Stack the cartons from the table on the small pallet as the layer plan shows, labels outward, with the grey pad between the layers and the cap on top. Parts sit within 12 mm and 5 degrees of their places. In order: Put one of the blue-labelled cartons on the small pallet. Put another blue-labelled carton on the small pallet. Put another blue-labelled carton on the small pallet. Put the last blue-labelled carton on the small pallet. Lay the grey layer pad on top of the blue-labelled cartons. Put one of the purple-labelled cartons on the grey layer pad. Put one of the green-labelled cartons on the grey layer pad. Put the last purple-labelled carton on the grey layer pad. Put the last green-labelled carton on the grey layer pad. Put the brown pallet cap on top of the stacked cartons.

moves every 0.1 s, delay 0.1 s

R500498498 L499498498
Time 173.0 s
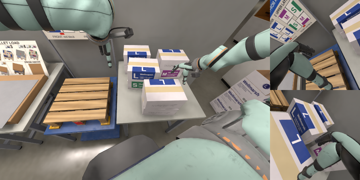C552 R565591346500600500460500591080t513490603i518589604m503589605e593491281 L472558340500600500540500409081t513510603i518411604m503411605e418507277 E475549

hold
hold
R499499499e497502500 L500499499e501503501
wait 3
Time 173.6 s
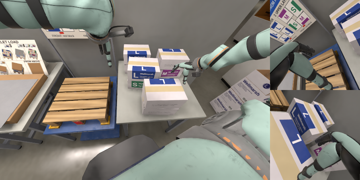C552 R565590346500600500460500591080t513490603i518589604m503589605e593491280 L472557340500600500540500409081t513510603i518411604m503411605e418506277 E475549

R500498498
hold
E501498
E504481
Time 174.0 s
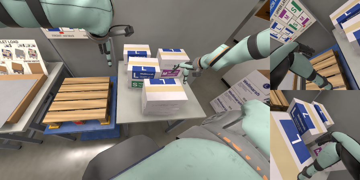C552 R565590346500600500460500591080t513490603i518589604m503589605e593491280 L472557340500600500540500409081t513510603i518411604m503411605e418506277 E475549

E511454
E516429
E518421
E515437
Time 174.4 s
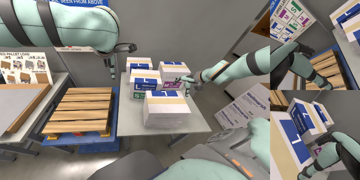C543 R569592341500600500463500593080t513490603i518589604m503589605e594493274 L476559338500600500537500407081t513510603i518411604m503411605e420509278 E477540

hold
hold
hold
hold
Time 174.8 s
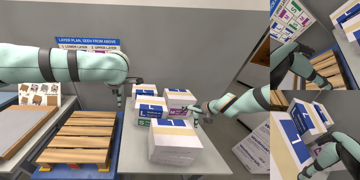C531 R575595335500600500468500595080t513490603i518589604m503589605e596496267 L481563337500600500532500405081t513510603i518411604m503411605e422512279 E480527

hold
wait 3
L499498500501501500500
L500497503503504499500
L501497507505507499500
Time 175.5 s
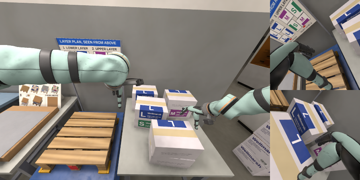C531 R575596335500600500468500595080t513490603i518589604m503589605e596497267 L481563338500600501531501405081t513510603i518411604m503411605e422512280 E480527

L501496510507509499500
L502494513509511499500e492507501
L503491516512514500500e491508501
L503488518515517501500e488511501
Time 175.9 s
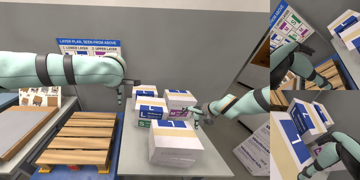C531 R575595335500600500468500595080t513490603i518589604m503589605e596496267 L483561344502599512516512402081t513510603i518411604m503410605e419515280 E480527

L503486519517519502500
L503483519520521503500
L502479518524523506500
L501476516527524509500
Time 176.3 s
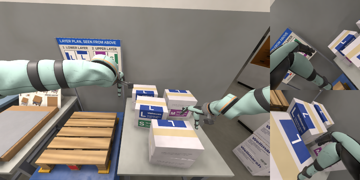C531 R575595335500600500468500595080t513490603i518589604m503589605e596496267 L485554353505593537486538408081t513510603i518411604m503410605e413521281 E480527

L500473513530524512500
L500471508534524515500e478525498
L498470503537524519500e478528496
L496471497539522523500e477529494
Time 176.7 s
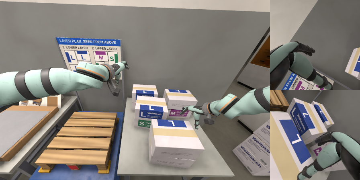C531 R575595335500600500468500595080t513490603i518589604m503589605e596496266 L486542360509568573447566446081t513510603i518411604m503410605e405529280 E480527

L494474490542520527500e479528493
L493481484544518531500e479528491
L492486479545516534500e478528488
L491495476546513536500
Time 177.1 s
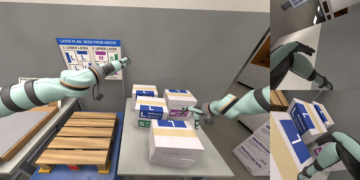C531 R575595335500600500468500595080t513490603i518589604m503589605e596497267 L484530356517516597414550506081t513510603i518411604m503410605e395540277 E480527

L491504474546511539500
L489513474545508542500
L487523475544507543500
L484531478541506544500e484526482
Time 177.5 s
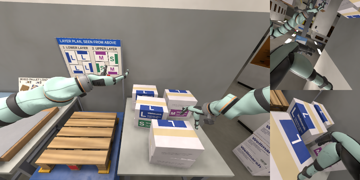C531 R575595335500600500468500595080t513490603i518589604m503589605e596496267 L480533345537466586408478531081t513510603i518411604m503410605e387550270 E480527

L480537482538504545500e486524482
L476542487535502546500e487521481
L472544491530502545500e489518482
L467543495526501544500e490515482
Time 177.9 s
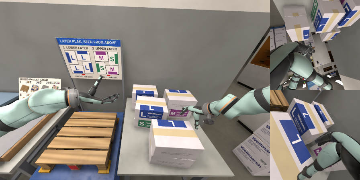C531 R575595335500600500468500595080t513490603i518589604m503589605e597497267 L472550338569459560447415503081t513510603i518411604m503410605e380560262 E480527

L464541497522501542500e491513482
L462538498518500540500e492511483
L461535499514499537500e493509485
L461530499511498535500e494508486
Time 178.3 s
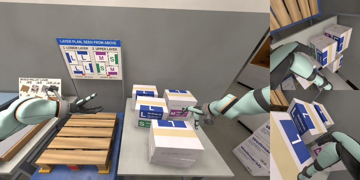C531 R575595335500600500468500595080t513490603i518589604m503589605e597497267 L456569337586490550505404472081t513510603i518411604m503410605e376566254 E480527

L462524499509498531500e495507487
L465519498506497527500e496505489
L470515498504497523500e497505491
L474511498503498518500e498504493
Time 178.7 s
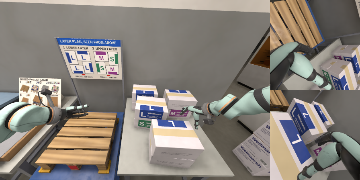C531 R575595335500600500468500595080t513490603i518589604m503589605e597497267 L440581338582522553546420462081t513510603i518411604m503410605e373569248 E480527

L480507498502498513500e498502494
L487505498501498509500e499502497
L493501498501499505500e500501499
hold
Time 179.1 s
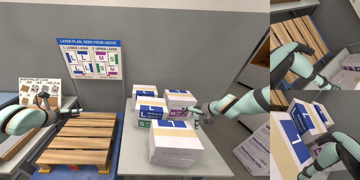C531 R575595335500600500468500595080t513490603i518589604m503589605e597497267 L432585338575534556561431460081t513510603i518411604m503410605e372571245 E480527

L500498499500500501500
hold
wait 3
L500498498
L500497497
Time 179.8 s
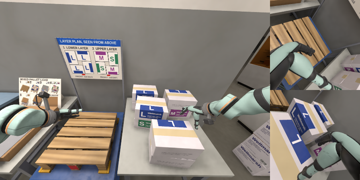C531 R575595335500600500468500595080t513490603i518589604m503589605e597497267 L432585338575535556562432460081t513510603i518411604m503410605e372570245 E480527

hold
hold
hold
R499498499500499500500
R497499499501495499500
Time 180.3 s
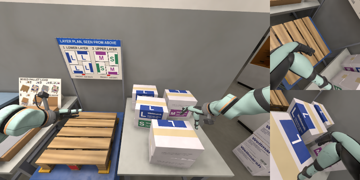C531 R575595335500600500468500595080t513490603i518589604m503589605e597497267 L432585337575535556562432460081t513510603i518411604m503410605e372570245 E480527

R492500500503487498500
R486501500505478498500
R482502501508470497500
R477503501512462495500
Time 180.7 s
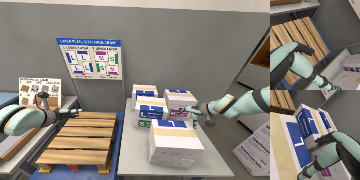C531 R572596336502600504450498587080t513490603i518589604m503589605e600499268 L432585337575535556562432460081t513510603i518411604m503410605e372570245 E480527

R473503501516455493500
R470502501520450492500
R466502502525445491500e526538514 L500499499
R463503502532441491500
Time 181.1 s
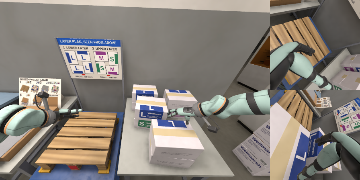C531 R560597338502596529407491536080t513490603i518589604m503589605e609509271 L431584337575535556562432460081t513510603i518411604m503410605e371570245 E480527

R463503503537439490500
R461502505542438489500
R458501507547439488500
R456499508551440489500e499550533
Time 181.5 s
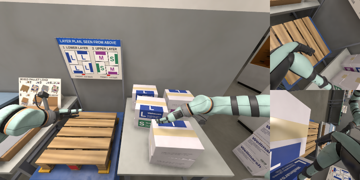C531 R542598341470570565417514447080t513490603i518589604m503589605e618529280 L432584337575535556562432460081t513510603i518411604m503410605e371570245 E480527

R456497510553443489500e490545535
R454496511554446488500e485543535 Le500500500
R454494512553451488500e480541534
R454491512552456488500e474537533
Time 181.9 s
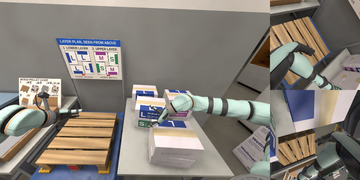C531 R521597346421529555485577438080t513490603i518589604m503589605e616550295 L432585337575535556562432460081t513510603i518411604m503410605e371570245 E480527

R456488512550462488500e470530531
R459486512546468488500e469525528
R462484511541473488500e468521525
R466483509536478490500e470516520
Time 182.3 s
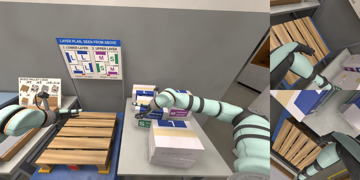C531 R501592351403520516522597511080t513490603i518589604m503590605e604564309 L432585337575535556562432460081t513510603i518411604m503410605e372570244 E480527

R471484507531483491500e473513516
R478487505525487493500e478511512
R484489503518491495500e483508509
R490492502512495497500e488504506
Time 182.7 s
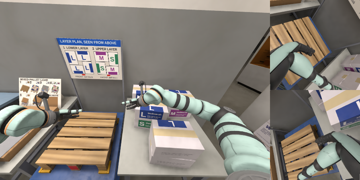C531 R488587355405532500525576560080t513490603i518589604m503590605e592570317 L432585337575535556562432460081t513510603i518411604m503410605e372570244 E480527

R496495501e495503502
R500497499502500500500
hold
R501499499
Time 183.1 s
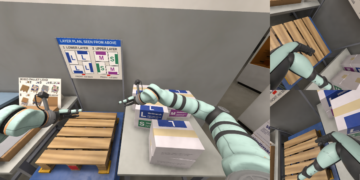C531 R485585355406535499525568569080t513490603i518589604m503590605e589571318 L432585337575535556562432460081t513510603i518411604m503410605e372570244 E480527

hold
hold
hold
R501497498
hold
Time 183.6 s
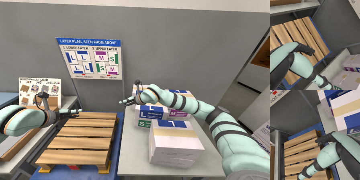C531 R485585355406535499525568569080t513490603i518589604m503590605e589571318 L432585337575535556562432460081t513510603i518411604m503410605e372570244 E480527

hold
hold
Lt504498501i500498499
Lt528480501i501489495m500493499
Lt547454491i503481490m500483496
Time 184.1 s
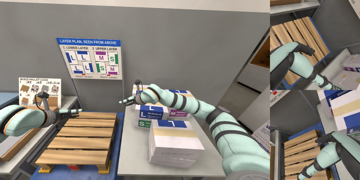C531 R485585355406535499525568569080t513490603i518589604m503590605e589570318 L432585337575535556562432460081t516509604i518411604m503410605e372570244 E480527

Lt544433474i504473480m500468486
Lt513426461m500470483
Lt487444467m500485490
Lm500492493
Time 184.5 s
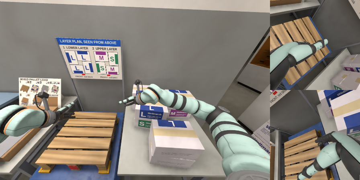C531 R485585355406535499525568569080t513490603i518589604m503590605e589570318 L432585337575535556562432460040t565434575i521385588m503376591e372570244 E480527

Lt491489493i501496495m500496496
Lt495496498
Rt504502501i500502499 Lt496498500m500498497
Rt528520501i501511495m500507499 Lt496498500m500498497
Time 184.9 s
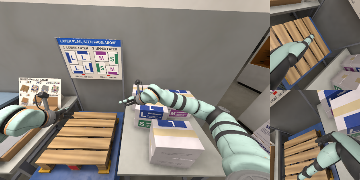C531 R485585355406535499525568569080t513490603i518589604m503590605e589570318 L432585337575535556562432460024t550414563i522383586m503373588e372570244 E480527

Rt548546491i503519490m500518495
Rt544567474i504527480m500527490
Rt513574461m500526487 Lt501500499
Rt487556468m500520486
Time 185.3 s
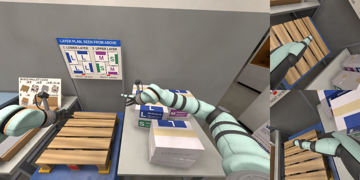C531 R485585355406535499525568569056t567543588i521611592m503613598e589570318 L432585337575535556562432460023t547413563i522383586m503373588e372570244 E480527

Lt500500499
Rt486512494i501504495m500506494 Lt499500500
Rt493504498
R500498499 L501498499
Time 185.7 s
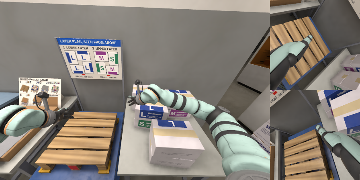C531 R485585355406535499525568569024t549586564i522616586m503628586e589570318 L432585337575535556562432460023t547413562i522383586m503373588e372570244 E480527

Re499502502 L501497499i500497497e500503503
R500497498t500501499e499504504 Le499505504
Re499506506 Li500497497e497507505
Re498507507 L500497499i500498497e497508506
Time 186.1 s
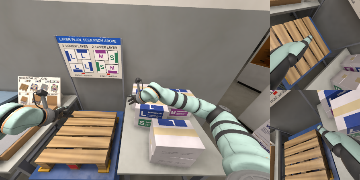C531 R486582354406535499525568569023t547587563i522617586m503629586e589569318 L432582336575535556562432460024t546413562i522381583m503373588e372568244 E480527

Re498509507 Li500498497e497509506
Re498509507 Le497509507
R501497499e498509508 Le496509507
Re498510508 L500499499e496510507
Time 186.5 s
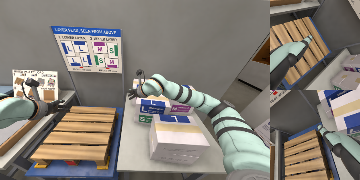C533 R487573350406535499525568569023t547587562i522617586m503629586e591563316 L434573332575535556562432461024t546413562i522381583m503373588e372563242 E480527

R500498499e497509507 Le497509507
R500499499e498507505 Le498507505
Re499505503 L501499498
L501499498
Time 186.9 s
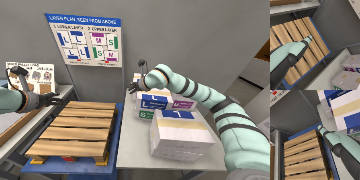C535 R489566346406535499525568569023t547587562i522617586m503629586e592559315 L435566328575535556561432460024t546413562i522381583m503373588e372559241 E480527

hold
hold
hold
Li501498498
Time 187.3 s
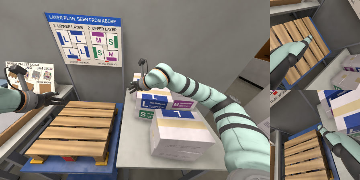C535 R489565346406535499525568569023t547588562i522617586m503629586e592559315 L435565328575535556561432460024t546413562i522381583m503373588e372559241 E480527

Li501498497 E501501
E514516
E537543
Li500501500 E561570
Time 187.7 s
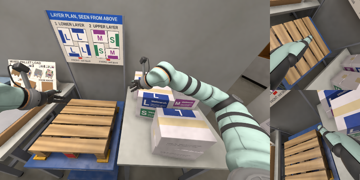C537 R492565346406535502527568568023t547587562i522617586m503629586e594559312 L438565330577535554560432458025t546413562i523379581m503373588e372559245 E482529

Li500501501 E572583
E564572
E540546
hold
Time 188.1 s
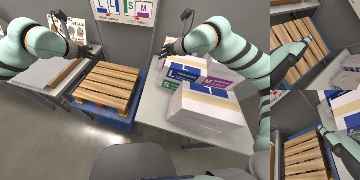C555 R523560348410535528544568558023t547587562i522617586m503629586e612554287 L467560346588535531547432444024t546413562i523380581m503373588e381553283 E498547

hold
hold
hold
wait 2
R502499505495500500500 L507499506496500500500
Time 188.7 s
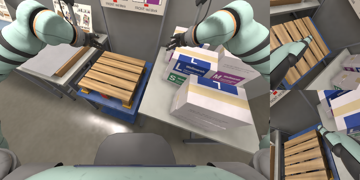C558 R528559347411535531547568557023t547588562i522617586m503629586e614553283 L471559348590535527544432442024t546413562i523380581m503373588e383553288 E500550

R505499512490500500500 L515499513491500500500
R508500520487501500500 L523500520486500500500
R509502525484501500500 L528501525483500500500
R510502526482501500500 L530501527482501500500
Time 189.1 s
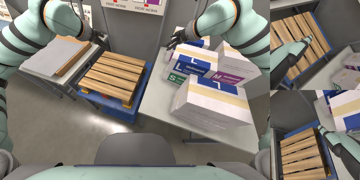C558 R530559353412538527547575547023t547588562i522617586m503629586e612551287 L478560354590538522544425451024t546413562i523380581m503372588e390551296 E500550

R509501524483501500500 L529501526483500500500
R507500519486500500500 L524501520486500500500
R505500514490500500500 L518500514490500500500
R502499507494501500500 L510499507495500500500
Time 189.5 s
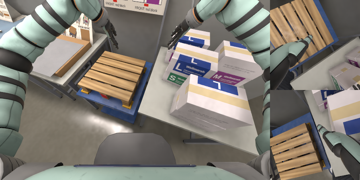C558 R534561363411543516546585526023t547588562i522617586m503629586e605546293 L490561364590543510544415471025t546413562i523380581m503372587e408546306 E500550

Lm500499498
hold
R500499498501500499500 Lm500498497
R500499499 Lm500498497
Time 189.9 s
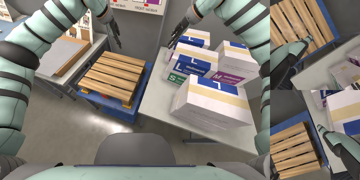C558 R535561365411543514546586521023t547588562i522617586m503629586e603545295 L493561366590544508544414475024t546413562i523380581m503373588e412545308 E500550

hold
hold
B501500496
B503499486
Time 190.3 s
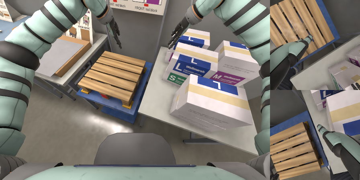C558 R535561365411544515546586521023t547588562i522617586m503629586e603545295 L493561366590544508544414475024t546413562i523380581m503374589e412545308 E500550

B507498471
B510497456
B512496445
B514496436
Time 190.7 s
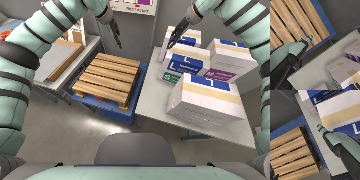C558 R535561365412544515546586522023t547588562i522617586m503629586e603545296 L493561367590543508544414475024t546413562i523380581m503374589e413545309 E500550

B516496431
B516495430
B515495432
B514496439
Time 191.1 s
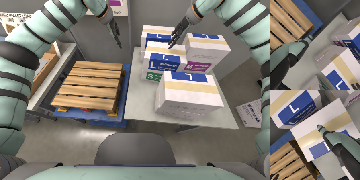C558 R535561365411544515546586521023t547588562i522617586m503629586e603545295 L493561366590544508544414475024t546413562i523380581m503374589e412545308 E500550

B512497448
B509497460
L498498498 B505498476
B502499490
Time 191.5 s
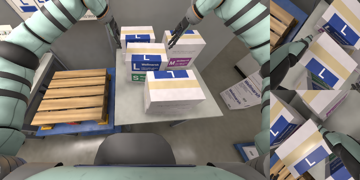C558 R535561365411544515546586521023t547588562i522617586m503629586e602545294 L493561366590544508544414475024t546413562i523380581m503374589e412545308 E500550

hold
hold
hold
hold
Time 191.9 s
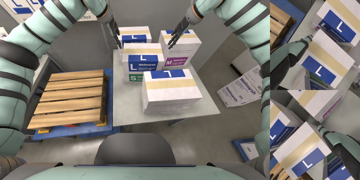C558 R535561365411544515546586522023t547588562i522617586m503629586e603545295 L493561366590544509544414475024t546413562i523380581m503374589e412545309 E500550

hold
hold
hold
R499500498 L499500498
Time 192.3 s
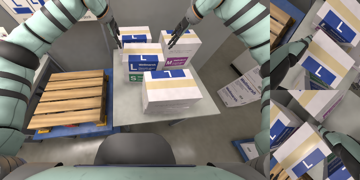C558 R535561365411544515546586521023t547588562i522617586m503629586e603545295 L493561366590544508544414475024t546413562i523380581m503373589e412545308 E500550

R495510499 L495510498
R492523499500499500500 L492523497500499500500
R494534499 L494533497
R497540499 L497540498
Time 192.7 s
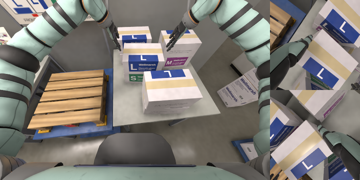C558 R533567365411544514546586522023t547588562i522617586m503629586e602548295 L491567366590544509544414476024t546413562i523380581m503373589e410549308 E500550

R499542498 L499543499
R500540498 L501540499
R495531498 L506531498
R488520499 L511520498
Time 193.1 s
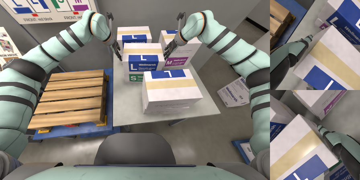C558 R532585365411544514546586522023t547588562i522617586m503629586e603558293 L491585366590543509544414476024t546413562i523380581m503373589e409559306 E500550

R485509499 L514509499
R485502498i500502497 L513502499
R488499498i500501498 L509499498t502500500
Rt500499502 Lm501500500
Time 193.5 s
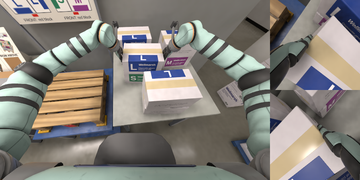C558 R528591365412545515547585522025t547588561i523621581m503630584e600561295 L495591366589544510545414476025t546412561i523379580m503370585e412562307 E500550

Ri500500499 Lt499501502
Rm500498502 Lt499501503i499501502
R493497498t501498503m501498503 L506497498
R493486498m501497503 L506486498i499502503m500501500
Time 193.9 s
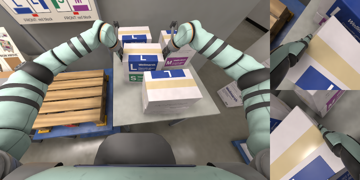C558 R528591365412545515548585521025t547588561i523622580m503630584e600561295 L495591366589545511546414476026t548412561i523378580m504370584e412562307 E500550

R493472498i500499500 L506472498t498501503e506491504
R493456498t502497503i500499500m500498502 L506455497t500502504i500504504m501501500
R493445496t502497504i500499500m500496504e492476509 L506445495m501502501
R493441496i500499500 L506441495i501503503m502502501
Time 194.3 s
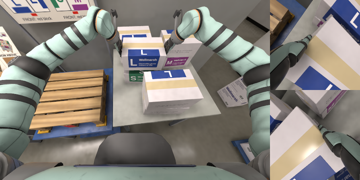C558 R528578365412545515547586520025t545589561i523622580m504630583e600555295 L495578365589544511545414477025t545411561i521378580m502370584e412557307 E500550

R491442495i500499499 L505443495t501503504m502502500
R485449486501499500500t502496504i500500498 L498449489501504499500i502503503
R477458475501501500500t503496504i500500497m500496505 L490458480501506499500m502501498
R469473464501502501500i500501497 L483473469501507499500t503504504i502503504m502500497
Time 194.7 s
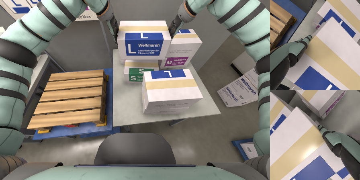C558 R525557362412545517547586520025t545588562i522622580m504630584e599543297 L493557363589544509545414477025t544412562i522379580m504370583e412543308 E500550

R463487456500503501500t502497504i500502495 L477487462501508500500m501502501
R461494453500504500500t503496504i500499501m500495506 L475495460501509500500i501504505m500498499
R461496453500504500500i500500502e485502510 L475497460500510500500t502503505i501503504m499501504e471507481
R462497454501504500500e480502512 L476497461500510500500m499499501
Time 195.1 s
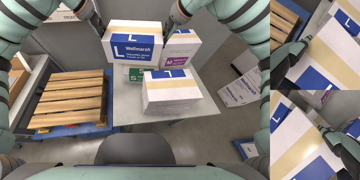C558 R513553345414544525549586515026t545588562i522623577m504630584e599541297 L481553349590544503543414472026t545412562i523378580m505369581e398541301 E500550

R463497455501503500500t504496504i500498503m500494507 L477497462500510500500t503504505m499501503
R468496461500502500500t505496504m499494507 L482497466500509500500i501505505m499502503
R474497471500501500500i500498502 L488498473500508500500i501504504
R483497484t503496504i500498502m498493507 L497498484
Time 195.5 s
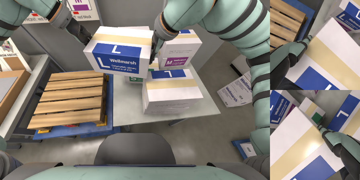C558 R500553328416545532550586511026t546588562i522622579m505630584e592540302 L469553335590543495540413469025t544412562i523379581m504370584e385543291 E500550

Rt504496504 L505497493i501505504
R496497500501498501500t505495504i500498503 Lt504505505m500502503
R496497500m499493507 Lt505505505m500503503
Rt506495504i501497503m499493508 L508497495501503500500t506506504
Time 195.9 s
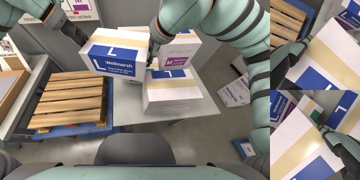C558 R499553326417544533550586510025t545588562i522622580m504630584e589539303 L467553333590543493539413469025t545412563i523379580m504370584e383543288 E500550

Rt504496504i501498502 Li500506506m500502502
Lt506505504m500503503 B499505503
R494497499t505495504i501497503 Lt508506504 B498515508
B497526513
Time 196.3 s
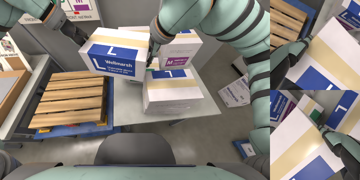C558 R498553326417544533550586510025t545588562i522621580m503630585e589539303 L467553333589544493540414469026t546413563i524380580m505370584e382543288 E500550

Rt505495504m500492508 Lt505504504i498506506m498503504 B495536519
Ri500497504 Li498506507 B493545524
Rt505495504m499493507 B492552528
Rt506495504 Lt505505504i498506507m499504505 B492558532
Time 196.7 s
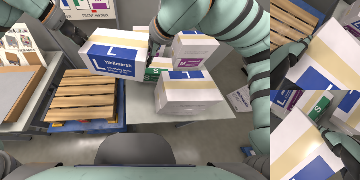C558 R498553325417545533550586510025t546587562i523621581m504629585e592539302 L466553333589544493540414469025t547413562i523380581m504370585e385542289 E500550

Rt505496504m499492508 B491562534
Li499505506 B490564535
Rt505496504 B489565535
B490564535
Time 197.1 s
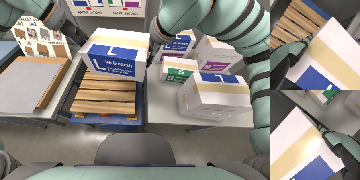C558 R498553326417545533550586510025t546587563i522621581m504629585e594539302 L467553333589544493540414469026t546413562i523379581m504370585e387542289 E500550

Rt505495504 Lt505505504m499505505 B491561533
B491557531
Lt506505504i498505506 B492550527
Rt505495503 Lt507505503 B494542523
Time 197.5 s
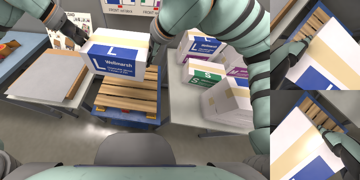C558 R499553326417545533551586510025t547587563i522621581m503629585e594539302 L467553333590544493540414469026t546413563i523379581m504370585e388542289 E500550

Ri501497503 Li498505505 B495533518
Rt505496503 Li498506506 B497523512
Lt507505503i498505505 B499512507
Lt508506503
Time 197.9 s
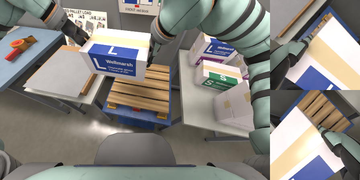C558 R499553326417545533551586510025t547587562i523621581m504629585e592539303 L468553334589544493540414468026t546413562i523379581m503371585e386542289 E500550

Rt503497503 Li498506506m499505506
Rt504496503
Lt509506503m499506506
Ri500496504 Lt504504504m499505505
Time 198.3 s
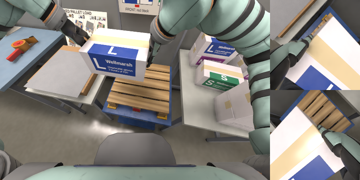C558 R499553326417545533550586510025t547587562i523621581m504629585e588539303 L467553333589545493540414468026t547414562i523379581m504370585e382542288 E500550

Rt503496504
Lm499506506
Rt502497504 Lt508506503
Lt507506503
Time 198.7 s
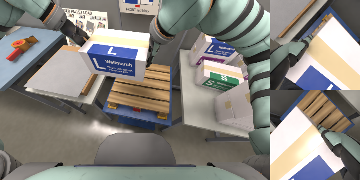C558 R499553326417545533551586510025t547587562i523620581m504629585e589539303 L467553333589544493540414468026t547413562i522379581m503371585e383542288 E500550

Rt500498503 Lt506505503
R494503499i500496505 L508503495t501503504m499506507
R494514499t500498503 L508515495t500503504
R495528499 L509529495t500502504
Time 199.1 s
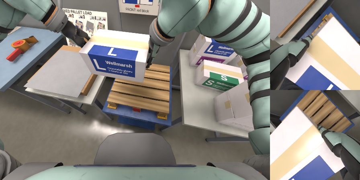C558 R499555326417545533551586510025t545587562i522621581m503629585e589540303 L467555333589545493540414468026t546414562i522379581m503371585e383543288 E500550

R496540499t500498503i501496504m501492508 L510540495t498501504
R497546499t500498503 L510546495t498501504m500506506
R497548499t499498503 L510549495t500502503m501506506
R496548498 L510549495t498502503i500506507
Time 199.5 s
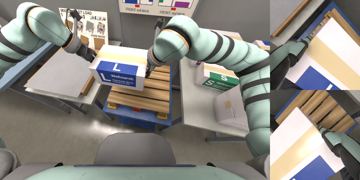C558 R499574325417545533550586510025t544588562i522621581m503629585e592550302 L468574333589544493540414468025t543412563i521379581m502371585e381552285 E500550

R496547498t499498503i502495505m502492509e501536493 L510549494t497501503i501506507m502507507
R496547498t499499503m502491509e500537491 L510548494t499502503
R496548499 L510549495i501507507m503507507
R497547499t499499503 L510548495t499502503i502508507
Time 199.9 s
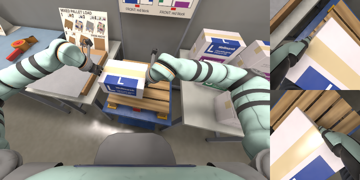C558 R500596325417545533550586510024t543588562i522621581m503629585e594565298 L468596333589544492540414468025t542412563i521379581m502371585e380563283 E500550

R496547499t497499503i501495506 L510547495t500502503i502507507e509531496
R496540499 L509540496i501506506e510528497
R495530499 L509530495t499501503m502507507
R494520499t498499502m502491509 L509521496t500502503
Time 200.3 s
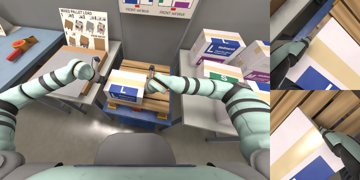C558 R501616325417545532550586510024t541589563i522621581m503629585e595577292 L469616332589544492540414468025t542412563i522379581m504371585e382574280 E500550

R494512499i502496505 L508514496t500501503i501507507
R494506500 L508507496t499501503m502507508
R494501501501498501500i502494506 Lt499501502
Ri501492507 Lt496501502m501507507
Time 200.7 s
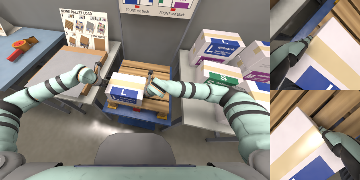C558 R501622325417545533551585511024t542588562i523621582m504629586e595581291 L469622333589545493541415467025t545413563i523380582m505371586e383578280 E500550

R494500502i501493506 Lt497501502i500506506m500506507
Ri501496504 Lt499501502
R498499500 L505500498t500501502m500506506
R505499499m502493507 L498500500t501502502m500510509
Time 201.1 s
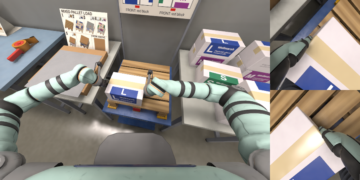C558 R501622325418547533552585510023t542588563i523620582m504628587e594581292 L469622333589546493541415467025t544413563i523380582m505372587e383578280 E500550

R509494498t498500501i500497503 L493494501t500501502i499505505m499505505
R510483498t502501500i500499501m501495505 L492483501t500499500i499502502m499503502
R509468498t504500499i499503497m501498502 L495468500t501498498i499497498m499500499
R505455498t505500498i499504496m499503497 L498455499i500495495m500498497
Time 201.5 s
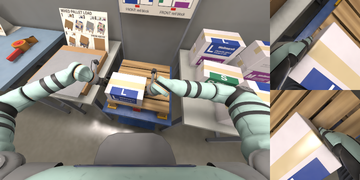C558 R504617324416545532550586512019t541588564i523617585m505622593e598579289 L465618333589544491539414467019t545413564i523385587m504379594e381575278 E500550

R501449499t504499499m499506494 L499448499t501500499m500496494
R500447499m499506494 L500446499i500498497m500493493
R500447502501499500500m499504496 L501447501t501500500i500498497m500493492
R502448506502499500500t501500500 L502448505502500499500
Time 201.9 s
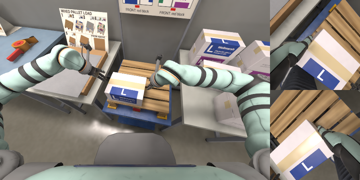C558 R505596324416544532550586512024t546587563i522620582m504628587e600567294 L465596333590544491539414467022t546413563i522382584m504375590e379565280 E500550

R504455517504499499500 L504455515505499499500
R508466531508497499500 L507466527508498498500
R511476541510496498500 L510477536510497498500e516501519
R513482546512497498500 L511483540512496498500e518505520
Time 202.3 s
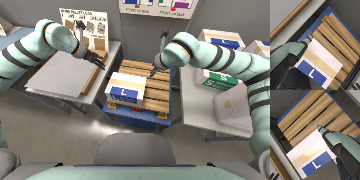C558 R508579335416543533551584521025t547587563i522620582m504629586e601555297 L467579343591542497538416461023t547413563i522382584m504374589e381557286 E500550

R513485548513497499500 L511485542513496498500
R513486548513496499500 L511486542513496498500
R513486547513497498500 L511486541513495498500
R513487546513497499500 L511487540513495498500
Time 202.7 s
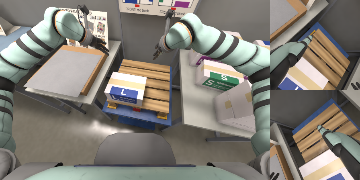C558 R513572355415539535551577538025t547587563i522620582m504629586e601552296 L472572361592539509538423448023t547413563i522382584m504374589e389557293 E500550

R513487547513497499500e492506504 L511487541513495499500
R514488548513497499500 L512488542512495499500
R513489543511498499500 L511490537511496499500
R510492534509498500500 L509492529510497499500
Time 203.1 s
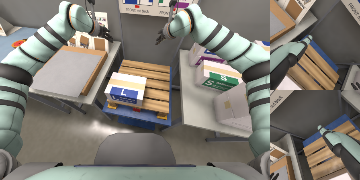C558 R519567377414535536550567554025t546587563i522620582m504629586e598553298 L478567380592534520539432438023t547413563i522382584m504374589e399558301 E500550

R506494521507499500500 L505494519507497500500
R502497508 L502497507
hold
hold
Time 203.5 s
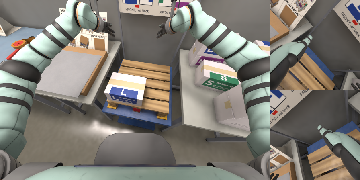C558 R522566385413533538549563560025t546587563i522620582m504629586e596553299 L480565387591532525541437434023t547413563i522382584m504374589e405557304 E500550

R500499498
B500498500
B501492498
B501483495
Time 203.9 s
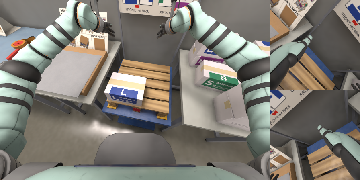C558 R522566385413533538550563560025t546587563i522620582m504629586e596554299 L480566387591532526541437434023t547413563i522382584m504374589e405558304 E500550

B502474493
B502465491
B503457489
B503450488
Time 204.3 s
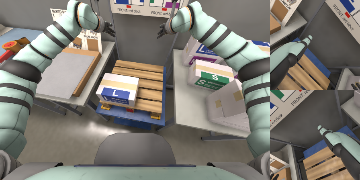C558 R522566384413533538550563560025t546587563i522620582m504629586e594554299 L480566387591532526541437434023t547413563i522382584m504374589e403558304 E500550

B503445486
B504440485
B504435484
B504433483
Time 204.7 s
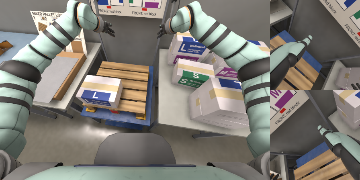C558 R522566384413533538550563560025t546587563i522620582m504629586e593554299 L480566387591532526541437434023t547413563i522382584m504374589e401558303 E500550

B504432482
B504431482
B504432483
B504435483
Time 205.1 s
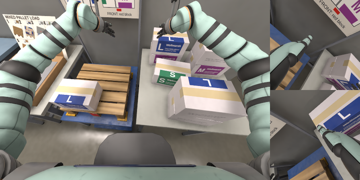C558 R522566384413532538550563560025t546587563i522620582m504629586e591554299 L480566387591532526541437434023t547413563i522382584m504374589e400558303 E500550

B503438484
B503443485
B503449487
B503456489
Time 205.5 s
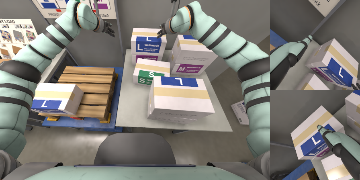C558 R522566384413532538550563560025t546587563i522620582m504629586e592554299 L480566387591533526541437434023t547413563i522382584m504374589e400558303 E500550

L497499499 B502464491
B502472493
B502481495
B501490497
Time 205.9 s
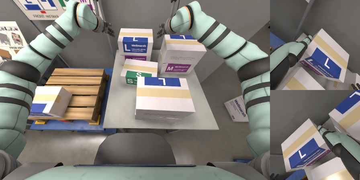C558 R521566384413532538550563560025t546587563i522620582m504629586e593553299 L479566387591533526541437434023t547413563i522382584m504374589e402558304 E500550

hold
hold
hold
hold
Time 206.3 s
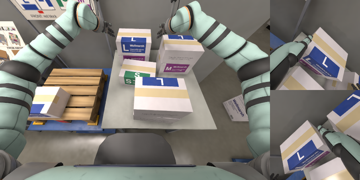C558 R522566384413533538550563560025t546587563i522620582m504629586e596554299 L480566387591532526541437434023t547413563i522382584m504374589e405558304 E500550

hold
hold
R500497498 L500497498
Re499503503 Le501502503
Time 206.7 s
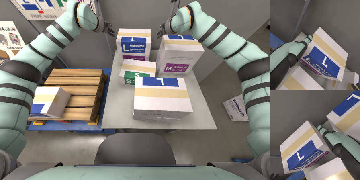C558 R522566384413532538550563560025t546587563i522620582m504629586e596554299 L480566387591532526541437434023t547413563i522382584m504374589e405558304 E500550

Re499505504 Le500505505
R500498499e500507506 L500498499e500507506
Re500507506 Le500507507
Re500509507 Le499509508
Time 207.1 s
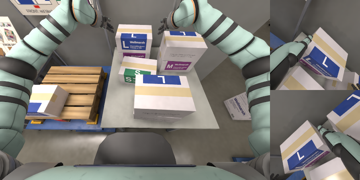C559 R522561382413533538550563560025t546587563i522620582m504629586e597550298 L480561385591532526541437434023t547413563i522382584m504374589e404555303 E500550

R500496498e501510508 L500496498e499510509
Re501512509 Le499511509
Re500512509 Le499512510
Re500512510 Le500512510
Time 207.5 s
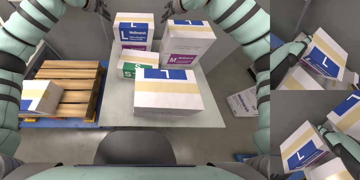C562 R522550376413533538550563560025t546587563i522620582m504629586e597544295 L479551379591532526541437434023t547413563i522382584m504374589e403549300 E500550

Re500513510 Le500512510
Re500513510 Le500512510
R499498498e499513510 Le501513510
R500498499e499512509 L500498499e501512510
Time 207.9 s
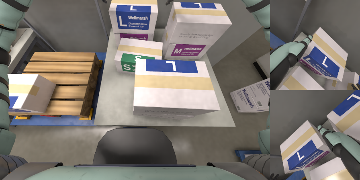C566 R521538369413532538550563560025t546587563i522620582m504629586e598537292 L479538372591533526541437434023t547413563i522382584m504374589e402541297 E500550

R500498499e498510508 Le501510508
Re498510507 L500499498e502509507
R500498498e498508506 L500499498e502508506
Re498507505 Le502507505
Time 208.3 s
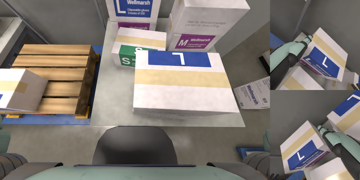C568 R521529364413533538550563560025t546587563i522620582m504629586e598532289 L479529366591532526541437434023t547413563i522382584m504374589e401536295 E500550

R500500499
hold
hold
hold
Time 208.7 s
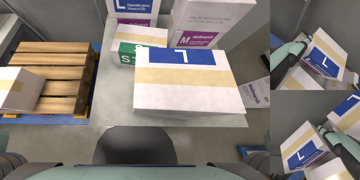C569 R521527363413532538550563560025t546587563i522620582m504629586e598531289 L479527365591532526541437434023t547413563i522382584m504374589e401535295 E500550

hold
hold
Re500498500
Re502488497
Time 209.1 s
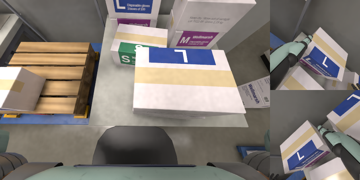C569 R521527363413532538550563560025t546587563i522620582m504629586e598532289 L479527365591532526541437434023t547413563i522382584m504374589e401535295 E500550

R500498499e503480494
Re503479493
Re502480493
hold
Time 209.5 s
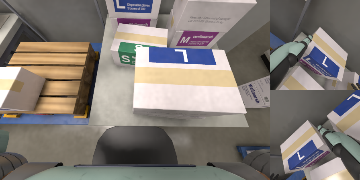C569 R521527363413532538549563560025t546587563i522620582m504629586e600524286 L479527365591532526541437434023t547413563i522382584m504374589e401535295 E500550

Re499495499
hold
hold
hold
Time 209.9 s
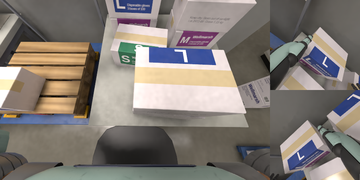C569 R521527363413532538549563560025t546587563i522620582m504629586e600520285 L479527365591532526541437434023t547413563i522382584m504374589e401535295 E500550

R499501510 L499501510
R498503522 L499503523
R498505534 L498505535
R497508541500501500500 L497508542500500500500
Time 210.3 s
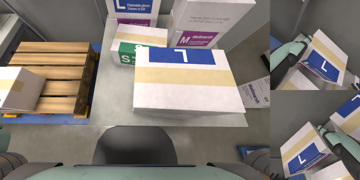C569 R521528370413533537549563560025t546587563i522620582m504629586e598521287 L479528373591532525541437434023t547413563i522382584m504374589e404536297 E500550

R497516536 L497516537
R498525526 L497525527501500500500
R499532513 L498532514
R500537503 L499537503
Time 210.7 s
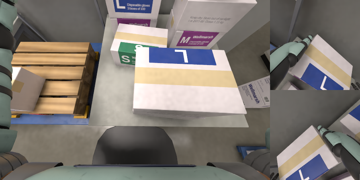C569 R520537384413533538550563559025t546587563i522620582m504629586e589525293 L478537387592532524540437434023t547413563i522382584m504374589e413537300 E500550

R500539499 L500539499
R499537498 L501537498
R494527499 L507527498e505521501
R488515499 L513515498
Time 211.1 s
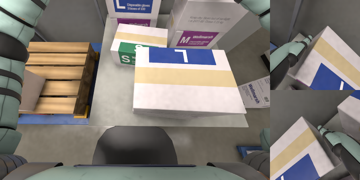C569 R519554384414533538550563559025t546587563i522620582m504629586e590534294 L479554387591532525540437433023t547413563i522382584m504374589e411547299 E500550

R486506499 L514506498
R486500499 L514500497
L512499497i500499498m499499498
R492499499m500499501
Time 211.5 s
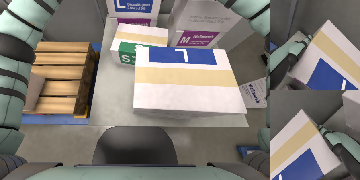C569 R516556385414532539551563559025t546588562i522621580m504630585e588536296 L482556387591533526542438434025t546412562i523379582m504371586e413550300 E500550

Li500499499m499503503
Rt501499501 Lm499500499
R492497498 L508497498i500500499m499503502
R492486498i500498502m500499501 L508486498i500500498m499500499
R493473496 L508474495t501501501i500499498m499504502
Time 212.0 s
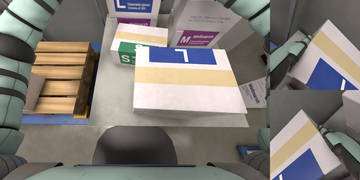C569 R515556385414532539550563559025t546588562i522622580m504630584e588536296 L483556387591533526541437434025t546412562i523378580m504371585e413550300 E500550

R493462484t502498502 L509462483501501500500i499501500m501501498
R494457470m501497503 L509457468i500501502m502502499
R494459459502497499500t503497502i502497503m502497503 L509459457501500501500t503502502m502501499
R494465455501496498500t504497502m502497503 L509465453
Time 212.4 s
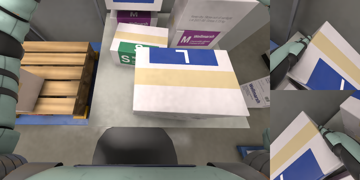C569 R516544378414532539550564558025t544588562i521621580m503630584e591528292 L483544380591531527541436435024t544411562i522379579m502371583e410543298 E500550

R494469455501496498500i502497503 L509470453500500501500m501501501e489488494
R494470456501495499500t503498501 L509471453500500502500t506503501i500502502e492487495
R494470455t503498501i502497504m502497503 L509471453500501502500t506504501m501501502
R495470455501496498500 L510471453500501502500t504503501
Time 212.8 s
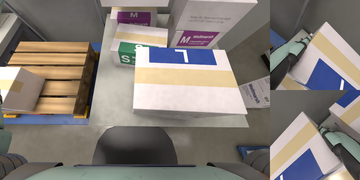C569 R516531361413531538548564560025t544588563i522621580m503630584e599522286 L483531362590531530543436436024t544411562i522379580m504371583e402538294 E500550

R494474461501496498500t504498501 L509475460500501502500t506504502i500502503m500501503
R494480471501496498500m502498503 L508480469
R493488484501496498500t505498501 L508489483500502502500t507504502
hold
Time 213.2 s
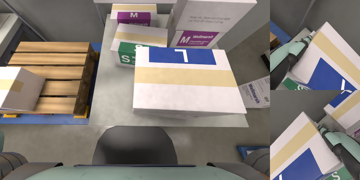C569 R516522346412531536547564561025t544588562i522621581m504629584e604516280 L484522346590531532544436437026t545412562i523379580m504370584e397531292 E500550

Rm502496504 L507497498m499502503
Rt506497501 Lt507504502
Rm502496505 L507497496
R492496496t506497502 L507498497t508504502m499503504
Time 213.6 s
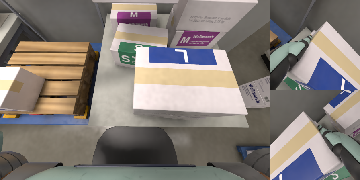C569 R516521344412532535547564560025t546588562i522621581m504629585e604516279 L484521345590531531544436437026t545413562i523378580m505370584e397530291 E500550

R492497497i502496504e494495503 Le506498502
R492498498e494492502 L507499498t506503502i498503503m498503504e505496500
Rm501496504e495490501 Lm498504505e505494498
Rm501495505e494491501 Li499503503e505494498
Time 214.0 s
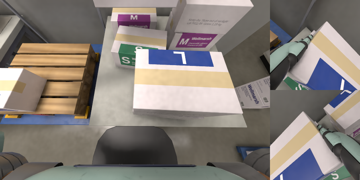C568 R517524346412532535547564561025t547587562i523621581m504630585e605516279 L484524346590531531544436437026t547413562i523379580m504370584e397532292 E500550

R492498497e494489500 Lt506504502i500504504e505491496
Ri501496505e494489500 Lt505503502m500503504e505491495
Rm501495506e494487499 Le505490495
Rt503498502e493488500 Lm500503503e506491496
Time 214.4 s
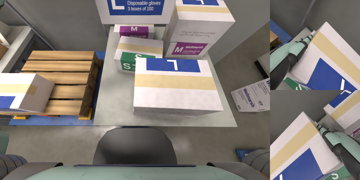C565 R517534352412532535547564561025t548587562i523621581m504629585e605521283 L484534352590531531544436437026t547413562i522379581m503370585e396539294 E500550

Re493489501 Lt506503502i500504505m501503504e506491496
Ri501495505e493489501 Lm501504505e506491495
R492497497e493489501 Lt506504501m500503504e507491495
Ri501495504m500494506e492488500 Lt502502502m501504504e507490495
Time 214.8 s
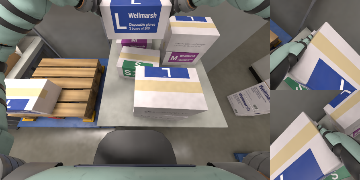C562 R517545358412532535547564561025t547587563i523621581m504630585e605527287 L484545358590532531545436437026t548413562i522379581m503370585e396545296 E500550

Re492488500 L507498497t504503502i501504504m501503503e507490495
R492497498e492490501 L507497497t501502502m501504504e507492496
R492497498i501496504e492493502 Lt504503501m501503503e507494498
Ri501497504e493496503 Li501504504m501504504
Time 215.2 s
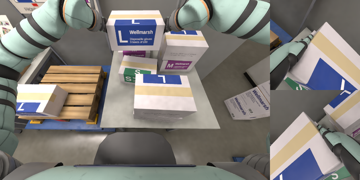C559 R517556364412532535548564561025t547587563i522620581m503629585e604532291 L484556364589532531545436437026t548413563i522380581m503371586e396552299 E500550

R492496498t503498501 L508496498t504503501m501503502
L508496498t502502502m501503502
R492496497i501496505 Lt503502502m500503501
Rt503498502m502494506
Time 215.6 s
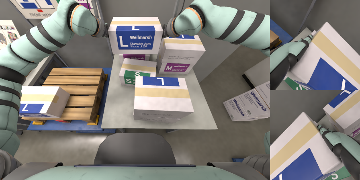C559 R517559366412532535548564560025t547587562i522621581m503629585e604534292 L484559366589532532545436438026t547414563i523380582m504371586e397554299 E500550

Ri501495505 Lt504502501m500502500
Ri501496504 Lt503502501
Lm500500499
Ri501496504 Lm500503503 B495498499
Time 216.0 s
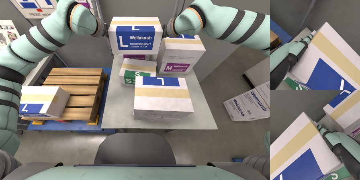C559 R517559365412532535548564560025t546587563i522620581m503629585e604534292 L484559366589532531545436437025t547413562i522379581m504371584e397554299 E500550

B484493498
Ri502496504 B474489498
Rt503498501 Li501504505m500503504 B472488498
Rm503494506 Lt502502502 B480491498
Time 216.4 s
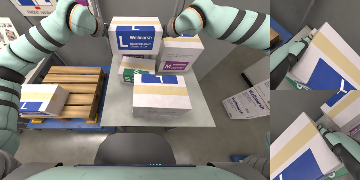C559 R517560364412533535548564560025t547587563i522620581m503629585e605533289 L484560365590532531544436438025t547413562i522379581m504371584e397554297 E500550

hold
Lm500503504
Rm502494507 Lm501501502
Ri501496505 Lm501502503
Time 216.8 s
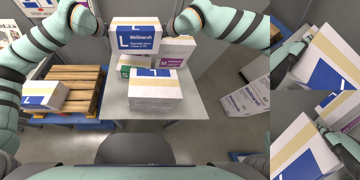C558 R517559367412532535548564561025t547587562i523620581m504629585e603534295 L484559367589532531545436437025t547413562i522379581m504371585e396554302 E500550

Lt502501502
Lm500504504
Ri501496504m502494506 Lm500505505
Ri500497504 Lm501505505
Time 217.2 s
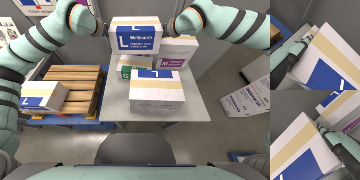C559 R517559365412532535548564561025t547587562i523621581m504629585e604534292 L484559366590532531545436437025t546413562i522379581m503371585e397554299 E500550

Rm501494506 Lm501503504
Rm501493507
R491500498503498499500i500496504 L507500497503502501500i502504504m501504505
R491509497506498499500i500495505 L506510496506502501500
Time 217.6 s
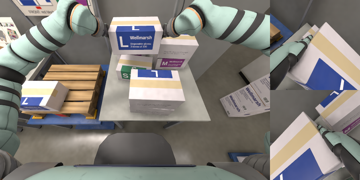C559 R517560365412532535548564560025t547587562i523621581m504629585e604534292 L484559366589532531545436438025t546412563i522379581m503371585e397554299 E500550

R490519497507497500500i500496504 L506520497507502501500i502504503
R490527498506497500500 L506528498506502501500
R491531498i500495504 L507532499t503502502
R492532498m501493507 L507533499i501504504
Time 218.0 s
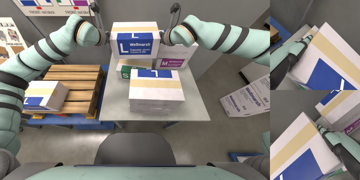C559 R517569366412530537548559565025t547587563i523621581m504629585e604540293 L484568366589530534545441433025t546412563i523380581m503371586e395561297 E500550

R492531497 L508531498m502504504
R492530496i500496504m501493508 L508531497t504503501
R492527496i500497503 L508529496
R492523497 L507524497
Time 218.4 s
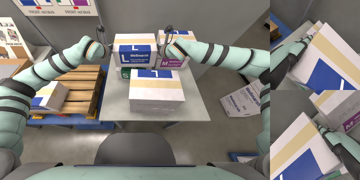C559 R517584366412530537548559565025t547587563i522620581m503629585e604550293 L484584366589530534545441433024t546413563i523380581m503371586e395570294 E500550

R491518498m502494507 L507518498t505502501m502504504
R492513498i501498503m502493507 L508513498t506503501
R492506498m502492508 L508508498t505503501
R492501498i500497504m501491509 Lt503502502i499503505
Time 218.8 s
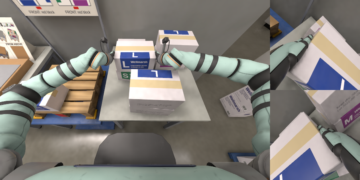C559 R517594366412530537548559565025t547587562i523620581m504629586e604557293 L483594366589530534545441433025t548413562i524380581m505371585e396575292 E500550

Ri499495505m500493507 Lt502502502i497503505m499504505
Rt501499501i499496505m499494506 Li497503504m498504505
Li497505505m498503504
R494498499t500499501i498497504 L505500499i497502503
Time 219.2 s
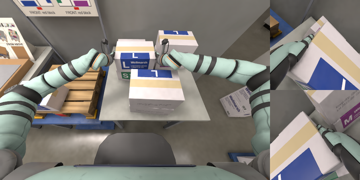C558 R517595367412530538548558566025t549587562i524620582m505628586e603557294 L483594367589530534546442432026t550414562i524380582m506372586e396576293 E500550

R501498499 L498500499t498500501m498503503
R506494499i498496504m499495505 L493496499i496502501m498503503
R509486498t500500501i498497502e507486497 L490486499t498499500i497501500m498503503
R509473498t499501500i499500500m499497502 L491473499t498499499m499499499
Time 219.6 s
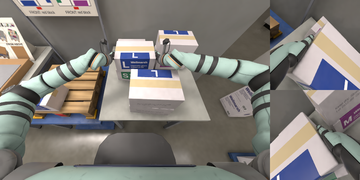C558 R518594366412530537547558566023t548586563i522618585m504626589e604557292 L482594367589530533545442432024t548414563i522382585m504374589e395575292 E500550

R505459498t498502499i501503496m499503497 L495459498t499499499i501497496m500497497
R501450499i501504496m500505495 L498450498i502496495m500497496
R500448499499499500500m500505495 L500448499499500500500t500499500
R500453500496500500500t501500500 L500453501496500500500
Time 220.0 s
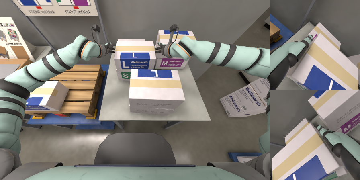C559 R521578366412530536547558567023t547587563i522619583m503626588e607545291 L479578366590530533544442432023t547413563i521383586m503372587e392566293 E500550

R500463501490500500500 L500463501490500500500i501497496
R501474501485500500500 L499474501485500500500
R500485501484500499500 L499485501484500500500t498499500
R500491501483500499500t499501500 L500491501483501500500t500500499
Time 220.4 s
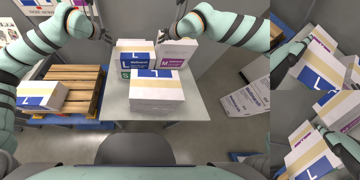C558 R521563366412534532547567558025t548587562i522621581m503629586e605534292 L479563367589534529545433441024t547413563i522382585m503372586e394553298 E500550

R500494502483500500500 L500494502483501500500t500500499
R500496502483500500500 L499495503484500500500t501500500
R501497502483500500500 L499496503483500500500
R500496502485500500500 L500496502485500500500
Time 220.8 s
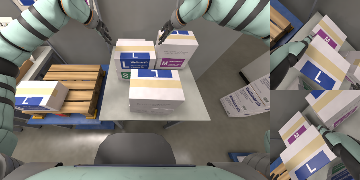C559 R521561367411541522546580538025t547587562i522621581m503629586e600530295 L479561368590541518544420460023t546413562i522382585m503372586e399547302 E500550

R500497501488500500500 L500497501488500501500
R500498501492500500500 L499497500492500501500
L500498499
hold
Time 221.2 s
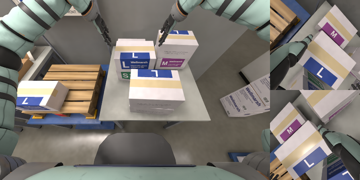C559 R521560368411544514546586523025t547587562i522621581m503629586e595529298 L479560369589544510545414476024t547413562i522382585m503372586e404542304 E500550

R500498498 L500498499500500500500
hold
hold
R500511500 L500512499
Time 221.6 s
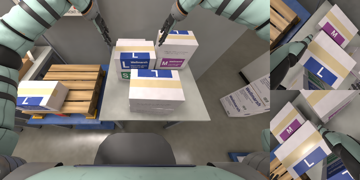C559 R521560368411544514546586522025t547587562i522621581m503629586e595529298 L479560369589544509545414476024t547413562i522382585m503372586e404542305 E500550

R500525500500499500500 L500525499
R499535500 L499535500
R500540499 L499540500e500528498
R500542499 L500542499
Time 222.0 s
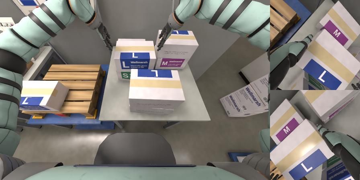C559 R521570369411544513546586523025t547587562i522621581m503629586e595534299 L479570369589544509545414476024t547413562i522382585m503372586e403548304 E500550

R499541498 L501540498
R495531498 L506531498
R489519498 L511520498
R486509499 L514509498
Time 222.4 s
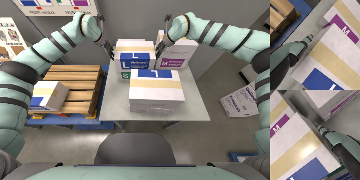C558 R520588369411544512546586523025t547587562i522621581m503629586e595543300 L480587369589544509545414476024t547413562i522382585m503372586e403558303 E500550

R486501499 L514501499
R490498498i501500500 L510499499
Rt500499502
Rm501498503 Lt500501502i500503503m501501502
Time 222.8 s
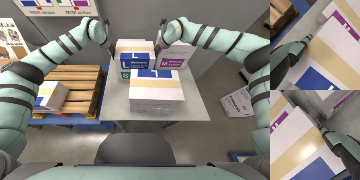C558 R516590369412544514547586522025t547589560i522622579m503630584e593544302 L484590370589545511546414477025t547412561i522379581m503370584e406560304 E500550

Rm501497503 Li500501500
R493497498t500498503i500498502 L506496498i500503503
R493486498m501497504 L506486498t501502503i501501500
R493472498t500498504i500497503 L506473498i500504502m501502503
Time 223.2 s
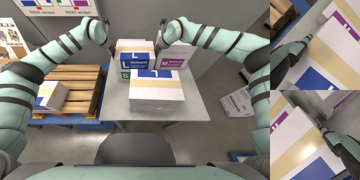C558 R516590369412545514547586522025t547589560i523622579m504630584e593544301 L484590370588545511547415477025t547412561i522379581m504370584e406559304 E500550

R493457497t501497504i500496504m500496505 L506456497t501502503i501501499
R493446496t502497504 L506446495i501502500
R493442495501498500500m500495505 L507442495i501502500m500504505
R495443495t503497504 L508444495501501500500t502503503m500505505
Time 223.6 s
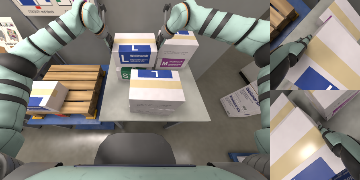C559 R516575369411544514546586521025t544589562i522621580m504630584e593536300 L484575369589544511546414478025t545411561i522379579m504370584e406551304 E500550

R502448494501495500500 L515449490501499500500
R511456490501491501500t503496504 L525456483501496499500t503504504i500501502m501504504e515481506
R521471484501488501500i501498503m501496504 L536471473501493499500m500504503e515491506
R530486480501485500500t504496504 L545486465501490500500t504504504i499501503m500504504e519496508
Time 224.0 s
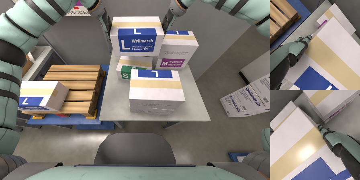C559 R520555367411544510546586523024t544588562i522621580m503629585e594526298 L487555366588544516547414480025t545412562i523379578m504370584e409539306 E500550

R533494478500484500500i501497504 L549494462500489500500i499502503
R532495478500484501500t504496503m501496505 L549496463500489500500i499502503
R530496478501483501500t504496503 L548496464501489500500i499502503m499504505
R529496477501483500500t505496503 L548496464501489500500
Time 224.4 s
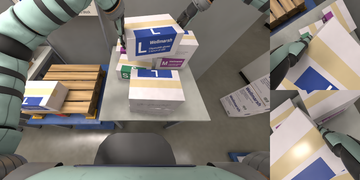C559 R536552359411544494540586531024t545588563i523621581m503629585e603525290 L504552352583545532550414489025t545412562i523379579m504370584e416537309 E500550

R529496477500483500500t503497504i500496504 L548497465501489500500t504504504i499503504
R528496477500483501500t503497504 L548497465501489499500m499505505
R527496477500483501500t505496504i499496504 L548497466501488499500m499505506e554490502
R527496476500484500500 L548496467501489500500e558490498
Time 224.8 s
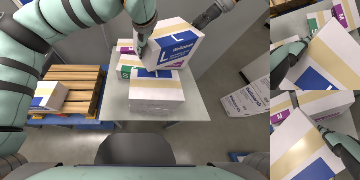C559 R552552350414544475533586539024t545588562i523621581m504629585e611525283 L522552337575544549551414499025t545412562i523379580m504370584e433531311 E500550

R526496476500484500500 L548496468501489500500t504504504i499503504e557486493
R524496477501484501500t506495503 L546497470501489499500m499506506e556481487
R519496479501485501500t506495504 L539497476501491499500i499503505e546483485
R512495482500488501500t506495503 L529496482501494499500m500506506e536484485
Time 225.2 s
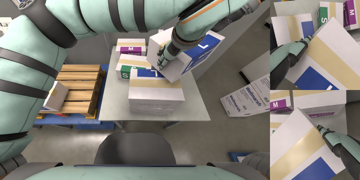C559 R566552342420544459525586545025t546588562i523621581m504629585e615524277 L540552323564545563551414510025t545412562i522379581m503370585e456524308 E500550

R502496487m500495505 L516496491501498499500
R495496492t505495504 Lt504504504i500502503m500506506
Rt505496503 Li500503503
Rt506496503i499496505 L502497503t505504504m500506507
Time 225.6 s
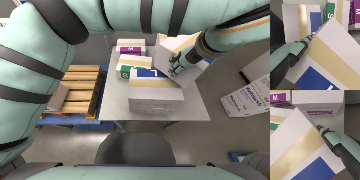C559 R572552339424544453521586547025t547587563i523621581m504629585e615524275 L547552317559545567550414514025t545412563i522379581m503371585e465520304 E500550

R493496494500497501500m499495505 Li500504504m501506507
Rt505496503 Lt506505504i501503503 B500503507
Rm499494506 B500509520
Ri499496504 L500496504t506505503i501502502m501505505 B499516533
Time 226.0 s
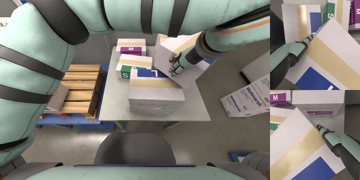C559 R572552339424544452521586547025t547587562i523621581m504629585e615524275 L547552317559545567550415514024t546413563i522380582m503372586e464520304 E500550

R486495494 B499522545
Rm499493507 B499527556
Ri499496505 Lt505504502i501502501 B498531565
Lt507504502i501502501m501504504 B497533571
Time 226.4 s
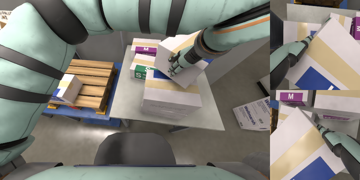C559 R571552339424545452521586547025t547587562i523621581m504629585e615523275 L546552317559546567550415514025t546413563i523380582m504372586e464520304 E500550

Ri499495505 Lt508505502i500502501 B498534573
Li500502500 B498534573
Rt504495504 Lt505504502 B498533569
Rm499494507 Li499501499m499505505 B498530564
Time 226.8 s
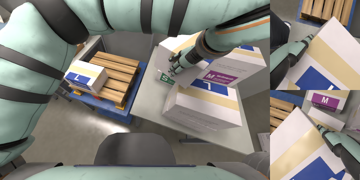C559 R572552338424545452521586547025t547587562i522621581m504629585e616523275 L547552317559545567550414514026t548414562i524379581m505371585e465519304 E500550

Rt504496504i499496505 Lt504503503 B498526556
Rt507495503m500493508 Lt503503504i499499498 B499521545
Rm500494507 Li499502502 B500516533
Rt504496503i499496504 Lt502504504i499503503m499506506 B500509519
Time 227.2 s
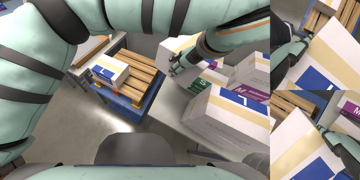C559 R572552338425545452521586547025t547587563i522621581m504629586e617524275 L548552317559545567549414514026t548413561i523379579m504371585e467520304 E500550

Ri499497504m499493507 L506497503501501500500i500499500 B501504509
Rt503497503m499491509 L506497503i500501502m500506507 B505504515
Ri499496504 Lt505505504 B510508531
Ri499493507m500493507 Lt506505504 B515513546
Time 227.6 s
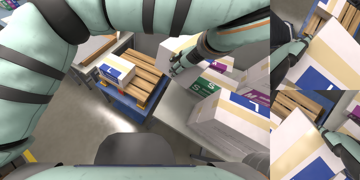C558 R572552339424545452521586547025t546587563i522621581m503629586e615524276 L547552317559545568550414514026t547413562i522379579m503370584e465520305 E500550

Rt504496503i499494506m500493506 Li500502503 B518516556
Ri500497503 B519516558
Rt505496503m501494505 Lt505505503 B517515553
Rt504496503m501494506 Lt504505504i499502503 B513511541
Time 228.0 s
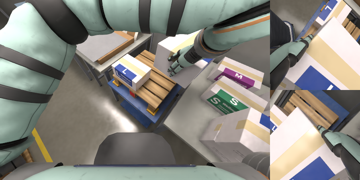C559 R571552339425545452522586547025t546587563i522620582m503628586e616523275 L547552318559545567549414515027t548414562i523379580m504370585e465520303 E500550

Rt503497503 Lm499507507 B507506523
Rt502497503 Lt498502504i499502503
Lm498507507
Rt500498503 Lt501503504
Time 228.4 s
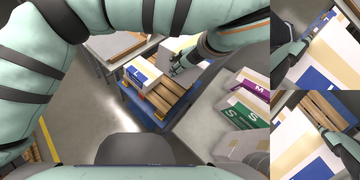C559 R572552338425545452521586547025t546587562i522621581m504629585e617523274 L547552317559545567550414514026t547414562i523379581m504371585e466519303 E500550

Ri500496504m500493508 Lt502503504
Rt499499503 Lt497501504i500501502
Rt499499503m501493507 Lt499502503m500507507
Rt498499503 Lt498501503
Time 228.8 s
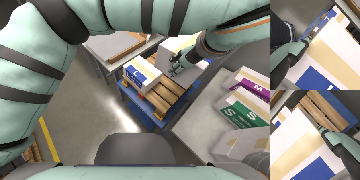C559 R572552339424545452521586547025t545587562i522621581m503629586e615524275 L547552317558545567550414514026t544413563i522379581m503371585e465520304 E500550

Rt497499503 Li501503503
Rt496499503 Li501502502m501507507
Rt496499503 Lt499501503i501503503
R492502494 L502503503t498501503i502502502m502507507
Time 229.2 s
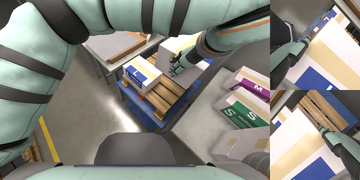C559 R572552339424545452521586547024t543588563i521621581m503629585e616524275 L547552317558545567550415514025t543412563i521379581m502371586e465519304 E500550

R491513493i502496505m502493508 L502513502t498501502i502503503e501504501
R492525492500497501500 L503526501i502502501m503507507e502505501
R492537491t498499503i502495505 L503537500i503502501e503513503
R492544491i502496504m502492508 L502543500502501499500i503502501m502506507e503522505
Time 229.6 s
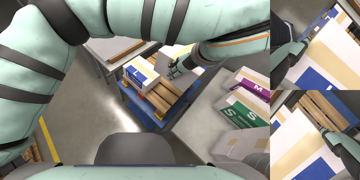C559 R572559338425545452521585547024t541588562i522621581m503630585e617526275 L547559317558545567550414514024t541412563i521379582m503371586e465521304 E500550

R491546491499497502500i502495504 L502545500e506520503
R491546491i502495505 L502545499501501499500i502503502
R491545491500497501500m502492508 L502545500i502502501
R492544491 L502544500501501500500i502503501m501508508e508526501
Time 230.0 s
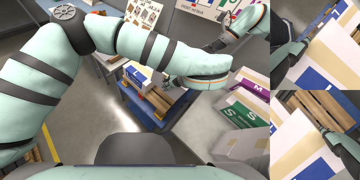C559 R571580337425544451520586547024t541589563i523621581m503629585e619534275 L547580316558545568549414514024t541412563i522379581m504371585e467529306 E500550

R492541492i501494506 L502541501t500501502i502502500e508519499
R492539494t499499502m502492508 L502538503i502501498e507521499
R492537495i501494506 L502536504i501502500m501506506e504525500
R490535496i501495506 L500535506e502526500
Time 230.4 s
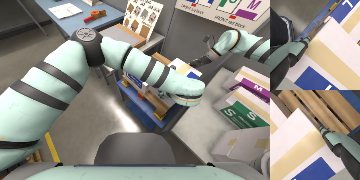C559 R571600337426545450520586548023t540589563i523620581m504629585e618542276 L547600315557545568550414515024t540411562i524380580m504371585e470539306 E500550

R488532499 L498532508i499502501m501507507
R488526499 L497526508i499501502
R489521497 L498521507
R491516496 L500516505m501508508
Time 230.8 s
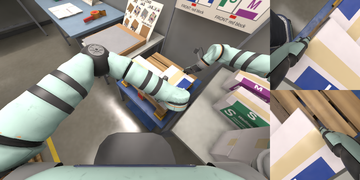C559 R569615338426545450520586547023t540589563i523621581m504629585e616549280 L545615316557545568550414515023t540411562i524380579m504371585e469548306 E500550

R492512495 L502511503t501502503i499502503
R493506494i500494506 L503506503
Rm502492508 Li499502503
Li498502503
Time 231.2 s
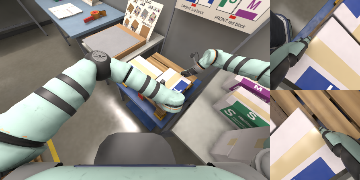C558 R569621339426546451520585548023t541589563i523620582m504628586e615553281 L545621317557546568550415515024t542412563i523380580m504372586e470552306 E500550

hold
Li498501502
R496500497m501493506 L500500502i499502503m501506506
R501500502m501494506 L495500497i499502503
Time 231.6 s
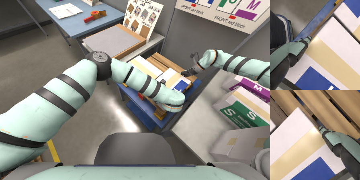C558 R569621339426547451521585549023t542588563i523620582m504628587e615553282 L545621317557547568551415515023t543412563i522380582m504372587e470553306 E500550

R504494505t498500501i500497504 L492493494i499501502
R505482505t503500499i500498502m501495504 L491481494t502500499i500499499m500502503
R504466504t505500498i500502498 L492467494t504500498i501498498m500501501
R501453501t506499498i500503497m499505495 L496454496t504500498i501498498m499496496
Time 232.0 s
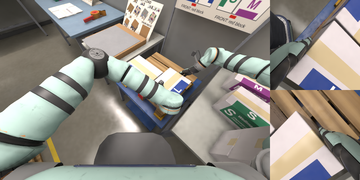C559 R571618341426545449519586548018t541588564i523616586m505622592e614552282 L542618315558545568550414514021t541413564i521381584m505377592e468550307 E500550

R499447498i500504495m499508493 L499448499t503500499m499495495
R499445498 L500446500t502500500i500500499m499495495
R498447501500501501500t501500500i500502498 L497447502501501500500i500499498
R496449504500502501500 L493448507501503500500m500498497
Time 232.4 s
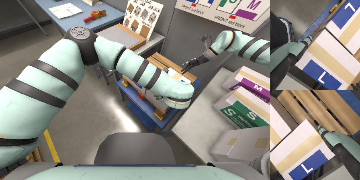C559 R572597342426544449519586548023t546587562i523619584m504628587e616542280 L542597314558544568550414513025t546413563i522379582m504372587e465536308 E500550

R491456509501505502500 L484456516502505501500i500499499
R484468514503509503500 L474469527504509503500t501500500i500498498
R479479518504512503500i500501498e495495505 L468479535505512503500i500499498m500499498
R478484520505514503500 L466485538505513503500i500498498m500499499
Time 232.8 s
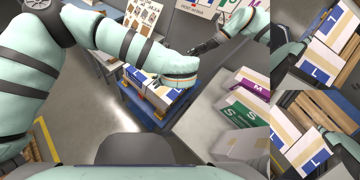C558 R569579346421544457520585548024t547587562i523621582m504628586e615536280 L535579322563544564552415506025t547413563i522380582m504372587e454524309 E500550

R477487520506514504500 L465487539505514503500t501500500m500498497
R477488519506514503500i500501499 L465488539505514503500t499500500i500499498
R476488518505514503500i500502498 L465488538505513503500i500499498
R475488518506514503500i500501498 L465488539506513502500t498499500m500499498
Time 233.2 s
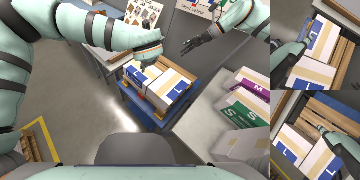C559 R559574356412543477527582550024t547587562i523620583m504628586e614535282 L521573339574542552555418489025t548413563i522379582m504372587e433522310 E500550

R474488518506514502500i500502498 L466489540506513502500t500499500i500499499
R472488518506514502500 L466489539506513501500t499499500i501498498
R472489518506514501500i500501498 L466488539506513501500t501500500
R471488518506514501500i500501498 L466488540506513501500i500498498
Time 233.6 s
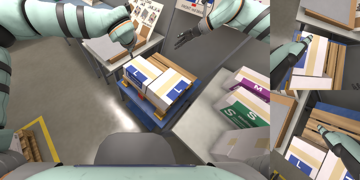C559 R548569366409540500535579550024t547587562i523621582m504628586e611535285 L508569356582541540553421471024t547413563i522380582m504374589e417524307 E500550

R471488518506514501500 L466488540506513501500t499500500
R470489518506514501500i500501499 L467489540506514500500t499500500i500499499
R472490516506512501500i500502498 L471490536506512500500
R477492513505510500500i500501498 L476492529505509500500t501500500
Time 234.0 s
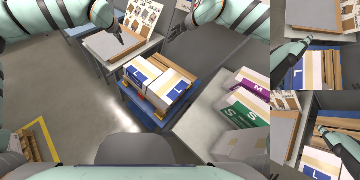C559 R536565376410539522544575549024t547587562i522620583m504628586e605533291 L494564375589539525546424454024t546413563i522378580m504374589e409528305 E500550

R485494508503507500500i500502498 L485494518504506500500
R494496502 L494496506
Ri500501498
R501498498i500501498 L501498498500500500500
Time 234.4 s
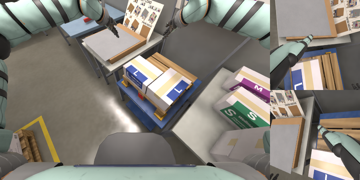C559 R529562380413537532549573548024t547587562i522621582m504628586e601532295 L487562383591537519541427445025t547413563i523378580m504374589e409531305 E500550

hold
Ri500501499
Ri500502498 B497498496
Ri500501498 B488491485
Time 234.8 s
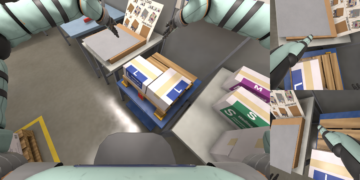C559 R529562380413537532549573548024t547587562i522620583m504628586e600532295 L487562384591538519541427446025t547413563i523378580m504374589e408531305 E500550

Ri500502498 B476483470
B464476457
Ri500501498 B457471448
Ri500501498 B454469445
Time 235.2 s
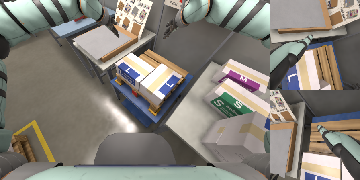C559 R530563379413538532549573547024t547587562i522621582m504628586e603531292 L488563382591537518541427446025t547413563i523378580m504374589e410530303 E500550

B456471447
Ri500501499 B463475455
Ri501502498 B473481466
L495502503 B486490482
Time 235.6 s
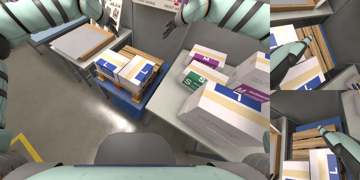C558 R529562381413537532549573548024t547587562i522620583m504628586e599532297 L486562384591538519542428445025t547413563i523378580m504374589e407531307 E500550

Ri500502498 B495493490
B496484484
B493470470
B490458457
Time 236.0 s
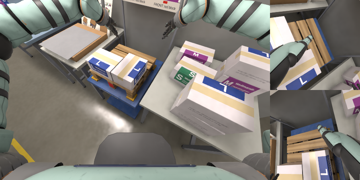C559 R529563381413538532550573547025t547587562i522622580m504628586e603532295 L487563384591537519541426446025t547413563i523378580m504374589e412531305 E500550

Ri500499500 B488449448
B487446445
Ri500499501 B487448447
B489455454
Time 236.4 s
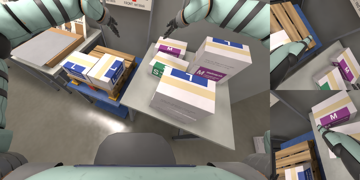C559 R530562380413537533549573548024t547587562i522621581m504628586e600532294 L488562383591538519542427445025t547413563i523378580m504374589e407531305 E500550

B492466465
B495480479
B500490490
B506488488
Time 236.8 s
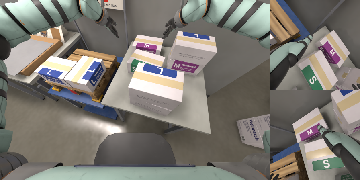C558 R528562380413537532549573548024t547587562i522621581m504628586e598532296 L486562384591538519542427445025t547413563i523378580m504374589e405531305 E500550

B512477476
B517465464
B521455455
B523448449
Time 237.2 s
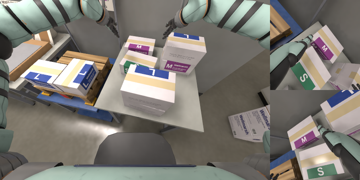C558 R530562381413538533550572548024t547587562i522621581m504628586e604532296 L488563384591537519540427446025t547413563i523378580m504374589e413531306 E500550

B523448448
B522451450
B519459458
B514469469
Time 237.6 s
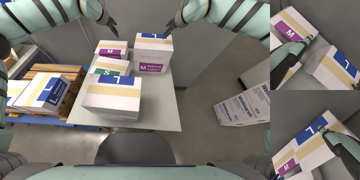C559 R529563380413537532549573548024t547587562i522621581m504628586e599532294 L487563383591538519542427446025t547413563i523378580m504374589e407531304 E500550

B508482482
hold
hold
hold
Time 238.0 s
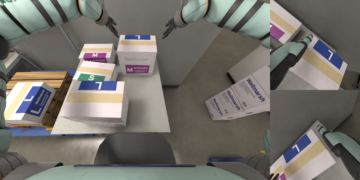C559 R528562380413537532549573548024t547587562i522621581m504628586e598531294 L486562383591538519542427446025t547413563i523378580m504374589e405531304 E500550

hold
hold
hold
hold
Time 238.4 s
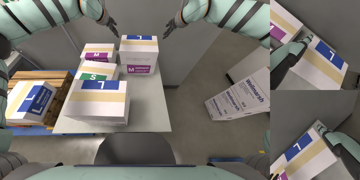C559 R529562380413537532549573548024t547587562i522621581m504628586e601532295 L487562384591537519541427446025t547413563i523378580m504374589e409531305 E500550

hold
hold
hold
R496511497 L496511496
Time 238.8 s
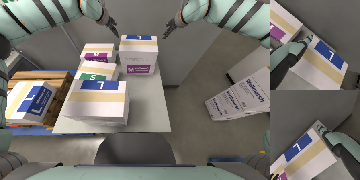C559 R529562380413537532549573548024t547587562i522621581m504628586e601532295 L487562383591537519541427446025t547413563i523378580m504374589e409531305 E500550

R493524496500499500500 L493524494500499500500
R494533497 L494533496
R497540498 L497539498
R499543498 L499543498
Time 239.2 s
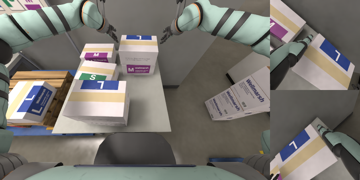C559 R527572380413537532549573548024t547587562i522621581m504628586e600536296 L485572382591537520542427446025t547413563i523378580m504374589e406535305 E500550

R500541498 L501542498
R494531498 L507531497
R489520499 L511519497
R486509499 L514509498
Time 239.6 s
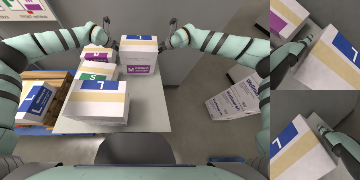C559 R526589379413537531548573548024t547587562i522621581m504628586e599545297 L486589382591537519542427446025t547413563i523378580m504374589e407544306 E500550

R486502499 L514502498m500498497
R490499499 L510499498
Lm500500499
Rt500499502i500498502
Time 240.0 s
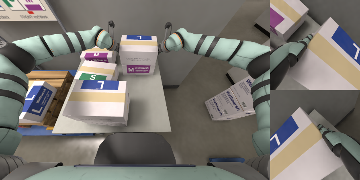C559 R522592380413538533549573548025t547588561i522622580m504630584e597547299 L490592382590538520543427446026t547412561i523378580m504371585e410546307 E500550

hold
R493496498t500499503i500498503m499498503 L507497498t500501502
R493485498 L507485497m499500499
R490473497500497500500m500497503 L504473495500500499500t501502502m499501499
R479469489501493500500t501498503i501497503m501496504 L492469482501496500500t501502502i500501501m501500499
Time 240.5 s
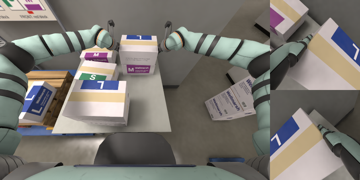C559 R522590380413538533549573547025t545589562i522622580m502631584e597546298 L490591382590538521543427447025t545411562i523378580m503370585e409545307 E500550

R467474480502489500500i501496504 L480474468501493500500t503503502m502501500
R464483478502488500500t502497503i502497503 L477484466501493500500m502501499
R468491482501490500500t502498503m502497503 L482492472501494500500t503503503m501501499
R479496490501493500500t503497503i502497503 L494496485i500502502m501501498
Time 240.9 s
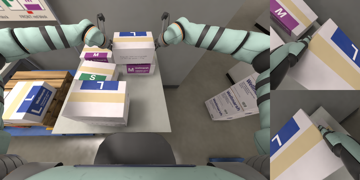C559 R513582374410537523544573552024t544589562i521621580m502630585e595542299 L480582373587537531548427452025t543411561i523378580m503370584e398537300 E500550

Rt504497502m502497504 Lm502500498
Rt503497503i502497503m503496504 L508496499i500503503m502499496
Rt506496503 Lt504503503m501501499
Ri502496504 Lm500501503
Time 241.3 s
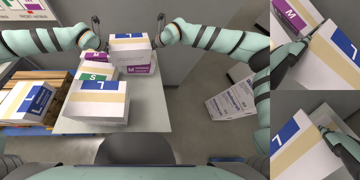C559 R510582372409537519542574553024t543589562i522621580m503629585e594542300 L477582369586537534550426454026t543411562i522378579m504369582e394536297 E500550

Rt506496502m502496505 Lt504503504m499502504 B500503500
R493494496i501496504m502497504 Lm499500501 B499509499
Rt506496502i501497504 Lt505504504m499500501 B497515498
Rm501496505 Lt507505503i500503504m500502503 B496521498
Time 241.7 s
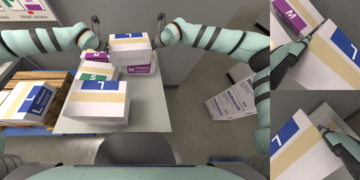C559 R509582372409537519542574553024t545588562i524621580m504630584e593542300 L477582369586537534550426454025t543411562i522379580m504370583e393536297 E500550

Rt507496503i500496505m500495506 Lm500502503 B496527498
Ri499496505 Lt508505503i501504504 B495533498
Rt505496503m500496505 Lt509505503 B494538497
Rt505496503 Li500504504 B494543496
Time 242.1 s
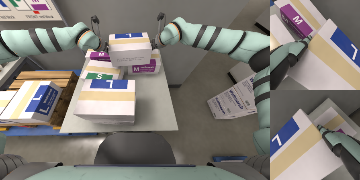C559 R509582372409537520542574553025t547587562i523621581m504630585e593542300 L477582369586537534550426454025t544412562i523379580m504370584e393536297 E500550

Ri500497503m501496504 Lt508505503i500504505 B493548496
Rm501495505 L505496498501502500500t507506504i500503504m499502502 B492553496
Li499504505 B491557496
Rt506496502i499496504m500495505 Lm499503503 B491560496
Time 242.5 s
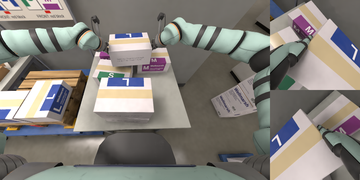C559 R510582372409537520542573553025t546587563i523621581m504629586e593542300 L477582369586538534550426455026t546413563i523379581m504370584e393536297 E500550

Rm500496504 Lt507505502 B491564495
Rm501496503 B490566495
Rm501496503 Lt507505503 B490569494
Rm501496503 Lt507504502i499504504m499503503 B490570494
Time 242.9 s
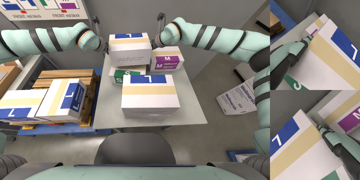C559 R510582372410538520542573553025t547587563i522620582m503629586e594542300 L477582369586538535551426455026t547413563i523379581m504371585e394536297 E500550

Rm502496502 Lm499503504 B489571494
Rm502497502 B489571495
Ri501497504m502497500 B489572495
Rm502496502 Lt505504503 B489571494
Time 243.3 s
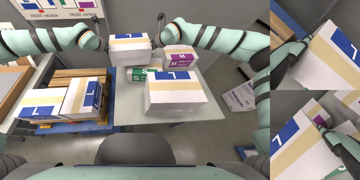C559 R510582372410538520542573553025t547587563i522621581m503629585e594542300 L477582369586538535550426455026t548413562i522379581m503371585e394536297 E500550

Rt504497502m501499500 B490570494
Ri501497503m501497503 L508495498m501503503 B490568495
Rm501497504 Li501504504 B490566495
Lt504504503 B491563495
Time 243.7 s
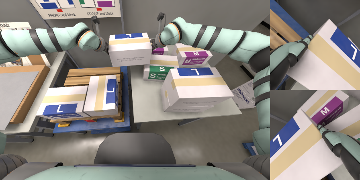C559 R510582372409538520542573553025t547587562i522621581m504629583e594542300 L477582369586537535550426455026t548413562i522380581m503371585e395536297 E500550

Ri500495505m500496505 B491560495
Lm501503504 B491557496
Rt504497503m500496505 B492552496
B493548496
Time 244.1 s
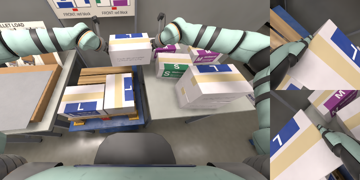C559 R510582372409538520542573553025t547587562i522621581m504629584e594542300 L477582369586537535550426455026t548413563i522380581m504371585e395536297 E500550

Rm500498503 Li500504505m500504504 B494543496
Rt503497503m501497504 B494537497
B495532498
Ri501495505 B496527498
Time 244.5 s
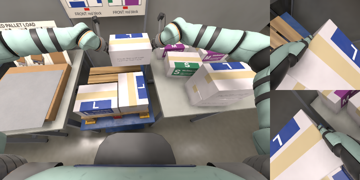C559 R510582372410538520542573553025t547587562i522621581m503629585e595542300 L477582369586537535550426455026t547413563i523379581m504371585e395536297 E500550

Rt504496503m501495506 Li500503504 B497521498
Ri502495505 Lt504503502i500504504 B498514499
Ri502495506 Li500505505 B499508499
Rt504497502 Lm500504504
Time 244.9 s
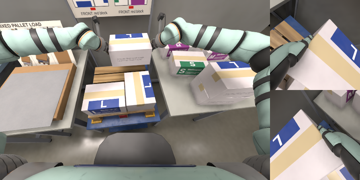C559 R510582372410538520542573553025t546587563i522620581m504629586e595542300 L477582369586537535550426455026t547413563i523379581m504371585e396536298 E500550

Rt505497502 Li500504504
Ri501495505
Rt503497502i501496504 Lm500504505
Rt503497502 Lm500505505
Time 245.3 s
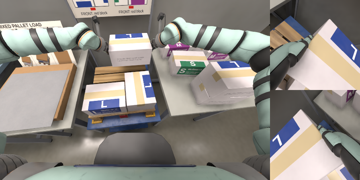C559 R510582372410538520542573553025t547587562i523620582m504629586e594542300 L477582369586538535551427455026t548413562i523379581m504371585e394536297 E500550

hold
Rt505496502 Lt503503502
Rt506496502 Lm500505506
Rt507496502 Lt504503502
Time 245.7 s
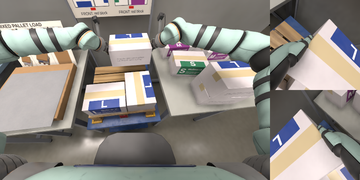C559 R510582372410538520542573553025t547587562i523620581m504629586e594542300 L477582369586538535550426455026t547413562i522379581m503371585e395536297 E500550

Rt508496502 Lt503503503
R492500497502497501500t507496502 L507500499502502500500t502502503i500504505
R491511500504497501500t503497503m499495505 L506511501504502500500t501502503
R491524502505497501500t501497503 L505524503505502501500t501502502
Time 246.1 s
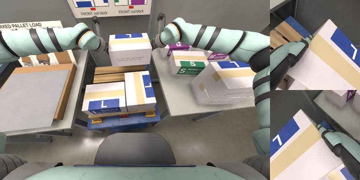C559 R510583372409538520542573554026t550586562i523621581m504629586e594542300 L477583370586538535551427455026t547413562i522379581m503371585e394537298 E500550

R491535502505497501500t500498503i500495505 L505535503505502501500i500503504m501505505
R491540500 L506540501504502500500t500502502i501504504
R492540497t499498503 L507540499m502505505
R493538494t501498503 L507537496t502502503
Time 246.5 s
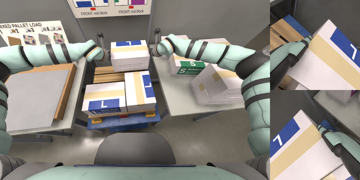C559 R509598374409536521541571557025t547587562i522620581m503629585e592552301 L476598371585537537552429452025t545412562i521379581m502371585e395547299 E500550

R493535491m501495505 L508534492t501502503
R494530489 L508530491i502505504
R494525490t502497502 L508525492t499501502m503506506
R493519493 L508519494t499501502
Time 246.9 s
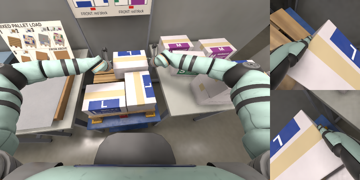C559 R509615372409536521541571557025t546587563i522620581m503629585e591562300 L476615369585537537552429451025t544412563i522379581m503371585e397558298 E500550

R493513495m502495506 L508513497i502504504
R493507496t502498502 L508507498t499501502i502503504
R493501496i501496505 L507501499t498501502
Rt500499503 Lt497501502m502506506
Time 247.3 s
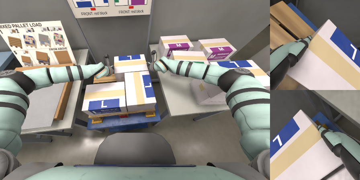C559 R509623372409536521541570558025t547586562i523620582m504629586e589567299 L476623369585537538552430451025t544412562i523380581m504371585e398564298 E500550

Rt498499503i500496504m500496505 Lt497500502i500505505m502506506
Rm500496504 Li500504504m502506506
R495499497t497499502i499497503m500495505 L505499499t497500502i500504504m502505506
R502499498t496500502m499492507 L498499498t497500502i500504505e498497500
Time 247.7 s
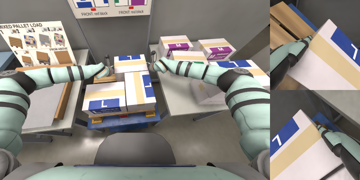C558 R509623372410537521542570558025t548586563i524620582m505628587e589567300 L476623369585537538553431451024t545413562i523380582m504372586e398564299 E500550

R507495499t495501502m499497503 L492494498t496500502
R509483499t497501500m499498501 L490483499t499500500i499503503m500504504
R507468499t501501498i499502498m499501498 L491469498t503500499i499499499m500503503
R504455498i500503497m500504495 L495455497i499496496m498496496
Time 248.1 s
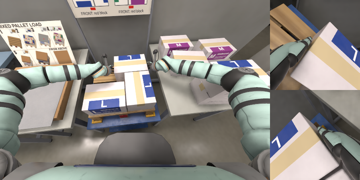C559 R512620372409536520541570559021t543587565i523617585m504623593e592565299 L473620368586536537551430450020t542413564i523384586m506376591e395561297 E500550

R502448497i500503497m500506493 L499448498t503500499i500496496m498495494
R501445498t502500499 L500446499t502500499i500498497
R498446497500500500500 L500445499499502500500m500498497e497464498
R494448491499503500500t501500500 L497447498498505500500e496464495
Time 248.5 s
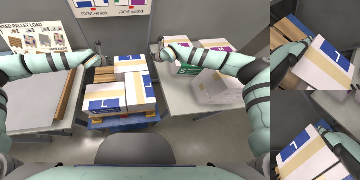C559 R513599372409536520540570559023t546587563i523621582m504625590e596553299 L472600368586536537551430450024t546413563i523380582m504373587e391547296 E500550

R489453483497507500500m500503496e499469501 L493454496497508500500e495470492
R482465474494512500500 L490465494494512500500
R477474468493515500500 L488474492493516500500
R476480468492516500500 L488480492493517500500
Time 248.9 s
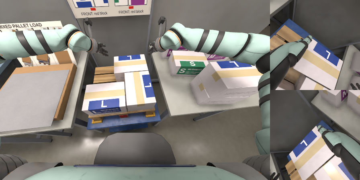C559 R509581366411537528546573551023t547587562i523621582m504626589e596540299 L469581367589538524545427448025t546413562i523380581m504372586e388534293 E500550

R475483469492516501500 L490482492492517501500
R475484470492517502500 L492483491492517501500
R476484471492517502500 L493483490493517502500
R476484472493516502500 L494483489493518502500
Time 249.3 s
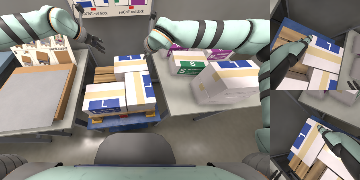C559 R498573353420539545555578529023t547587563i523621582m504626589e588532302 L465573363592540497533422447025t546413562i523380581m504372586e387532291 E500550

R476484472493516503500 L496483489493518503500
R476484474493517503500 L497484488494517504500
R477484475493517503500 L497484487494517504500
R478484476494516504500 L498484486494517504500
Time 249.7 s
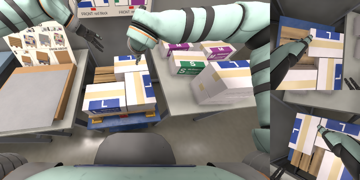C559 R488567342431542560556583506023t547587563i523621582m504626589e575525306 L462567357585542470523417448025t546413562i523380581m504372586e391529293 E500550

R480485478494515504500 L499484487494516504500
R484487482495512504500 L500486488495513504500
R490491487497508503500 L501490491497509503500
R496495493499504502500 L501495495
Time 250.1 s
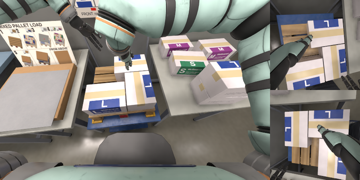C559 R479561334444544570550585487023t547587563i523621582m504626589e562520307 L461561351573543448516414451025t546413562i523380581m504372586e396525296 E500550

R500497498
hold
hold
hold
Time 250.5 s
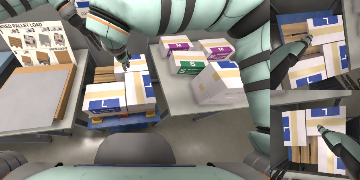C559 R478560332445544571548586484023t547587563i523621582m504626589e560519307 L460560350571544445515414452025t546413562i523380581m504372586e397524297 E500550

hold
L502499498
R502498499 L503499498
hold
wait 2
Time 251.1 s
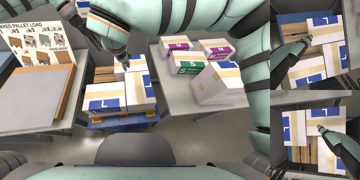C559 R478560332445544571548586484023t547587563i523621582m504626589e560519307 L461560350571544445515414452025t546413562i523380581m504372586e397524297 E500550

B500498497
B499491487
B497480471
B495470456
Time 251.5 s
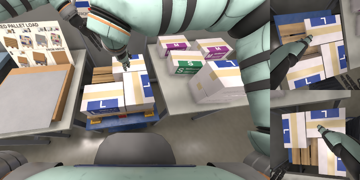C559 R479560332446544571549586484023t547587563i523621582m504626589e561519307 L461560350571543445515414452025t546413562i523380581m504372586e397524296 E500550

B493461444
R506498498 B492456437
B492455435
B493458438
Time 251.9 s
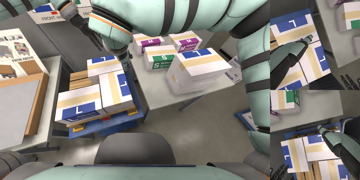C559 R479560332445543571548586484023t547587563i523621582m504626589e556519308 L461560350571544445516414452025t546413562i523380581m504372586e392524294 E500550

B494463445
B495472458
B497482474
B500492488
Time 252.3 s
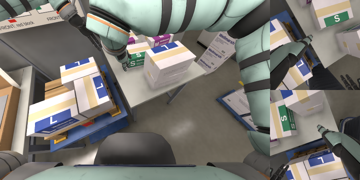C559 R478560332445543571548586484023t547587563i523621582m504626589e556519308 L460560350571544445516414452025t546413562i523380581m504372586e393524296 E500550

B506494487
B513490474
B520483458
B525476445
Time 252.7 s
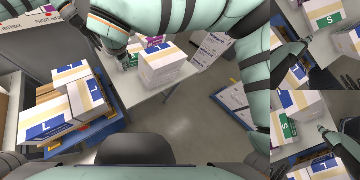C558 R479560333446544572549586485023t547587563i523621582m504626589e561520308 L461560351571543445515414451025t546413562i523380581m504372586e398524296 E500550

B528472437
B529472435
B528474437
B524477446
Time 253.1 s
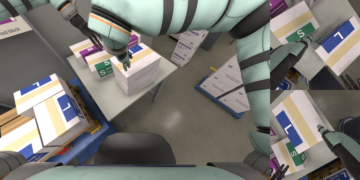C559 R478560332445544571548586484023t547587563i523621582m504626589e556519305 L461560350571544445516414452025t546413562i523380581m504372586e393524292 E500550

B519482458
B512489474
hold
hold
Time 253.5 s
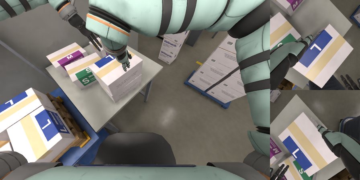C559 R478560332445544571548586484023t547587563i523621582m504626589e558519305 L460560349571544444516414452025t546413562i523380581m504372586e394524294 E500550

hold
hold
hold
hold
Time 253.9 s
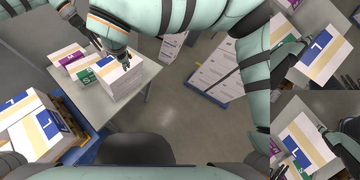C558 R478560333445544572549586484023t547587563i523621582m504626589e561519307 L461560350571544445515414451025t546413562i523380581m504372586e397524297 E500550

hold
hold
hold
hold
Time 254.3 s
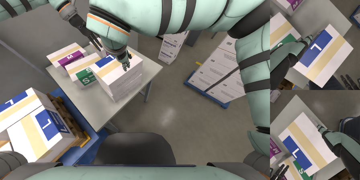C559 R478560332445544571548586484023t547587563i523621582m504626589e560519307 L461560350571544445515414452025t546413562i523380581m504372586e397524296 E500550

R505511499 L505511499
R508524498500501500500 L509524499500501500500
R506534499 L507533499
R503540499 L503539499
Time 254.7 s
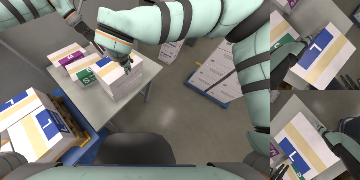C559 R480567332446544572548586484023t547587563i523621582m504626589e561522308 L463567350570544444515414451025t546413562i523380581m504372586e397527298 E500550

R501542498 L501542498
R500540499 L501541497
R497531502 L504532494
R494520506 L509520490
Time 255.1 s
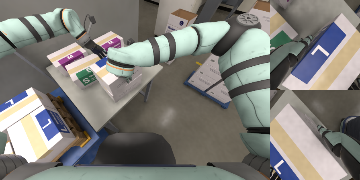C559 R480586332446544572548586484023t547587563i523621582m504626589e561533310 L463586350570543444515414452025t546413562i523380581m504372586e396536299 E500550

R492509508 L511509488
R491501509 L511501488
R494499506i500501499m500501498 L508498491m499500501
R496498504i500500499 Li500501502
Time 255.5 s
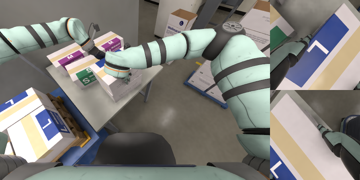C559 R477590336447545572549585482025t547588561i523622580m504630585e557537311 L466590346571544445516414451025t546411560i523378579m504369583e395538298 E500550

Rm500497503 L507499494m499502503
Rt500499503i500498502m500499500 Li499502503m499503504
R497496503m500496503 L506497494t500502503
R497487503i500499500m499499500 L506488494t501502504i499503504m499504504
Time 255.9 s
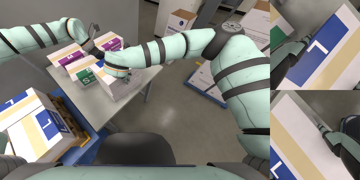C559 R477590336447546572549585482025t548588561i523621581m504630585e556537311 L466590347571544446516414451026t546411560i523378579m504369583e395538298 E500550

R497477504502498502500t500498503i500498501m500496503 L507477495499501500500t500502504m499504505
R502471509502493502500t500498503i501499500m501499499 L509471497500497500500i500504504m500504504
R507472515502488501500i501498501m501496502 L513473500500492499500t503503504i500505505
R510481520502484501500t502497503i501499500m501498499 L515483504500488499500t503504504i501504504m501506506
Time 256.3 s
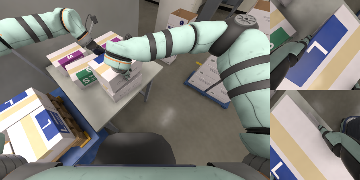C559 R478582337443545569549586485024t545588562i522621581m503630585e560534310 L467582347574544449519414453025t544411561i522378580m502369584e395535297 E500550

R511490523502482501500t502497504i501498501 L516492506500486499500t503504504i501504504m501504504
R511495524502481501500t501498504i501498500m501497501 L517496507500485499500t505505504m502507506
R511496524501481501500m501498500 L518496507500485499500t503504504m502504503e506498504
R510496523501481501500t502497504i501499499m501498501 L518495507501485499500i502504504m502507506e507498505
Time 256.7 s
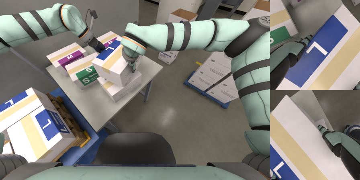C559 R484579346428545554551586497024t545589562i522622579m504629582e571534308 L470580353584545468530414459025t546413562i522379580m502371585e395533297 E500550

R510496522501481501500t502497504i501496501m501499502 L519495507501485499500t501503504m502504502e508500506
R509497522501481500500i501498501 L520495507501485499500t502503504i501504505m502507505e510499507
R508496522502482500500i500498501m500499503 L519495507501486499500t503503504m502506503e511497507
R506496518502484501500t505495505i500499502m500498503 L518495506501489499500t504504504m502503501
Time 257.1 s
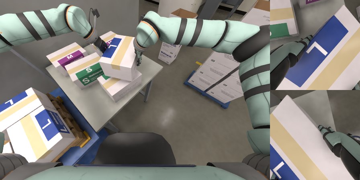C559 R490579355417545534550586509023t544589561i523620578m504629583e580537306 L475580359589545491540414468025t546412563i523379581m504371584e396532298 E500550

R502496512501487501500t506495505m500498504 L516495504501492499500m501503502
R498496505i500498503
Rt505496504 L510495498m500503504
Rt506495504i499498503m499497504 Lt504505504
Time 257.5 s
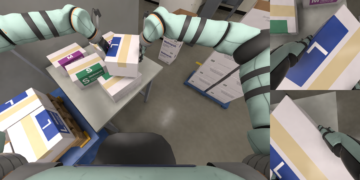C559 R493580360413544524548586515024t545588562i523620579m504630584e582539305 L478580361590544501543414473025t546412562i523379581m505372584e398531299 E500550

hold
Rt505495504i499498504 Lt505505504m500503505 B500500501
Rt507494504m499497504 Lt506504503 B495504510
Lt507505503i499505505m499504505 B487510526
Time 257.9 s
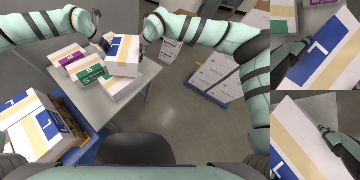C559 R493580360414544524548586515024t544588562i523621580m504630584e582539305 L478580361590544501543414473026t546413563i523379581m505371584e398531299 E500550

Rm499496505 Lt505504503m499503504 B478516543
R486492492502497500500t508494504i498497504 B472520555
R487493493t508494504 Lt504504503m498503504 B468522561
Rm498495506 Lm498504505 B469522560
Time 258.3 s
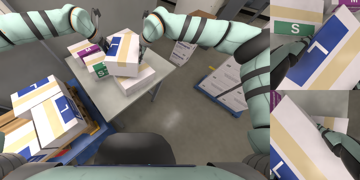C559 R493579359414544524549586516026t546587562i523621580m504630584e585538304 L477580361590544501543414473025t546413562i523379581m505371585e401531302 E500550

Li499505505 B474519552
Rt508494503i498497504 L513497500501502500500 B481514538
B489507520
Ri498497504 Li499505506m499505505 B497505510
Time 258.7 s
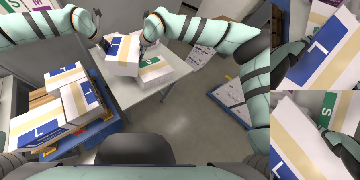C558 R494579360414545524549586516026t547587563i523621581m504629585e585539307 L478580362590544502543414473026t545413562i523379581m503370585e401531302 E500550

Rt510494503 B501509514
Rt505496504i497496505 B502518525
Ri497494506 B502527538
Rt504495504i498497503 B502536549
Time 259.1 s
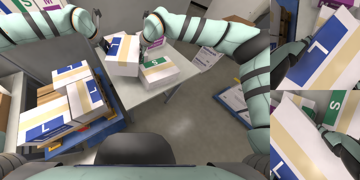C559 R493580360413544524548586515026t549586562i522621581m503630585e581539304 L477580361589546502544415473026t545413562i522379581m503371585e398531300 E500550

Rt503496504i499495505 Lm500505505 B502543559
Ri499497503 Lt506504503i500505505 B502548566
B501550571
Ri500497503 Lt505504503 B501552574
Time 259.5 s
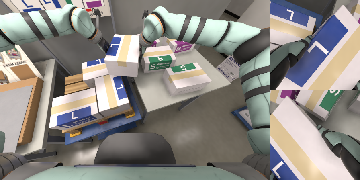C559 R493580360414545524549586516026t548587563i521621581m503629585e587538302 L478580361589545502544414473026t546413562i522379581m503371585e403531301 E500550

Rt503496503m500495504 Lt505504503m500505506 B501553575
B501552573
Rm501496504 Lt503503503i500505506 B502549569
Rt502497504m501495505 Lt502503503m501505506 B502544562
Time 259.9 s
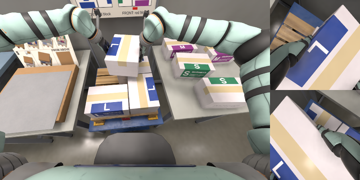C559 R494580360414545524549586516026t548586562i522621581m503629585e588538302 L478580361590545502543414473026t546413562i522379581m503371585e403531301 E500550

Rt503497504m500496504 Lt502502503 B501537552
Rt502497504i500496504m500495505 Lt503503503i500506506 B501529541
Rm500496505 Lt501502503m501507507 B501521529
Rt501497503m500496504 Lt502503503 B501511516
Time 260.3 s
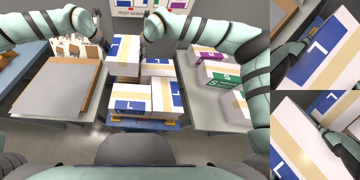C559 R494580360414545524549586516025t548587563i522621581m504629584e586539304 L479580361590544502543414473025t545412562i522379581m503371585e402531300 E500550

Ri500496505m500496505 Lt501502503i501505505
Rm500494506 Lm501505505
Rt500498504 Lt500502503
Lt501502503
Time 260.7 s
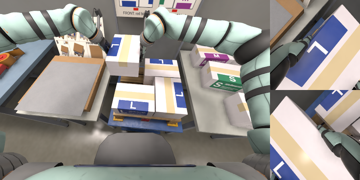C559 R494580360414544524549586516026t547587562i522621581m504629585e582539305 L478580361589545502544414473025t544412563i522379581m503371585e398531299 E500550

Rt499498504m500495506 Lm502506505
Rt500497503 Li501506506
Lt502503503m502506506
Rt499498503i501496504m501494507 Lm502505505
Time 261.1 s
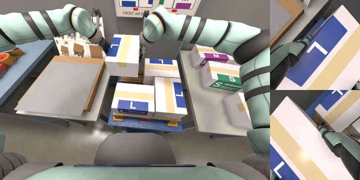C559 R494580360414545524549586516025t545587563i522621581m503629585e582539306 L478580361589545502543414473024t544412563i522379581m503371585e399531299 E500550

Rt500498503 Lt503503503m502504505
hold
R492501498t500498503i501496505 L507501498t502503503i501506506m501505506
R490512500t499499503 L506513500t501502503m501506507
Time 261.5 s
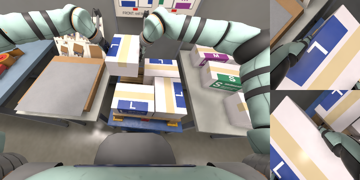C559 R493580360414545524549586516025t544587563i522621581m504629585e582539306 L478580362589545502544414473025t545412563i523379581m504371585e398531299 E500550

R490525503t498499503 L505525502t500502503
R490536503t498499503i500494505 L506535502
R491540500t496499503i500494506 L506540500501501499500
R493539497i501495504 L508540497t502503502
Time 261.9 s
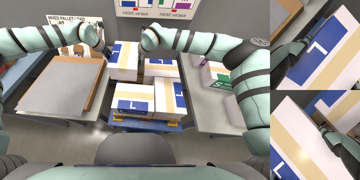C559 R492594362414545523549586516024t543588563i522621581m503629585e580545306 L477594363589545502544414473025t543412563i523379581m504370585e399537300 E500550

R493537494m501494506 L508537494i501506507m500507507
R493533491 L508534491
R492529490 L508530490t505503503i500507507
R492524492i501497504m502494505 L508524491t505503503i500506506
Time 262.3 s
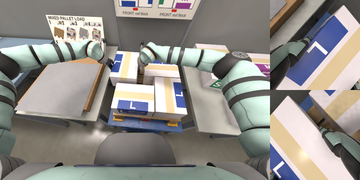C559 R492611360414545523549586516023t541589563i522620581m503629585e579556306 L476612362589545502544414473025t543412562i523379581m505371585e399547301 E500550

R493519494i502497504 L508518494t500502502i500506506m499507507
R493513496i502496505m502494506 L508512496t500502502i500507507
R493507497i502495505m502493507 L508507497
Rt499499502 Lt498500502i500507507
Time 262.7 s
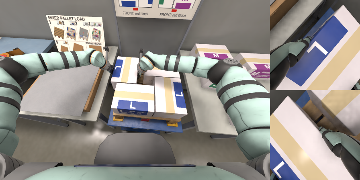C559 R492620359414545523549586516024t541588563i522621581m503629585e578562305 L476620360589545502544414473025t542412562i523380581m504371585e400553301 E500550

Lt503502502
Rt498500502m501493507 Lt498500502i499506506m499507507
Ri500496505 Lt500501502
R496499499t497500501 L506498499
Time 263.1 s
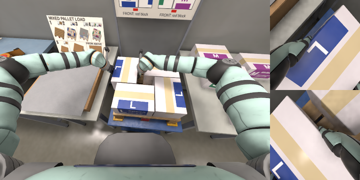C558 R492621359414546524550585516023t543588563i523620582m504628586e577562306 L476621361589546503544415472024t543412562i523380582m504372586e400553302 E500550

R502499498i500496504 L499498499t499501502
R506494498 L494498500
R507483498t501500500i500497503 L493498501t499500500
R505468498t506500499i500499501m500497503 L494497501500501498500t503499499i500502502m500502502
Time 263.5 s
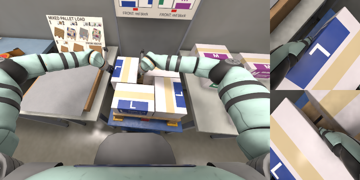C559 R494619359414545523549586517020t540588564i523616585m504624590e579562305 L474621361589545501543414472021t543413564i522384586m503376590e399553301 E500550

R503456498i500503497m500500501 L497497501500501498500i500498499m500501501
R501452498i500504495 L500497501t503500499i500495495m500496496
R500456499m499505495 L503497502500500499500m501494495
R500466499t501500500m499505494 L506498501i500497496m501495495
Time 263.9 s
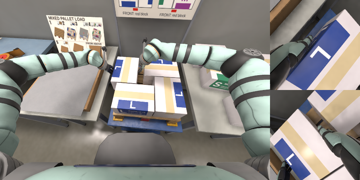C558 R495601359413544523548586518021t546587563i523619583m505624591e583553306 L473620362590543500541413472022t546413563i522382584m503375590e399554301 E500550

R500480499500499500500 L511499499
R501490499 L515498498m500498498
R501493500t501500500m500501499 L517497497m500499499
R501493499 L519498496m500500499
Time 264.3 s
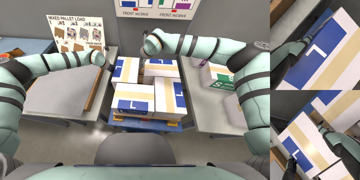C559 R495594358413544522548586518024t547587563i523620581m504628586e584547306 L477620362590543501541413472026t546413562i522379580m504370585e401555302 E500550

R502493498 L519498496
R502493498 L518498497t500500501i500501502
R501493499t499501500 L518498497
R501494499 L515498497i501502502m500501500
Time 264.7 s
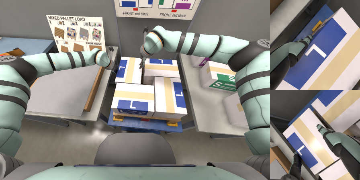C559 R495592358413544522548586518025t548587562i523620581m504629585e584546306 L484620362590543501541413472026t546412562i522378580m504370584e405555304 E500550

Li501501501m500501500
Lt501500500i501501501
Lm500501500
Lm500501499
L499496498t499500500m500501499
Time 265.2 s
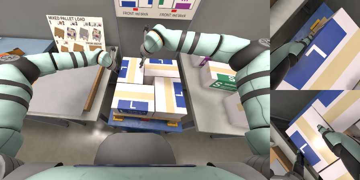C559 R495591358413544522548586518024t547587562i523620581m504629585e584545306 L486620361590543501542413472026t547413562i523379581m504371585e407555305 E500550

L492491499t501500500m500500498
L488480500t500501500i500501501m500499497
L489464500t501500500i499500500m500498497
L492453499t499500500
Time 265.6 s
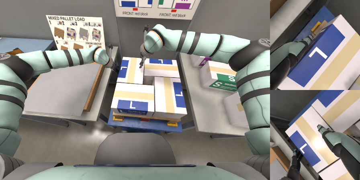C559 R495591358413544522548586518024t547587562i523620581m504629585e584545305 L482615361590543501541413472025t547413562i523380582m504372587e403553304 E500550

L493449499m500498498
R504499493500500501500 L491453494500501499500m500498497e490473493
R513499481499499502500 L484464482499500498500e481479486
R522498470499498502500 L478477471t501500500m500498497
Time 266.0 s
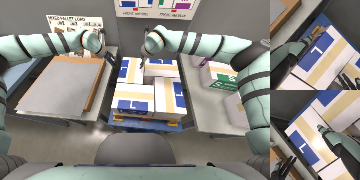C559 R496591356412543522547587518024t547587562i523620581m504629585e585545305 L478595360591542501540413472025t546413562i522380582m504372587e398541301 E500550

R527498462499497503500 L474489463498500498500m500498498
R529498459499497503500 L472496460498499497500
R530499458498497503500 L472499458498499497500m500498497
R530499459498496504500 L472500458498500497500m500498497
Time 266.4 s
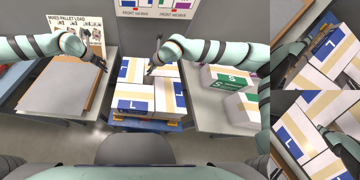C559 R507591340410539518543589518024t547587562i523620581m504629585e600545297 L466590345592539502538411474025t547413562i522380582m504371585e384536289 E500550

R530499461498496504500 L471500458498500497500m500500499
R529499461498497503500 L471499457497499497500m500501501
R529499461498497503500 L472499457497499497500
R529499461498496503500 L472500457498500497500
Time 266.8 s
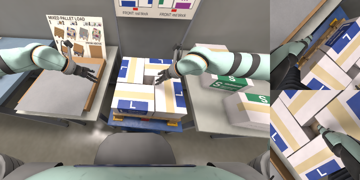C559 R520590323407535514537591518024t547587562i523620581m504629585e615544283 L453590327594534503534409478025t547413562i522380582m504371585e372533271 E500550

R529499462498496503500 L472500457498500497500
R527499466498497503500 L475500460498499498500
R521499474499498502500 L480499468498499498500
R514499483499498502500 L487499479
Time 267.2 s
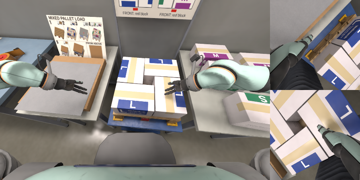C558 R531590308405531510532593518024t547587562i523620581m504629585e626539265 L442590310595531504531407480025t547413562i522380582m504371585e367527251 E500550

R506499492 L494500491
hold
hold
hold
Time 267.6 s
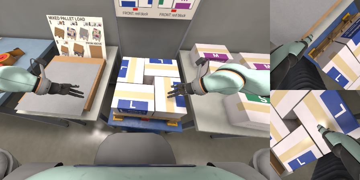C558 R533590305405530508531594517024t547587562i523620581m504629585e628536259 L439591307595530504530407481025t547413562i522380582m504371585e367524244 E500550

hold
R501499498 L500498498
L499498498
R500499499
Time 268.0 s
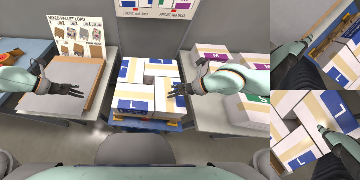C558 R533590305405530508531594517024t547587562i523620581m504629585e628536259 L439590307595530503530407481025t547413562i522380582m504371585e367524244 E500550

hold
hold
hold
B499504500
B498511499
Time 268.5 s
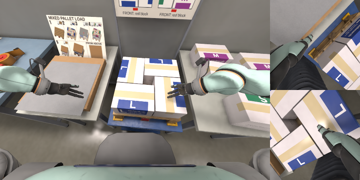C558 R533590305405530508531594517024t547587562i523620581m504629585e628536259 L439590307595530503531407481025t547413562i522380582m504371585e367524244 E500550

B496519498
B493527497
B491535497
B490542496
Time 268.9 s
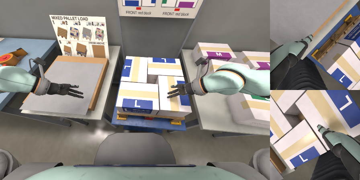C559 R533590304405530508531594517024t547587562i523620581m504629585e628536259 L438590306595531503531407481025t547413562i522380582m504371585e367524244 E500550

B489548495
B488554495
B487559494
B486563494
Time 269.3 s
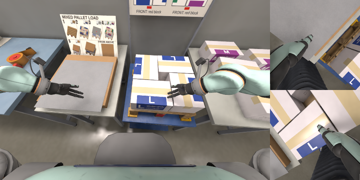C558 R533590305405530508531594517024t547587562i523620581m504629585e630536260 L439590307595531503531407481025t547413562i522380582m504371585e369524244 E500550

B485566494
B485568494
B485568493
B484567493
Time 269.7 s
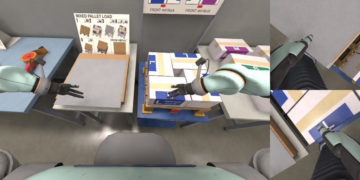C558 R533590305405530508531594517024t547587562i523620581m504629585e631536260 L439590307595530503530407481025t547413562i522380582m504371585e370524245 E500550

B484566494
B486564494
B487561494
B487556495
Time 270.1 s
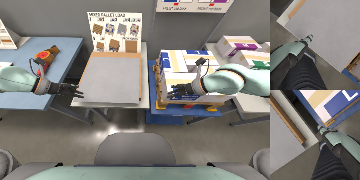C558 R533590305405530508531593517024t547587562i523620581m504629585e631536260 L439590307595530503530407481025t547413562i522380582m504371585e370524245 E500550

B488551495
B490544495
B491538496
B493530497
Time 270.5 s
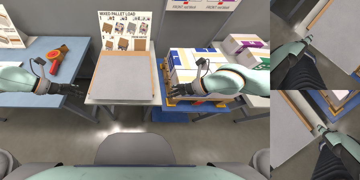C558 R534590305405530508531593517024t547587562i523620581m504629585e631536259 L439591307595530503530407481025t547413562i522380582m504371585e370524245 E500550

B495522498
B497515499
hold
hold
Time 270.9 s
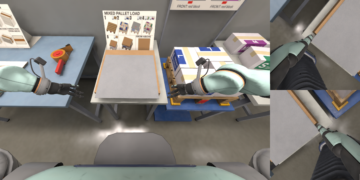C558 R534590305405530508531593517024t547587562i523620581m504629585e629536259 L439590307595530503530407481025t547413562i522380582m504371585e368524244 E500550

hold
hold
hold
hold
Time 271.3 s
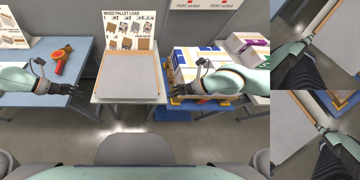C558 R533590305405530508531594517024t547587562i523620581m504629585e627536259 L439590307595531503531407481025t547413562i522380582m504371585e366524244 E500550

Lt502501501i500501501
Lt514514508i499507507m500505504
Lt518537523i497517515m500514512
Lt502561535i496524518m500527516
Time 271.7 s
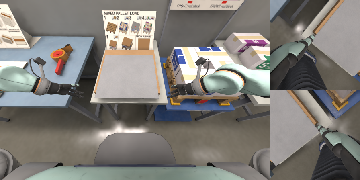C558 R533590305405530508531594517024t547587562i523620581m504629585e628536259 L439590307595530503530407481029t555420568i522384586m504374588e367524244 E500550

Lt468575534i497523515m500528514
Lt454560521m500524508
Lt460537505
Lt479520497i500503501
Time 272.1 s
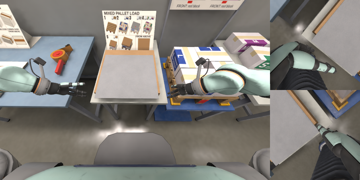C558 R533590305405530508531594517024t547587562i523620581m504629585e628536259 L439590307595530503530407481077t528497606i518409603m504407605e367524244 E500550

hold
Rt502499501i499499502 Lt495505499
Rt514486509i498493508m500496505
Rt518462524i497483516m500485513
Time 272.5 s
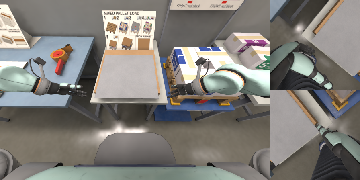C558 R533590305405530508531594517025t549586563i522619582m504629586e628536259 L439590307595530503530407481081t514510603i518411604m504410605e367524244 E500550

Rt502438536i496475518m500470517
Rt468425534i497481513m500468514
Rt454440520i498485508m500480507
Rt460462505m500489502
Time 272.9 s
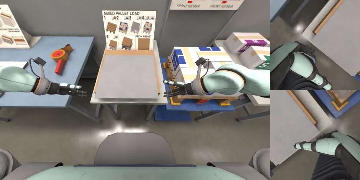C558 R533590305405530508531594517066t545518604i518596601m504597604e628536259 L439590307595530503530407481081t512511603i518411604m504410605e367524244 E500550

Rt479480497
Rt490491497
R500504499t496504500i500495501m500494500 L500504499t500493501i500509501m500506500
R500516499t498513501i500490501m500489500 L500516499t500488501i500515501m500511500
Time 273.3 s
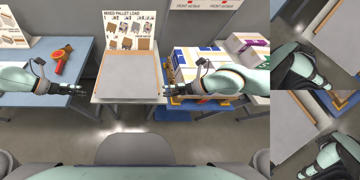C558 R533591305405530508531594517080t514491604i518589604m504589605e628536259 L439591307595530503530407481081t512510603i518411604m504410605e367524244 E500550

R499529498t499515501i500488501m500488500 L499529499t500487501i500515501m500512500
R498540498t500512500i500488500m500488500 L498540500i500513500m500512500
R498545498500501500500t500511500i500488500m500488500 L498545500t500494499i500513500m500512500
R499545498t500506500i500489500m500488500 L498544499t500496498i500505500m500512500
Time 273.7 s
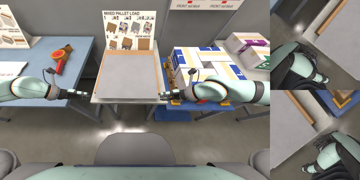C558 R533605305405529508530594517055t513507605i518574605m504575605e627544262 L438605307595530503530406481056t513496606i518430605m504425605e366529250 E500550

R500541498t500507500m500490500 L499541498500500501500t500492499i500505500m500510500
R500537498i500495500m500495500 L499538498t500489500m500505500
R500531502i500496500m500497500 L499531502t500497500i500503500
R501520511t500502500e493512510 L500520511t501485498i499512498m500506499
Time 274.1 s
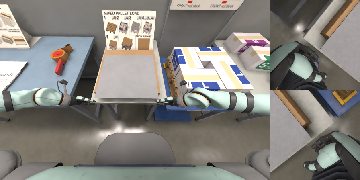C558 R532623304405529508530594517037t513514605i518564606m504564605e626557264 L438624307595530503530406481038t513487604i518437605m504436605e366539258 E500550

R501510517t501513497i500490498m500494499 L500510517t500498500i500501500m500502500
R501503520t500502500i500498500m500499500 L500503520500500500500t501490498i500505499m500504499
R500500520t500498500i500502500 L500499520t500503501i500494501m500498500e505505514
R500498519 L500498519
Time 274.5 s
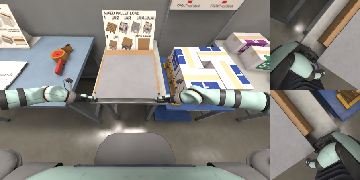C559 R533628312405529508530594517026t513521604i518559605m504560605e623560268 L438628315595530502530406481026t513479603i518443605m504440605e367545263 E500550

R501498514 L500498515
R501498507 L500498507
hold
hold
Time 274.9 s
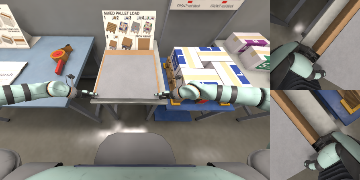C559 R533628317405530508531594517033t513516604i518562605m504562605e622560271 L438628320595530502530406481033t513483605i517437606m504438605e369547267 E500550

hold
R500499499
hold
R500500500 L501499500
L501499500
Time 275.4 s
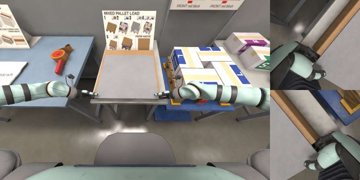C558 R533628317405530509531594517033t513516604i518562605m504562605e622560271 L438628320595530503530407481033t513483605i517437606m504438605e369546267 E500550

L500499500
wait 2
Rt500502500i500498500m500498500 Lt500496500i500503500m500502501
Rt500505500i500496500m500495500 Lt500494500i500506500m500504501
Ri500496500 Lt500494500m500505500
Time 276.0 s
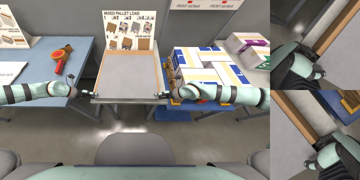C558 R533628317405530508531594517032t513517604i518562605m504561605e622561271 L438628320595530503530407481032t513483605i517438606m504438605e369547267 E500550

Rt500504500i500496500m500495500 Lt500494500i500506500m500506500
Rt500504500i500496500m499495500 Lt500495500i500506500m500506500
Ri500496500m499495500 Lt500496500i500506500m500506500
Rt499504500i500496500m500495500 Lt500495500i500506500m500506500
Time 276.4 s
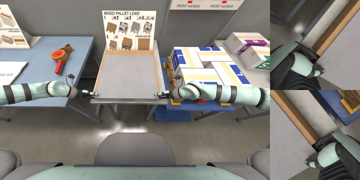C558 R533628317405530508531594517021t513522604i518556605m504555605e622561271 L438628320595530503530407481018t513475605i517446606m504445606e369547267 E500550

Ri500495500m500495500 Lt500495500i500506500m500506500
Rt500504500i500495500m500495500 Lt500495500i500506500m500506500
Rt500504500i500495500m500495500 Lt500494500i500507500m500506500
Rt500504500i500495500m500495500 Lt499499499m500506499
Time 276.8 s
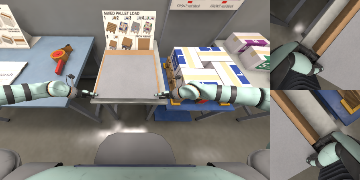C558 R533628317405530508531594517011t513526604i518551605m503549605e622561271 L438628320595530503530407481005t513470605i517453606m504452606e369547267 E500550

Rt500504500i500495500m500495500 Lt500490496i500507497m500503498
Rt500504500i500495500m500496500 Lt502477489i499515492m500505496
Rt500501500i500496500m500499500 Lt505466481i498521487m500508494
Rt501510497i499494497m500497498 Lt505464478i499524486m500509494
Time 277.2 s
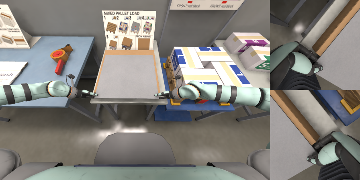C558 R533628317405530508531594517002t513530605i518545606m503543606e622561271 L438628320595530503530406481000t513468604i517456605m504457604e369547267 E500550

Rt503525488i498485491m501492495 Lt506464477i500525485m501510494
Rt505536477i498477485m501488492
Rt505536476i497477485 Lt505465477i498525484
Rt504535478i496476485m501487492 Lt504465477
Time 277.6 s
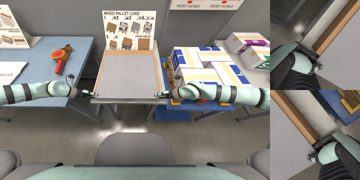C558 R533628318405530508531594517000t514533603i520544605m504542604e621561272 L438628320595530503530406481000t514466604i517456605m503457604e369547268 E500550

Ri497475485
hold
Rt505534478
hold
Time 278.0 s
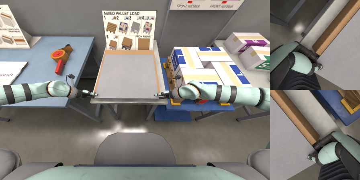C558 R533628318405530509531594517000t514534603i518544605m503541604e621561272 L438628320595530503530406481000t514466604i518456605m504457604e369547268 E500550

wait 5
R500491499 L499491499
R500481499 L499482499501500500500
R501472499502500500500 L500472499502500500500
R501466498504500500500t504533478i498475484m502487492 L500465499504500500500
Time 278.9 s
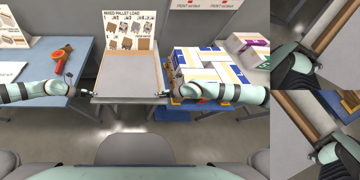C559 R532623317405530509531594517000t514534603i518544605m503541604e622559271 L438623320595530503530407481000t514465603i518456605m504458604e369545266 E500550

R501462498504500500500 L500461499505500500500t503466478i498527483
R501461499504500500500 L500461499505500500500
R501467499504500500500 L499466499504500500500
R501475499504499500500 L499474500503500500500
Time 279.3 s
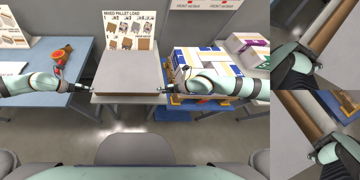C558 R533608317405529511531592523000t515534603i517544605m503540604e624550269 L438608320595530505530408475000t515465603i517455605m504458603e367536260 E500550

R501485500t502533479i498474484m501489493 L499485500
hold
L500497499
R501499499 Lt501467479i498527483
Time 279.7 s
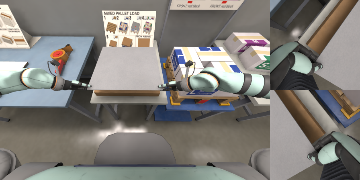C558 R532603318405529511531592525000t515534603i517544605m504540604e625547267 L438603320595530505530408473000t515465603i517455605m504458603e367533257 E500550

hold
hold
B500496500
B500488500
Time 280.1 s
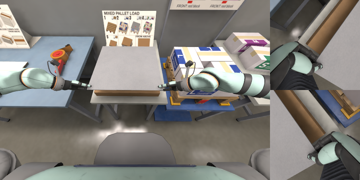C558 R533603317405529511531592525000t515534603i517544605m504540604e625547267 L438603320595530505530408473000t515465603i518455605m504458603e367533257 E500550

B500479500
B500470499
L504497499 B499463499
Rt501533479i498474483 B499455499
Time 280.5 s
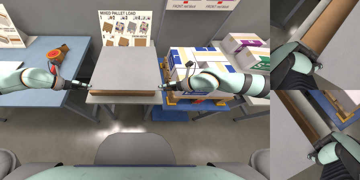C559 R533603317405529511531592525000t515534603i517544605m504540604e624547267 L439603320595530505530408473000t515465603i518455605m504458603e366533257 E500550

B499449499
B499444499
B499439499
B500435499
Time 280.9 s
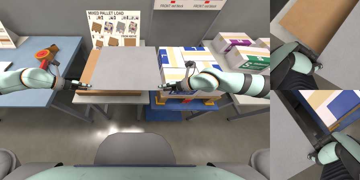C558 R533603317405529511531592525000t514534603i517544605m504540604e623547267 L439603320595530505530408473000t515465603i518455605m504458603e364533257 E500550

B500432499
B499431499
B499430499
Rt500533480 B499431498
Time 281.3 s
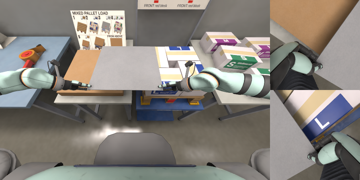C559 R532603317405529511531592525000t514534603i517544605m504540604e621547267 L438603320595530505530408473000t515465603i518455605m504458603e363533257 E500550

Lt500467479i498527482m500508495 B499433498
B499436499
B499440499
B499445499
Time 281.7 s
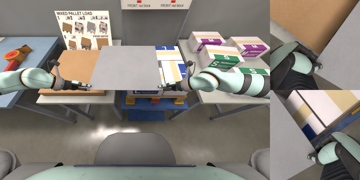C558 R532603317405529511531592525000t514534603i517544605m504540604e621547267 L438603320595530505530408473000t514465603i517455605m503458603e363533257 E500550

B499452499
B499458499
B500466500
B500474500
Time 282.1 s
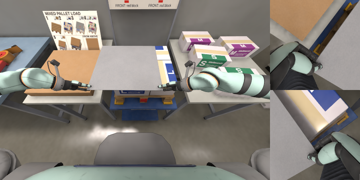C558 R532603318405529511531592525000t514534603i517544605m504540604e622547267 L438603320595530505530409473000t514465603i517455605m502458603e364533257 E500550

Lt499467479i498528482m502509494 B500482499
B500491500
hold
hold
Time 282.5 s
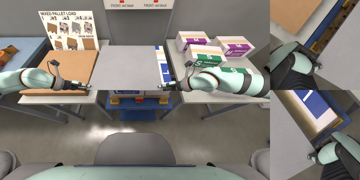C558 R532603317405529511531592525000t514534603i517544605m504540604e624547267 L438603320595530506530409473000t514465603i517455605m502459603e365533257 E500550

hold
hold
Rt499533479
hold
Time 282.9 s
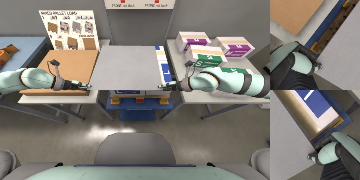C558 R533603317405529511531592525000t514534603i517544605m504540604e625547267 L438603320595530506530408473000t514465603i517455605m502459603e367533257 E500550

hold
hold
R510502500 L510502499
R521505502501500500500 L521505500501500500500
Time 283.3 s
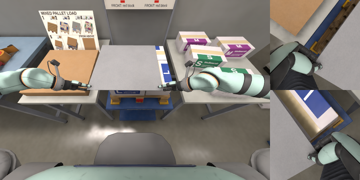C558 R533603318405529511531592525000t513534603i517544605m504540604e625547267 L439603320595530506530408473000t514465603i517455605m502458603e367533257 E500550

R530507503502499500500 L530507501502499500500t499468480
R535509503502499500500 L535509502
R536511503502499500500 L536510501502499500500
R533512503502499500500 L533511501
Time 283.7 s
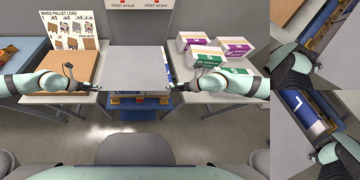C558 R546607319405529511531591527000t513534603i517544605m504541604e628544260 L452607321595529507530409472000t514465603i517455605m502458603e369538265 E500550

R522514502 L522514500
R510516501500500499500 L510516499
R503515500499500499500 L503515499499500501500
R500512499 L500512499
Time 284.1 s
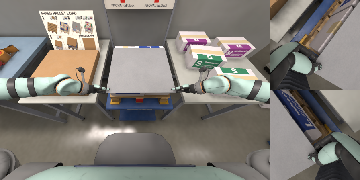C559 R554614320405529510530591528000t513534603i517544605m504541604e629545256 L460614321595529507530409472000t514465603i517455605m502458603e372545274 E500550

R500506499 L499507499
Lt498468480i498529481
R500499499
hold
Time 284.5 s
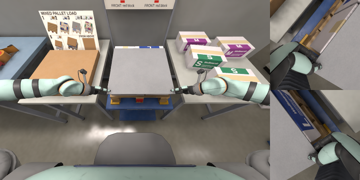C558 R555617320405529510531591527000t513534603i517544605m504541605e629547257 L461617321595530507530409472000t513465603i517455605m502458603e373547275 E500550

hold
hold
R500498499
R500497499
R500497499500500500500t499532480
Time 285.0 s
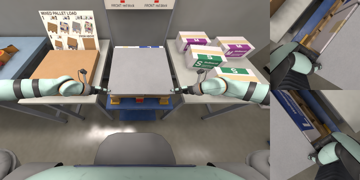C558 R555617320405529510531591527000t513534603i517544605m504541605e629547257 L460617321595530507531409473000t513465603i517455605m502458603e373547275 E500550

hold
hold
Rt499525487i498479488m501490494 Lt499475487i498523487m502509495
R500499499500500500500t499509497i500493497m500497498 Lt499491497i500508497m501503499
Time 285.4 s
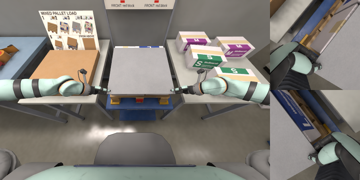C558 R555617320405529510531591527000t513534603i517544605m504541605e629547257 L460617321595530507531409473000t513465603i517455605m502458603e373547275 E500550

Rt500499500i500501500m500501500 Lt500501500i500499500m500499500
Rt500499500
Rt499499500i499501500m501502500 Lt499501499i499498499m499498499
Rt499498500i500501500m500502500 Lt499501500i500498500m499497500
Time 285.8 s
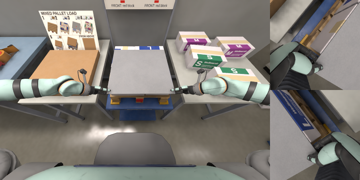C558 R555617320405529510530591527001t514532604i518547605m503543605e629547257 L460617321595530507531409472000t514468604i517453605m502457604e373547275 E500550

Rt499495500i500505500m500507500 Lt499505500i500494500m500493501
Rt499487500i500512499m500514500 Lt499512500i500489500m500488501
R500498499t499485500i500514500m500515500 Lt499517500i500487500m500485501
Rt500490500m500512500 Lt499511500m501488501
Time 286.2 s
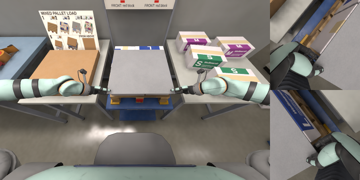C558 R555617320405529510531591527018t513523604i517554605m503553605e629547257 L460617321595530507531409472018t513476604i517445605m502447604e373547275 E500550

hold
hold
R500499498 L500499497m501499500
R500499490t500500501 L500499490t500500501
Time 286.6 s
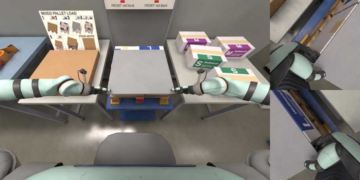C558 R555617320405529510531591527033t512516604i518562605m503562605e629547257 L460617321595530507531409472034t512484604i517438605m503438605e373547275 E500550

R500498481 L501498482
R500498476 L501498476
R498497475499500500500 L502497474499500500500
R490490478497500498500 L510491478496499501500e500496500
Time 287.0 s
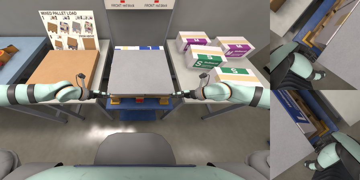C558 R555617312405529510531591527033t512516605i518562605m503562605e630544254 L460617313595530507531409472034t512484605i517438605m503438605e371547272 E500550

R481483483494501497500 L519483483494499503500
R474477489490501496500 L527477489491499505500
R469474493488501494500 L532474493489499505500
R467472495489500494500 L533472495488500506500
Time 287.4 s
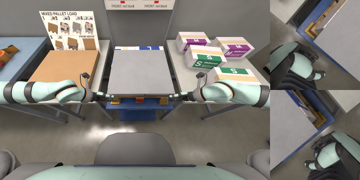C558 R546610306407535508536592516033t512516605i518562605m503562605e630541254 L469610307593536506536408483034t512484605i517438605m503437605e373545275 E500550

R468472495489500494500 L533472495489500506500
R472476495490500495500e487500531 L529476495490500505500
R477481495492500496500 L523481496492500504500
R487489497 L513488497
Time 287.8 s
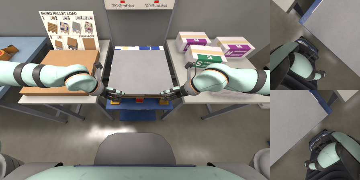C558 R533599304410544502544590501033t512516605i518562605m503562605e625542266 L482600305590544500544410498034t512484605i517438605m503437605e383543289 E500550

R495495498 L504495498499501500500
hold
L499499498500500500500
hold
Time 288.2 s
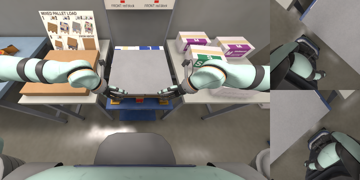C558 R530598303410544501544590499033t512516605i518562605m503562605e623542270 L485598304589545498545411500034t512484605i517438605m503437605e386542292 E500550

hold
L500499500t501499500i500499500
Lt513494500i501491500m500496501
Lt534478494i502473496m500482503
Lt543461481i503457488m500454496
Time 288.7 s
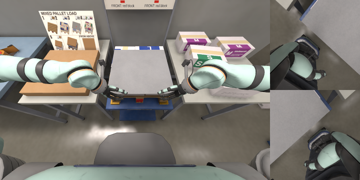C558 R531598304410544501544590499033t512516605i518562605m503562605e623542270 L485598304589545498545411500034t516483605i518435605m503437605e386542292 E500550

Lt530449467i504455479m500444483
Lt501447462i503469480m500457479
Lt488464473
Lt489484488m500492492
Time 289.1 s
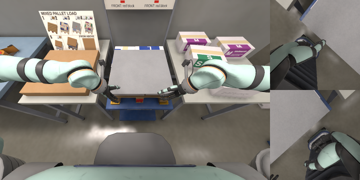C558 R531598304410544501544590499033t512516605i518562605m503562605e623542270 L485598304589545498545411500036t561430574i522385587m503379594e386542292 E500550

Lt493495497i500498498
Ri500501500
Rt513506500i501509500m500504501 Lt498499500
Rt534522494i502527496m500521503 Li500499499
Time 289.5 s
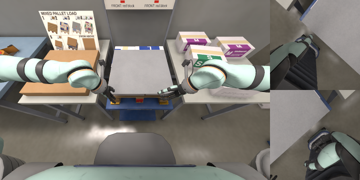C558 R531598304410544501544590499033t512516605i518562605m503562605e623542270 L485598304589545498545411500025t548413562i522379582m503372586e386542292 E500550

Rt543540480i503544487m500542498
Rt530552467i504543480m500554485 Li500499498
Rt499553462i503528483m501540482
Rt488535474m501523483
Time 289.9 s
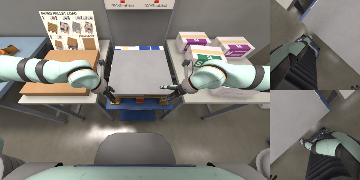C558 R531598304410544501544590499039t559553588i521605595m503604604e623542270 L485598304589545498545411500025t547413562i522379581m503371586e386542292 E500550

Rt489516488i501507493m500510490 Li500499499
Rt494505496m500506494
R499500500t497502500i500503497 L500500499
R497506503m500501499 L503506503i501499498
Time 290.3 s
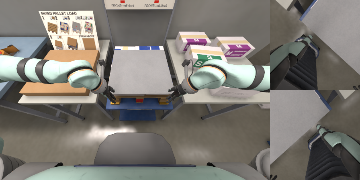C558 R531598304410544501544590499024t548587563i523619583m504628586e623542270 L485598304589545498545411500025t547413562i522379582m503371586e386542292 E500550

R494512508 L506512508
R494512513 L506512513i500499499
R495508515 L504509516i500499499e507503507
R497504515 L501504515i500499498
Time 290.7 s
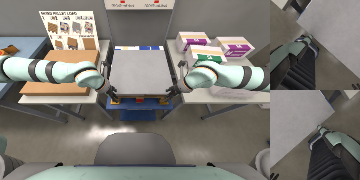C558 R529602307410544501544590499025t546587563i523621581m504629585e621545274 L487602308589545498545411500025t547413562i523380582m503371586e389545295 E500550

R499500514 L500499514
R500498514i500500499 L500498514
R500498514i501500500 L500498514i500499499
R500499514i501500500 L499499515i500501500
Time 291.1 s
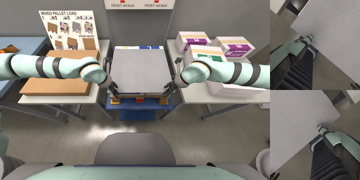C558 R528603314410544501544590499025t546587563i522620581m504629585e619547277 L487603315589545498545411500025t547413562i522381583m503371586e391545296 E500550

R500499514 L499499514i500498498
R500499513i500499500 L500498513i500499499
R500498511i499500500 L500498511i501499498
R499498506
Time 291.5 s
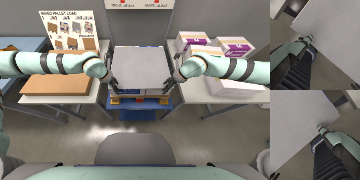C559 R528603321410544501544590499024t546587563i523620582m504629585e617548280 L487603321589545498545411500025t547413562i522379582m503371586e392545297 E500550

Ri500501500 L500499501
Li500501500
Li500499498
R500497498 L499497498
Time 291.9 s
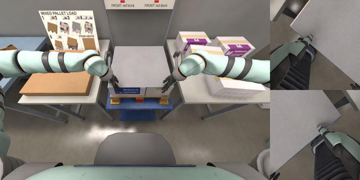C559 R528603322410544501544590499025t546587563i522621581m504629585e617548281 L487603323589545498545411500024t547413562i522382584m503371586e393545298 E500550

R500489494 L499488493
R500477491 L500477490
R499462494 L500463494501501500500
R499455504502500500500 L499455504503501500500
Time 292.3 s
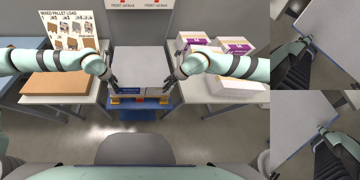C559 R528599320410544501544590499025t546587563i522621581m504629585e618545279 L487599321589546499546411500024t547413562i522382585m503371586e392542297 E500550

R496467523507500500500 L497467524507500500500
R494484542511500500500 L494484543511500500500
R493495551513500500500 L493495552513501499500
R493501553515501500500 L493501553514501499500
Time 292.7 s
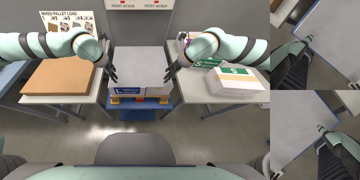C558 R527585331411545506545589508025t546587563i522621582m504629585e615541283 L486585332589546503546412491024t547413562i522382585m503371586e392536297 E500550

R494503552515501500500e483507518 L493503552515500500500
R494503551515501500500 L492503552515499500500
R494503551516501500500 L493504551515499500500
R494505551516502500500 L493505552515500500500
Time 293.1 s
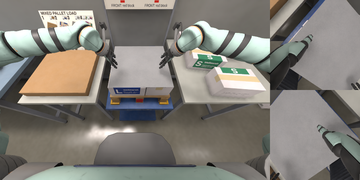C559 R525586354411543515545585526025t546587563i522621582m504629585e608544290 L484586355590543510544415472024t547413562i522382585m503371586e396539299 E500550

R494506552515502500500 L492505553515500500500
R494506550514501500500 L493505551515499500500
R495505542513501500500 L494505542513499499500
R496504531510502500500 L495504531510499499500
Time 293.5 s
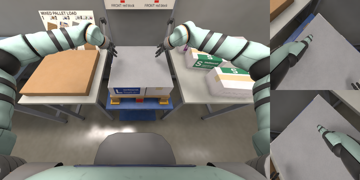C559 R523589377411539523545578543025t546587563i522621582m504629585e598549298 L481589378590540518544423454024t547413562i522382585m503371586e403545304 E500550

R498502516506502500500 L497501516506499500500
L499500504
R500499499
hold
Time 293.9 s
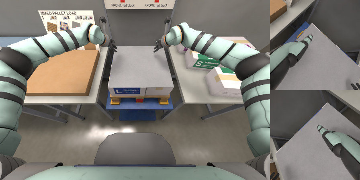C559 R522590386411537528546574550025t546587563i522621582m504629585e593552300 L480590387590537522543427448024t547413562i522382584m503371586e406548305 E500550

hold
hold
hold
R499499498
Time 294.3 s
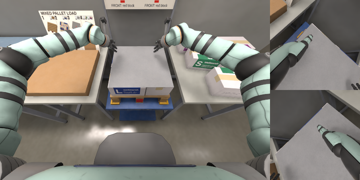C559 R522590386411537529546573550025t546587563i522621582m504629585e593552301 L480590387590537523543427448024t547413562i522382584m503371586e406548305 E500550

hold
Li501498497
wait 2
B500498500
B502493500
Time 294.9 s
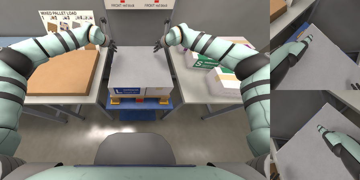C559 R522590386411537529546573550025t546587563i522621582m504629585e593552301 L480590387590537523543427448024t547413562i523382584m503371586e406548305 E500550

B504486500
B507478500
B509470500
B510464500
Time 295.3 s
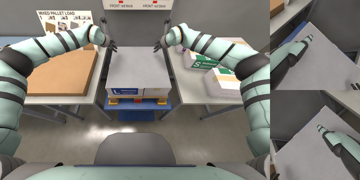C558 R522590386412537529547573550025t546587563i522621582m504629585e594552301 L481590388590537523543427448024t547413562i523382584m503371586e408549306 E500550

B512458500
B514452500
B516446500
B517442500
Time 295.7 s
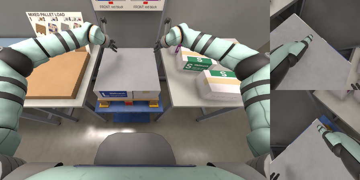C559 R522590386411537529546573550025t546587563i522621582m504629585e594552301 L480590388590537523543427448024t547413562i523382584m503371586e407548306 E500550

B518439500
B518436500
B519433500
B520432500
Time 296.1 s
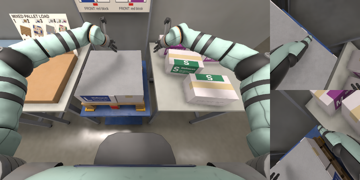C559 R522590386411537529546573550025t546587563i522621582m504629585e593552301 L480590387590537523543427448024t547413562i523382584m503371586e406548305 E500550

B520432500
B519433500
B519435500
Li500497497 B518437500
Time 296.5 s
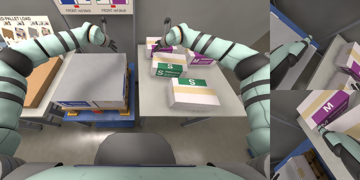C559 R522590386411536529546574550025t546587563i522621582m504629585e593552301 L480590387590537523544427448024t547413562i523381584m503371586e406548305 E500550

B517440500
B516445500
Li500499498 B515449500
Li500500499 B513454500
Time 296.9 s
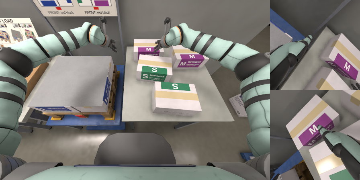C559 R521590386411536529546574550025t546587563i522621582m504629585e592552301 L480590387590537523544427448025t547413562i523379581m503371586e405548305 E500550

Li500501500 B511461500
B510468500
B508475500
B505481500
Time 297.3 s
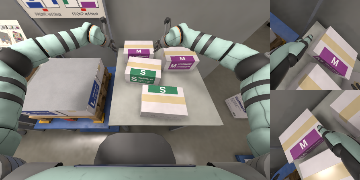C559 R521590386411536529546574550025t546587563i522621582m504629585e592552301 L479590387590538523544427448025t547413562i523380581m503371586e405548305 E500550

B503489500
Li500500501
R498498498
Li500499500
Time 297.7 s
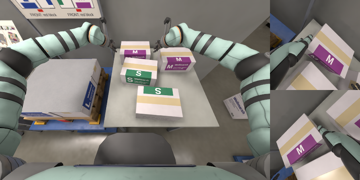C559 R521590386411536528546574550025t546587563i522621582m504629585e592552301 L479590387590538523544427448025t547413562i523380581m503371586e405548305 E500550

hold
hold
Li500501500
hold
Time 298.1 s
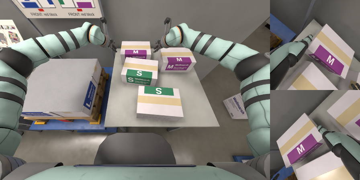C559 R522590386411537529546573550025t546587563i522621582m504629585e593552301 L480590387590537523543427448025t547413562i523379581m503371586e406548306 E500550

hold
hold
hold
hold
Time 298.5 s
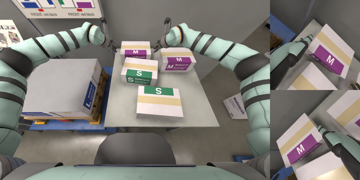C559 R522590386411537529546573550025t546587563i522621582m504629585e593552301 L480590387590537523543427448025t547413562i523380581m503371586e406548305 E500550

R500497498 L500497498
Re500504503 Le500504502
Re501506504 Le499506504
R500498499e502508505 L501498499e498508505
Re503508505 Le497507505
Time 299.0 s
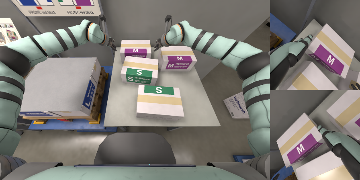C559 R522588384411537529546573550025t546587563i522621582m504629585e594551300 L480588386590537523544427448025t547413562i523380581m503371586e405547305 E500550

Re504510506 Le496510505
Re504511506 L500496498e495511505
Re504512507 Le496512506
R500496499e504513507 Le496513506
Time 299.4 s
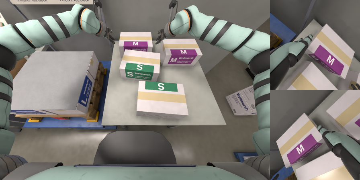C562 R521578379411537529546573550025t546587563i522621582m504629585e596546297 L480578381590537523544427448025t547413562i523380581m503371586e403541301 E500550

Re503513507 Le496513507
Re503513507 Le497514507
Re503514507 Le497514507
R500498498e502514507 Le498514507
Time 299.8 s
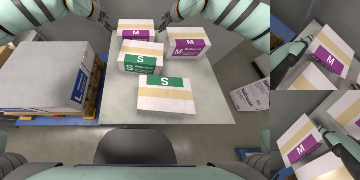C565 R521566373412537529546573550025t546587563i522621582m504629585e599539292 L480566374590537523544427448025t547413562i523380581m503371586e400535297 E500550

Re501513507 L500498499e499513506
R500498499e500511506 L500499499e500511506
R500499499e500510506 Le500510505
R499499499e499508505
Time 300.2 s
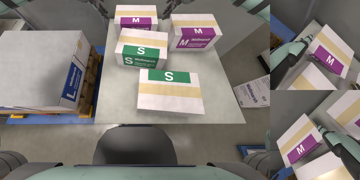C568 R521556367411537529546573550025t546587563i522621582m504629585e600533289 L479556368590537523544427448025t547413562i523380581m503371586e398529292 E500550

R500500499e498506504 L500500499
L500499499
hold
hold
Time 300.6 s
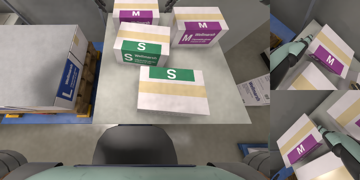C569 R521552364411537528546573550025t546587563i522621582m504629585e600531287 L479552366590537523544427448025t547413562i523380581m503371586e398527291 E500550

L500500499
hold
R500500502 L500500502
R500501512 L501501512
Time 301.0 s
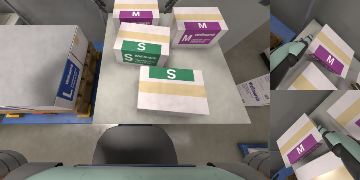C569 R521553365411537528546573550025t546587563i522621582m504629585e600532288 L479552366590537523544427448025t547413562i523380581m503371586e398527291 E500550

R501503525 L501503525
R501506537 L502506537
R501509543 L502510542
R501517538 L501517538
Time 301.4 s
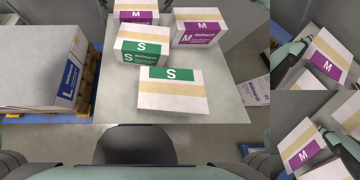C569 R522554375411537528546574550025t546587563i522621582m504629585e594533292 L480554377590537522543426448025t547413562i523380581m503371586e405529296 E500550

R501525527 L500525527
R501533513 L500533512
R500538502 L500538502
R500539498 L500540499
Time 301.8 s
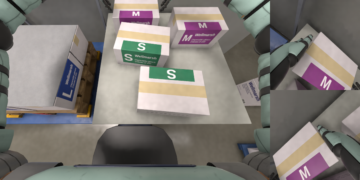C569 R522566388411537528546574550025t546587563i522621582m504629585e585539297 L481565389590537522543426448025t547413562i523380581m503371586e415536300 E500550

R498536498 L502537499
R492526499500500500500 L508526498
R487514499 L513513498
R485505498 L514504498
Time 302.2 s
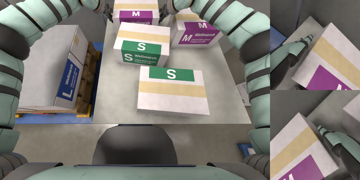C569 R521581388411536528546574550025t546587563i522621582m504629585e584548297 L482581389590537522543427448025t547413562i523380581m503371586e416544301 E500550

R488500497i500497503 L512500498
R489499497i500497503 L509499497t499500501
Ri500498502m500498502 L508499497i500502503m501502502
Ri500499501
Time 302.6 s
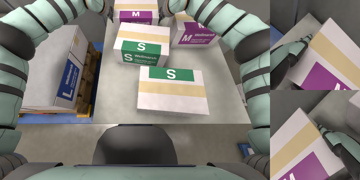C569 R518582388412537529547573549025t547588561i523622580m504630584e582548298 L485582389590538524544427448025t547412561i523379579m503370584e418545302 E500550

Rm499498503 Lt500501502i500501502m501502503
R491495497t500499502i499498502 L507496497t500501503i500502502
R491484497m499497504 L507485497i500502503m501503503
R491470497i499497503m500498503 L508471497m501501502
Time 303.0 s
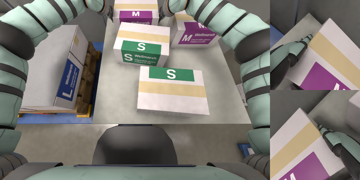C569 R518582388412537529547574549025t545588562i522622580m503631584e582548297 L485581389589538524545427449025t546412562i522378580m503370584e418545302 E500550

R492454497t501498502 L508454496t500502503m501502502
R493444495i501497503 L508445494t502502503i501502502m501504504
R493442495t503497503m501497504 L507443494t504503503i501503503m501503504
R491445494t504497503m501496504 L506445494t504503503m502504505
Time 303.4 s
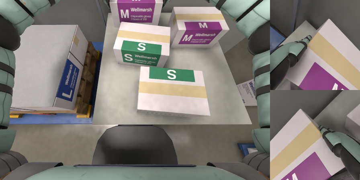C569 R518564388412537530547574548024t542589561i522622579m503631583e582539297 L485564389590537524544426449025t543411562i522378580m503370584e417536301 E500550

R487449487501499500500t506496503i501496505 L503449489501504500500t505504504i501503503
R483457475501501500500m501497504 L499458479501506500500t506505504i501504504m502505505
R477472461501503500500t506496503m501495505 L493473468501508500500
R472486452501504500500t505496503 L489486460501510500500t505504503i501503504m501504504
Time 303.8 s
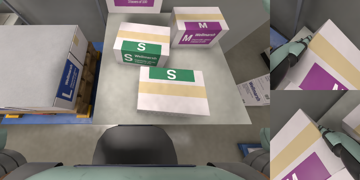C569 R515546381413536533549574547025t544588562i523622580m504631583e583528296 L482546383590537522543426448025t544412563i522379581m504371585e415526299 E500550

R470493449501505499500m501494506 L487493457501510500500t506504502i501504504
R470495449500505499500t505496503i500496505 L487496457501511500500i501504504
R471496450500504500500t506496503 L488496458500512500500
R471497450501504500500t507496503i500496505m501494506 L488497458500511500500t504503503i500504505m500505505
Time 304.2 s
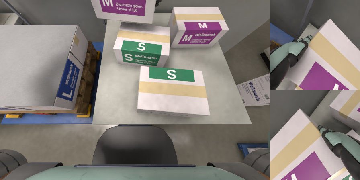C569 R506544361418537544555574540025t545588562i523621580m504630584e589523292 L473544367592537512537427443025t545412562i523379581m505371585e398525291 E500550

R471496450501504500500 L489497457500511500500
R471496451500504500500t505496503 L488496457500512500500t505504503i499504505
R471496451500504500500i500497504m501495506 L488496457500512500500t506504503m499505506
R471497451501504500500t505496503 L489497457500512500500t507505503
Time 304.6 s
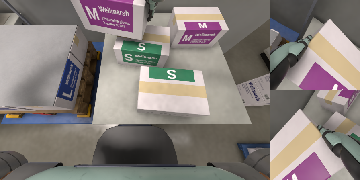C569 R496544341423537553558574534025t546588562i523621581m504629584e586517292 L465544350593537501530426439025t545412562i523379581m504371585e385525280 E500550

R471497452501505500500i500496504 L489497457501512500500
R472496455501504500500i500495505m500493507 L490497459501511500500
R477496464501503499500t505496503m500493507 L493496465500509500500t507505502m500506506
R483497474501501500500 L498497474500508500500
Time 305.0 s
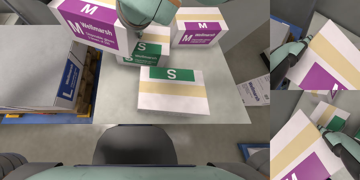C569 R486544321430537561562574527025t546587562i522621581m504629585e574510294 L457544334592537491524427436026t546412562i523379581m504370585e376524267 E500550

R489497488501499500500i500495505m501493507 L504497485t505504503m500506507
Rm501493508 Lt505504503i499504504m499506507
R495496501
Ri501495505 Lt506504503m499507507
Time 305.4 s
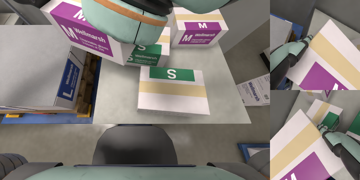C569 R484545317432537562563573525025t547587562i522621581m503629585e568506294 L455544331592538488522427436026t546413562i523379581m504370585e373524262 E500550

R494496500 L508498494t507504503i499505505
R494497501m501494507 Lt506504503e503498505
Re499504502 Le503496505
R495497501501497501500m501492508e499502501 Lt505505504e503494505
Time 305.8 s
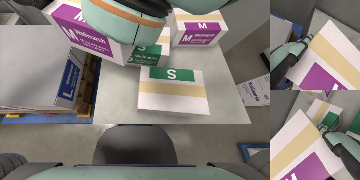C569 R484545317432538562563573525025t547587562i523621581m504630585e568507294 L454545331592537488522427436025t548413562i522379581m503371585e374524262 E500550

R495497501m501490510e499499500 L509499495i500505505e503491504
R495496501i500495506m501490509e499496498 L509498494t505505503e504489504
Rm501493507e499496498 Li500505506e504489505
Rm501493506e498495497 Lt505504503m500507508e504488505
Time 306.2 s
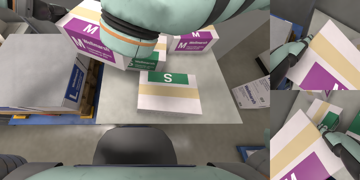C566 R484554322431538562563574525025t547587562i522621581m504629586e568514299 L455553336592538488521427435026t547413562i522379581m503371585e374528266 E500550

Re498494497 Lt508505502e505487505
Ri501495505e498495497 Lm500508508e505489505
Rm501492507e498496497 Lt506505503e505490505
Rm501494507e498494496 Lt507505503e506489505
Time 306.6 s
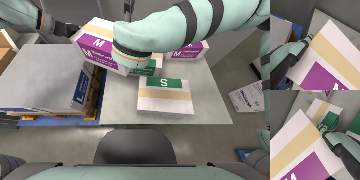C563 R484565328431538562563574525025t547587562i522621581m504629585e568520303 L455564342592538488522427435027t548414562i523379581m504371585e375532271 E500550

R495497500m501494506e497494496 Le506489505
Rm501494507e497495496 Li499505505e506490505
Rm501493508e497496496 L510498495t505504503e506491505
R495496502e497495496 Lt503503503e507491505
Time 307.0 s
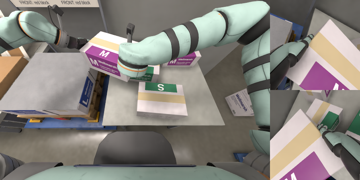C560 R484575334431537562563574525025t547587562i523621581m504629585e568527307 L455575348592538488522427435026t549414562i523379581m504371585e376537277 E500550

Re497497496 L509498494t502503503e506494505
R495496501m500493507 L509497494t501503503e506497506
Lm500508508e505500506
Lt504504503
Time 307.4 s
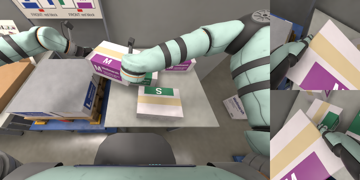C558 R484583338431538562563574525025t547587562i523621581m504629586e568532309 L455582352592538488522427435026t547413562i522379581m503371585e377540280 E500550

hold
Ri500495505
Rm501493507
Lt503503502i500505506
Lt502503502
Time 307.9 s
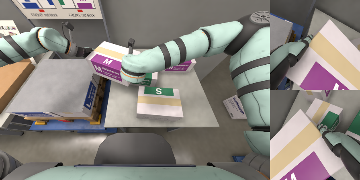C558 R485583338431538562563574525025t547587562i522620581m503629586e568532309 L455583352592538488522427435026t547414562i522379581m503371585e377540280 E500550

Lt502502502m501508508 B498502506
Lt497500503i501506506 B495507520
Rt504496504 Lt496500503 B491513535
Ri500495506 Lt498501503 B487519549
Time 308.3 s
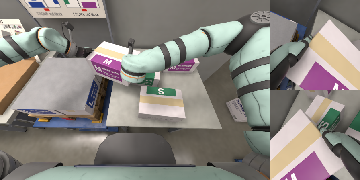C559 R484583337431538562563574524025t547587562i523620581m504629585e568532307 L454583351592538488522427436025t545413562i522379582m503371585e377540281 E500550

Lt497501502i501505505 B484523560
Rt503496504 B483524566
Ri500496505 Lm502508509 B482525568
Lt500501502i502505505 B482525566
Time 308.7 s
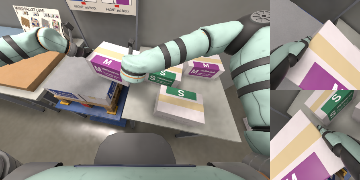C558 R485583338431538562563574525025t546587563i522621582m504629585e572532307 L455583352592538488522427435025t542412562i521379581m503371585e381540284 E500550

Rt504496503i501495505 Lt501502502 B484522560
Rt505496502 Lm503509509 B487518550
L512496496t501501503m503510510 B490514537
Rt504497502i500496504 Lt502502503i503505505m503510509 B495508521
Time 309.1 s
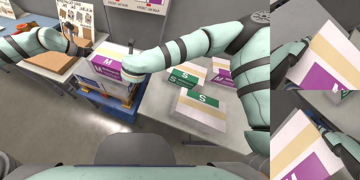C558 R485583338432538562563573525025t546587563i523620582m504629585e571532309 L455583352592538488522427435025t542412562i522380581m503371586e380540283 E500550

Ri500495504 Lt500501502m503509509
Lt498501502m503508508
Rt503497502
Rt504497502 Lm503508507
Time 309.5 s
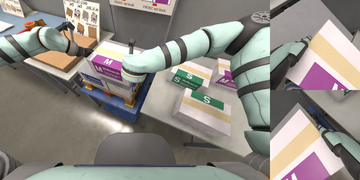C558 R485583338431538562563574525025t547587563i523620581m504629585e568532308 L455583352592538488522427436024t542412562i522380581m503371586e377540280 E500550

Rt503497502i499496504
Rt503498502m499492508
Rt502498502 Lm504508508
Ri500497504
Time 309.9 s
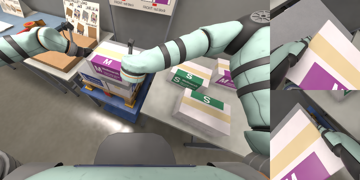C558 R485583338431538562563573525025t546587562i522620581m504629585e568532309 L455583352592538488522427436024t542412562i522380581m503371585e378540280 E500550

Rt501498503
Ri500496505 Lm503509509
R494500501t501498503i500494506 L509501495i502505506
R494511503t499498503i500495506e493503501 L508512496
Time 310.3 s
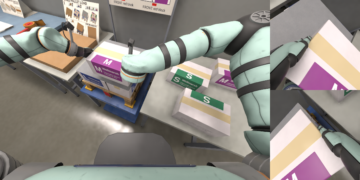C558 R484583338431538562563574525025t545588562i522621581m503629585e567532309 L455583352592538488522427436024t542412562i523379581m504371585e377540280 E500550

R495518504t499499503e494507502 L509520497m503509509
R495520503t499499502m501492508e494513502 L509521497t499501502
R495518502e494514502 L509519496i502506506
R495512501t502497502i502494506m502492509e496508502 L510513495
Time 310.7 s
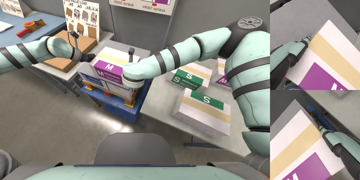C558 R484593339431538562563574525024t542589563i521621581m502629585e566535309 L455592353592538488522427436024t541411562i523379581m504371585e378544281 E500550

R495506500e494505501 L510508494
R495501501 L509502495i502505505
Rt503497502m500493507 Lt499501502i500505505
Rt502498502i499495505m499492508
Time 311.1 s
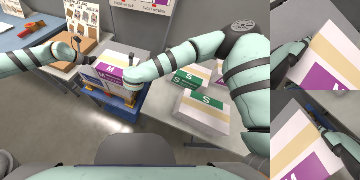C558 R485596339432538562564573525025t545587562i524620582m505629586e564536311 L455596353591539488522428435024t543412562i524380582m505372586e378546283 E500550

Rt497500502m499493507 Lm501508508
R498498501t495501502i498496504m498493507 L506500497t499501502m500508508
R504498498t496501502 L500500500i499504504
R509493496t499500501 L495494502
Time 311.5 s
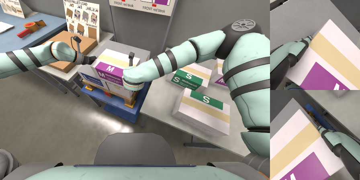C558 R485596339432538562564573526023t544587563i523619583m505627588e564536311 L454596354591539488522428434024t544413563i524381583m505373587e378546283 E500550

R510481496501498502500t502500500i498498503m498493506 L494481503t499499500m499505505
R508466496t503500499i499502498m499497502 L495465502t502499499i499499499m499504504
R505453496t503500499i500503496m500500499 L498452499t503499499i499496496m499499500
R502447501499499501500t502500499i501503496m500506494 L500446499499500500500t503500499m499495495
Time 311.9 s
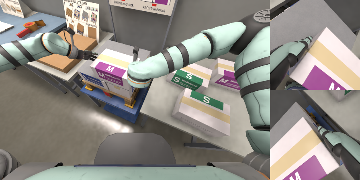C558 R488586337430537561562573527019t545587564i522618585m503621593e570531308 L451586355592538486520427435019t545412563i523383585m504379593e378544281 E500550

R502447509497497501500m501506494 L500447504496498501500
R504457518493494503500 L500458510493495503500i500499499m500497496
R506475528489492504500m500503497 L500475515489492504500t501500500
R506489535487490505500m500502498 L500488519486490504500
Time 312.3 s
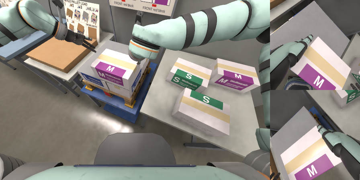C558 R489567343425539553558577525024t546587563i523620582m504627587e577521305 L451567358591539488526423442023t547413562i522380581m504376591e380535284 E500550

R505495537486489505500 L499495520486489504500t501500500m500496496
R504498534487490504500 L499498518487490504500t499500500
R503499527490492503500 L499498513489492503500t499500500m500497496
R502499517493494502500 L499498508493494502500t499500500m500497496
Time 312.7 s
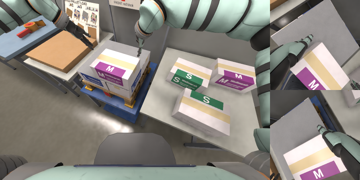C558 R490565358416543533550585516024t546587563i523620581m504629585e580526304 L450566367590542493538414464024t547413562i522379581m504373588e387532291 E500550

R502498506 Lm500498498
R501498500 L501498499
Lm500498497
Lm500498497
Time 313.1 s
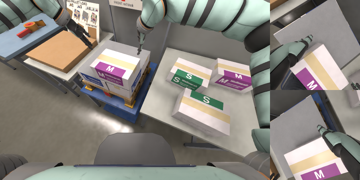C558 R491565361414543528548586514024t546587563i523620581m504629585e579528306 L450565369590543495540414469025t546413562i522379581m504371586e390531294 E500550

Lm500499499
Lm500501500
Lm500501501
L502498499
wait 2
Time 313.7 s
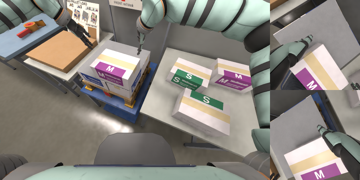C558 R491566361414543528548586514024t546587563i523620581m504629585e579528306 L450566369590543495540414469025t546413562i522379581m504371585e391531294 E500550

hold
B500498497
B500489488
B500476476
B500463463
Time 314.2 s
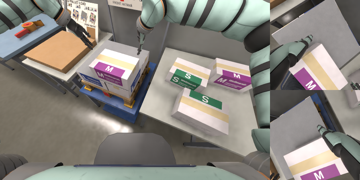C558 R491566361415544528549586515024t546587563i523620581m504629585e581528306 L451566369590543495539413469025t546413562i522379581m504371585e393531294 E500550

R510499499 B499453451
B499445442
B498440437
B498439436
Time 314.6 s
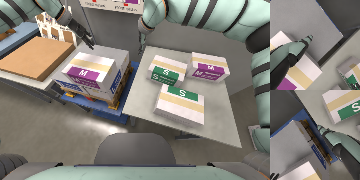C558 R492566361414543528548586514024t546587563i523620581m504629585e581528305 L451566369590544495540414469025t546413562i522379581m504371585e392531294 E500550

B498441438
L498498497500500500500 B498445442
B499452450
B500463461
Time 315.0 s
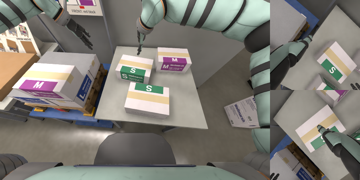C558 R491566361414543528548586514024t546587563i523620581m504629585e578528305 L450565368590544495540414469025t546413562i522379581m504371585e390531293 E500550

B500475474
B500488488
hold
hold
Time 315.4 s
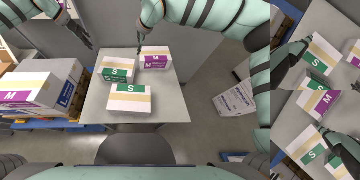C558 R490566361414543528548587515024t546587563i523620581m504629585e576528306 L449565369590544495541414469025t546413562i522379581m504371585e388531294 E500550

R499499499500500500500
hold
R505498499
hold
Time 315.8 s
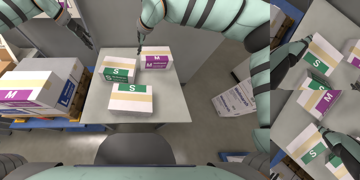C558 R491566361414543528548586514024t546587563i523620581m504629585e580528306 L450566369590543495540414469025t546413562i522379581m504371585e391531294 E500550

hold
hold
hold
R501511499 L500511499
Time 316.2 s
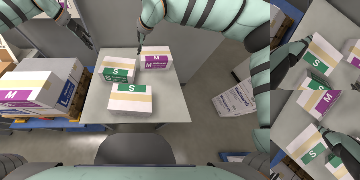C558 R491566361414543528548586514024t546587563i523620581m504629585e579528306 L450566369590544495540414469025t546413562i522379581m504371585e391531294 E500550

R501526500 L500525499
R500539501500499500500 L499538499500499500500
R499547501 L498547499
R499550500 L497550499
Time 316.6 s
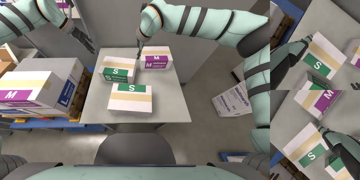C558 R490576361414543527548586515024t546587563i523620581m504629585e579534307 L449576369590544495540414470025t546413562i522379581m504371585e390536294 E500550

R500548499 L497548498501499501500
R501545499 L499545498
R501543498500500500500 L501543498
R501543498 L501542499
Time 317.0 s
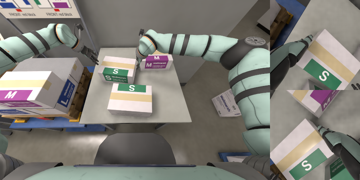C558 R490598362414543527548586515024t546587563i523620581m504629585e578546308 L448598369590544496541414469025t546413562i522379581m504371585e389546294 E500550

R500541499 L502541499500499500500
R495530500 L507531498
R490519501 L512519496
R487508500 L514508496
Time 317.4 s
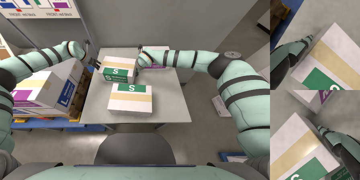C558 R489616362414543526548586515024t546587563i523620581m504629585e575557308 L450616369590544496541414470025t546413562i522379581m504371585e392556296 E500550

R487501500 L515501496
R491498500 L510498497t499500500
hold
Li500502502m500502503
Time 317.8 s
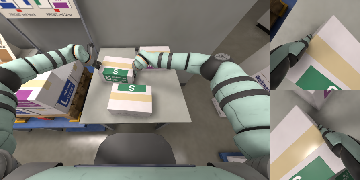C558 R485618363415544528549586514025t546588561i523622579m504630583e570559309 L453618368590544498542414470026t546412560i522378580m504370584e393557296 E500550

R494498499501498501500m500498503 Lt501501503
Rt501498503 Lt502502503i500503503m499502502
R494496498m500497504 L507496498t501502503
R494485499i500498503 L507486498t500502504
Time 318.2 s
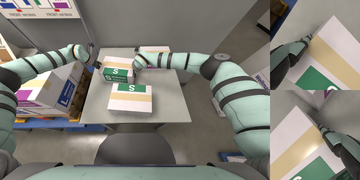C558 R485618363415545528550586514025t546589561i522622579m503631584e570558309 L453618368590545498542414470026t547412561i522378580m504370584e393557297 E500550

R494471499t501497504 L507472497m500503504
R495455498i500497504m501496504 L507456496m500504504
R495445496m501496505 L508446496t503503504i501503504
R495442496t504497503m501495505 L508442496t502503504m501503503
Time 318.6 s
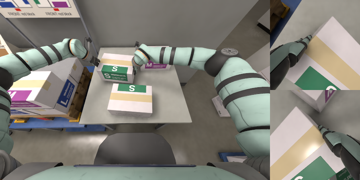C559 R485609362415544528549586514025t544588562i522622580m503631584e572552308 L453609367590544498542414471025t544411562i522379580m503370584e391551294 E500550

R494442496t503497503 L507442496t502503504i501503504m501504504
R489446491500500500500t504496503m500495506 L503446494500505500500t502503503
R483450482500504501500 L499451489500509500500t503503503m501504505
R475459471501508501500 L492459481501513499500t504503503m501504505
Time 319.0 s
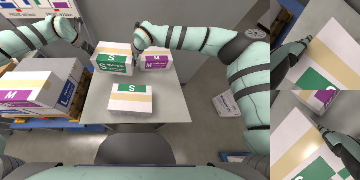C558 R484586361415544529550586513025t545588562i523622580m504630584e573539308 L452586367589545497542414471024t544412562i522379581m503371585e389540293 E500550

R468467462501511500500t505496503m499496505 L486468475501516499500t505504503i501503503m501504505
R465473457501512500500t506496503 L484473473500518499500m501504504
R464475457501513501500t507496503 L485475473500518499500t504504504
R464476459501513501500m498494506 L486476473501518499500
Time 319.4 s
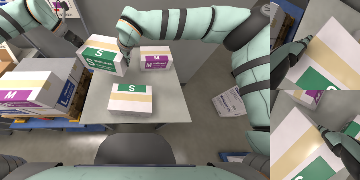C558 R474573347422545544551586504026t546587562i523622580m505630584e565527308 L443573359587545480536414463025t546412562i522379581m504371585e385534288 E500550

R465476460501513501500t504496504 L486476473500519499500t504504503i501503504
R464476460501513501500i499497504 L487475472500519499500t504504504
R465476462501513501500m499494506 L488476471500518499500t505505504m501504505
R470479468501511500500i500497503m500493506 L491479474500516499500t505504503i500504505
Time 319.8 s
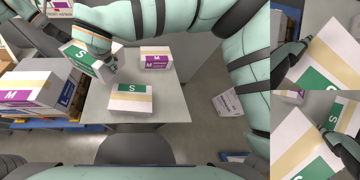C558 R461564330434544561550586492025t547587562i522622580m503630584e547517305 L434564349580545461526414456025t546412562i523379581m504371585e381529283 E500550

R476484477501507500500i500496504 L496484480500513499500i500505505
R486490489501503501500i500495504m500493507 L502490487t505504503i500506506m500505505
Ri501496503 Li499505505m499504505
Li499503503m499505505
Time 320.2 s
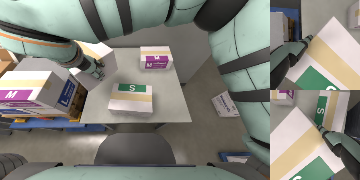C558 R452559320444545570550585484024t547587563i522620582m503628585e534511300 L428559343574545450520414452025t546413562i523379581m505371585e381526281 E500550

Ri501497502m501493507 L508496494m499504505
Ri501497502 Lm499505505
Rt504497502i501497502 Li499504504 B499502499
Ri501497501 Lm499506506 B497506497
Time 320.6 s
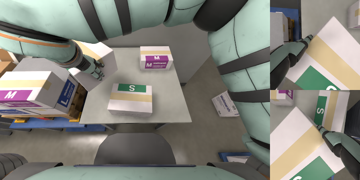C558 R452559320444545570549585484025t547587563i522620582m503628586e534511300 L428559342574545450520414452026t547413562i523379581m504370585e380526280 E500550

Rt503497502i501498500 Lm499505505 B495511494
Ri501498499 Lt504504504 B493515491
Li499504504m499505505 B490519489
Rt503497503i500498501 B488524488
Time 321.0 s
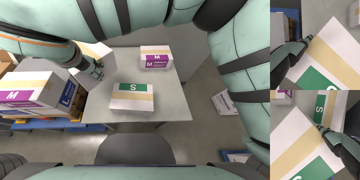C558 R452559320444545570549586484024t547587562i523620580m504628585e533511300 L428559342574545450520414452025t547413562i523379581m504371585e379526280 E500550

Rt504497503m500493508 Li499504505m499505505 B486529485
Ri500499502 Li499504504 B485532483
Rt503497503i500499503m500493508 B483536481
Rm500493507 B481540479
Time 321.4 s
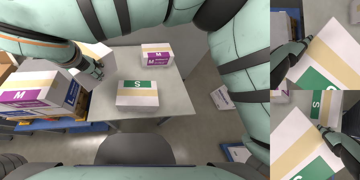C558 R452559320444545570549586484024t547587562i523620579m504629585e533511300 L428559342574545450520414452025t546413563i522379581m503371585e380526280 E500550

Li499505505m500505506 B479543477
Ri500498503 Lt505505503m500506506 B478546475
Ri500499502 Lm500505506 B477550473
Rm501493508 Li500505506 B475553472
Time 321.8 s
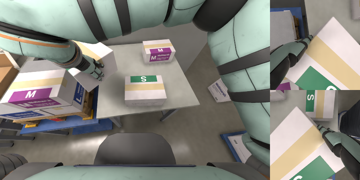C558 R452559320444545570549586484024t546588562i523621580m503629585e533511300 L428559342574545450520414452025t546413563i522380581m503371585e380526280 E500550

Rt504496504i500497503 Lt508505502 B474556470
R496496502 Lt509505502 B473558469
Ri500497503m501494507 Lt509505502i499504505m499506506 B472561468
Ri500497504 Lt504503503m498506506 B471563467
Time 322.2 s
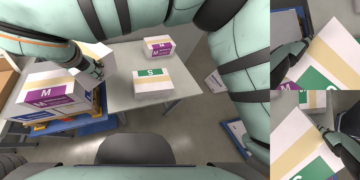C558 R452559320444545570549586484024t547587562i523620581m503629586e533511300 L428559342574545450520414452026t547414562i524379581m505371585e380526280 E500550

Rt504496504m501493507 Lt507505502i498504504m498505505 B471564466
Rm501494507 Lt506504502i497506506m497506506 B470565466
Rt504496503 Lt506504503i498505505 B469566465
Rm502495505 Lt507505502 B469566465
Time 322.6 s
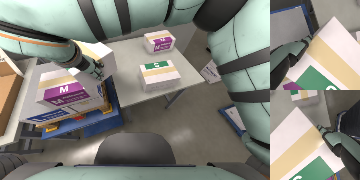C558 R452559320444545570549586484025t547587563i522620582m503629586e534511300 L428559342574545450520414452026t548413562i523379581m504371585e380526280 E500550

Rm502494506 Lt505504503i498505505 B470567465
Lt503504503 B470567464
Rm501495505 B469567464
Ri499497503m501494505 Lt502503503 B469567465
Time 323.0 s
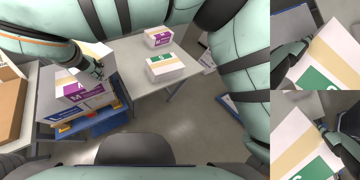C558 R452559320444545570549586484025t547587562i523621581m504629586e534512300 L428559342574545450520414452026t548413562i522380581m503371585e380526281 E500550

Rm501494506 B470566465
Rm501493506 B470564466
Rm501493507 Lt502503504 B471562467
Lt500502504m500506506 B472561468
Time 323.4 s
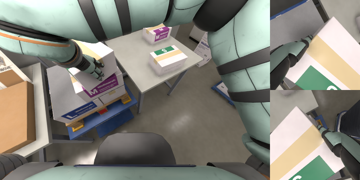C558 R452559320444545570549586484025t547587562i523621581m504629585e534511300 L428559342574545450520414452026t546413562i522380581m503371585e381526281 E500550

Rm502492507 B473559469
Lt498502504i500504505 B474557469
Rt504496503m501492508 B475554471
Lt498502503m501506507 B476552473
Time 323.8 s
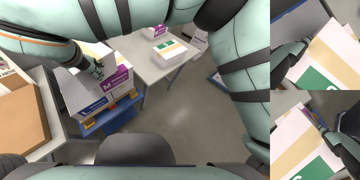C558 R452559320444545570549586484025t547587562i523621581m504628585e534511300 L428559342574545450520414452025t545413563i521379581m502371586e381526281 E500550

Ri499497504 Li501505505 B477549474
Rt502497503 Lm502506506 B478545476
Lt499501503i502505505m502505506 B480541478
Lt499501503i502504504m503505506 B482538480
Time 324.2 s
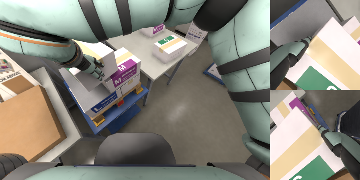C558 R452559320444545570549585484025t546587562i523621581m504629585e534511300 L428559342574545450520414452025t543412563i521380582m502371586e381526281 E500550

Rt501498504 Lm503505505 B484534482
Lt497501503m503509509 B486530484
Rt499498503m501492509 Li502504504m503510509 B488526486
Ri499496504 Lm503506505 B490522488
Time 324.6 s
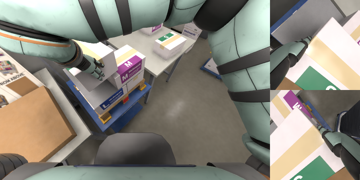C558 R452559320444545570549585484025t545587563i522621581m504629585e535511300 L428559343574545450520414452024t542412563i522380581m503371586e381526281 E500550

Rt501497503 Lm503505504 B492517491
Rt500498503i500496503m501493508 Lm503505504 B493513493
Lm503505504 B495508495
Rm501494507 Lt498501502m503505504
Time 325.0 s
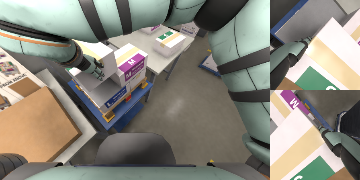C558 R452559320444545570550585484025t543588563i522621581m504629585e535511300 L428559342573545450520415452024t541412563i522380582m503372586e381526281 E500550

Rt499499503i500497503m501493508 Lt498500502m503505503
Ri500498503
Rt498499502m501492508 Lt498501502m503505503
Rm501493507 Lt501502502m502506504
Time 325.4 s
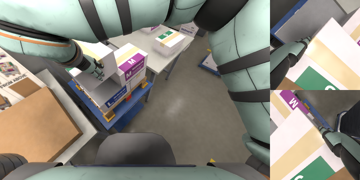C558 R452559320444545570549586484024t542588563i522621580m504629585e534511300 L428559342573545449520414452023t541411563i522379581m504371585e380526281 E500550

Ri500496504
Rt499499502m501494506 Li502504505
Ri500496505m501493507 Lm500504504
Rm501492507 Lt500501502m500505505
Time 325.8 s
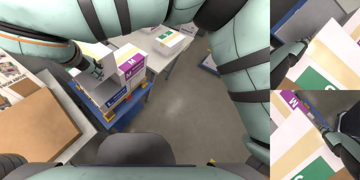C558 R452559320444545570549586484024t540589562i522621581m503629585e534511300 L428559342574545449520414452023t541411562i523379581m505372584e380526280 E500550

Ri501496505m502492508 Li501504504m500505506
Rm502492508 Li501503504m500505506
R495501496m502492508 L505501488500503499500i501504504m499505506
R493508488502500501500i501496504 L503508481m499506507
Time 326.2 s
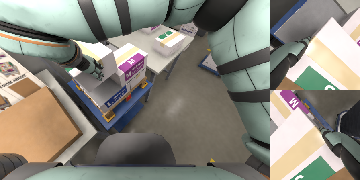C558 R452559320444545570549586484023t539589562i522621581m503629585e534511300 L428559342574545449520414452023t540411562i523379580m505371584e380526280 E500550

R492519488i501496504 L502520480500503498500t500502503i501504504
R493530493m501491509 L503530485t501502503i501505505
R496536499i501495505 L506536491499503499500m499508509
R499536503 L508537495i501505506m499506507
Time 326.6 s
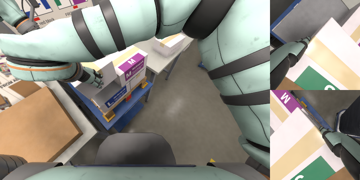C558 R450568315445545571549586484023t539589562i522621581m504629585e530516301 L426568338573545448518414452023t540411562i523379580m504371584e377529277 E500550

R502533506i502495505 L511534497t501503503m499507508
R503530507 L512531498t502503503i500506506m499506507
R502525507 L511526497i501505505
R500520505i501495506 L510520496
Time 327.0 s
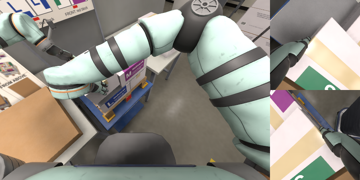C558 R451585316445545570549586484023t539589562i522621581m504629585e529525303 L427584338572545448518414452024t539411562i523379581m504371585e377535278 E500550

R499514504 L509515495t502502503i500506506
R498510504m501491509 L508511495
R497504503 L507505494t501502503
Ri501495505m501491509 L507502493
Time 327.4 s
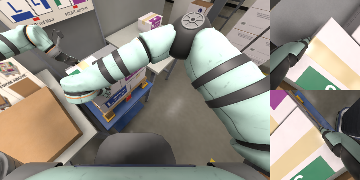C558 R452593317445545570549586484023t541589562i522621581m504629585e529530304 L428592339572545448518414452024t540411562i522379581m503371585e377539280 E500550

Ri501496504
Ri501496504 Lt499501502
R497499504502499502500m501492508
R501499500 L503499498
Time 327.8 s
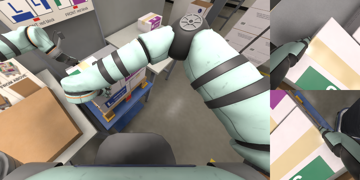C558 R452593317445546570550585483023t542588563i523620582m504628586e528531305 L428593340572546448519415451023t540411563i522380582m503372586e377539280 E500550

R506498496m501493508 L497499503m500505505
R509490493 L495491505i501505505
R509478493t503500499i500499501m500494506 L495478505t503500499m500504503
R507463495t505500498i499503497m500497503 L497463503t504500498i500497497m500498498
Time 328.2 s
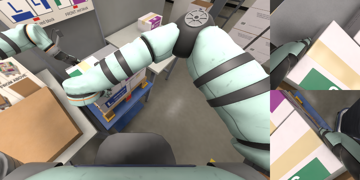C558 R454591315444545570549586484019t540588564i524617586m505623593e530529305 L426591342572544447517414452020t540412564i523385587m503376591e378539282 E500550

R503452497i499504496m499503497 L499451500t504500498i500495495m500495495
R505448501501499500500t504499499m499506494 L503447501500499500500t504500499i500495495m500495495
R510450507501498500500m499505494 L508450504500497499500
R521463518501495499500t502500500 L516463510501495499500t502500500
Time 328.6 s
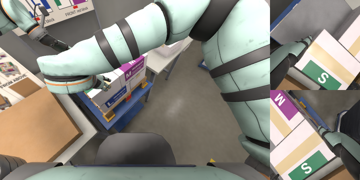C558 R456571315443544570549586486022t545587562i523620582m504625590e535518303 L426571343573544448518414452024t545412562i523380582m503372587e379533282 E500550

R533480529502491499500m500503496 L524480517502492499500e510494512
R540492535502489499500 L530492521502490498500t501501500
R542498536502489499500 L532498521502489498500
R541500535503489498500 L531500520502488498500
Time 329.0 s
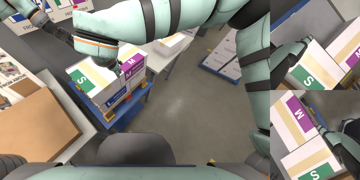C558 R470563327435543562552585495024t547587562i523620582m504628586e553513305 L437563351580544458522415453025t547413562i523380581m503372586e383529286 E500550

R540500534503490498500 L530500519503488499500
R540500534502490499500 L531500518503489499500
R541501535502489499500 L532500519503489499500t500499500
R541501537503489499500 L533501520503488499500
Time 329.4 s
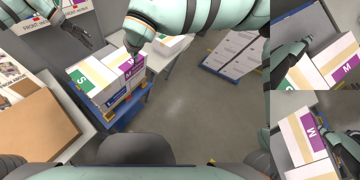C558 R488564342426543552553584506024t547587562i523620582m504628586e575517304 L450564361586543474528416454025t547413562i523380581m503372586e388532292 E500550

R541500537503490499500 L533500520503488499500
R540500536503490499500 L533500519503489499500
R539500536503489499500 L534500519503489499500
R539500536503489500500 L534500519503488499500
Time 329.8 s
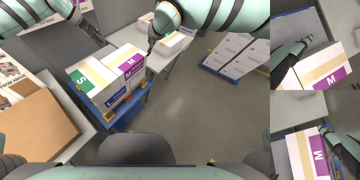C558 R505565358419542541553583518024t547587562i523620582m504628586e590523300 L465565370590543490535417456025t547413562i523380581m503372586e395533298 E500550

R539500537503489500500 L534500519503488499500
R538501537503489499500 L535500519503489500500
R538501537503490499500 L535501519503489500500
R533500532503491500500 L531500516503490500500
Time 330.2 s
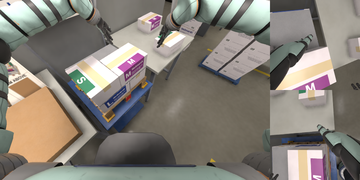C558 R522566374413542528549582530024t547587562i523620582m504628586e596528297 L480566379591542507541418459025t547413562i523380581m503372586e405534304 E500550

R525499525502493500500 L525500512503492500500
R514499514502496500500 L515499507502494500500
hold
hold
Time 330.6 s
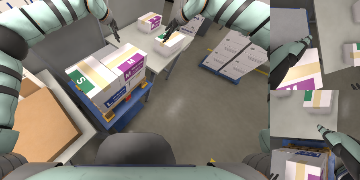C558 R532566383411541521546581536024t547587562i523620582m504628586e595532299 L489566384589541517545419462025t547413562i523380581m503372586e414534308 E500550

R499498498
hold
hold
hold
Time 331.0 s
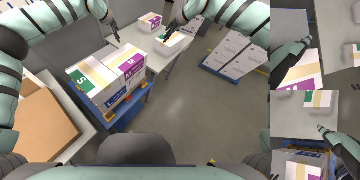C558 R532566384411541521546581537024t547587562i523620582m504628586e595532299 L489566385589541517545419462025t547413562i523380581m503372586e415534309 E500550

R499498498
R499497498 L499498498
hold
hold
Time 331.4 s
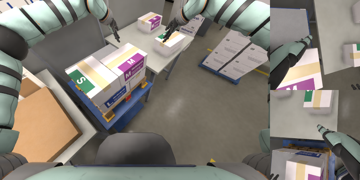C558 R532566383411541521546581537024t547587562i523620582m504628586e595532299 L489566385589541517545419462025t547413562i523380581m503372586e415534308 E500550

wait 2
B501498501
B503494503
L500499499 B506490505
B508486506
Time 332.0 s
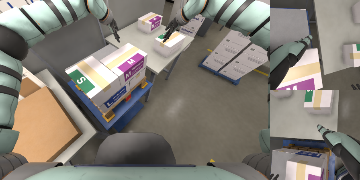C558 R532566384411541521546581537024t547587562i523620582m504628586e596532299 L489566385589541517545419462025t547413562i523380581m503372586e416534309 E500550

R502500500 B509482507
B511478509
B514475512
B516472513
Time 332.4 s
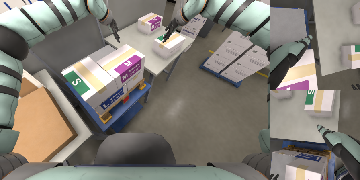C558 R532566384411541521546581537024t547587562i523620582m504628586e595532299 L489566385589541517545419462025t547413562i523380581m503372586e415534309 E500550

B518468514
B520465516
B521462517
B523458518
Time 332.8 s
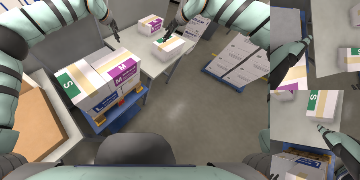C558 R532566384411541521546581537024t547587562i523620582m504628586e595532299 L489566385589541517545419462025t547413562i523380581m503372586e415534309 E500550

B525455520
B526453522
B528451522
B529448523
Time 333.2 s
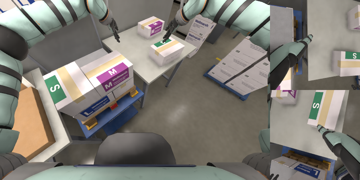C558 R532566384411541521546581537024t547587562i523620582m504628586e595532299 L489566385589541517545419462025t547413562i523380581m503372586e415534309 E500550

B531446525
B532444526
B533442526
B533441526
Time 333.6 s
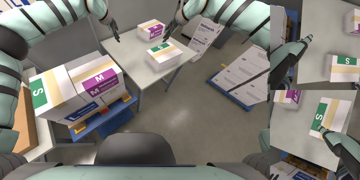C558 R532566384411541521546581537024t547587562i523620582m504628586e595532299 L489566385589541517545419462025t547413562i523380581m503372586e415534309 E500550

B535439527
B536437528
B536436529
B536437529
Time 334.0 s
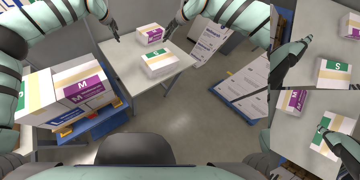C558 R532566384411541521546581537024t547587562i523620582m504628586e595532299 L489566385589541517545419461025t547413562i523380581m503372586e415534309 E500550

B537436529
B537435529
B537435530
B537435530
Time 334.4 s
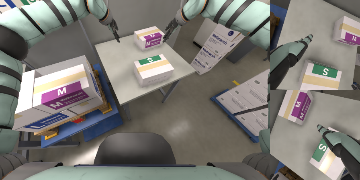C558 R531566384411541521546581537024t547587562i523620582m504628586e595532299 L489566385589541517545419462025t547413562i523380581m503372586e415534309 E500550

B536436529
B536436528
B536437528
B536438528
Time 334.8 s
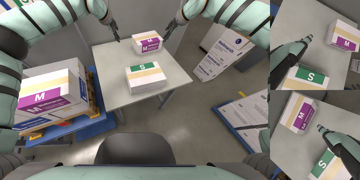C558 R531566384411541521546581537024t547587562i523620582m504628586e595532299 L489566385589541517545419462025t547413562i523380581m503372586e415534309 E500550

B535439528
B534441527
B533443526
B531444525
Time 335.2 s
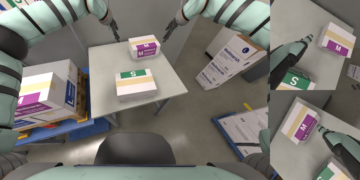C558 R531566384411541521546581537024t547587562i523620582m504628586e594532299 L489566385589542517545419462025t547413562i523380581m503372586e414534308 E500550

B530446524
B529448524
B528450523
B526453521
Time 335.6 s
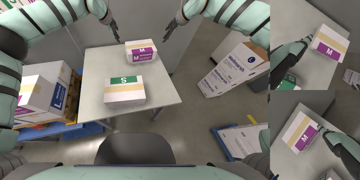C558 R531566383411541521546581537024t547587562i523620582m504628586e595532299 L489566385589541517545419462025t547413562i523380581m503372586e414534308 E500550

B525456519
B523459518
B521463517
B519466516
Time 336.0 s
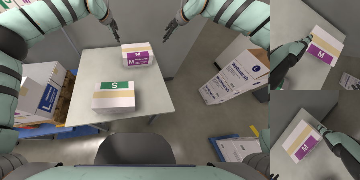C558 R531566383411541521546581537024t547587562i523620582m504628586e594532299 L489566384589542517545419462025t547413562i523380581m503372586e414534308 E500550

B517469514
B516472513
B514475511
B511479509
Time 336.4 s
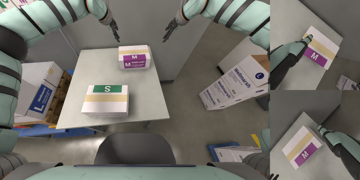C558 R531566383411541521546581537024t547587562i523620582m504628586e595532299 L489566384589541517545419462025t547413562i523380581m503372586e414534308 E500550

B509483508
B507486506
B505490504
B503495503
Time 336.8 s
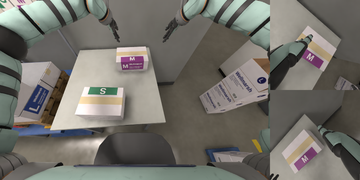C558 R531566383411541521546581537024t547587562i523620582m504628586e595532298 L489566384589541517545419462025t547413562i523380581m503372586e414534308 E500550

hold
hold
hold
hold
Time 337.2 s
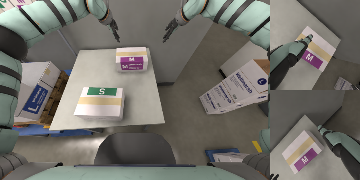C558 R531566383411541521546581537024t547587562i523620582m504628586e595532299 L489566384589541517545419462025t547413562i523380581m503372586e414534308 E500550

hold
R495508502 L495508501
R488519506500499500500 L488519504500499500500
R482529510500498500500 L481529507500498500500
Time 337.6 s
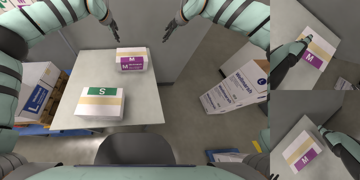C558 R530568384411541521546581537024t547587562i523620582m504628586e594533300 L488568385589542517545419462025t547413562i523380581m503372586e414535309 E500550

R478535513500498500500 L477536509500497500500
R476539513501498500500 L477538509500497500500
R477539512501498500500 L478539508501497500500
R482540509500498500500 L483540506
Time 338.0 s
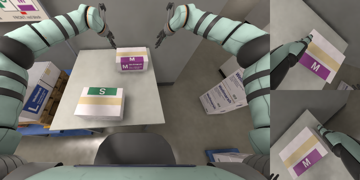C558 R522583390410541518544581538024t547587562i523620582m504628586e585542305 L480583389589541520546419464025t547413562i523380581m503372586e412543308 E500550

R488540506 L488540503500499500500
R495540502 L494539501
R499540499 L499539499
R500540498 L501539498
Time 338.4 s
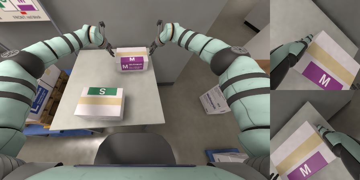C558 R517601393410541516543581539024t547587562i523620582m504628586e575553308 L474601392589541522546419464025t547413562i523380581m503372586e412554307 E500550

R499537498 L502537498
R494527498 L506527499
R488514497 L512514499
R486505496 L515504498
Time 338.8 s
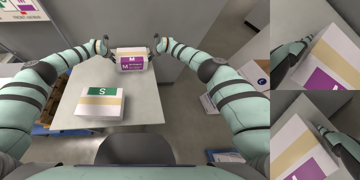C558 R515617393410540516543581539024t547587562i523620582m504628586e568563308 L475617392589541522546419464025t547413562i523380581m503372586e416563307 E500550

R487500497 L514499498
R491498497 L510498498
Lt500501502
L507498498i499502502m501502502
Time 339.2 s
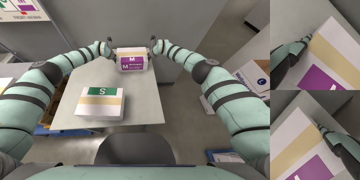C558 R511619394411541517545581539025t546588561i522622580m503630584e565564308 L479619392588542523548419465025t547412560i523378580m503370584e419564308 E500550

Rt500498502i500498502 Li499502503m501502503
R495495496m500498503 L507496498t500502503
R495484496t501498503 L507485498i500503503m501503503
R496472495501497501500t501498503i500498503m500497504 L509472496500500499500t500502504i500502502m501502502
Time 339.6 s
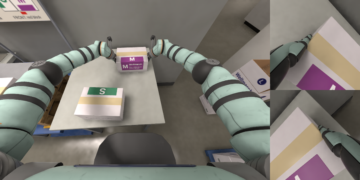C558 R511619394411541517545581538025t544589561i522622580m503631584e565564308 L479619392588542523548419465025t545411561i522378580m503370584e420563308 E500550

R503464485501494500500i500497503m501497504 L516463483501497500500
R511462475501491500500t504497503 L524462467501494500500t502503503i500503503m501503504
R517467468501488501500t504497503i501497503m501498503 L531467457501492500500t503503504i500503504m501504504
R520474466500486501500t505497503i501497503m501497504 L535474454501491500500
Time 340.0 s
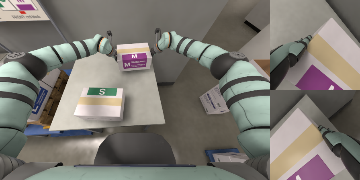C559 R516606387410541511542581542025t544589562i522621580m503630584e577556306 L484606384585542531550419470025t544411562i522379580m504370584e412554307 E500550

R520478467500485500500t505496503m501496504 L536479454500491500500t504503503
R519479468500485500500i500497504m501496505 L536480456500491500500t505504503i500502502m500503504
R518479467500485501500m501496504 L536480456501490500500m500504504
R518478466501484501500t503497503m501497503 L536479455501490500500t506504503
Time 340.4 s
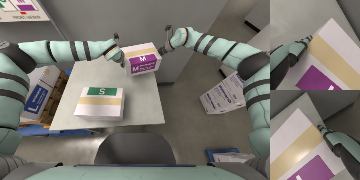C558 R527598374409541495534581548025t545588562i522621580m503630584e594551300 L496598365578542546555419479025t544412563i522379581m504371585e410546307 E500550

R518478466501484500500t504497503i501496504m501496504 L536478455500491500500t506504502i500503503
R517479466500485500500t506496502 L536479457500491500500t506504502m499504505
R516479466500485501500i501496504m502495504 L536479458501490500500
R516479466500485501500t505496503m502497503 L536479458501490500500t506504502
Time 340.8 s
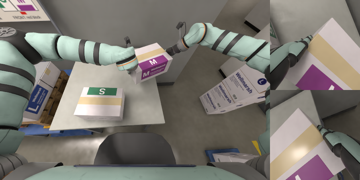C558 R537591361412542478525581554025t547587563i522620581m503629586e605546292 L508591346569542559558420490025t545412562i523379581m504371585e421539311 E500550

R516479465500485501500t504497502m502495504 L536479458501490499500t507504502
R515479466500485501500m501497502 L536480460501490499500e554478499
R511481470500486501500m501497502 L530483467501492500500t507504502e546479496
R506485475500489501500m501497501 L523486476501495500500t504503503e535488495
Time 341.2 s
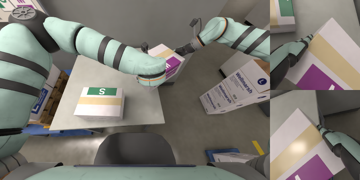C558 R547583348417542463515580557025t547587563i523620581m504629586e613541284 L521583328557542571559420500026t547413562i523379581m504371585e441530312 E500550

R499490484499493501500i500497504 L514491488501498499500t504503503i500503504e519495497
Rm501499499 L506494498m499505505
Rm501498499
R493497494500497501500i499497504m500497502 Lt504504504
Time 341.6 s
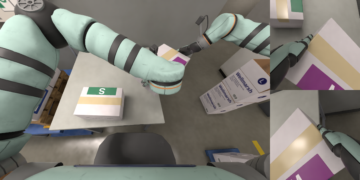C558 R549581344419541458512581557025t547587562i523622580m505630583e615539281 L524581323553542574559419503025t547413562i522379581m503371585e450525310 E500550

Rm500497503 Lt504504503
hold
Ri499495505m499497504 Lt504504504i501504503m501505505
Rt503496504 Lt503503503 B499499505
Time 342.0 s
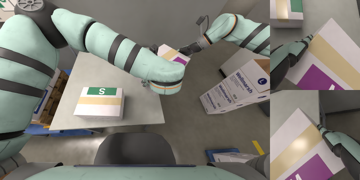C558 R549581344419541458511581557025t547588562i522622580m504629583e615539281 L524581323554542573559419503026t547413562i522379581m503371585e451525310 E500550

Rm500497504 Lt503503503 B497498514
Ri500495505m500497505 Li501503503m501505506 B496496525
Rt503497503i500495505 L502496502501502500500i501502503 B494494534
Rt504496503 B492493543
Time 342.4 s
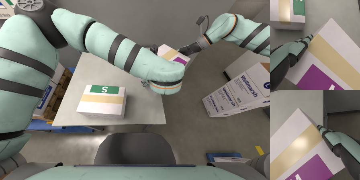C558 R549581344419541458511581557025t546587562i522621581m504629584e616539279 L524581323553542573559419503025t547413562i522380581m503371585e452525311 E500550

Rm500498503 Li501503504 B490492552
Rt503497503i500494506 Lm501505505 B489491559
Rt504496503m499496505 B488490565
B487489570
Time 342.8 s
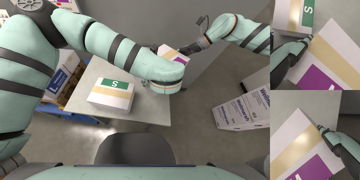C558 R549581344419541458511581557025t546587562i523621581m504630584e617539278 L524581323553542573559419503025t547413562i523379581m504371585e452525312 E500550

Li501504504m501505506 B486488575
B486487578
Rt504497503m499496505 B486487580
Rt506496503m499495505 Lm501506506 B486487579
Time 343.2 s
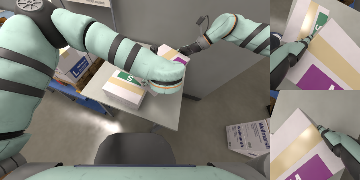C558 R549581344419541458511581557025t545587562i523621581m504630585e617539278 L524581323553542573559419503025t547413562i523380581m504371586e453525312 E500550

Rt504497503 B486487577
Ri500494506 B486488575
Lm501505505 B487488572
Rt505497503i500494507m499495506 Lt502503503i500503504 B488489566
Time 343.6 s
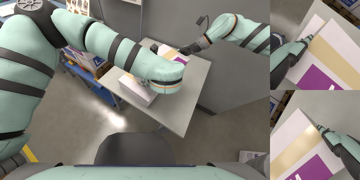C558 R549581344419541458511581558025t546587563i522620581m504629585e617539278 L524581323553542573559420503025t547413562i523380581m504371586e452525312 E500550

B489491559
Rt504497503m500495506 B490492552
Rt504496503 Lt502503503i500504504m500506506 B492493544
Li500505505 B493494535
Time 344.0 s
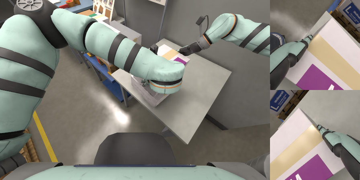C558 R549581344419541458512581557025t547587563i522621581m503629585e616539279 L524581323553542573559420503026t546413562i523379581m504371585e452525311 E500550

Rt505496503 Li500504504 B495496526
Li500504503 B497498516
Rm501495505
Rt504496503 Lt503503503
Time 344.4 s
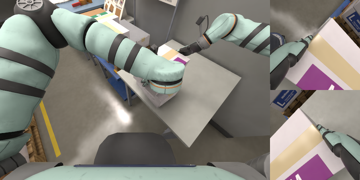C558 R549581344419541458512581557025t548587563i522620582m503629586e615539281 L524581323553542573560420503025t546413563i523380581m504371585e451525310 E500550

Rm501496504 Li499504504
Rt503497503i501494506m501495505 Lm500506507
Lt503503502
hold
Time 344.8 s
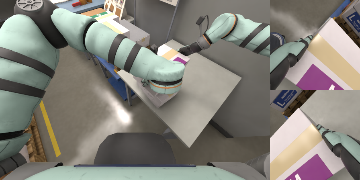C558 R549581344419541458512581557025t548587563i522620582m503629586e615539281 L524581323553542573559420503025t546413563i522380581m503371585e450525310 E500550

hold
Rt502497503i501495505 Li500503504m501506506
hold
Li500504505
R494498493t502497503m501495505 L505498502t502502502m500506506
R500504489500499501500 L510504499501503499500i500503504
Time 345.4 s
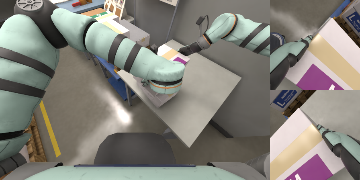C558 R549581344419541458512581557025t547587563i522620581m503629585e615539281 L524581323553542573559420503026t546413562i523380581m504371585e451525310 E500550

R505510486500500501500t501498503i501494506 L514510497501504499500t500502503e512504499
R503515488m501495506 L511514499501504500500e510503499
R497516492 L506516501t499501503e505508501
R493514494 L503513503i500504504
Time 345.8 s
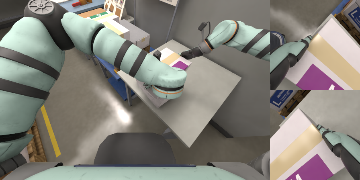C558 R553586342418541460513581557025t547587563i522620581m504629585e618540278 L527586321555543572560420502025t544413562i522379581m504371585e454527309 E500550

R491509494 L502508503t499501503
R492503493 L502502502t497501503
R493501493 Li500503503m501506506
hold
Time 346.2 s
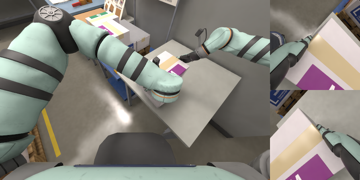C558 R553591342418542460513580558025t549587563i523620582m504629586e618542278 L527591321555543572560420502024t544412563i522380582m503372586e456529310 E500550

Ri500495505 Lt496500502
R494499495m500496505 L502499502
R499499499t499499503m500496504 L497499498
R503497503t498499502m500494505 L492496494
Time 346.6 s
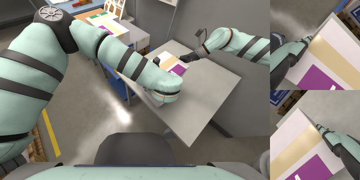C558 R553591342419542460513580558025t549586563i523619582m504629586e618542278 L527591321555543571561420502024t543412563i522380582m504373587e456529310 E500550

R505487505i500496504m499496503 L490487493t499500500i500501501m501503504
R505474504t498502499i500500501m499499500 L491474493t504500498i500498498m500501501
R503460501t495503499i499504496m500502497 L494460495501500499500m500496496
R500450499t497502498i499504495m500506493 L497451497i500498498m499495495
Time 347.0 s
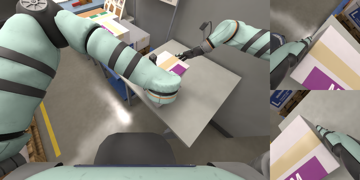C558 R556583344419541459511581557020t547586564i523617586m504622593e617541279 L524583318556542571559420501022t543412563i522381583m504376591e452525309 E500550

R497447498500501500500t499501499 L497448499500501500500t503500499
R494451496500503500500t502500499i500502498m500506493 L491451502500504500500
R486464492499509500500 L477464505500509499500m500500499
R477477488499514499500 L464478508499514499500m500499499
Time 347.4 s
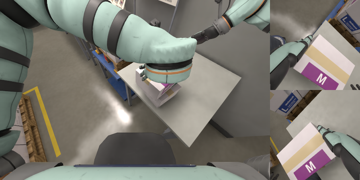C558 R554563344417541462514581557023t546587563i522621581m504626590e616533278 L521563319560542568559419498025t546413562i522380582m503371586e445512307 E500550

R473489487498516499500t501500500 L458489510498517499500m500500499
R471496486498517499500m500499500 L457496510498518499500
R471498485498518499500t499500500m500502497e501492495 L459499511498517499500
R471499484498518500500m500503496 L460499512498517499500
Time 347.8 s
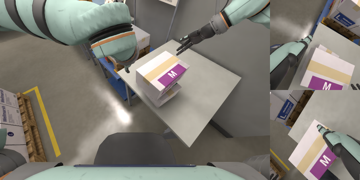C558 R543559339411542483529582549023t547587563i522621581m504625591e619530274 L504559323576542550556418485024t547412562i522380582m503372586e418515304 E500550

R470499485498517500500t500500499 L461499513498517499500
R469499485498517500500t501500500 L462500513498518499500
R468499486498518500500 L462500514498518500500
R467499486497518500500 L463499515498518500500
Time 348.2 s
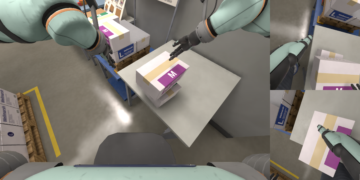C558 R529560334409542506541583538023t547587562i522621581m504626589e618527275 L488560329586543527549417474025t546412562i522380582m503371585e394522295 E500550

R466499486497518500500m500499500 L466499515498518500500
R466499486498518500500m500503497 L467499515498518500500
R465499486498518501500 L468499515498518500500
R464499487498518501500m500504495 L469499515499518500500
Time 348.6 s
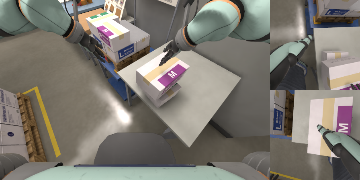C558 R515560330414543529549584523023t547587562i522621581m504626589e610524284 L473560336590543501541416465025t546412562i522380582m503371585e383526285 E500550

R464499487498518501500m500500499 L471499515499517501500
R464499487498518501500 L472499515498517501500
R463499488497517501500m500499500 L474500514498518501500
R462500488498517501500m500503496 L475500514499518501500
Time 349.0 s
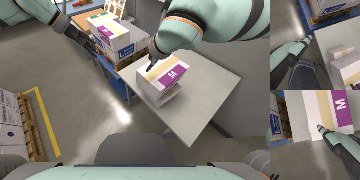C558 R499560325424543549552585506023t547587562i522621581m504625590e593520297 L460560343587543476531414458025t546412562i522380582m503371585e382528284 E500550

R462500488498518501500m500504495 L477499515499518502500
R463499489498517501500 L478499513499517502500
R470499492499514501500 L483498510499514501500
R478499494500510502500m500503496 L489498507500511501500
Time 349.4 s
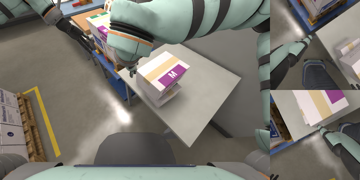C558 R483561322439544566551586490023t547587562i522621581m504626590e569515304 L450561348577543454520414454025t546412562i522380582m503371585e387529289 E500550

R490498496500505501500
L501499499
hold
hold
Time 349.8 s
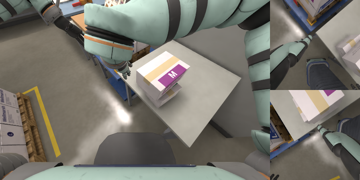C558 R478560321443544570549586486023t547587562i522621581m504626589e560514305 L447561350574544448518414452025t546412562i522380582m503371585e389528292 E500550

hold
hold
L501498499
R502499499
hold
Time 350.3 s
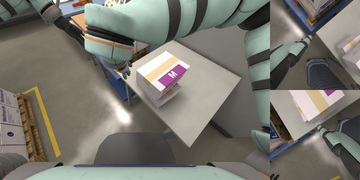C558 R478560321443544570549586487023t547587562i522621581m504626589e560514305 L447561350574544449518414452025t546412562i522380582m503371585e389528292 E500550

hold
hold
R501498499 B501502497
B503506489
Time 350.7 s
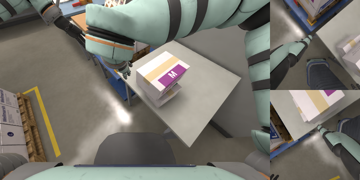C558 R478561321443544570549586487023t547587562i522621581m504626589e560514305 L447561350574544449518414452025t546412562i522380582m503371585e389528292 E500550

B505511479
B508516468
B511522458
B514527449
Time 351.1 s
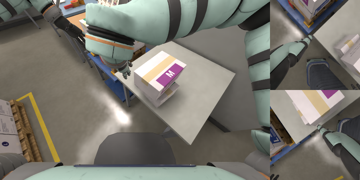C558 R478560322443543570549586487023t547587562i522621581m504626589e559514306 L447560350574544449518414452025t546412562i522380582m503371585e389528290 E500550

B517530441
B519534435
B520537429
B521538425
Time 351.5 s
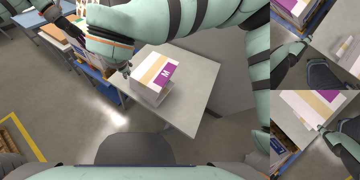C558 R478560322443544570549586487023t547587562i522621581m504626589e559514306 L447561350574544449518414452025t546412562i522380582m503371585e389528288 E500550

B522539423
B523540421
B522540422
B521539425
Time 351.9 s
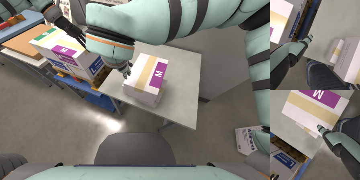C558 R479560322443544570549586487023t547587562i522621581m504626589e560514306 L447561350574544448518414452025t546412562i522380582m503371585e390528288 E500550

B520537428
B519534434
B517531440
B515527447
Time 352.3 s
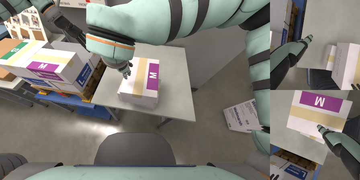C558 R479560321443544570549586487023t547587562i522621581m504626589e561514306 L448561350574544448518414452025t546412562i522380582m503371585e390528289 E500550

B512523456
B509518466
B506512476
B504507486
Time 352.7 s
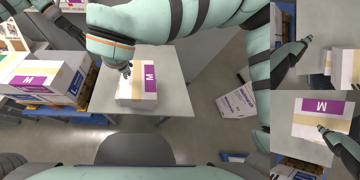C558 R479560321443544570549586487023t547587562i522621581m504626589e561514305 L448561350574544448518414452025t546412562i522380582m503371585e390528290 E500550

B501503494
B498505491
B495510482
B493515471
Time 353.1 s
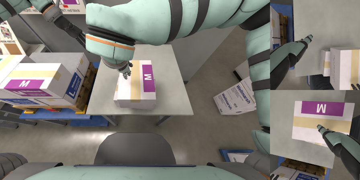C558 R478560321443543570549586487023t547587562i522621581m504626589e559514305 L447560350573544448518414452025t546412562i522380582m503371585e388528291 E500550

R498499498500500500500 B492521461
R499499499 B490526451
B488530443
B487534436
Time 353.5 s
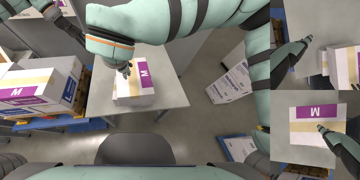C558 R478561321443544569549586486023t547587562i522621581m504626589e560514307 L447561350574544449518414452025t546412562i522380582m503371585e389528290 E500550

B487538430
B486540426
B485541423
B485542421
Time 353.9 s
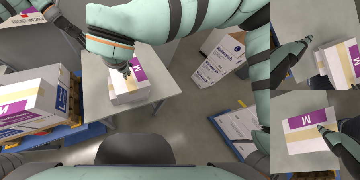C558 R478560321443543569549586486023t547587562i522621581m504626589e559514308 L447560350574544449518414452025t546412562i522380582m503371585e389528290 E500550

B485542422
B485541424
B486540426
B487538431
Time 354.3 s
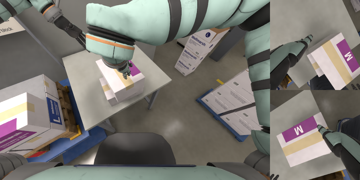C558 R479561322443543570549586486023t547587562i522621581m504626589e560514308 L447561350574544448518414452025t546412562i522380582m503371585e389528290 E500550

B488534438
B489530444
B490525452
B492520462
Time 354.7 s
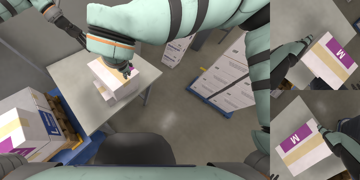C558 R479561322443544570549586486023t547587562i522621581m504626589e561514307 L448561350574544448518414452025t546412562i522380582m503371585e390528291 E500550

B494515472
B496509483
B498504493
hold
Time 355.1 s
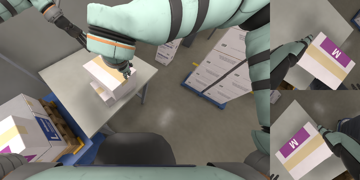C558 R479561322443544570549586486023t547587562i522621581m504626589e561514306 L448561350574544448518414452025t546412562i522380582m503371585e390528292 E500550

hold
hold
hold
R497510495500499500500 L496510494500499500500
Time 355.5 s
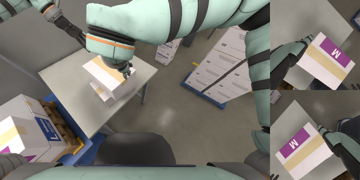C558 R479561321443544569549586486023t547587562i522621581m504626589e560514305 L447561350574544449518414452025t546412562i522380582m503371585e389528292 E500550

R495523493 L494523491
R497533495 L495533493500499500500
R499540497 L499539496
R501543498 L501542499
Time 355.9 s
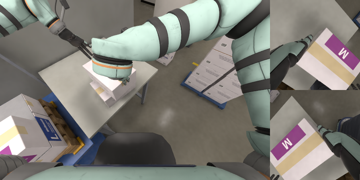C558 R477572320442544569549586487023t547587562i522621581m504626589e558519307 L445572348574544449518414452025t546412562i522380582m503371585e386532290 E500550

R502542499 L502541498
R497532502500499500500 L506532495
R493520506 L509520491
R491509508 L511509489
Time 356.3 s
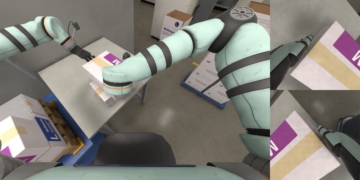C558 R475589321442544569549586487023t547587562i522621581m504626589e554530310 L447589346574544449518414453025t546412562i522380582m503371585e385540290 E500550

R490501507 L511502489
R493499505m500497503 L508499493
Rm499497503 Lt500501502m500500501
Rm499499500 L506499495m500500501
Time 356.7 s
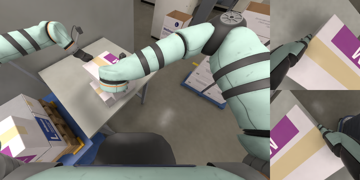C558 R473591323443545569550585486025t547588561i523622580m505630585e552532310 L449590345575545451520415452025t546411560i522378580m504370583e384541289 E500550

Rt499499502m499497503 Lm500502502
R497496503m499499500 L506497495t500502503i500502503m500503503
R497486503t500498503i500498502m498497502 L506486495i500503503
R498474505502498502500m498499499 L506474496t500502504i500502502
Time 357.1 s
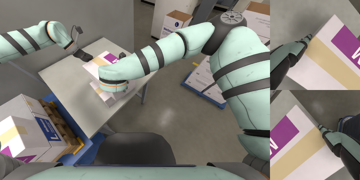C558 R473590323443545569550585485024t545589561i522622580m504630585e552532310 L449590344575545451520414452025t546411560i522378580m504370583e384541289 E500550

R506464513502494502500t501498503m500496502 L511466501500496499500
R516462524501488501500m500498499 L518463507500491499500t502503504i501504504m501503504
R524467534501484501500t502497504i500497503 L523468512500487500500
R527474541501482501500t503497504m500496502 L525474516501485500500t502504504i501504504m501503505
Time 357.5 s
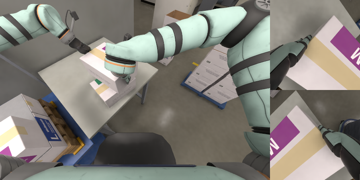C558 R479577329436545562551586491024t544589561i522622580m503630583e561526309 L452577348580544459525414455025t545411561i522378580m503370584e385537289 E500550

R526477543501480501500t504496504m501498501 L526477518501484499500t503504504m501504505
R525477543502480500500t504496504i501497504m501498502 L526477517501484499500t504504504i501504504
R524476542502480500500t505496504i501498503 L528477516501484499500
R523476541501480501500t505496504i501497504m501499503 L529476516501484499500t504504504i501504505m501504505
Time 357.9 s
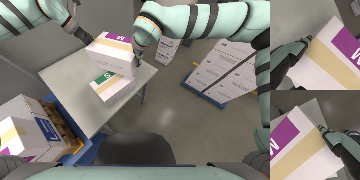C559 R491569347422544543551586504024t545588562i522621580m503628583e580526304 L460568358588544482536414464025t545412562i523379580m504370584e389534292 E500550

R523476541501480501500t505496504 L531477516501484500500
R522477541502481500500t505496503i500496504 L531478517501485500500i500504505m501505505
R517481534502484500500m500498503 L528480514501488499500m500505505
R510484524502487501500 L522484510501491499500m500506506
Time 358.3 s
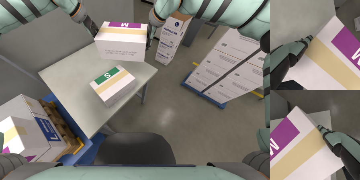C558 R502561364413544522548586517024t546588562i523621581m504629584e586527302 L470561367589545504544414474025t545413563i523379581m505371585e396530297 E500550

R502489510502492501500t505495504m500498503 L515489503502495499500t503503503m500504504
R496493500m500497504 L509493498
Ri500496505m499497504 Li499503504m500504504
Rt504496503m499497504 Lt504503502
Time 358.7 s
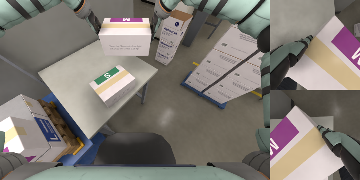C559 R506558369411544515546586521025t546587563i523621581m504629584e584527302 L473558369589544512546414477025t545413563i523379581m504371585e399528299 E500550

Ri499496505m499497504 B499501501
Rt505496503 L508496498i500503503m500505505 B492504510
Rt504497503i499496504m499497504 Li500503504 B480510527
Ri499497503 L504493493501502499500t503502502 B467515543
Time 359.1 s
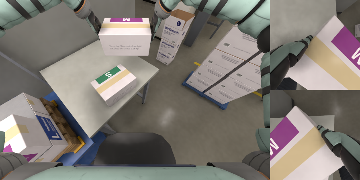C559 R506559368411544515546586520026t546587563i523621581m504630585e584526301 L473559369589545512546414478025t545413563i523379581m504371585e399528299 E500550

Rt504497503i499497504 Li499503503m500505506 B458519554
Rt505496503i499496505 Lt504503502i499504505 B454520559
Ri499496504m499497504 Lt505504502i499504504 B457519555
R498498500i499494506 Lt506504502i500503503 B466516545
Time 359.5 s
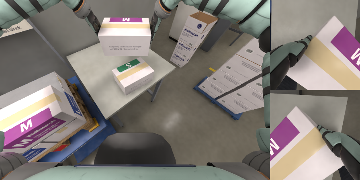C558 R506557368412544516547586521025t546587563i522621581m503630585e590526303 L473558369589544512546414477025t545412562i522378580m504370584e403528304 E500550

Ri499495505m499497503 Lt505503503i500505505m500506507 B478510529
Ri500496504m500496504 Lt505503503i500504504 B491505513
Rt506496502i500496504 Lt505503502i500505505 B499508511
Rm500496505 Lt504504503i500504504m500506506 B502517521
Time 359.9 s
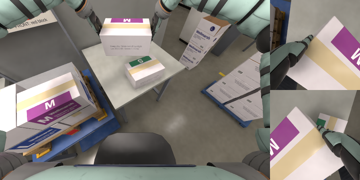C558 R507558370412544516547586521025t546587563i522620581m503629586e585527304 L473558371589545512546414478025t547413563i522380582m503371586e401528302 E500550

Rm500497503 Li500503503m500507506 B501528534
Rt505497502m500496504 Li500503502m501506506 B500539546
Rm500497503 L495494492t504503501i500503502m501505505 B499547557
Rm500496504 Lt504502501i500503501 B499554565
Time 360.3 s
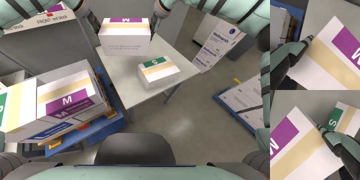C559 R505558369412544515547586521025t548587562i522620581m503629586e587526300 L472558369588545512547415478026t547414563i522380582m504372586e402528300 E500550

Rm500497502 Li500502500 B499558570
Rm500496503 Lt501501501i500502500 B499560574
Rt503497502m500497502 Lt502502502i500502500 B498560574
Rm500496503 Li501500498 B498559572
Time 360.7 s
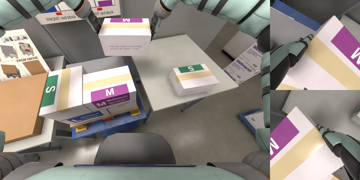C559 R506559369412544515547586521025t548587563i522620581m503629586e590526299 L473558369589545512546414478025t548413562i522379580m504370585e405528301 E500550

Rt503497502m501497501 Li500502503 B499554566
B499548558
Rt505497502m500498499 Lt502503503m501507507 B499540549
Li500503503 B500530537
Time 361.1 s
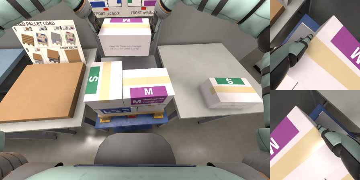C559 R506558369412545515547586521026t548587562i522621581m504629584e590526300 L473558369589544512545414478025t548413562i522379580m503370585e405528301 E500550

Rm500498502 Lt502503503i500500501m501507508 B501519524
Rt501498503 Lt502503503 B500509511
Rt500498503i500495505m501498503
Rm501497503 Lt502503503i500503503
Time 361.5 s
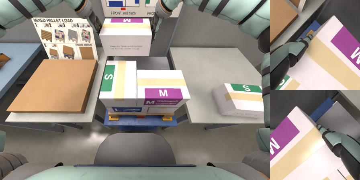C559 R507558369412544515546586521025t548587562i522621581m503629583e587527302 L474558369589544512546414478026t546413562i523378580m503370585e402528300 E500550

Ri501495506m501497504 Li500504504m501508508
Rt501497503 Lt503503503i500504504
Lt502503503i500504504m502507507
Rt500497504m500497504 Lm502507507
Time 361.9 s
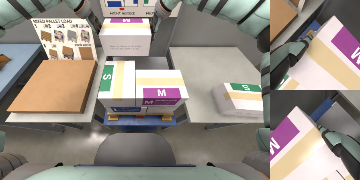C558 R506558369411544515546586521025t547587562i522621581m504629584e584527303 L473558369589545512546414478026t546413562i523380581m503371585e399528299 E500550

Rt500498504m500497505 Li500504504
Rt501498504m500499502
Rt500498503m500497504 Lt501502502i500503504
R494496497t502497503m500496504 L507496498i499503504m501508508
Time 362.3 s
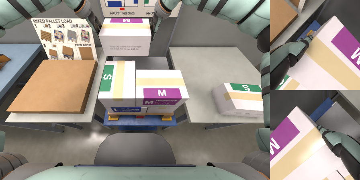C558 R506558369412544516546586521025t546587563i522621581m503629585e584527303 L473558369589545512546414478026t546413563i523380581m504371585e399528299 E500550

R492503502i501495505m501496505 L505503503t499501502i499504505
R490512508 L504512509i499503504
R491523508t503497502 L504523509t497500502m501508508
R492532503t503497502 L505532504t498500502
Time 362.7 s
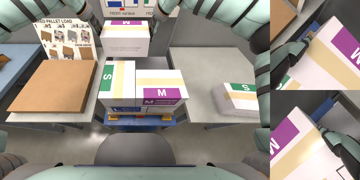C558 R505563372412544515547586521025t546587563i523621581m504629585e582529304 L472563373589545512546414478025t544413562i522379581m504371585e401530301 E500550

R493535498t504497502 L506535499t497500502
R494533494501498501500t505496502 L507533494t499500502
R494530490t501498503 L507530491t497500502
R494527489t504497502m499495505 L507528490i501503503
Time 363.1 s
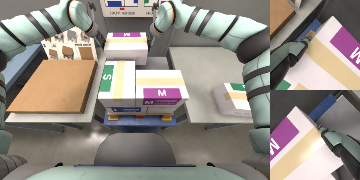C559 R505580372412544515547586521026t546586562i523621581m505630585e583537305 L472580372589545512546414478024t542411562i521379581m503371585e400538301 E500550

R494522490t499499503 L507523492t499501502i502503503
R494518493t502498502m498495505 L507518494i502503504m503508508
R494513495t501498502i499494506 L507513496i502504504
R494507496t499499502 L507508497i502503504
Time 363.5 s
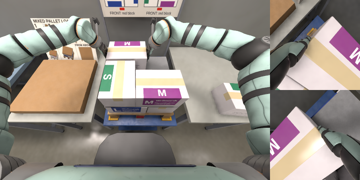C559 R505591370412544515547586521025t545587563i523621581m504629585e584543305 L472591370589545511546414478024t541411562i521379581m503371585e398544301 E500550

R494502496 L507503498i502504504
R494500497t496500502 L507501498t500501502i502503503
Rt499499502i499495505 Lm502508508
Li501503503
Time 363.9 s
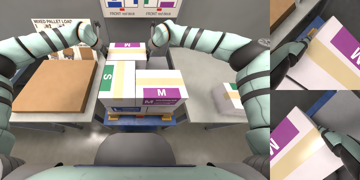C558 R505593371412545515547585522025t545587563i523620582m504629585e584545306 L472593371588546512547415477024t543412563i523380581m504372586e398545302 E500550

R494499498 Lt499501501
R500499498 L500499499
R508497498t496500502i499495505 L493498499t498501501m501507507
R510487498t501499501 L490488499t500500501i500502502
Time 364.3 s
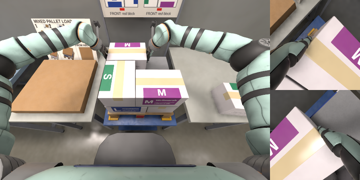C558 R506593371412545515547585522024t545586564i523618583m504627587e584545306 L471593371588545511547415477022t542412563i524381583m505374588e398545301 E500550

R510473498t501501499i499497503m499499501 L491474499t502500500i499499499
R506459498t502501498i500503497m500503497 L495459498t503500499i499498498m500498498
R503449498t502501498i501505495 L499449497t504500499i499497497m499494494
R505447496500498500500m501503497 L505447494500499500500m499494494
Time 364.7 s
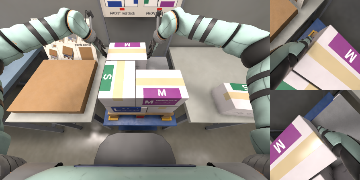C558 R509580370411544514546586522022t545587563i522617585m503627588e588540304 L468580371589544511545414476021t544412563i523381583m505377591e395541299 E500550

R510452493499496500500 L513451488499497500500m499496496
R518467488498493501500i500501499 L525467478498493500500m499498498
R526484483497490500500 L536484469497490500500
R530494481497488500500 L542494465497489500500
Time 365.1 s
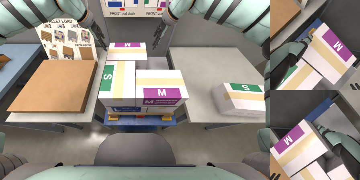C558 R515563366410544507544587524024t547587562i523620582m504629586e591530301 L475563364588544517547414482025t547413563i523379581m504371586e397531298 E500550

R530498480497488500500 L543498464497489499500
R529500479496488499500 L543500464497489499500
R528501478496487499500 L542500465496489499500
R528501478496487499500 L543500465496488499500
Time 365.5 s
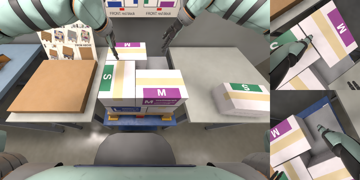C558 R527563357411544489540588527025t547587562i523620581m504629586e600530295 L493563349584545530549413494025t547413563i523379581m504371586e401528301 E500550

R528500477497487499500 L543500465497488499500
R528500476497487499500 L543500466497488498500
R527500475497487498500 L543500466497488498500
R527501475496487498500 L543500466497488498500
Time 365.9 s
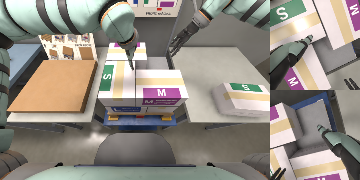C558 R539564346415544470535588531025t547587562i523620581m504629586e607529289 L512564334578545543547412507025t547413563i523379581m504371586e416525307 E500550

R526501474496488498500 L542500467497488498500
R522500477497489498500 L536499472497490498500
R517500482498491498500 L528499478498492499500
R508500489 L515499488499496499500
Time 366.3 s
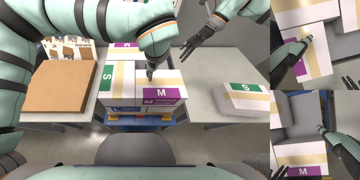C558 R550564336423544454532589532025t547587562i523620581m504629586e612527282 L529564321571546554543412518025t547413563i523379581m504371586e436522310 E500550

R502499496500498499500
hold
hold
L499499498500500500500
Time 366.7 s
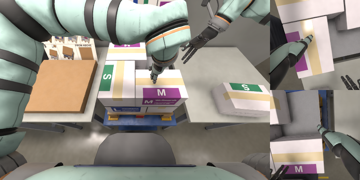C558 R552565334425545452532589533025t547587562i523620581m504629586e613527281 L531564320570545555542411520025t547413563i523379581m503371586e441521310 E500550

hold
R499498498
R498498497
hold
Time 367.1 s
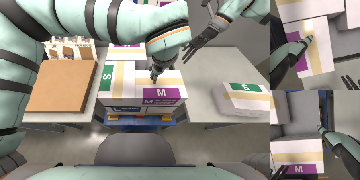C558 R552564334425545452532589533025t547587562i523620581m504629586e613527281 L531565320570546555542411520025t547413563i523379581m503371586e441521310 E500550

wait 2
L499498499
hold
B498496502
B496492505
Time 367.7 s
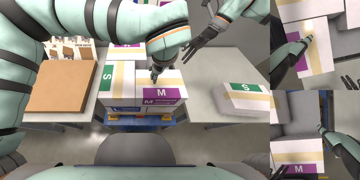C558 R552564334425545452532589533025t547587562i523620581m504629586e613527281 L531564320570546555542411520025t547413563i523379581m503371586e441521310 E500550

B494487508
B491482510
B489478512
B487474514
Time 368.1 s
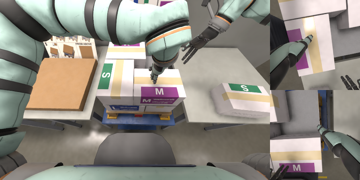C558 R552564334425545452532589533025t547587562i523620581m504629586e614527280 L531564319570545555542411520025t547413563i523379581m503371586e442521309 E500550

B485469517
R499499499 B484465520
B482462522
B480457524
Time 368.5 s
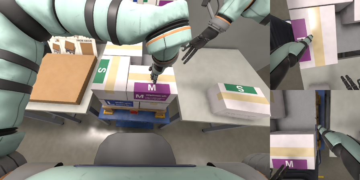C558 R552564334425545452532589533025t547587562i523620581m504629586e614527281 L531564319570545555542411520025t547413563i523379581m503371586e442521310 E500550

B478454525
B477451527
B475447529
B474445531
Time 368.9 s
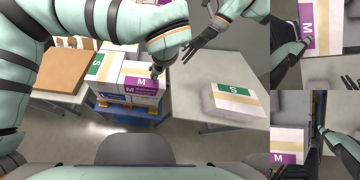C558 R552564334425545452532589533025t547587562i523620581m504629586e614527281 L531564319570546555542411520025t547413563i523379581m503371586e442521310 E500550

B473442532
B472439533
B472438535
B471437536
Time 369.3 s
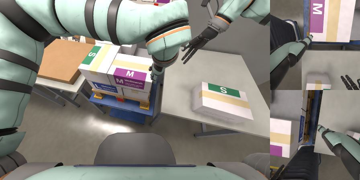C558 R552564334425545452532589533025t547587562i523620581m504629586e614527281 L531564320570546555542411520025t547413563i523379581m503371586e442521310 E500550

B470435536
B470434536
B470433537
B469433537
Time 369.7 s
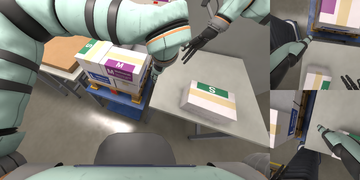C558 R552564334425545452532589533025t547587562i523620581m504629586e614527281 L531564320570546555542411520025t547413563i523379581m503371586e442521310 E500550

B469433537
B469433537
B470434537
B471435536
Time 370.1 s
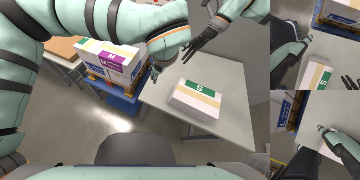C558 R552564334425545452532589533025t547587562i523620581m504629586e614527281 L531564320570546555542411520025t547413563i523379581m503371586e442521310 E500550

B471436535
B471438534
B472440533
B473442532
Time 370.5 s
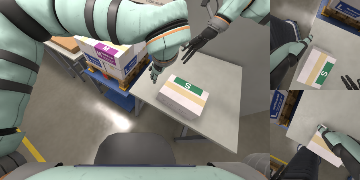C558 R552565334425545452532589533025t547587562i523620581m504629586e613527281 L531565320570546555542411520025t547413563i523379581m503371586e441521310 E500550

B474445531
B476447530
B477450528
B478453526
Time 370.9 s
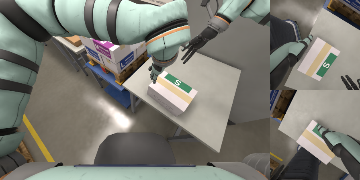C558 R551564334425545452532589533025t547587562i523620581m504629586e613527282 L531564320570546555542411520025t547413563i523379581m503371586e441521311 E500550

B480458524
B482461521
B483465519
B485469518
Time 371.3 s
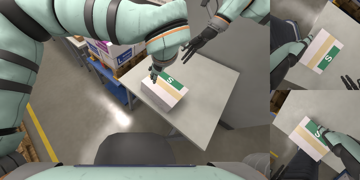C558 R551565334425545452532589533025t547587562i523620581m504629586e613527282 L531564320570546555542411520025t547413563i523379581m503371586e441521310 E500550

B487473515
B489478512
B491482510
B494487508
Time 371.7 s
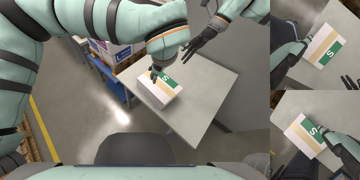C558 R551565334425545452532589533025t547587562i523620581m504629586e613527281 L531564320570546555542412520025t547413563i523379581m503371586e440521310 E500550

B496491505
hold
hold
hold
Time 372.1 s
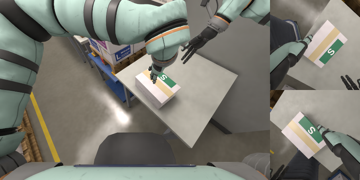C558 R551565334425545452532589533025t547587562i523620581m504629586e613527281 L531564320570546555542412520025t547413563i523379581m503371586e441521310 E500550

hold
hold
R498511500 L498511500
R495525502 L495525502
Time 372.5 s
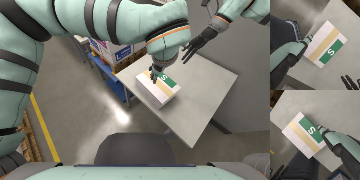C558 R552564334425545452532589533025t547587562i523620581m504629586e614527281 L531564320570546555542411520025t547413563i523379581m503371586e442521310 E500550

R492538504500499500500 L493538504500499500500
R491546505 L492547505500498500500
R491549505500499500500 L492549503
R493548503 L493548502
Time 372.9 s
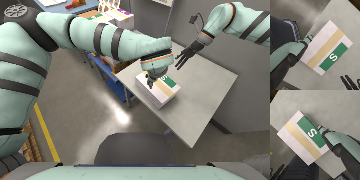C558 R549581336425545451531589533025t547587562i523620581m504629586e612534284 L529581322569546556542411521025t547413563i523379581m503371586e440531312 E500550

R496546501 L495546501
R498543499 L497543499
R499543499501500499500 L499542498
R499541499 L500541499
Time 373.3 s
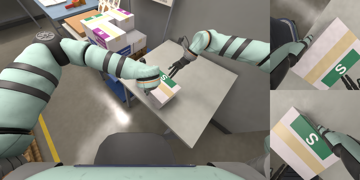C558 R547602337425544450531589533025t547587562i523620581m504629586e610545288 L527602323569546556542411521025t547413563i523379581m503371586e440544313 E500550

R495531495 L503532502
R490520492 L507520505
R488509490 L509509507
R488501490 L510502507
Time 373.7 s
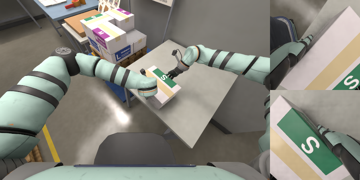C558 R545616336426545450531589533025t547587562i523620581m504629586e609552289 L529616324569546556542412521025t547413563i523379581m503371586e443554312 E500550

R491498492t499500500 L506498505
Rt499500502 L504498503
hold
Rt499499503i500498503m500497503
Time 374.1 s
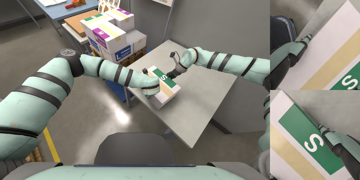C558 R543617334426546451532588534025t546589560i523622579m504631583e609553288 L531617326568547557542412522025t546411560i523378580m503370584e445555312 E500550

R494497494t500498503i500497504 L503496502t500502503i500502502m500502502
R494486494t499498504m500496504 L503484502
R492472495499500501500m500497504 L502471504t501502504m500503503
R485459500500504501500t500498504i500496504 L493459510501506499500i500503503
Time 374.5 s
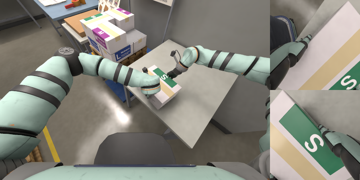C559 R543614334425546451533589533024t545589561i522622580m503630584e609551288 L531614325568547557542412522025t545411561i523378579m503369583e444554312 E500550

R476454505500507501500t501497505 L483454517501511499500t502503504
R468456510500511501500m500495505e489483510 L475455523501515499500i500503503m501503504
R464459512500513501500t502497504 L471458527501517499500
R463460513500514501500t502497504i501496504m501495505 L470460529501518499500i500502503m500504505
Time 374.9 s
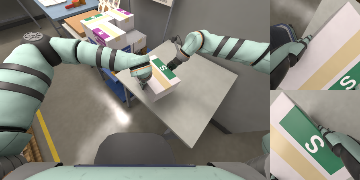C558 R535597340419545464537589527024t545588562i522621580m503630584e608544289 L522597333576546546545412516025t545412562i523379580m504370584e432543313 E500550

R463460513501514501500 L471460529501518499500t502504504
R463460513501514501500i501496505 L472459528501518499500t503504504i500503504
R462460513501514501500m501495506 L473459527501518499500m500505505
R461460513501514501500t503496504 L473459526501518499500t504504504i499504504
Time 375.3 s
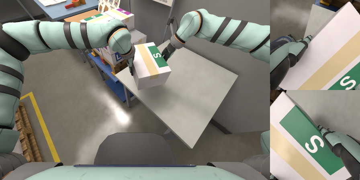C558 R523581348412546484543589518024t544588562i522621581m503629585e602538294 L508582345584546527547412505026t545412562i523379580m504370584e416535308 E500550

R461460513501514501500i502496505 L473459526501518499500m499505505
R460460513501515501500t504496504i502496504 L473459526501518499500i498504504m499505506
R461461514501514501500t505496503m501495505 L475460525501518499500m499505506
R466465511501512502500i500495505 L480465520501516498500i498504505
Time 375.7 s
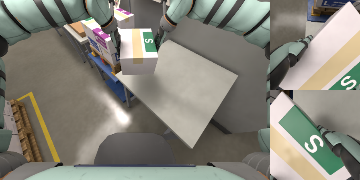C558 R509566356412546505547588507024t546587563i523620582m504629586e592531300 L494566357588547506547412494026t545413563i523379580m504370584e409528305 E500550

R473473508502509502500i500497503 L488473514501513498500
R482483503 L497483506t503503503m499506506
R490491499501500501500
hold
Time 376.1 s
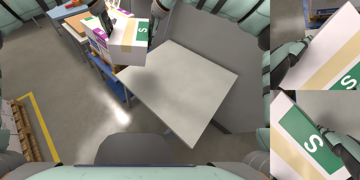C558 R502558361413546516547588501025t546587563i523621581m505629585e584525303 L487558363588546495545412488025t545412563i522379581m504371585e411525304 E500550

Ri499496504 L509495495t504503503m499506506
Rm499495506
Lt505504503 B502503498
R493496497 Lt504504504 B505508494
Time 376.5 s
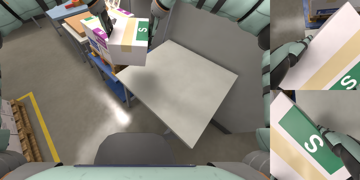C558 R502558361413546516547588501025t546587563i523621581m504629585e583525303 L487558363588546495546412488025t546412563i522379581m503371585e411524304 E500550

Rt503497503i499496505 Lt505504503m500506507 B509514490
Rm499495505 B513519486
Lt505504503i500504504 B516525482
Rt504497503i499496505 B520530478
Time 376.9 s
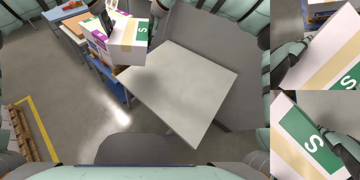C558 R502558361413546517547588501025t546587563i523621581m504629585e583525303 L486558363588546495546412488025t546412563i522379581m503371585e411525304 E500550

Ri499496504m499495506 Lm500506506 B523535474
Ri499497503 B526539471
Rt505496503i499496504 Lt505504503i500505505m500506506 B529544468
Ri499495505 Lm500507507 B532547465
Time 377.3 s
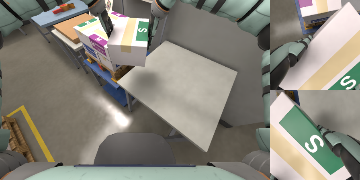C558 R502558361413546517547588501025t546588562i522621581m503630585e584525303 L487558363588546495546412488025t546413563i522379581m504371585e412525302 E500550

Rm500494506 Lt505504502 B535550463
B537553461
Lt505504502 B538556459
B539557457
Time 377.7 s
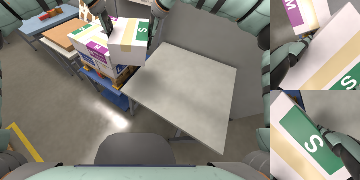C558 R502558361413546516547588501024t547587562i522620581m503629586e585525302 L487558363588547495546412488026t547413562i523379581m504371585e413525301 E500550

Ri500496504 Lt504503503i499505506 B540558457
Rm500495505 Lm499507508 B541559457
Lt502502503 B541559456
Lt504503502i499505505 B540558456
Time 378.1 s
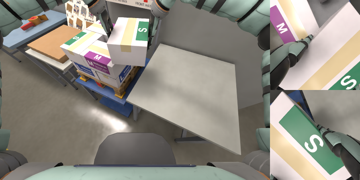C558 R502558361413546517547588501025t547587562i522621581m504629585e585525302 L487558363588546495546412488026t547413563i523379581m504371585e413525301 E500550

Ri500495505 Li499504505m499506507 B540558457
Lt504504503 B539556459
Ri500495506 Li499504504 B537554460
Li499505505m499507508 B535552461
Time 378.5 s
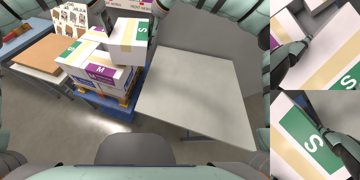C558 R502558361413546516547588501025t547587562i523620581m504629585e585525302 L487558363588546495546412488026t547413562i522379581m504371585e413524301 E500550

Rm500494506 Lt504503502 B533549464
Lm500507506 B531545467
Ri499495505 Lm500507507 B528541469
Rt503496503m500494507 Li499504503m500506505 B525537473
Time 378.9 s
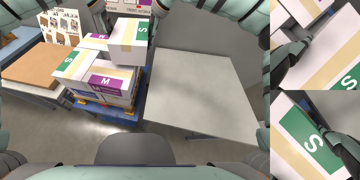C558 R503558361413547516548588501025t547587562i523621581m504629585e585525302 L487558363588547495546412488025t547413563i522380582m504372586e413524302 E500550

Lm500506505 B522533476
Li500504502m500506505 B518527480
Lm500506504 B514522484
Rt503497503 Li500504502m500506504 B511517488
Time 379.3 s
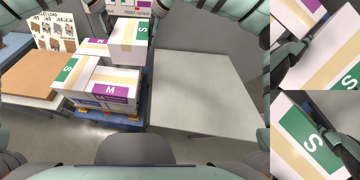C559 R503558360413547516548588501025t547587562i523621581m504629585e585525302 L487558363588547495546412488026t547413562i522380582m503371586e412524302 E500550

Rm499494506 Lt504503502m500506504 B507511492
Li500502501m500507505 B503505496
Li500504504
Rt502497503 L510495494501503499500i500501501m500506506
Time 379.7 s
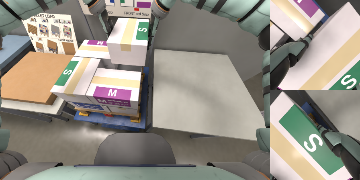C559 R502558360413546516547588501025t547587562i522620581m503629586e584525302 L487558363589546495545412488026t549413562i523380579m504371583e412524304 E500550

Li499505506m500507507
hold
Lt502503503m500507508
Rt504497503 Li500502503
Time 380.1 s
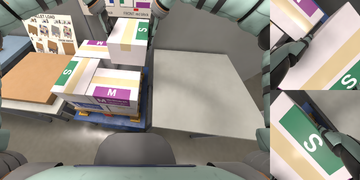C558 R502558361413546516547588501025t546587562i522620582m503629586e583525303 L487558363588547494546412487026t549413562i522380580m503371584e411524305 E500550

Rt503497503 Lt501503503i500503504m500507508
Rm501495505 Lt501502503m500507508
Rt502497503 Lt500502504i500504505m500508509
Lt499502504i500505506
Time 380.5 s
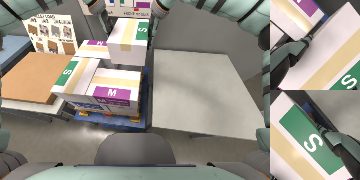C558 R502558361413546516547588501025t546587562i522620581m503629586e583525303 L487558363588547494546412487026t547413562i523379580m504371584e411524304 E500550

R500501499502498501500t503497503 L514501497502502498500t498502504i499506507m500508509
R508508501504499501500 L522508499503502498500t498502503
R509519501504499501500t501498503 L524519499503503498500t497501503
R505530500 L520530498t497501503i501505505m501507508
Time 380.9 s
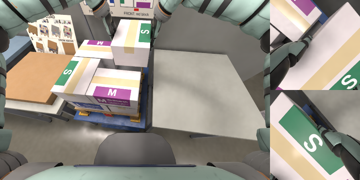C558 R506562362413546518547588503025t546587562i523621581m504629585e586526302 L490562364588546495545412485025t545413563i522380582m503371586e413526306 E500550

R499536498502498502500t499498503 L514535496502502498500
R495536496t498499503m500494507 L509536494t498501503m502507507
R492533493 L507533491m502509509
R492530490t498499503 L506530488t498501502
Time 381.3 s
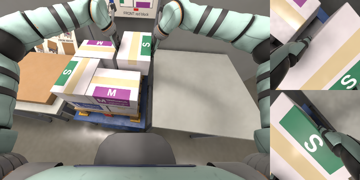C559 R508578361413546519547588504025t544587563i522621581m504630585e590535301 L493578364589546495545412484025t543412563i522380582m503371586e413534307 E500550

R492525490t497499503i500495506 L507525488t497500502m502508508
R493520493t496499503m501494506 L507520491i502505505
R493515496 L508514494m502507507
R493511497 L508510495
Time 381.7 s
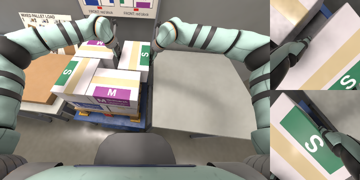C558 R508590359413546519547588504024t542588563i522621581m503630585e591542302 L492590361589546495545412484024t542412563i522380581m503371586e410541307 E500550

R493504498m501493507 L507504495m503507507
Rt498499502i502494506m502493507
Lt496500502m503507507
Rt498500502i502495505
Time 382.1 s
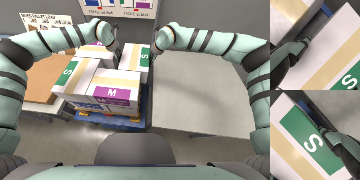C558 R508593359413546519548588504024t543587563i522620582m503628586e591543302 L492593361588547495546413483024t544412563i522380582m503371586e411543308 E500550

Rm502494506
R498499498t498500502i502496504m503494506 L503498497
R505499497t496500502 L497498498
R508498498 L494490499t497500501m503506505
R509498501t502500499 L494478499t503500499m502504504
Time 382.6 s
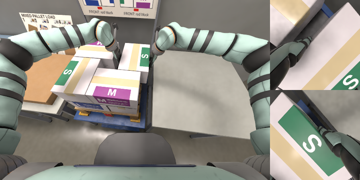C558 R509593359413546518548588505022t542587564i523618584m504626588e592544302 L491593361588547495545412483022t541412564i523382584m504374588e410543308 E500550

R507497503t505500498i500502498 L497465499t506501498i500499500m501502502
R504497504i499504496m499504497 L499454499i499496496m500500501
R501497504501500502500t503500499m498506495 L500452498i499496496m498498498
R498498504m498505495 L500457498t502500500m498498498
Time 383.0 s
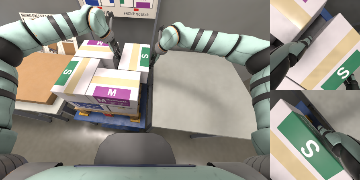C558 R512593360412545518546589505021t546587563i523619583m505624591e594544301 L490579362589545494544412483021t545413563i523381584m506376591e408536306 E500550

R493498503t501500500m499502497 L500470499i500498497m498496495
R488498501 L500484499m499496496
R486499501t501500500m500500499 L499491499
R484498501t499500500m500500499 L499493499
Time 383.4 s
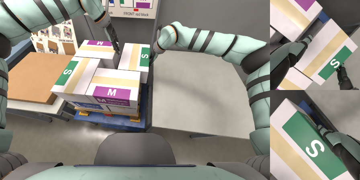C558 R509593362412543518545589506025t548587563i523621581m503629586e591545302 L490567362589545494543412483024t547413563i523381583m504372587e409530306 E500550

R481498500 L499493499
R481499500 L499494499500500500500
R482498500m500499500 L499494498
R483498500t499500500m500499500 L499494498
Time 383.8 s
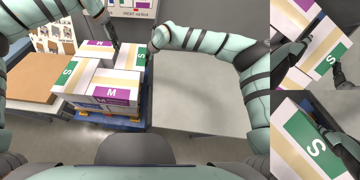C558 R503593363412544518546589506025t546587562i523621581m504629585e586545305 L489564362589545494544412483024t547413563i522382584m504371586e409529305 E500550

R488498500t501500500m500497502 L499495499
Rm500499499
R497498499m500499499
Rt500500501m500496502
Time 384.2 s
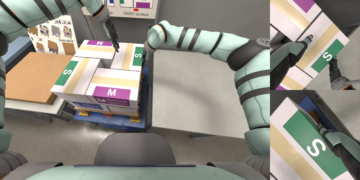C558 R499593363412544518546589506025t547587562i523621581m504629585e583545306 L489563362589545494544412483024t547413563i522382584m504371586e409528305 E500550

Rm500499499 L499498498
R503494498t500499501m500498499
R511487497t498500501m500500498
R513472497t499500500i500499501m501500500
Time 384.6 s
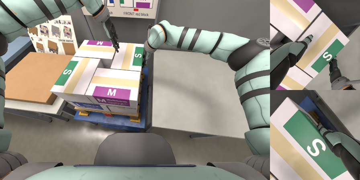C558 R500592363412544518545589506025t547587563i523621581m503628584e583545306 L489563361589545494544412483024t547413563i522382584m504371586e409528305 E500550

R511456497t500500499m500502500
R508447497m500502500 L500499498
R507446497m500499502 L498499498
R513458490501498500500 L484499493501499500500
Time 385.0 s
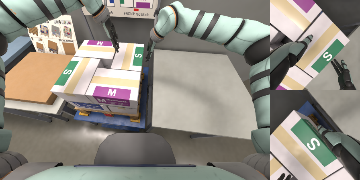C558 R504575363412543518545589506025t546587562i523620582m504631583e588536303 L489563361589545494544412483024t547413563i522382584m504371586e409528305 E500550

R520475481502497499500t500501500 L465500486503498500500
R524488476503497499500 L454500481504497500500
R524496475504496499500 L451500479504497500500
R525501475504496499500 L450500478504497500500
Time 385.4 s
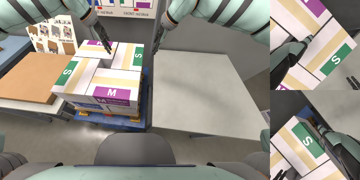C558 R512563356412543517545589510024t547587562i523620582m504629585e596529297 L477563357589545499544412481024t547413563i522382584m504371586e397528298 E500550

R526502477504496499500 L450501478503497500500
R526502479503496500500t501500500 L451501478503497500500
R525503480503497500500 L452501477503497500500
R522502483503497499500 L458500478503498500500
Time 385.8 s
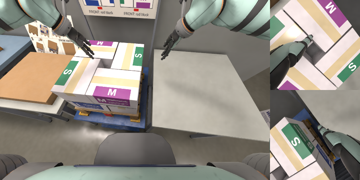C558 R523564346411543515546587518024t547588562i523620582m504629585e608529288 L455564349589544506545413478024t547413563i522382584m504371586e380528282 E500550

R518501486502497499500 L466500482503499500500
R511500492t499500501 L480500489501499500500
R504500497500499500500 L493499496
L499499500
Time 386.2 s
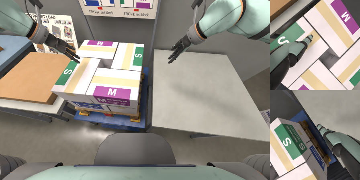C558 R531565341411544514546586522024t548587562i523620582m504629585e615529281 L440565342589544511545414476024t547413563i522382584m504371586e372527268 E500550

hold
Rt501500500
hold
Rt499500500
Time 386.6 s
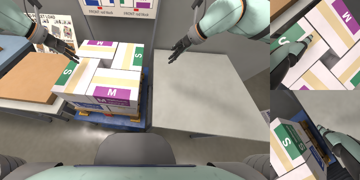C558 R531565340411544513546586522025t547587563i523620582m504629585e615529280 L440565342589544510545414476024t547413563i522382584m504371586e372527268 E500550

Rt498501500 L501498498
Rt497501500
Rt496502500 L500498499
Rt499500500
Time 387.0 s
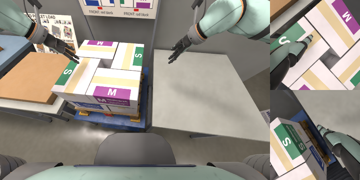C558 R531565340411544513546586523024t546587563i523620582m504629585e615529281 L440565342589544510545414476024t547413563i522382584m504371586e372527268 E500550

Rt501500500
Rt504499500
B500504500
Rt501500500 B501510499
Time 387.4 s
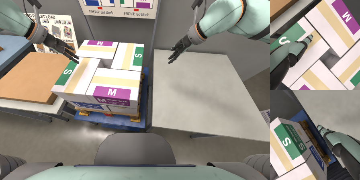C558 R531565340411544513546586523024t547587563i523620582m504629585e615529280 L440565342589544510545414476024t547413563i522382584m504371586e372527268 E500550

Rt499500500 B501516498
B501522498
Rt500500499 B501528498
Rt501500500 B502534497
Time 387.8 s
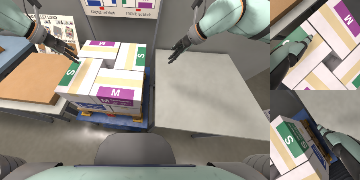C558 R530565340411543513545586522025t548587563i523620582m504629585e614529281 L439565342589544510545414476024t547413563i522382584m504371586e371527268 E500550

Rt498501500 B502540496
Rt498501500 B502545496
Rt499500500 B503549496
B503553495
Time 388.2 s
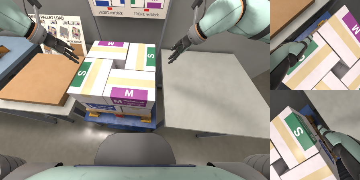C558 R530565340411543513545586523024t546587562i523620582m504629585e614529281 L439565342589544510545414476024t547413563i522382584m504371586e371527268 E500550

B503557495
B504561495
B504565494
B504567494
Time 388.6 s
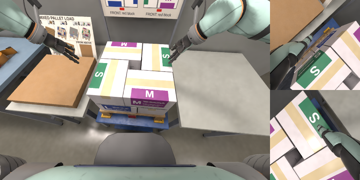C558 R531565340411543513545586523024t547587562i523620582m504629585e614529281 L440565342589544510545414476024t547413563i522382584m504371586e371527268 E500550

B504570494
B504571494
B504572493
B504572493
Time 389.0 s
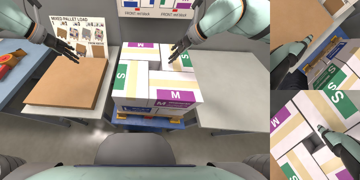C558 R531565340411544513546586522024t547587562i523620582m504629585e615529281 L440565342589544510545414476024t547413563i522382584m504371586e372527268 E500550

B504573494
B504572494
B504571494
B504570494
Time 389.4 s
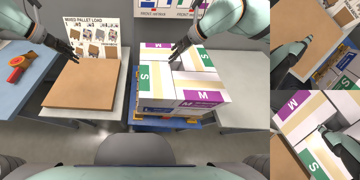C558 R531565340411544513546586523024t547587562i523620582m504629585e615529281 L440565342589544510545414476024t547413563i522382584m504371586e372527268 E500550

B504567494
B504564494
B503562494
B503558495
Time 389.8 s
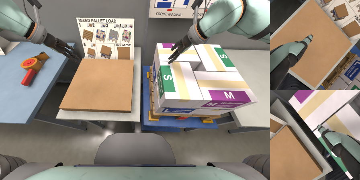C558 R531565340411544513546586523024t547587562i523620582m504629585e615529281 L440565342589544510545414476024t547413563i522382584m504371586e372527268 E500550

B503554495
B503550496
B503546496
B502540496
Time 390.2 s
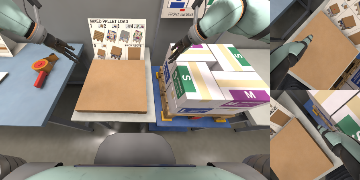C558 R531565340411544513546586523024t547587562i523620582m504629585e616529280 L440565342589544510545414476024t547413563i522382584m504371586e373527268 E500550

B502534497
B502529498
B501524498
B501517498
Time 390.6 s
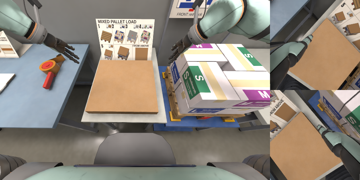C558 R531565340411544513546586523024t547587562i523620582m504629585e616529280 L440565342589544510545414476024t547413563i522382584m504371586e373527268 E500550

B501511499
hold
L503498499
hold
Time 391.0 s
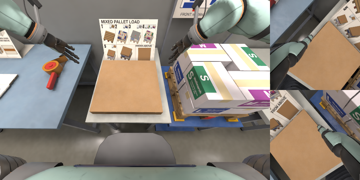C558 R531565340411544513546586522024t547587562i523620582m504629585e616529280 L440565342589544510545414476024t547413563i522382584m504371586e373527268 E500550

hold
hold
hold
R500510499 L500510499
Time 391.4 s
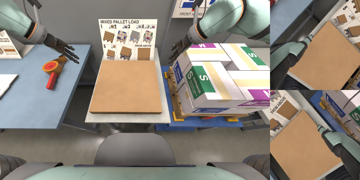C558 R531565340411544513546586523024t547587562i523620582m504629585e615529281 L440565342589544510545414476024t547413563i522382584m504371586e372527268 E500550

R501523499 L501522500
R501535499 L502534500
R501543500 L502543500
R501547500 L501547500
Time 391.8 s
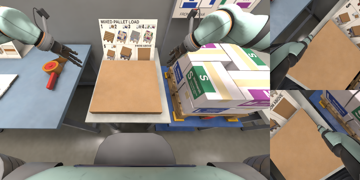C558 R531575341411544513545586523024t547587562i523620582m504629585e615533281 L440574342589544510545414476024t547413563i522382584m504371586e372530269 E500550

R501548499500501500500 L500547501
R501546499 L500547500500500500500
R502546499 L500546500
R501542499 L501541500
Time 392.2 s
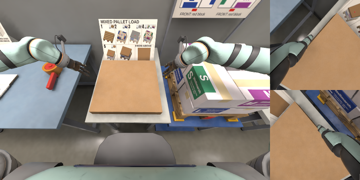C558 R531596341411543514545586522024t547587562i523620582m504629585e615544283 L440596343589544510545414476024t547413563i522382584m504371586e372538272 E500550

R501537499 L501537499e505516511
R501532499 L500533498
R500529499 L501528499
R495521498 L506521499
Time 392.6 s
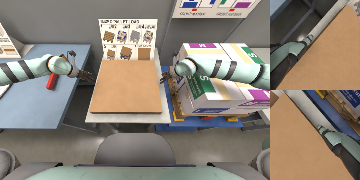C558 R531614341411543514545586522024t547587562i523620582m504629585e614553284 L440613343590543510544414476024t547413563i522382584m504371586e373545275 E500550

R490513499e491508508 L511513499
R487506499 L513506499
R487501499 L513501499
R492499499 L508499498i500499498
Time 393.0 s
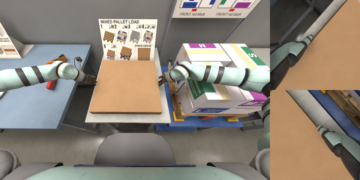C558 R528621341411543514546586522025t547587562i523621581m504629585e611557287 L444620343589544510545414476024t547413563i522381583m504371586e375550279 E500550

R495498499m500497504
L504498499500501499500i499503503
Rm499496505 Li499501500
Ri500496505m499497504 Li499503503
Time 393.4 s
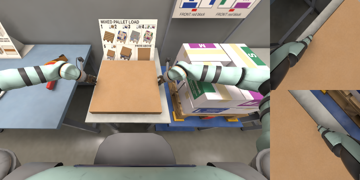C558 R526621341412545514547585522028t547587562i523623578m504632582e610557288 L445621343589545510546414476026t547413563i523379581m504370584e376550279 E500550

R497497499 L504497499i499501500
R497488498i500495506m500496505 L504487499i499503502m500502502
R498475498m500495506 L504475499i500501500
R498462498i500494507m500495507 L503462498i500504502
R497452499i500493508m500494507 L503452498i500502500m500503502
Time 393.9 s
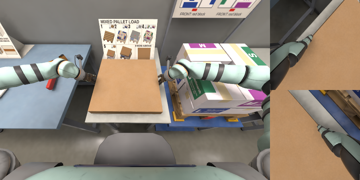C558 R526616341412545515547585522028t547587562i522623578m504632582e611554287 L446616343589545510546414476026t547413563i522378580m503370584e375547278 E500550

R497449499m500494507 L503449498
R497448499i500493507m500496505 L503449499i501502500m500503503
R498448499i500494507m499495506 L504448499i501503502m500506507
R498448499 L504448499i501504503m500505507
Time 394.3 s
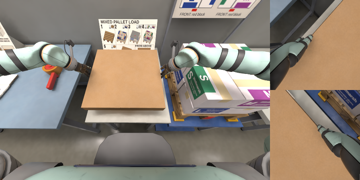C558 R526596341412545515547585522025t547587562i522621581m504630585e612544286 L445595343589545511546415476027t547413563i522377577m504369581e373538275 E500550

R497448498m500493507 L503448499i500504505m500508509
R497448498i500495505 L503448499m500507508
R498448498 L505447498i500504506
R502450499m500496504 L509450499m499507509e506485504
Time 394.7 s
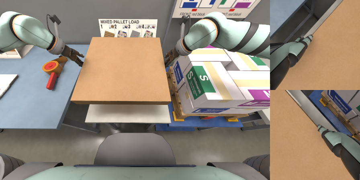C558 R526574341412545515547585522024t547587562i522620582m504628586e612534285 L445574343588545511547415477027t547413563i522378577m504369582e373531273 E500550

R516461500e506485489 L523461500i500504506m499508509
R532474502e512490481 L538474501i501505507m499507508
R542486503 L548485502m500508509
R544495503 L551494503m500508509
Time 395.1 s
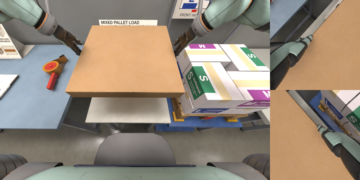C558 R534559342412545515548585522025t547587562i522621581m504629585e615527279 L453558344588545511547415477027t547413563i522378578m503369583e378525277 E500550

R537497503 L544496502i500505506
R526498501 L533498500m500509509
R511497499i500494506 L519498499501500498500i500505507m500509510
R500497498m500494506 Li500506507
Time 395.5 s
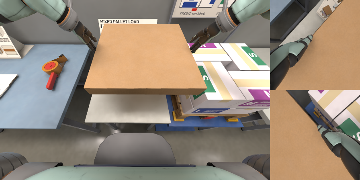C558 R551557343412545515547586522026t547587562i522621581m504630585e620526270 L470557345588546510547415477026t547413563i523378579m504370584e385525287 E500550

Li500507508m500509510
Ri500493507 L502498498500501497500i500505506m499508509
Li500505506m499507508
Rm500493507 Lm500508508
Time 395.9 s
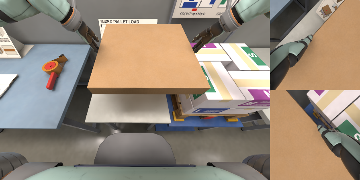C558 R552557343412545515548585522025t547587562i522621580m504630584e621526270 L471557345588546511547415477026t547413563i523379581m504370585e386525288 E500550

Ri500493508 Li500506507m500509509 B500496500
B500488500
Lm500508507 B499479500
Rm500493508 Li500506506m500508507 B499470500
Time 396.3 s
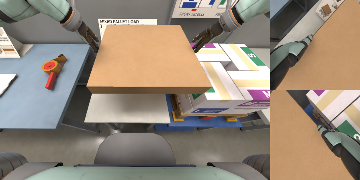C558 R553557343412546515548585522026t547587562i523621580m504629584e622526270 L472557345588545511547415477025t547413563i523379582m503371586e388525288 E500550

Ri500493507 Li500505505m500509508 B499462500
Rm500492508 B499455500
Li500505504 B499449500
Ri500492508 B499443500
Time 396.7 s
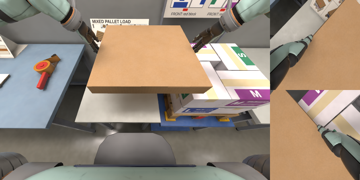C558 R553557343412546515548585522025t547587562i523621581m504629585e621526269 L472557345588546511547415477025t547413563i523379581m503371585e387525288 E500550

Li500506505 B499438500
Rm500492508 Li500507506m501509509 B498434500
B498432500
B498431500
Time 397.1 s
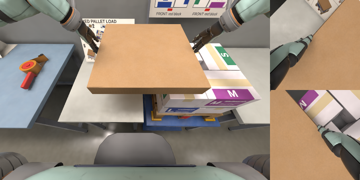C558 R553557343412546515548585522025t547587562i523620581m504629585e621526269 L471557345588546511547415477025t547413563i523380581m503371585e387525288 E500550

Rm500492509 B498431500
B499432500
Rm500492508 Lm500509509 B499434500
Rm500493507 Li499506507m500510510 B498437500
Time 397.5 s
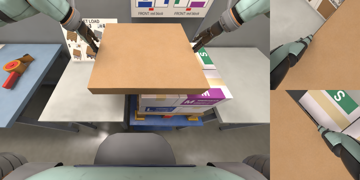C558 R552557343412546515548585522025t547587562i523620581m504629586e621526270 L471557345588546511547415477025t547413563i523380581m504371585e386525288 E500550

B498441500
Rm500492508 B499447499
Li499507507 B499453499
Li499507508 B499460500
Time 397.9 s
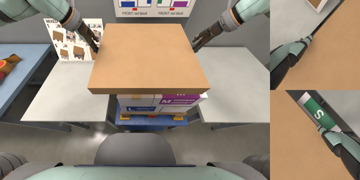C558 R552557343412545515548585522025t547587562i523620581m504629585e620526270 L471557345588546511548415477025t547413563i522380581m504371586e385525288 E500550

Ri499493507m499492508 Lm500509510 B499468500
Li500506507 B500476500
Lm500509509 B500485500
B500493500
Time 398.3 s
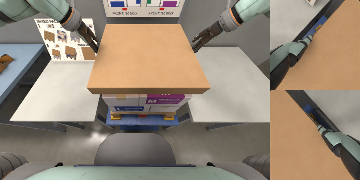C558 R552557343412545515548585522025t547587562i522620581m503629586e619526270 L471557345588546511548415477025t547413563i522379582m503371586e385525288 E500550

Rm500492508
Lm500508508
hold
hold
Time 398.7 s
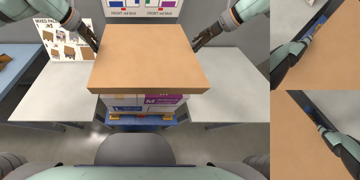C558 R552557343412546515548585522025t547587562i522620581m503629586e621526270 L471557345588546511547415477025t547413563i522379582m503371586e386525288 E500550

Ri500493507m501492508 Lm501508508
hold
Ri501493507
hold
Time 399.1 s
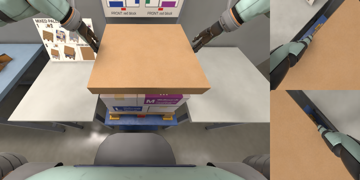C558 R552557343412546515548585522025t547587562i522620581m503629586e621526270 L471557345588546511547415477025t547413563i523379581m504371586e386525288 E500550

Li500507506
R495499498 L504499498
R494509497 L503509497i500506506
R492520495 L501520497
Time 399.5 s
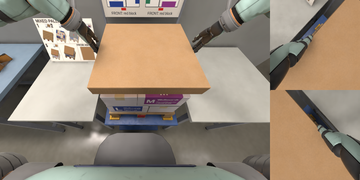C558 R553558343412546515548585522025t547587562i523620581m504629586e621526270 L471557345588546511547415477025t547413563i523380581m504371586e386525288 E500550

R492523495 L501523497500502497500i499507507m500509508
R493522497i499493507 L502522497i499507507
R494520498 L503520498
R495519497 L504520498m500510509
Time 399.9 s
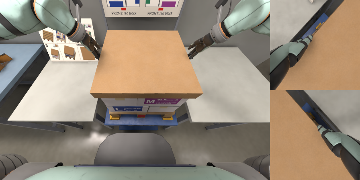C558 R551567343412546515548585521025t547587562i523620581m504629586e622529270 L470567344588546511547415476025t547413563i523379581m504371585e384529288 E500550

R495518497m500492508 L504519498m500509509
R495518498 L504518498
R495518498 L504518498
R495516498 L504516498
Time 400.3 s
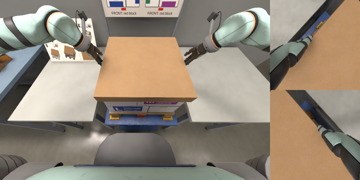C558 R551576342412546515548585521025t547587562i522620581m504629586e622532270 L470576344588546511547415476025t547413563i522380581m504371585e384533288 E500550

R495509498 L504509498i500507507m500510510
hold
hold
R501499498 L499498498m500509509
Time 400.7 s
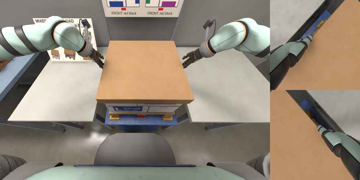C558 R551581342412546515548585522025t547587562i522620581m504629586e622534270 L470581344588546511547415476025t547413563i522380581m503371586e384535289 E500550

R507498498 L492497498i500507507
R511492498m500494506 L488492498i500506506
R513484498i500496504m500495504 L486485498m501506505
R511471499i500503497m500502498 L489472498i500496496m501497498
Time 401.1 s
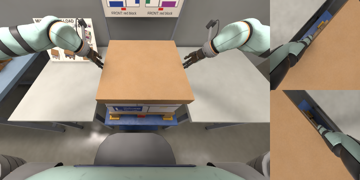C558 R554580342411544514546586522019t547587562i522615587m504623592e623534268 L467579344589545510546414476018t547413563i522386588m503378593e382535286 E500550

R507460499i500506494m500506494 L492460499i500493494m500493493
R505456499i500506494m500507493 L494455499i500494494
R505456499 L494456499i500497497m500496495
R504463499 L495464499i500498497m500497497
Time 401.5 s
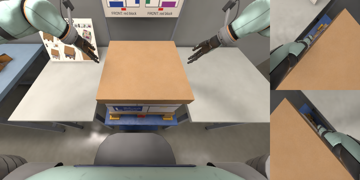C558 R558565342411544514546586522023t547587562i522619583m504627588e624529265 L463564344589544510545414476023t547413563i522380582m504374589e380529283 E500550

R503473499i500501499m500501499 L497474499i500498497m500498498
R501486499 L499485499i500499498
R500495499
hold
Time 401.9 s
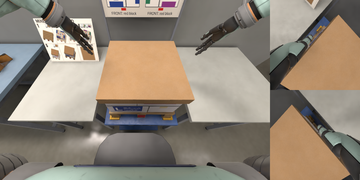C558 R560554342411544514546586522025t547587562i522621581m504629586e623526265 L461553344589544510545414476024t547413563i522381583m504371586e381525282 E500550

L499499499
hold
hold
hold
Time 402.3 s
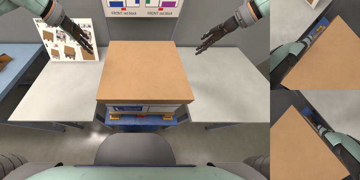C558 R560554342411543514546586522025t547587562i522621581m504629586e623526265 L461553344589544510545414476024t547413563i522382584m504371586e381525282 E500550

hold
hold
hold
hold
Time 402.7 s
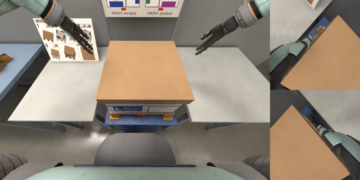C558 R560554342411543514546586522025t547587562i522621581m504629586e623526265 L461553344589544510545414476024t547413563i522382584m504371586e381525282 E500550

hold
hold
hold
hold
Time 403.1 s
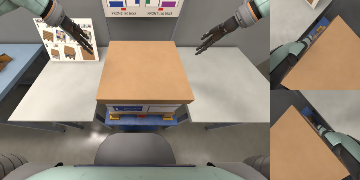C558 R560554342411543514546586522025t547587562i522621581m504629586e623526265 L461553344589544510545414476024t547413563i522382584m504371586e381525282 E500550

done
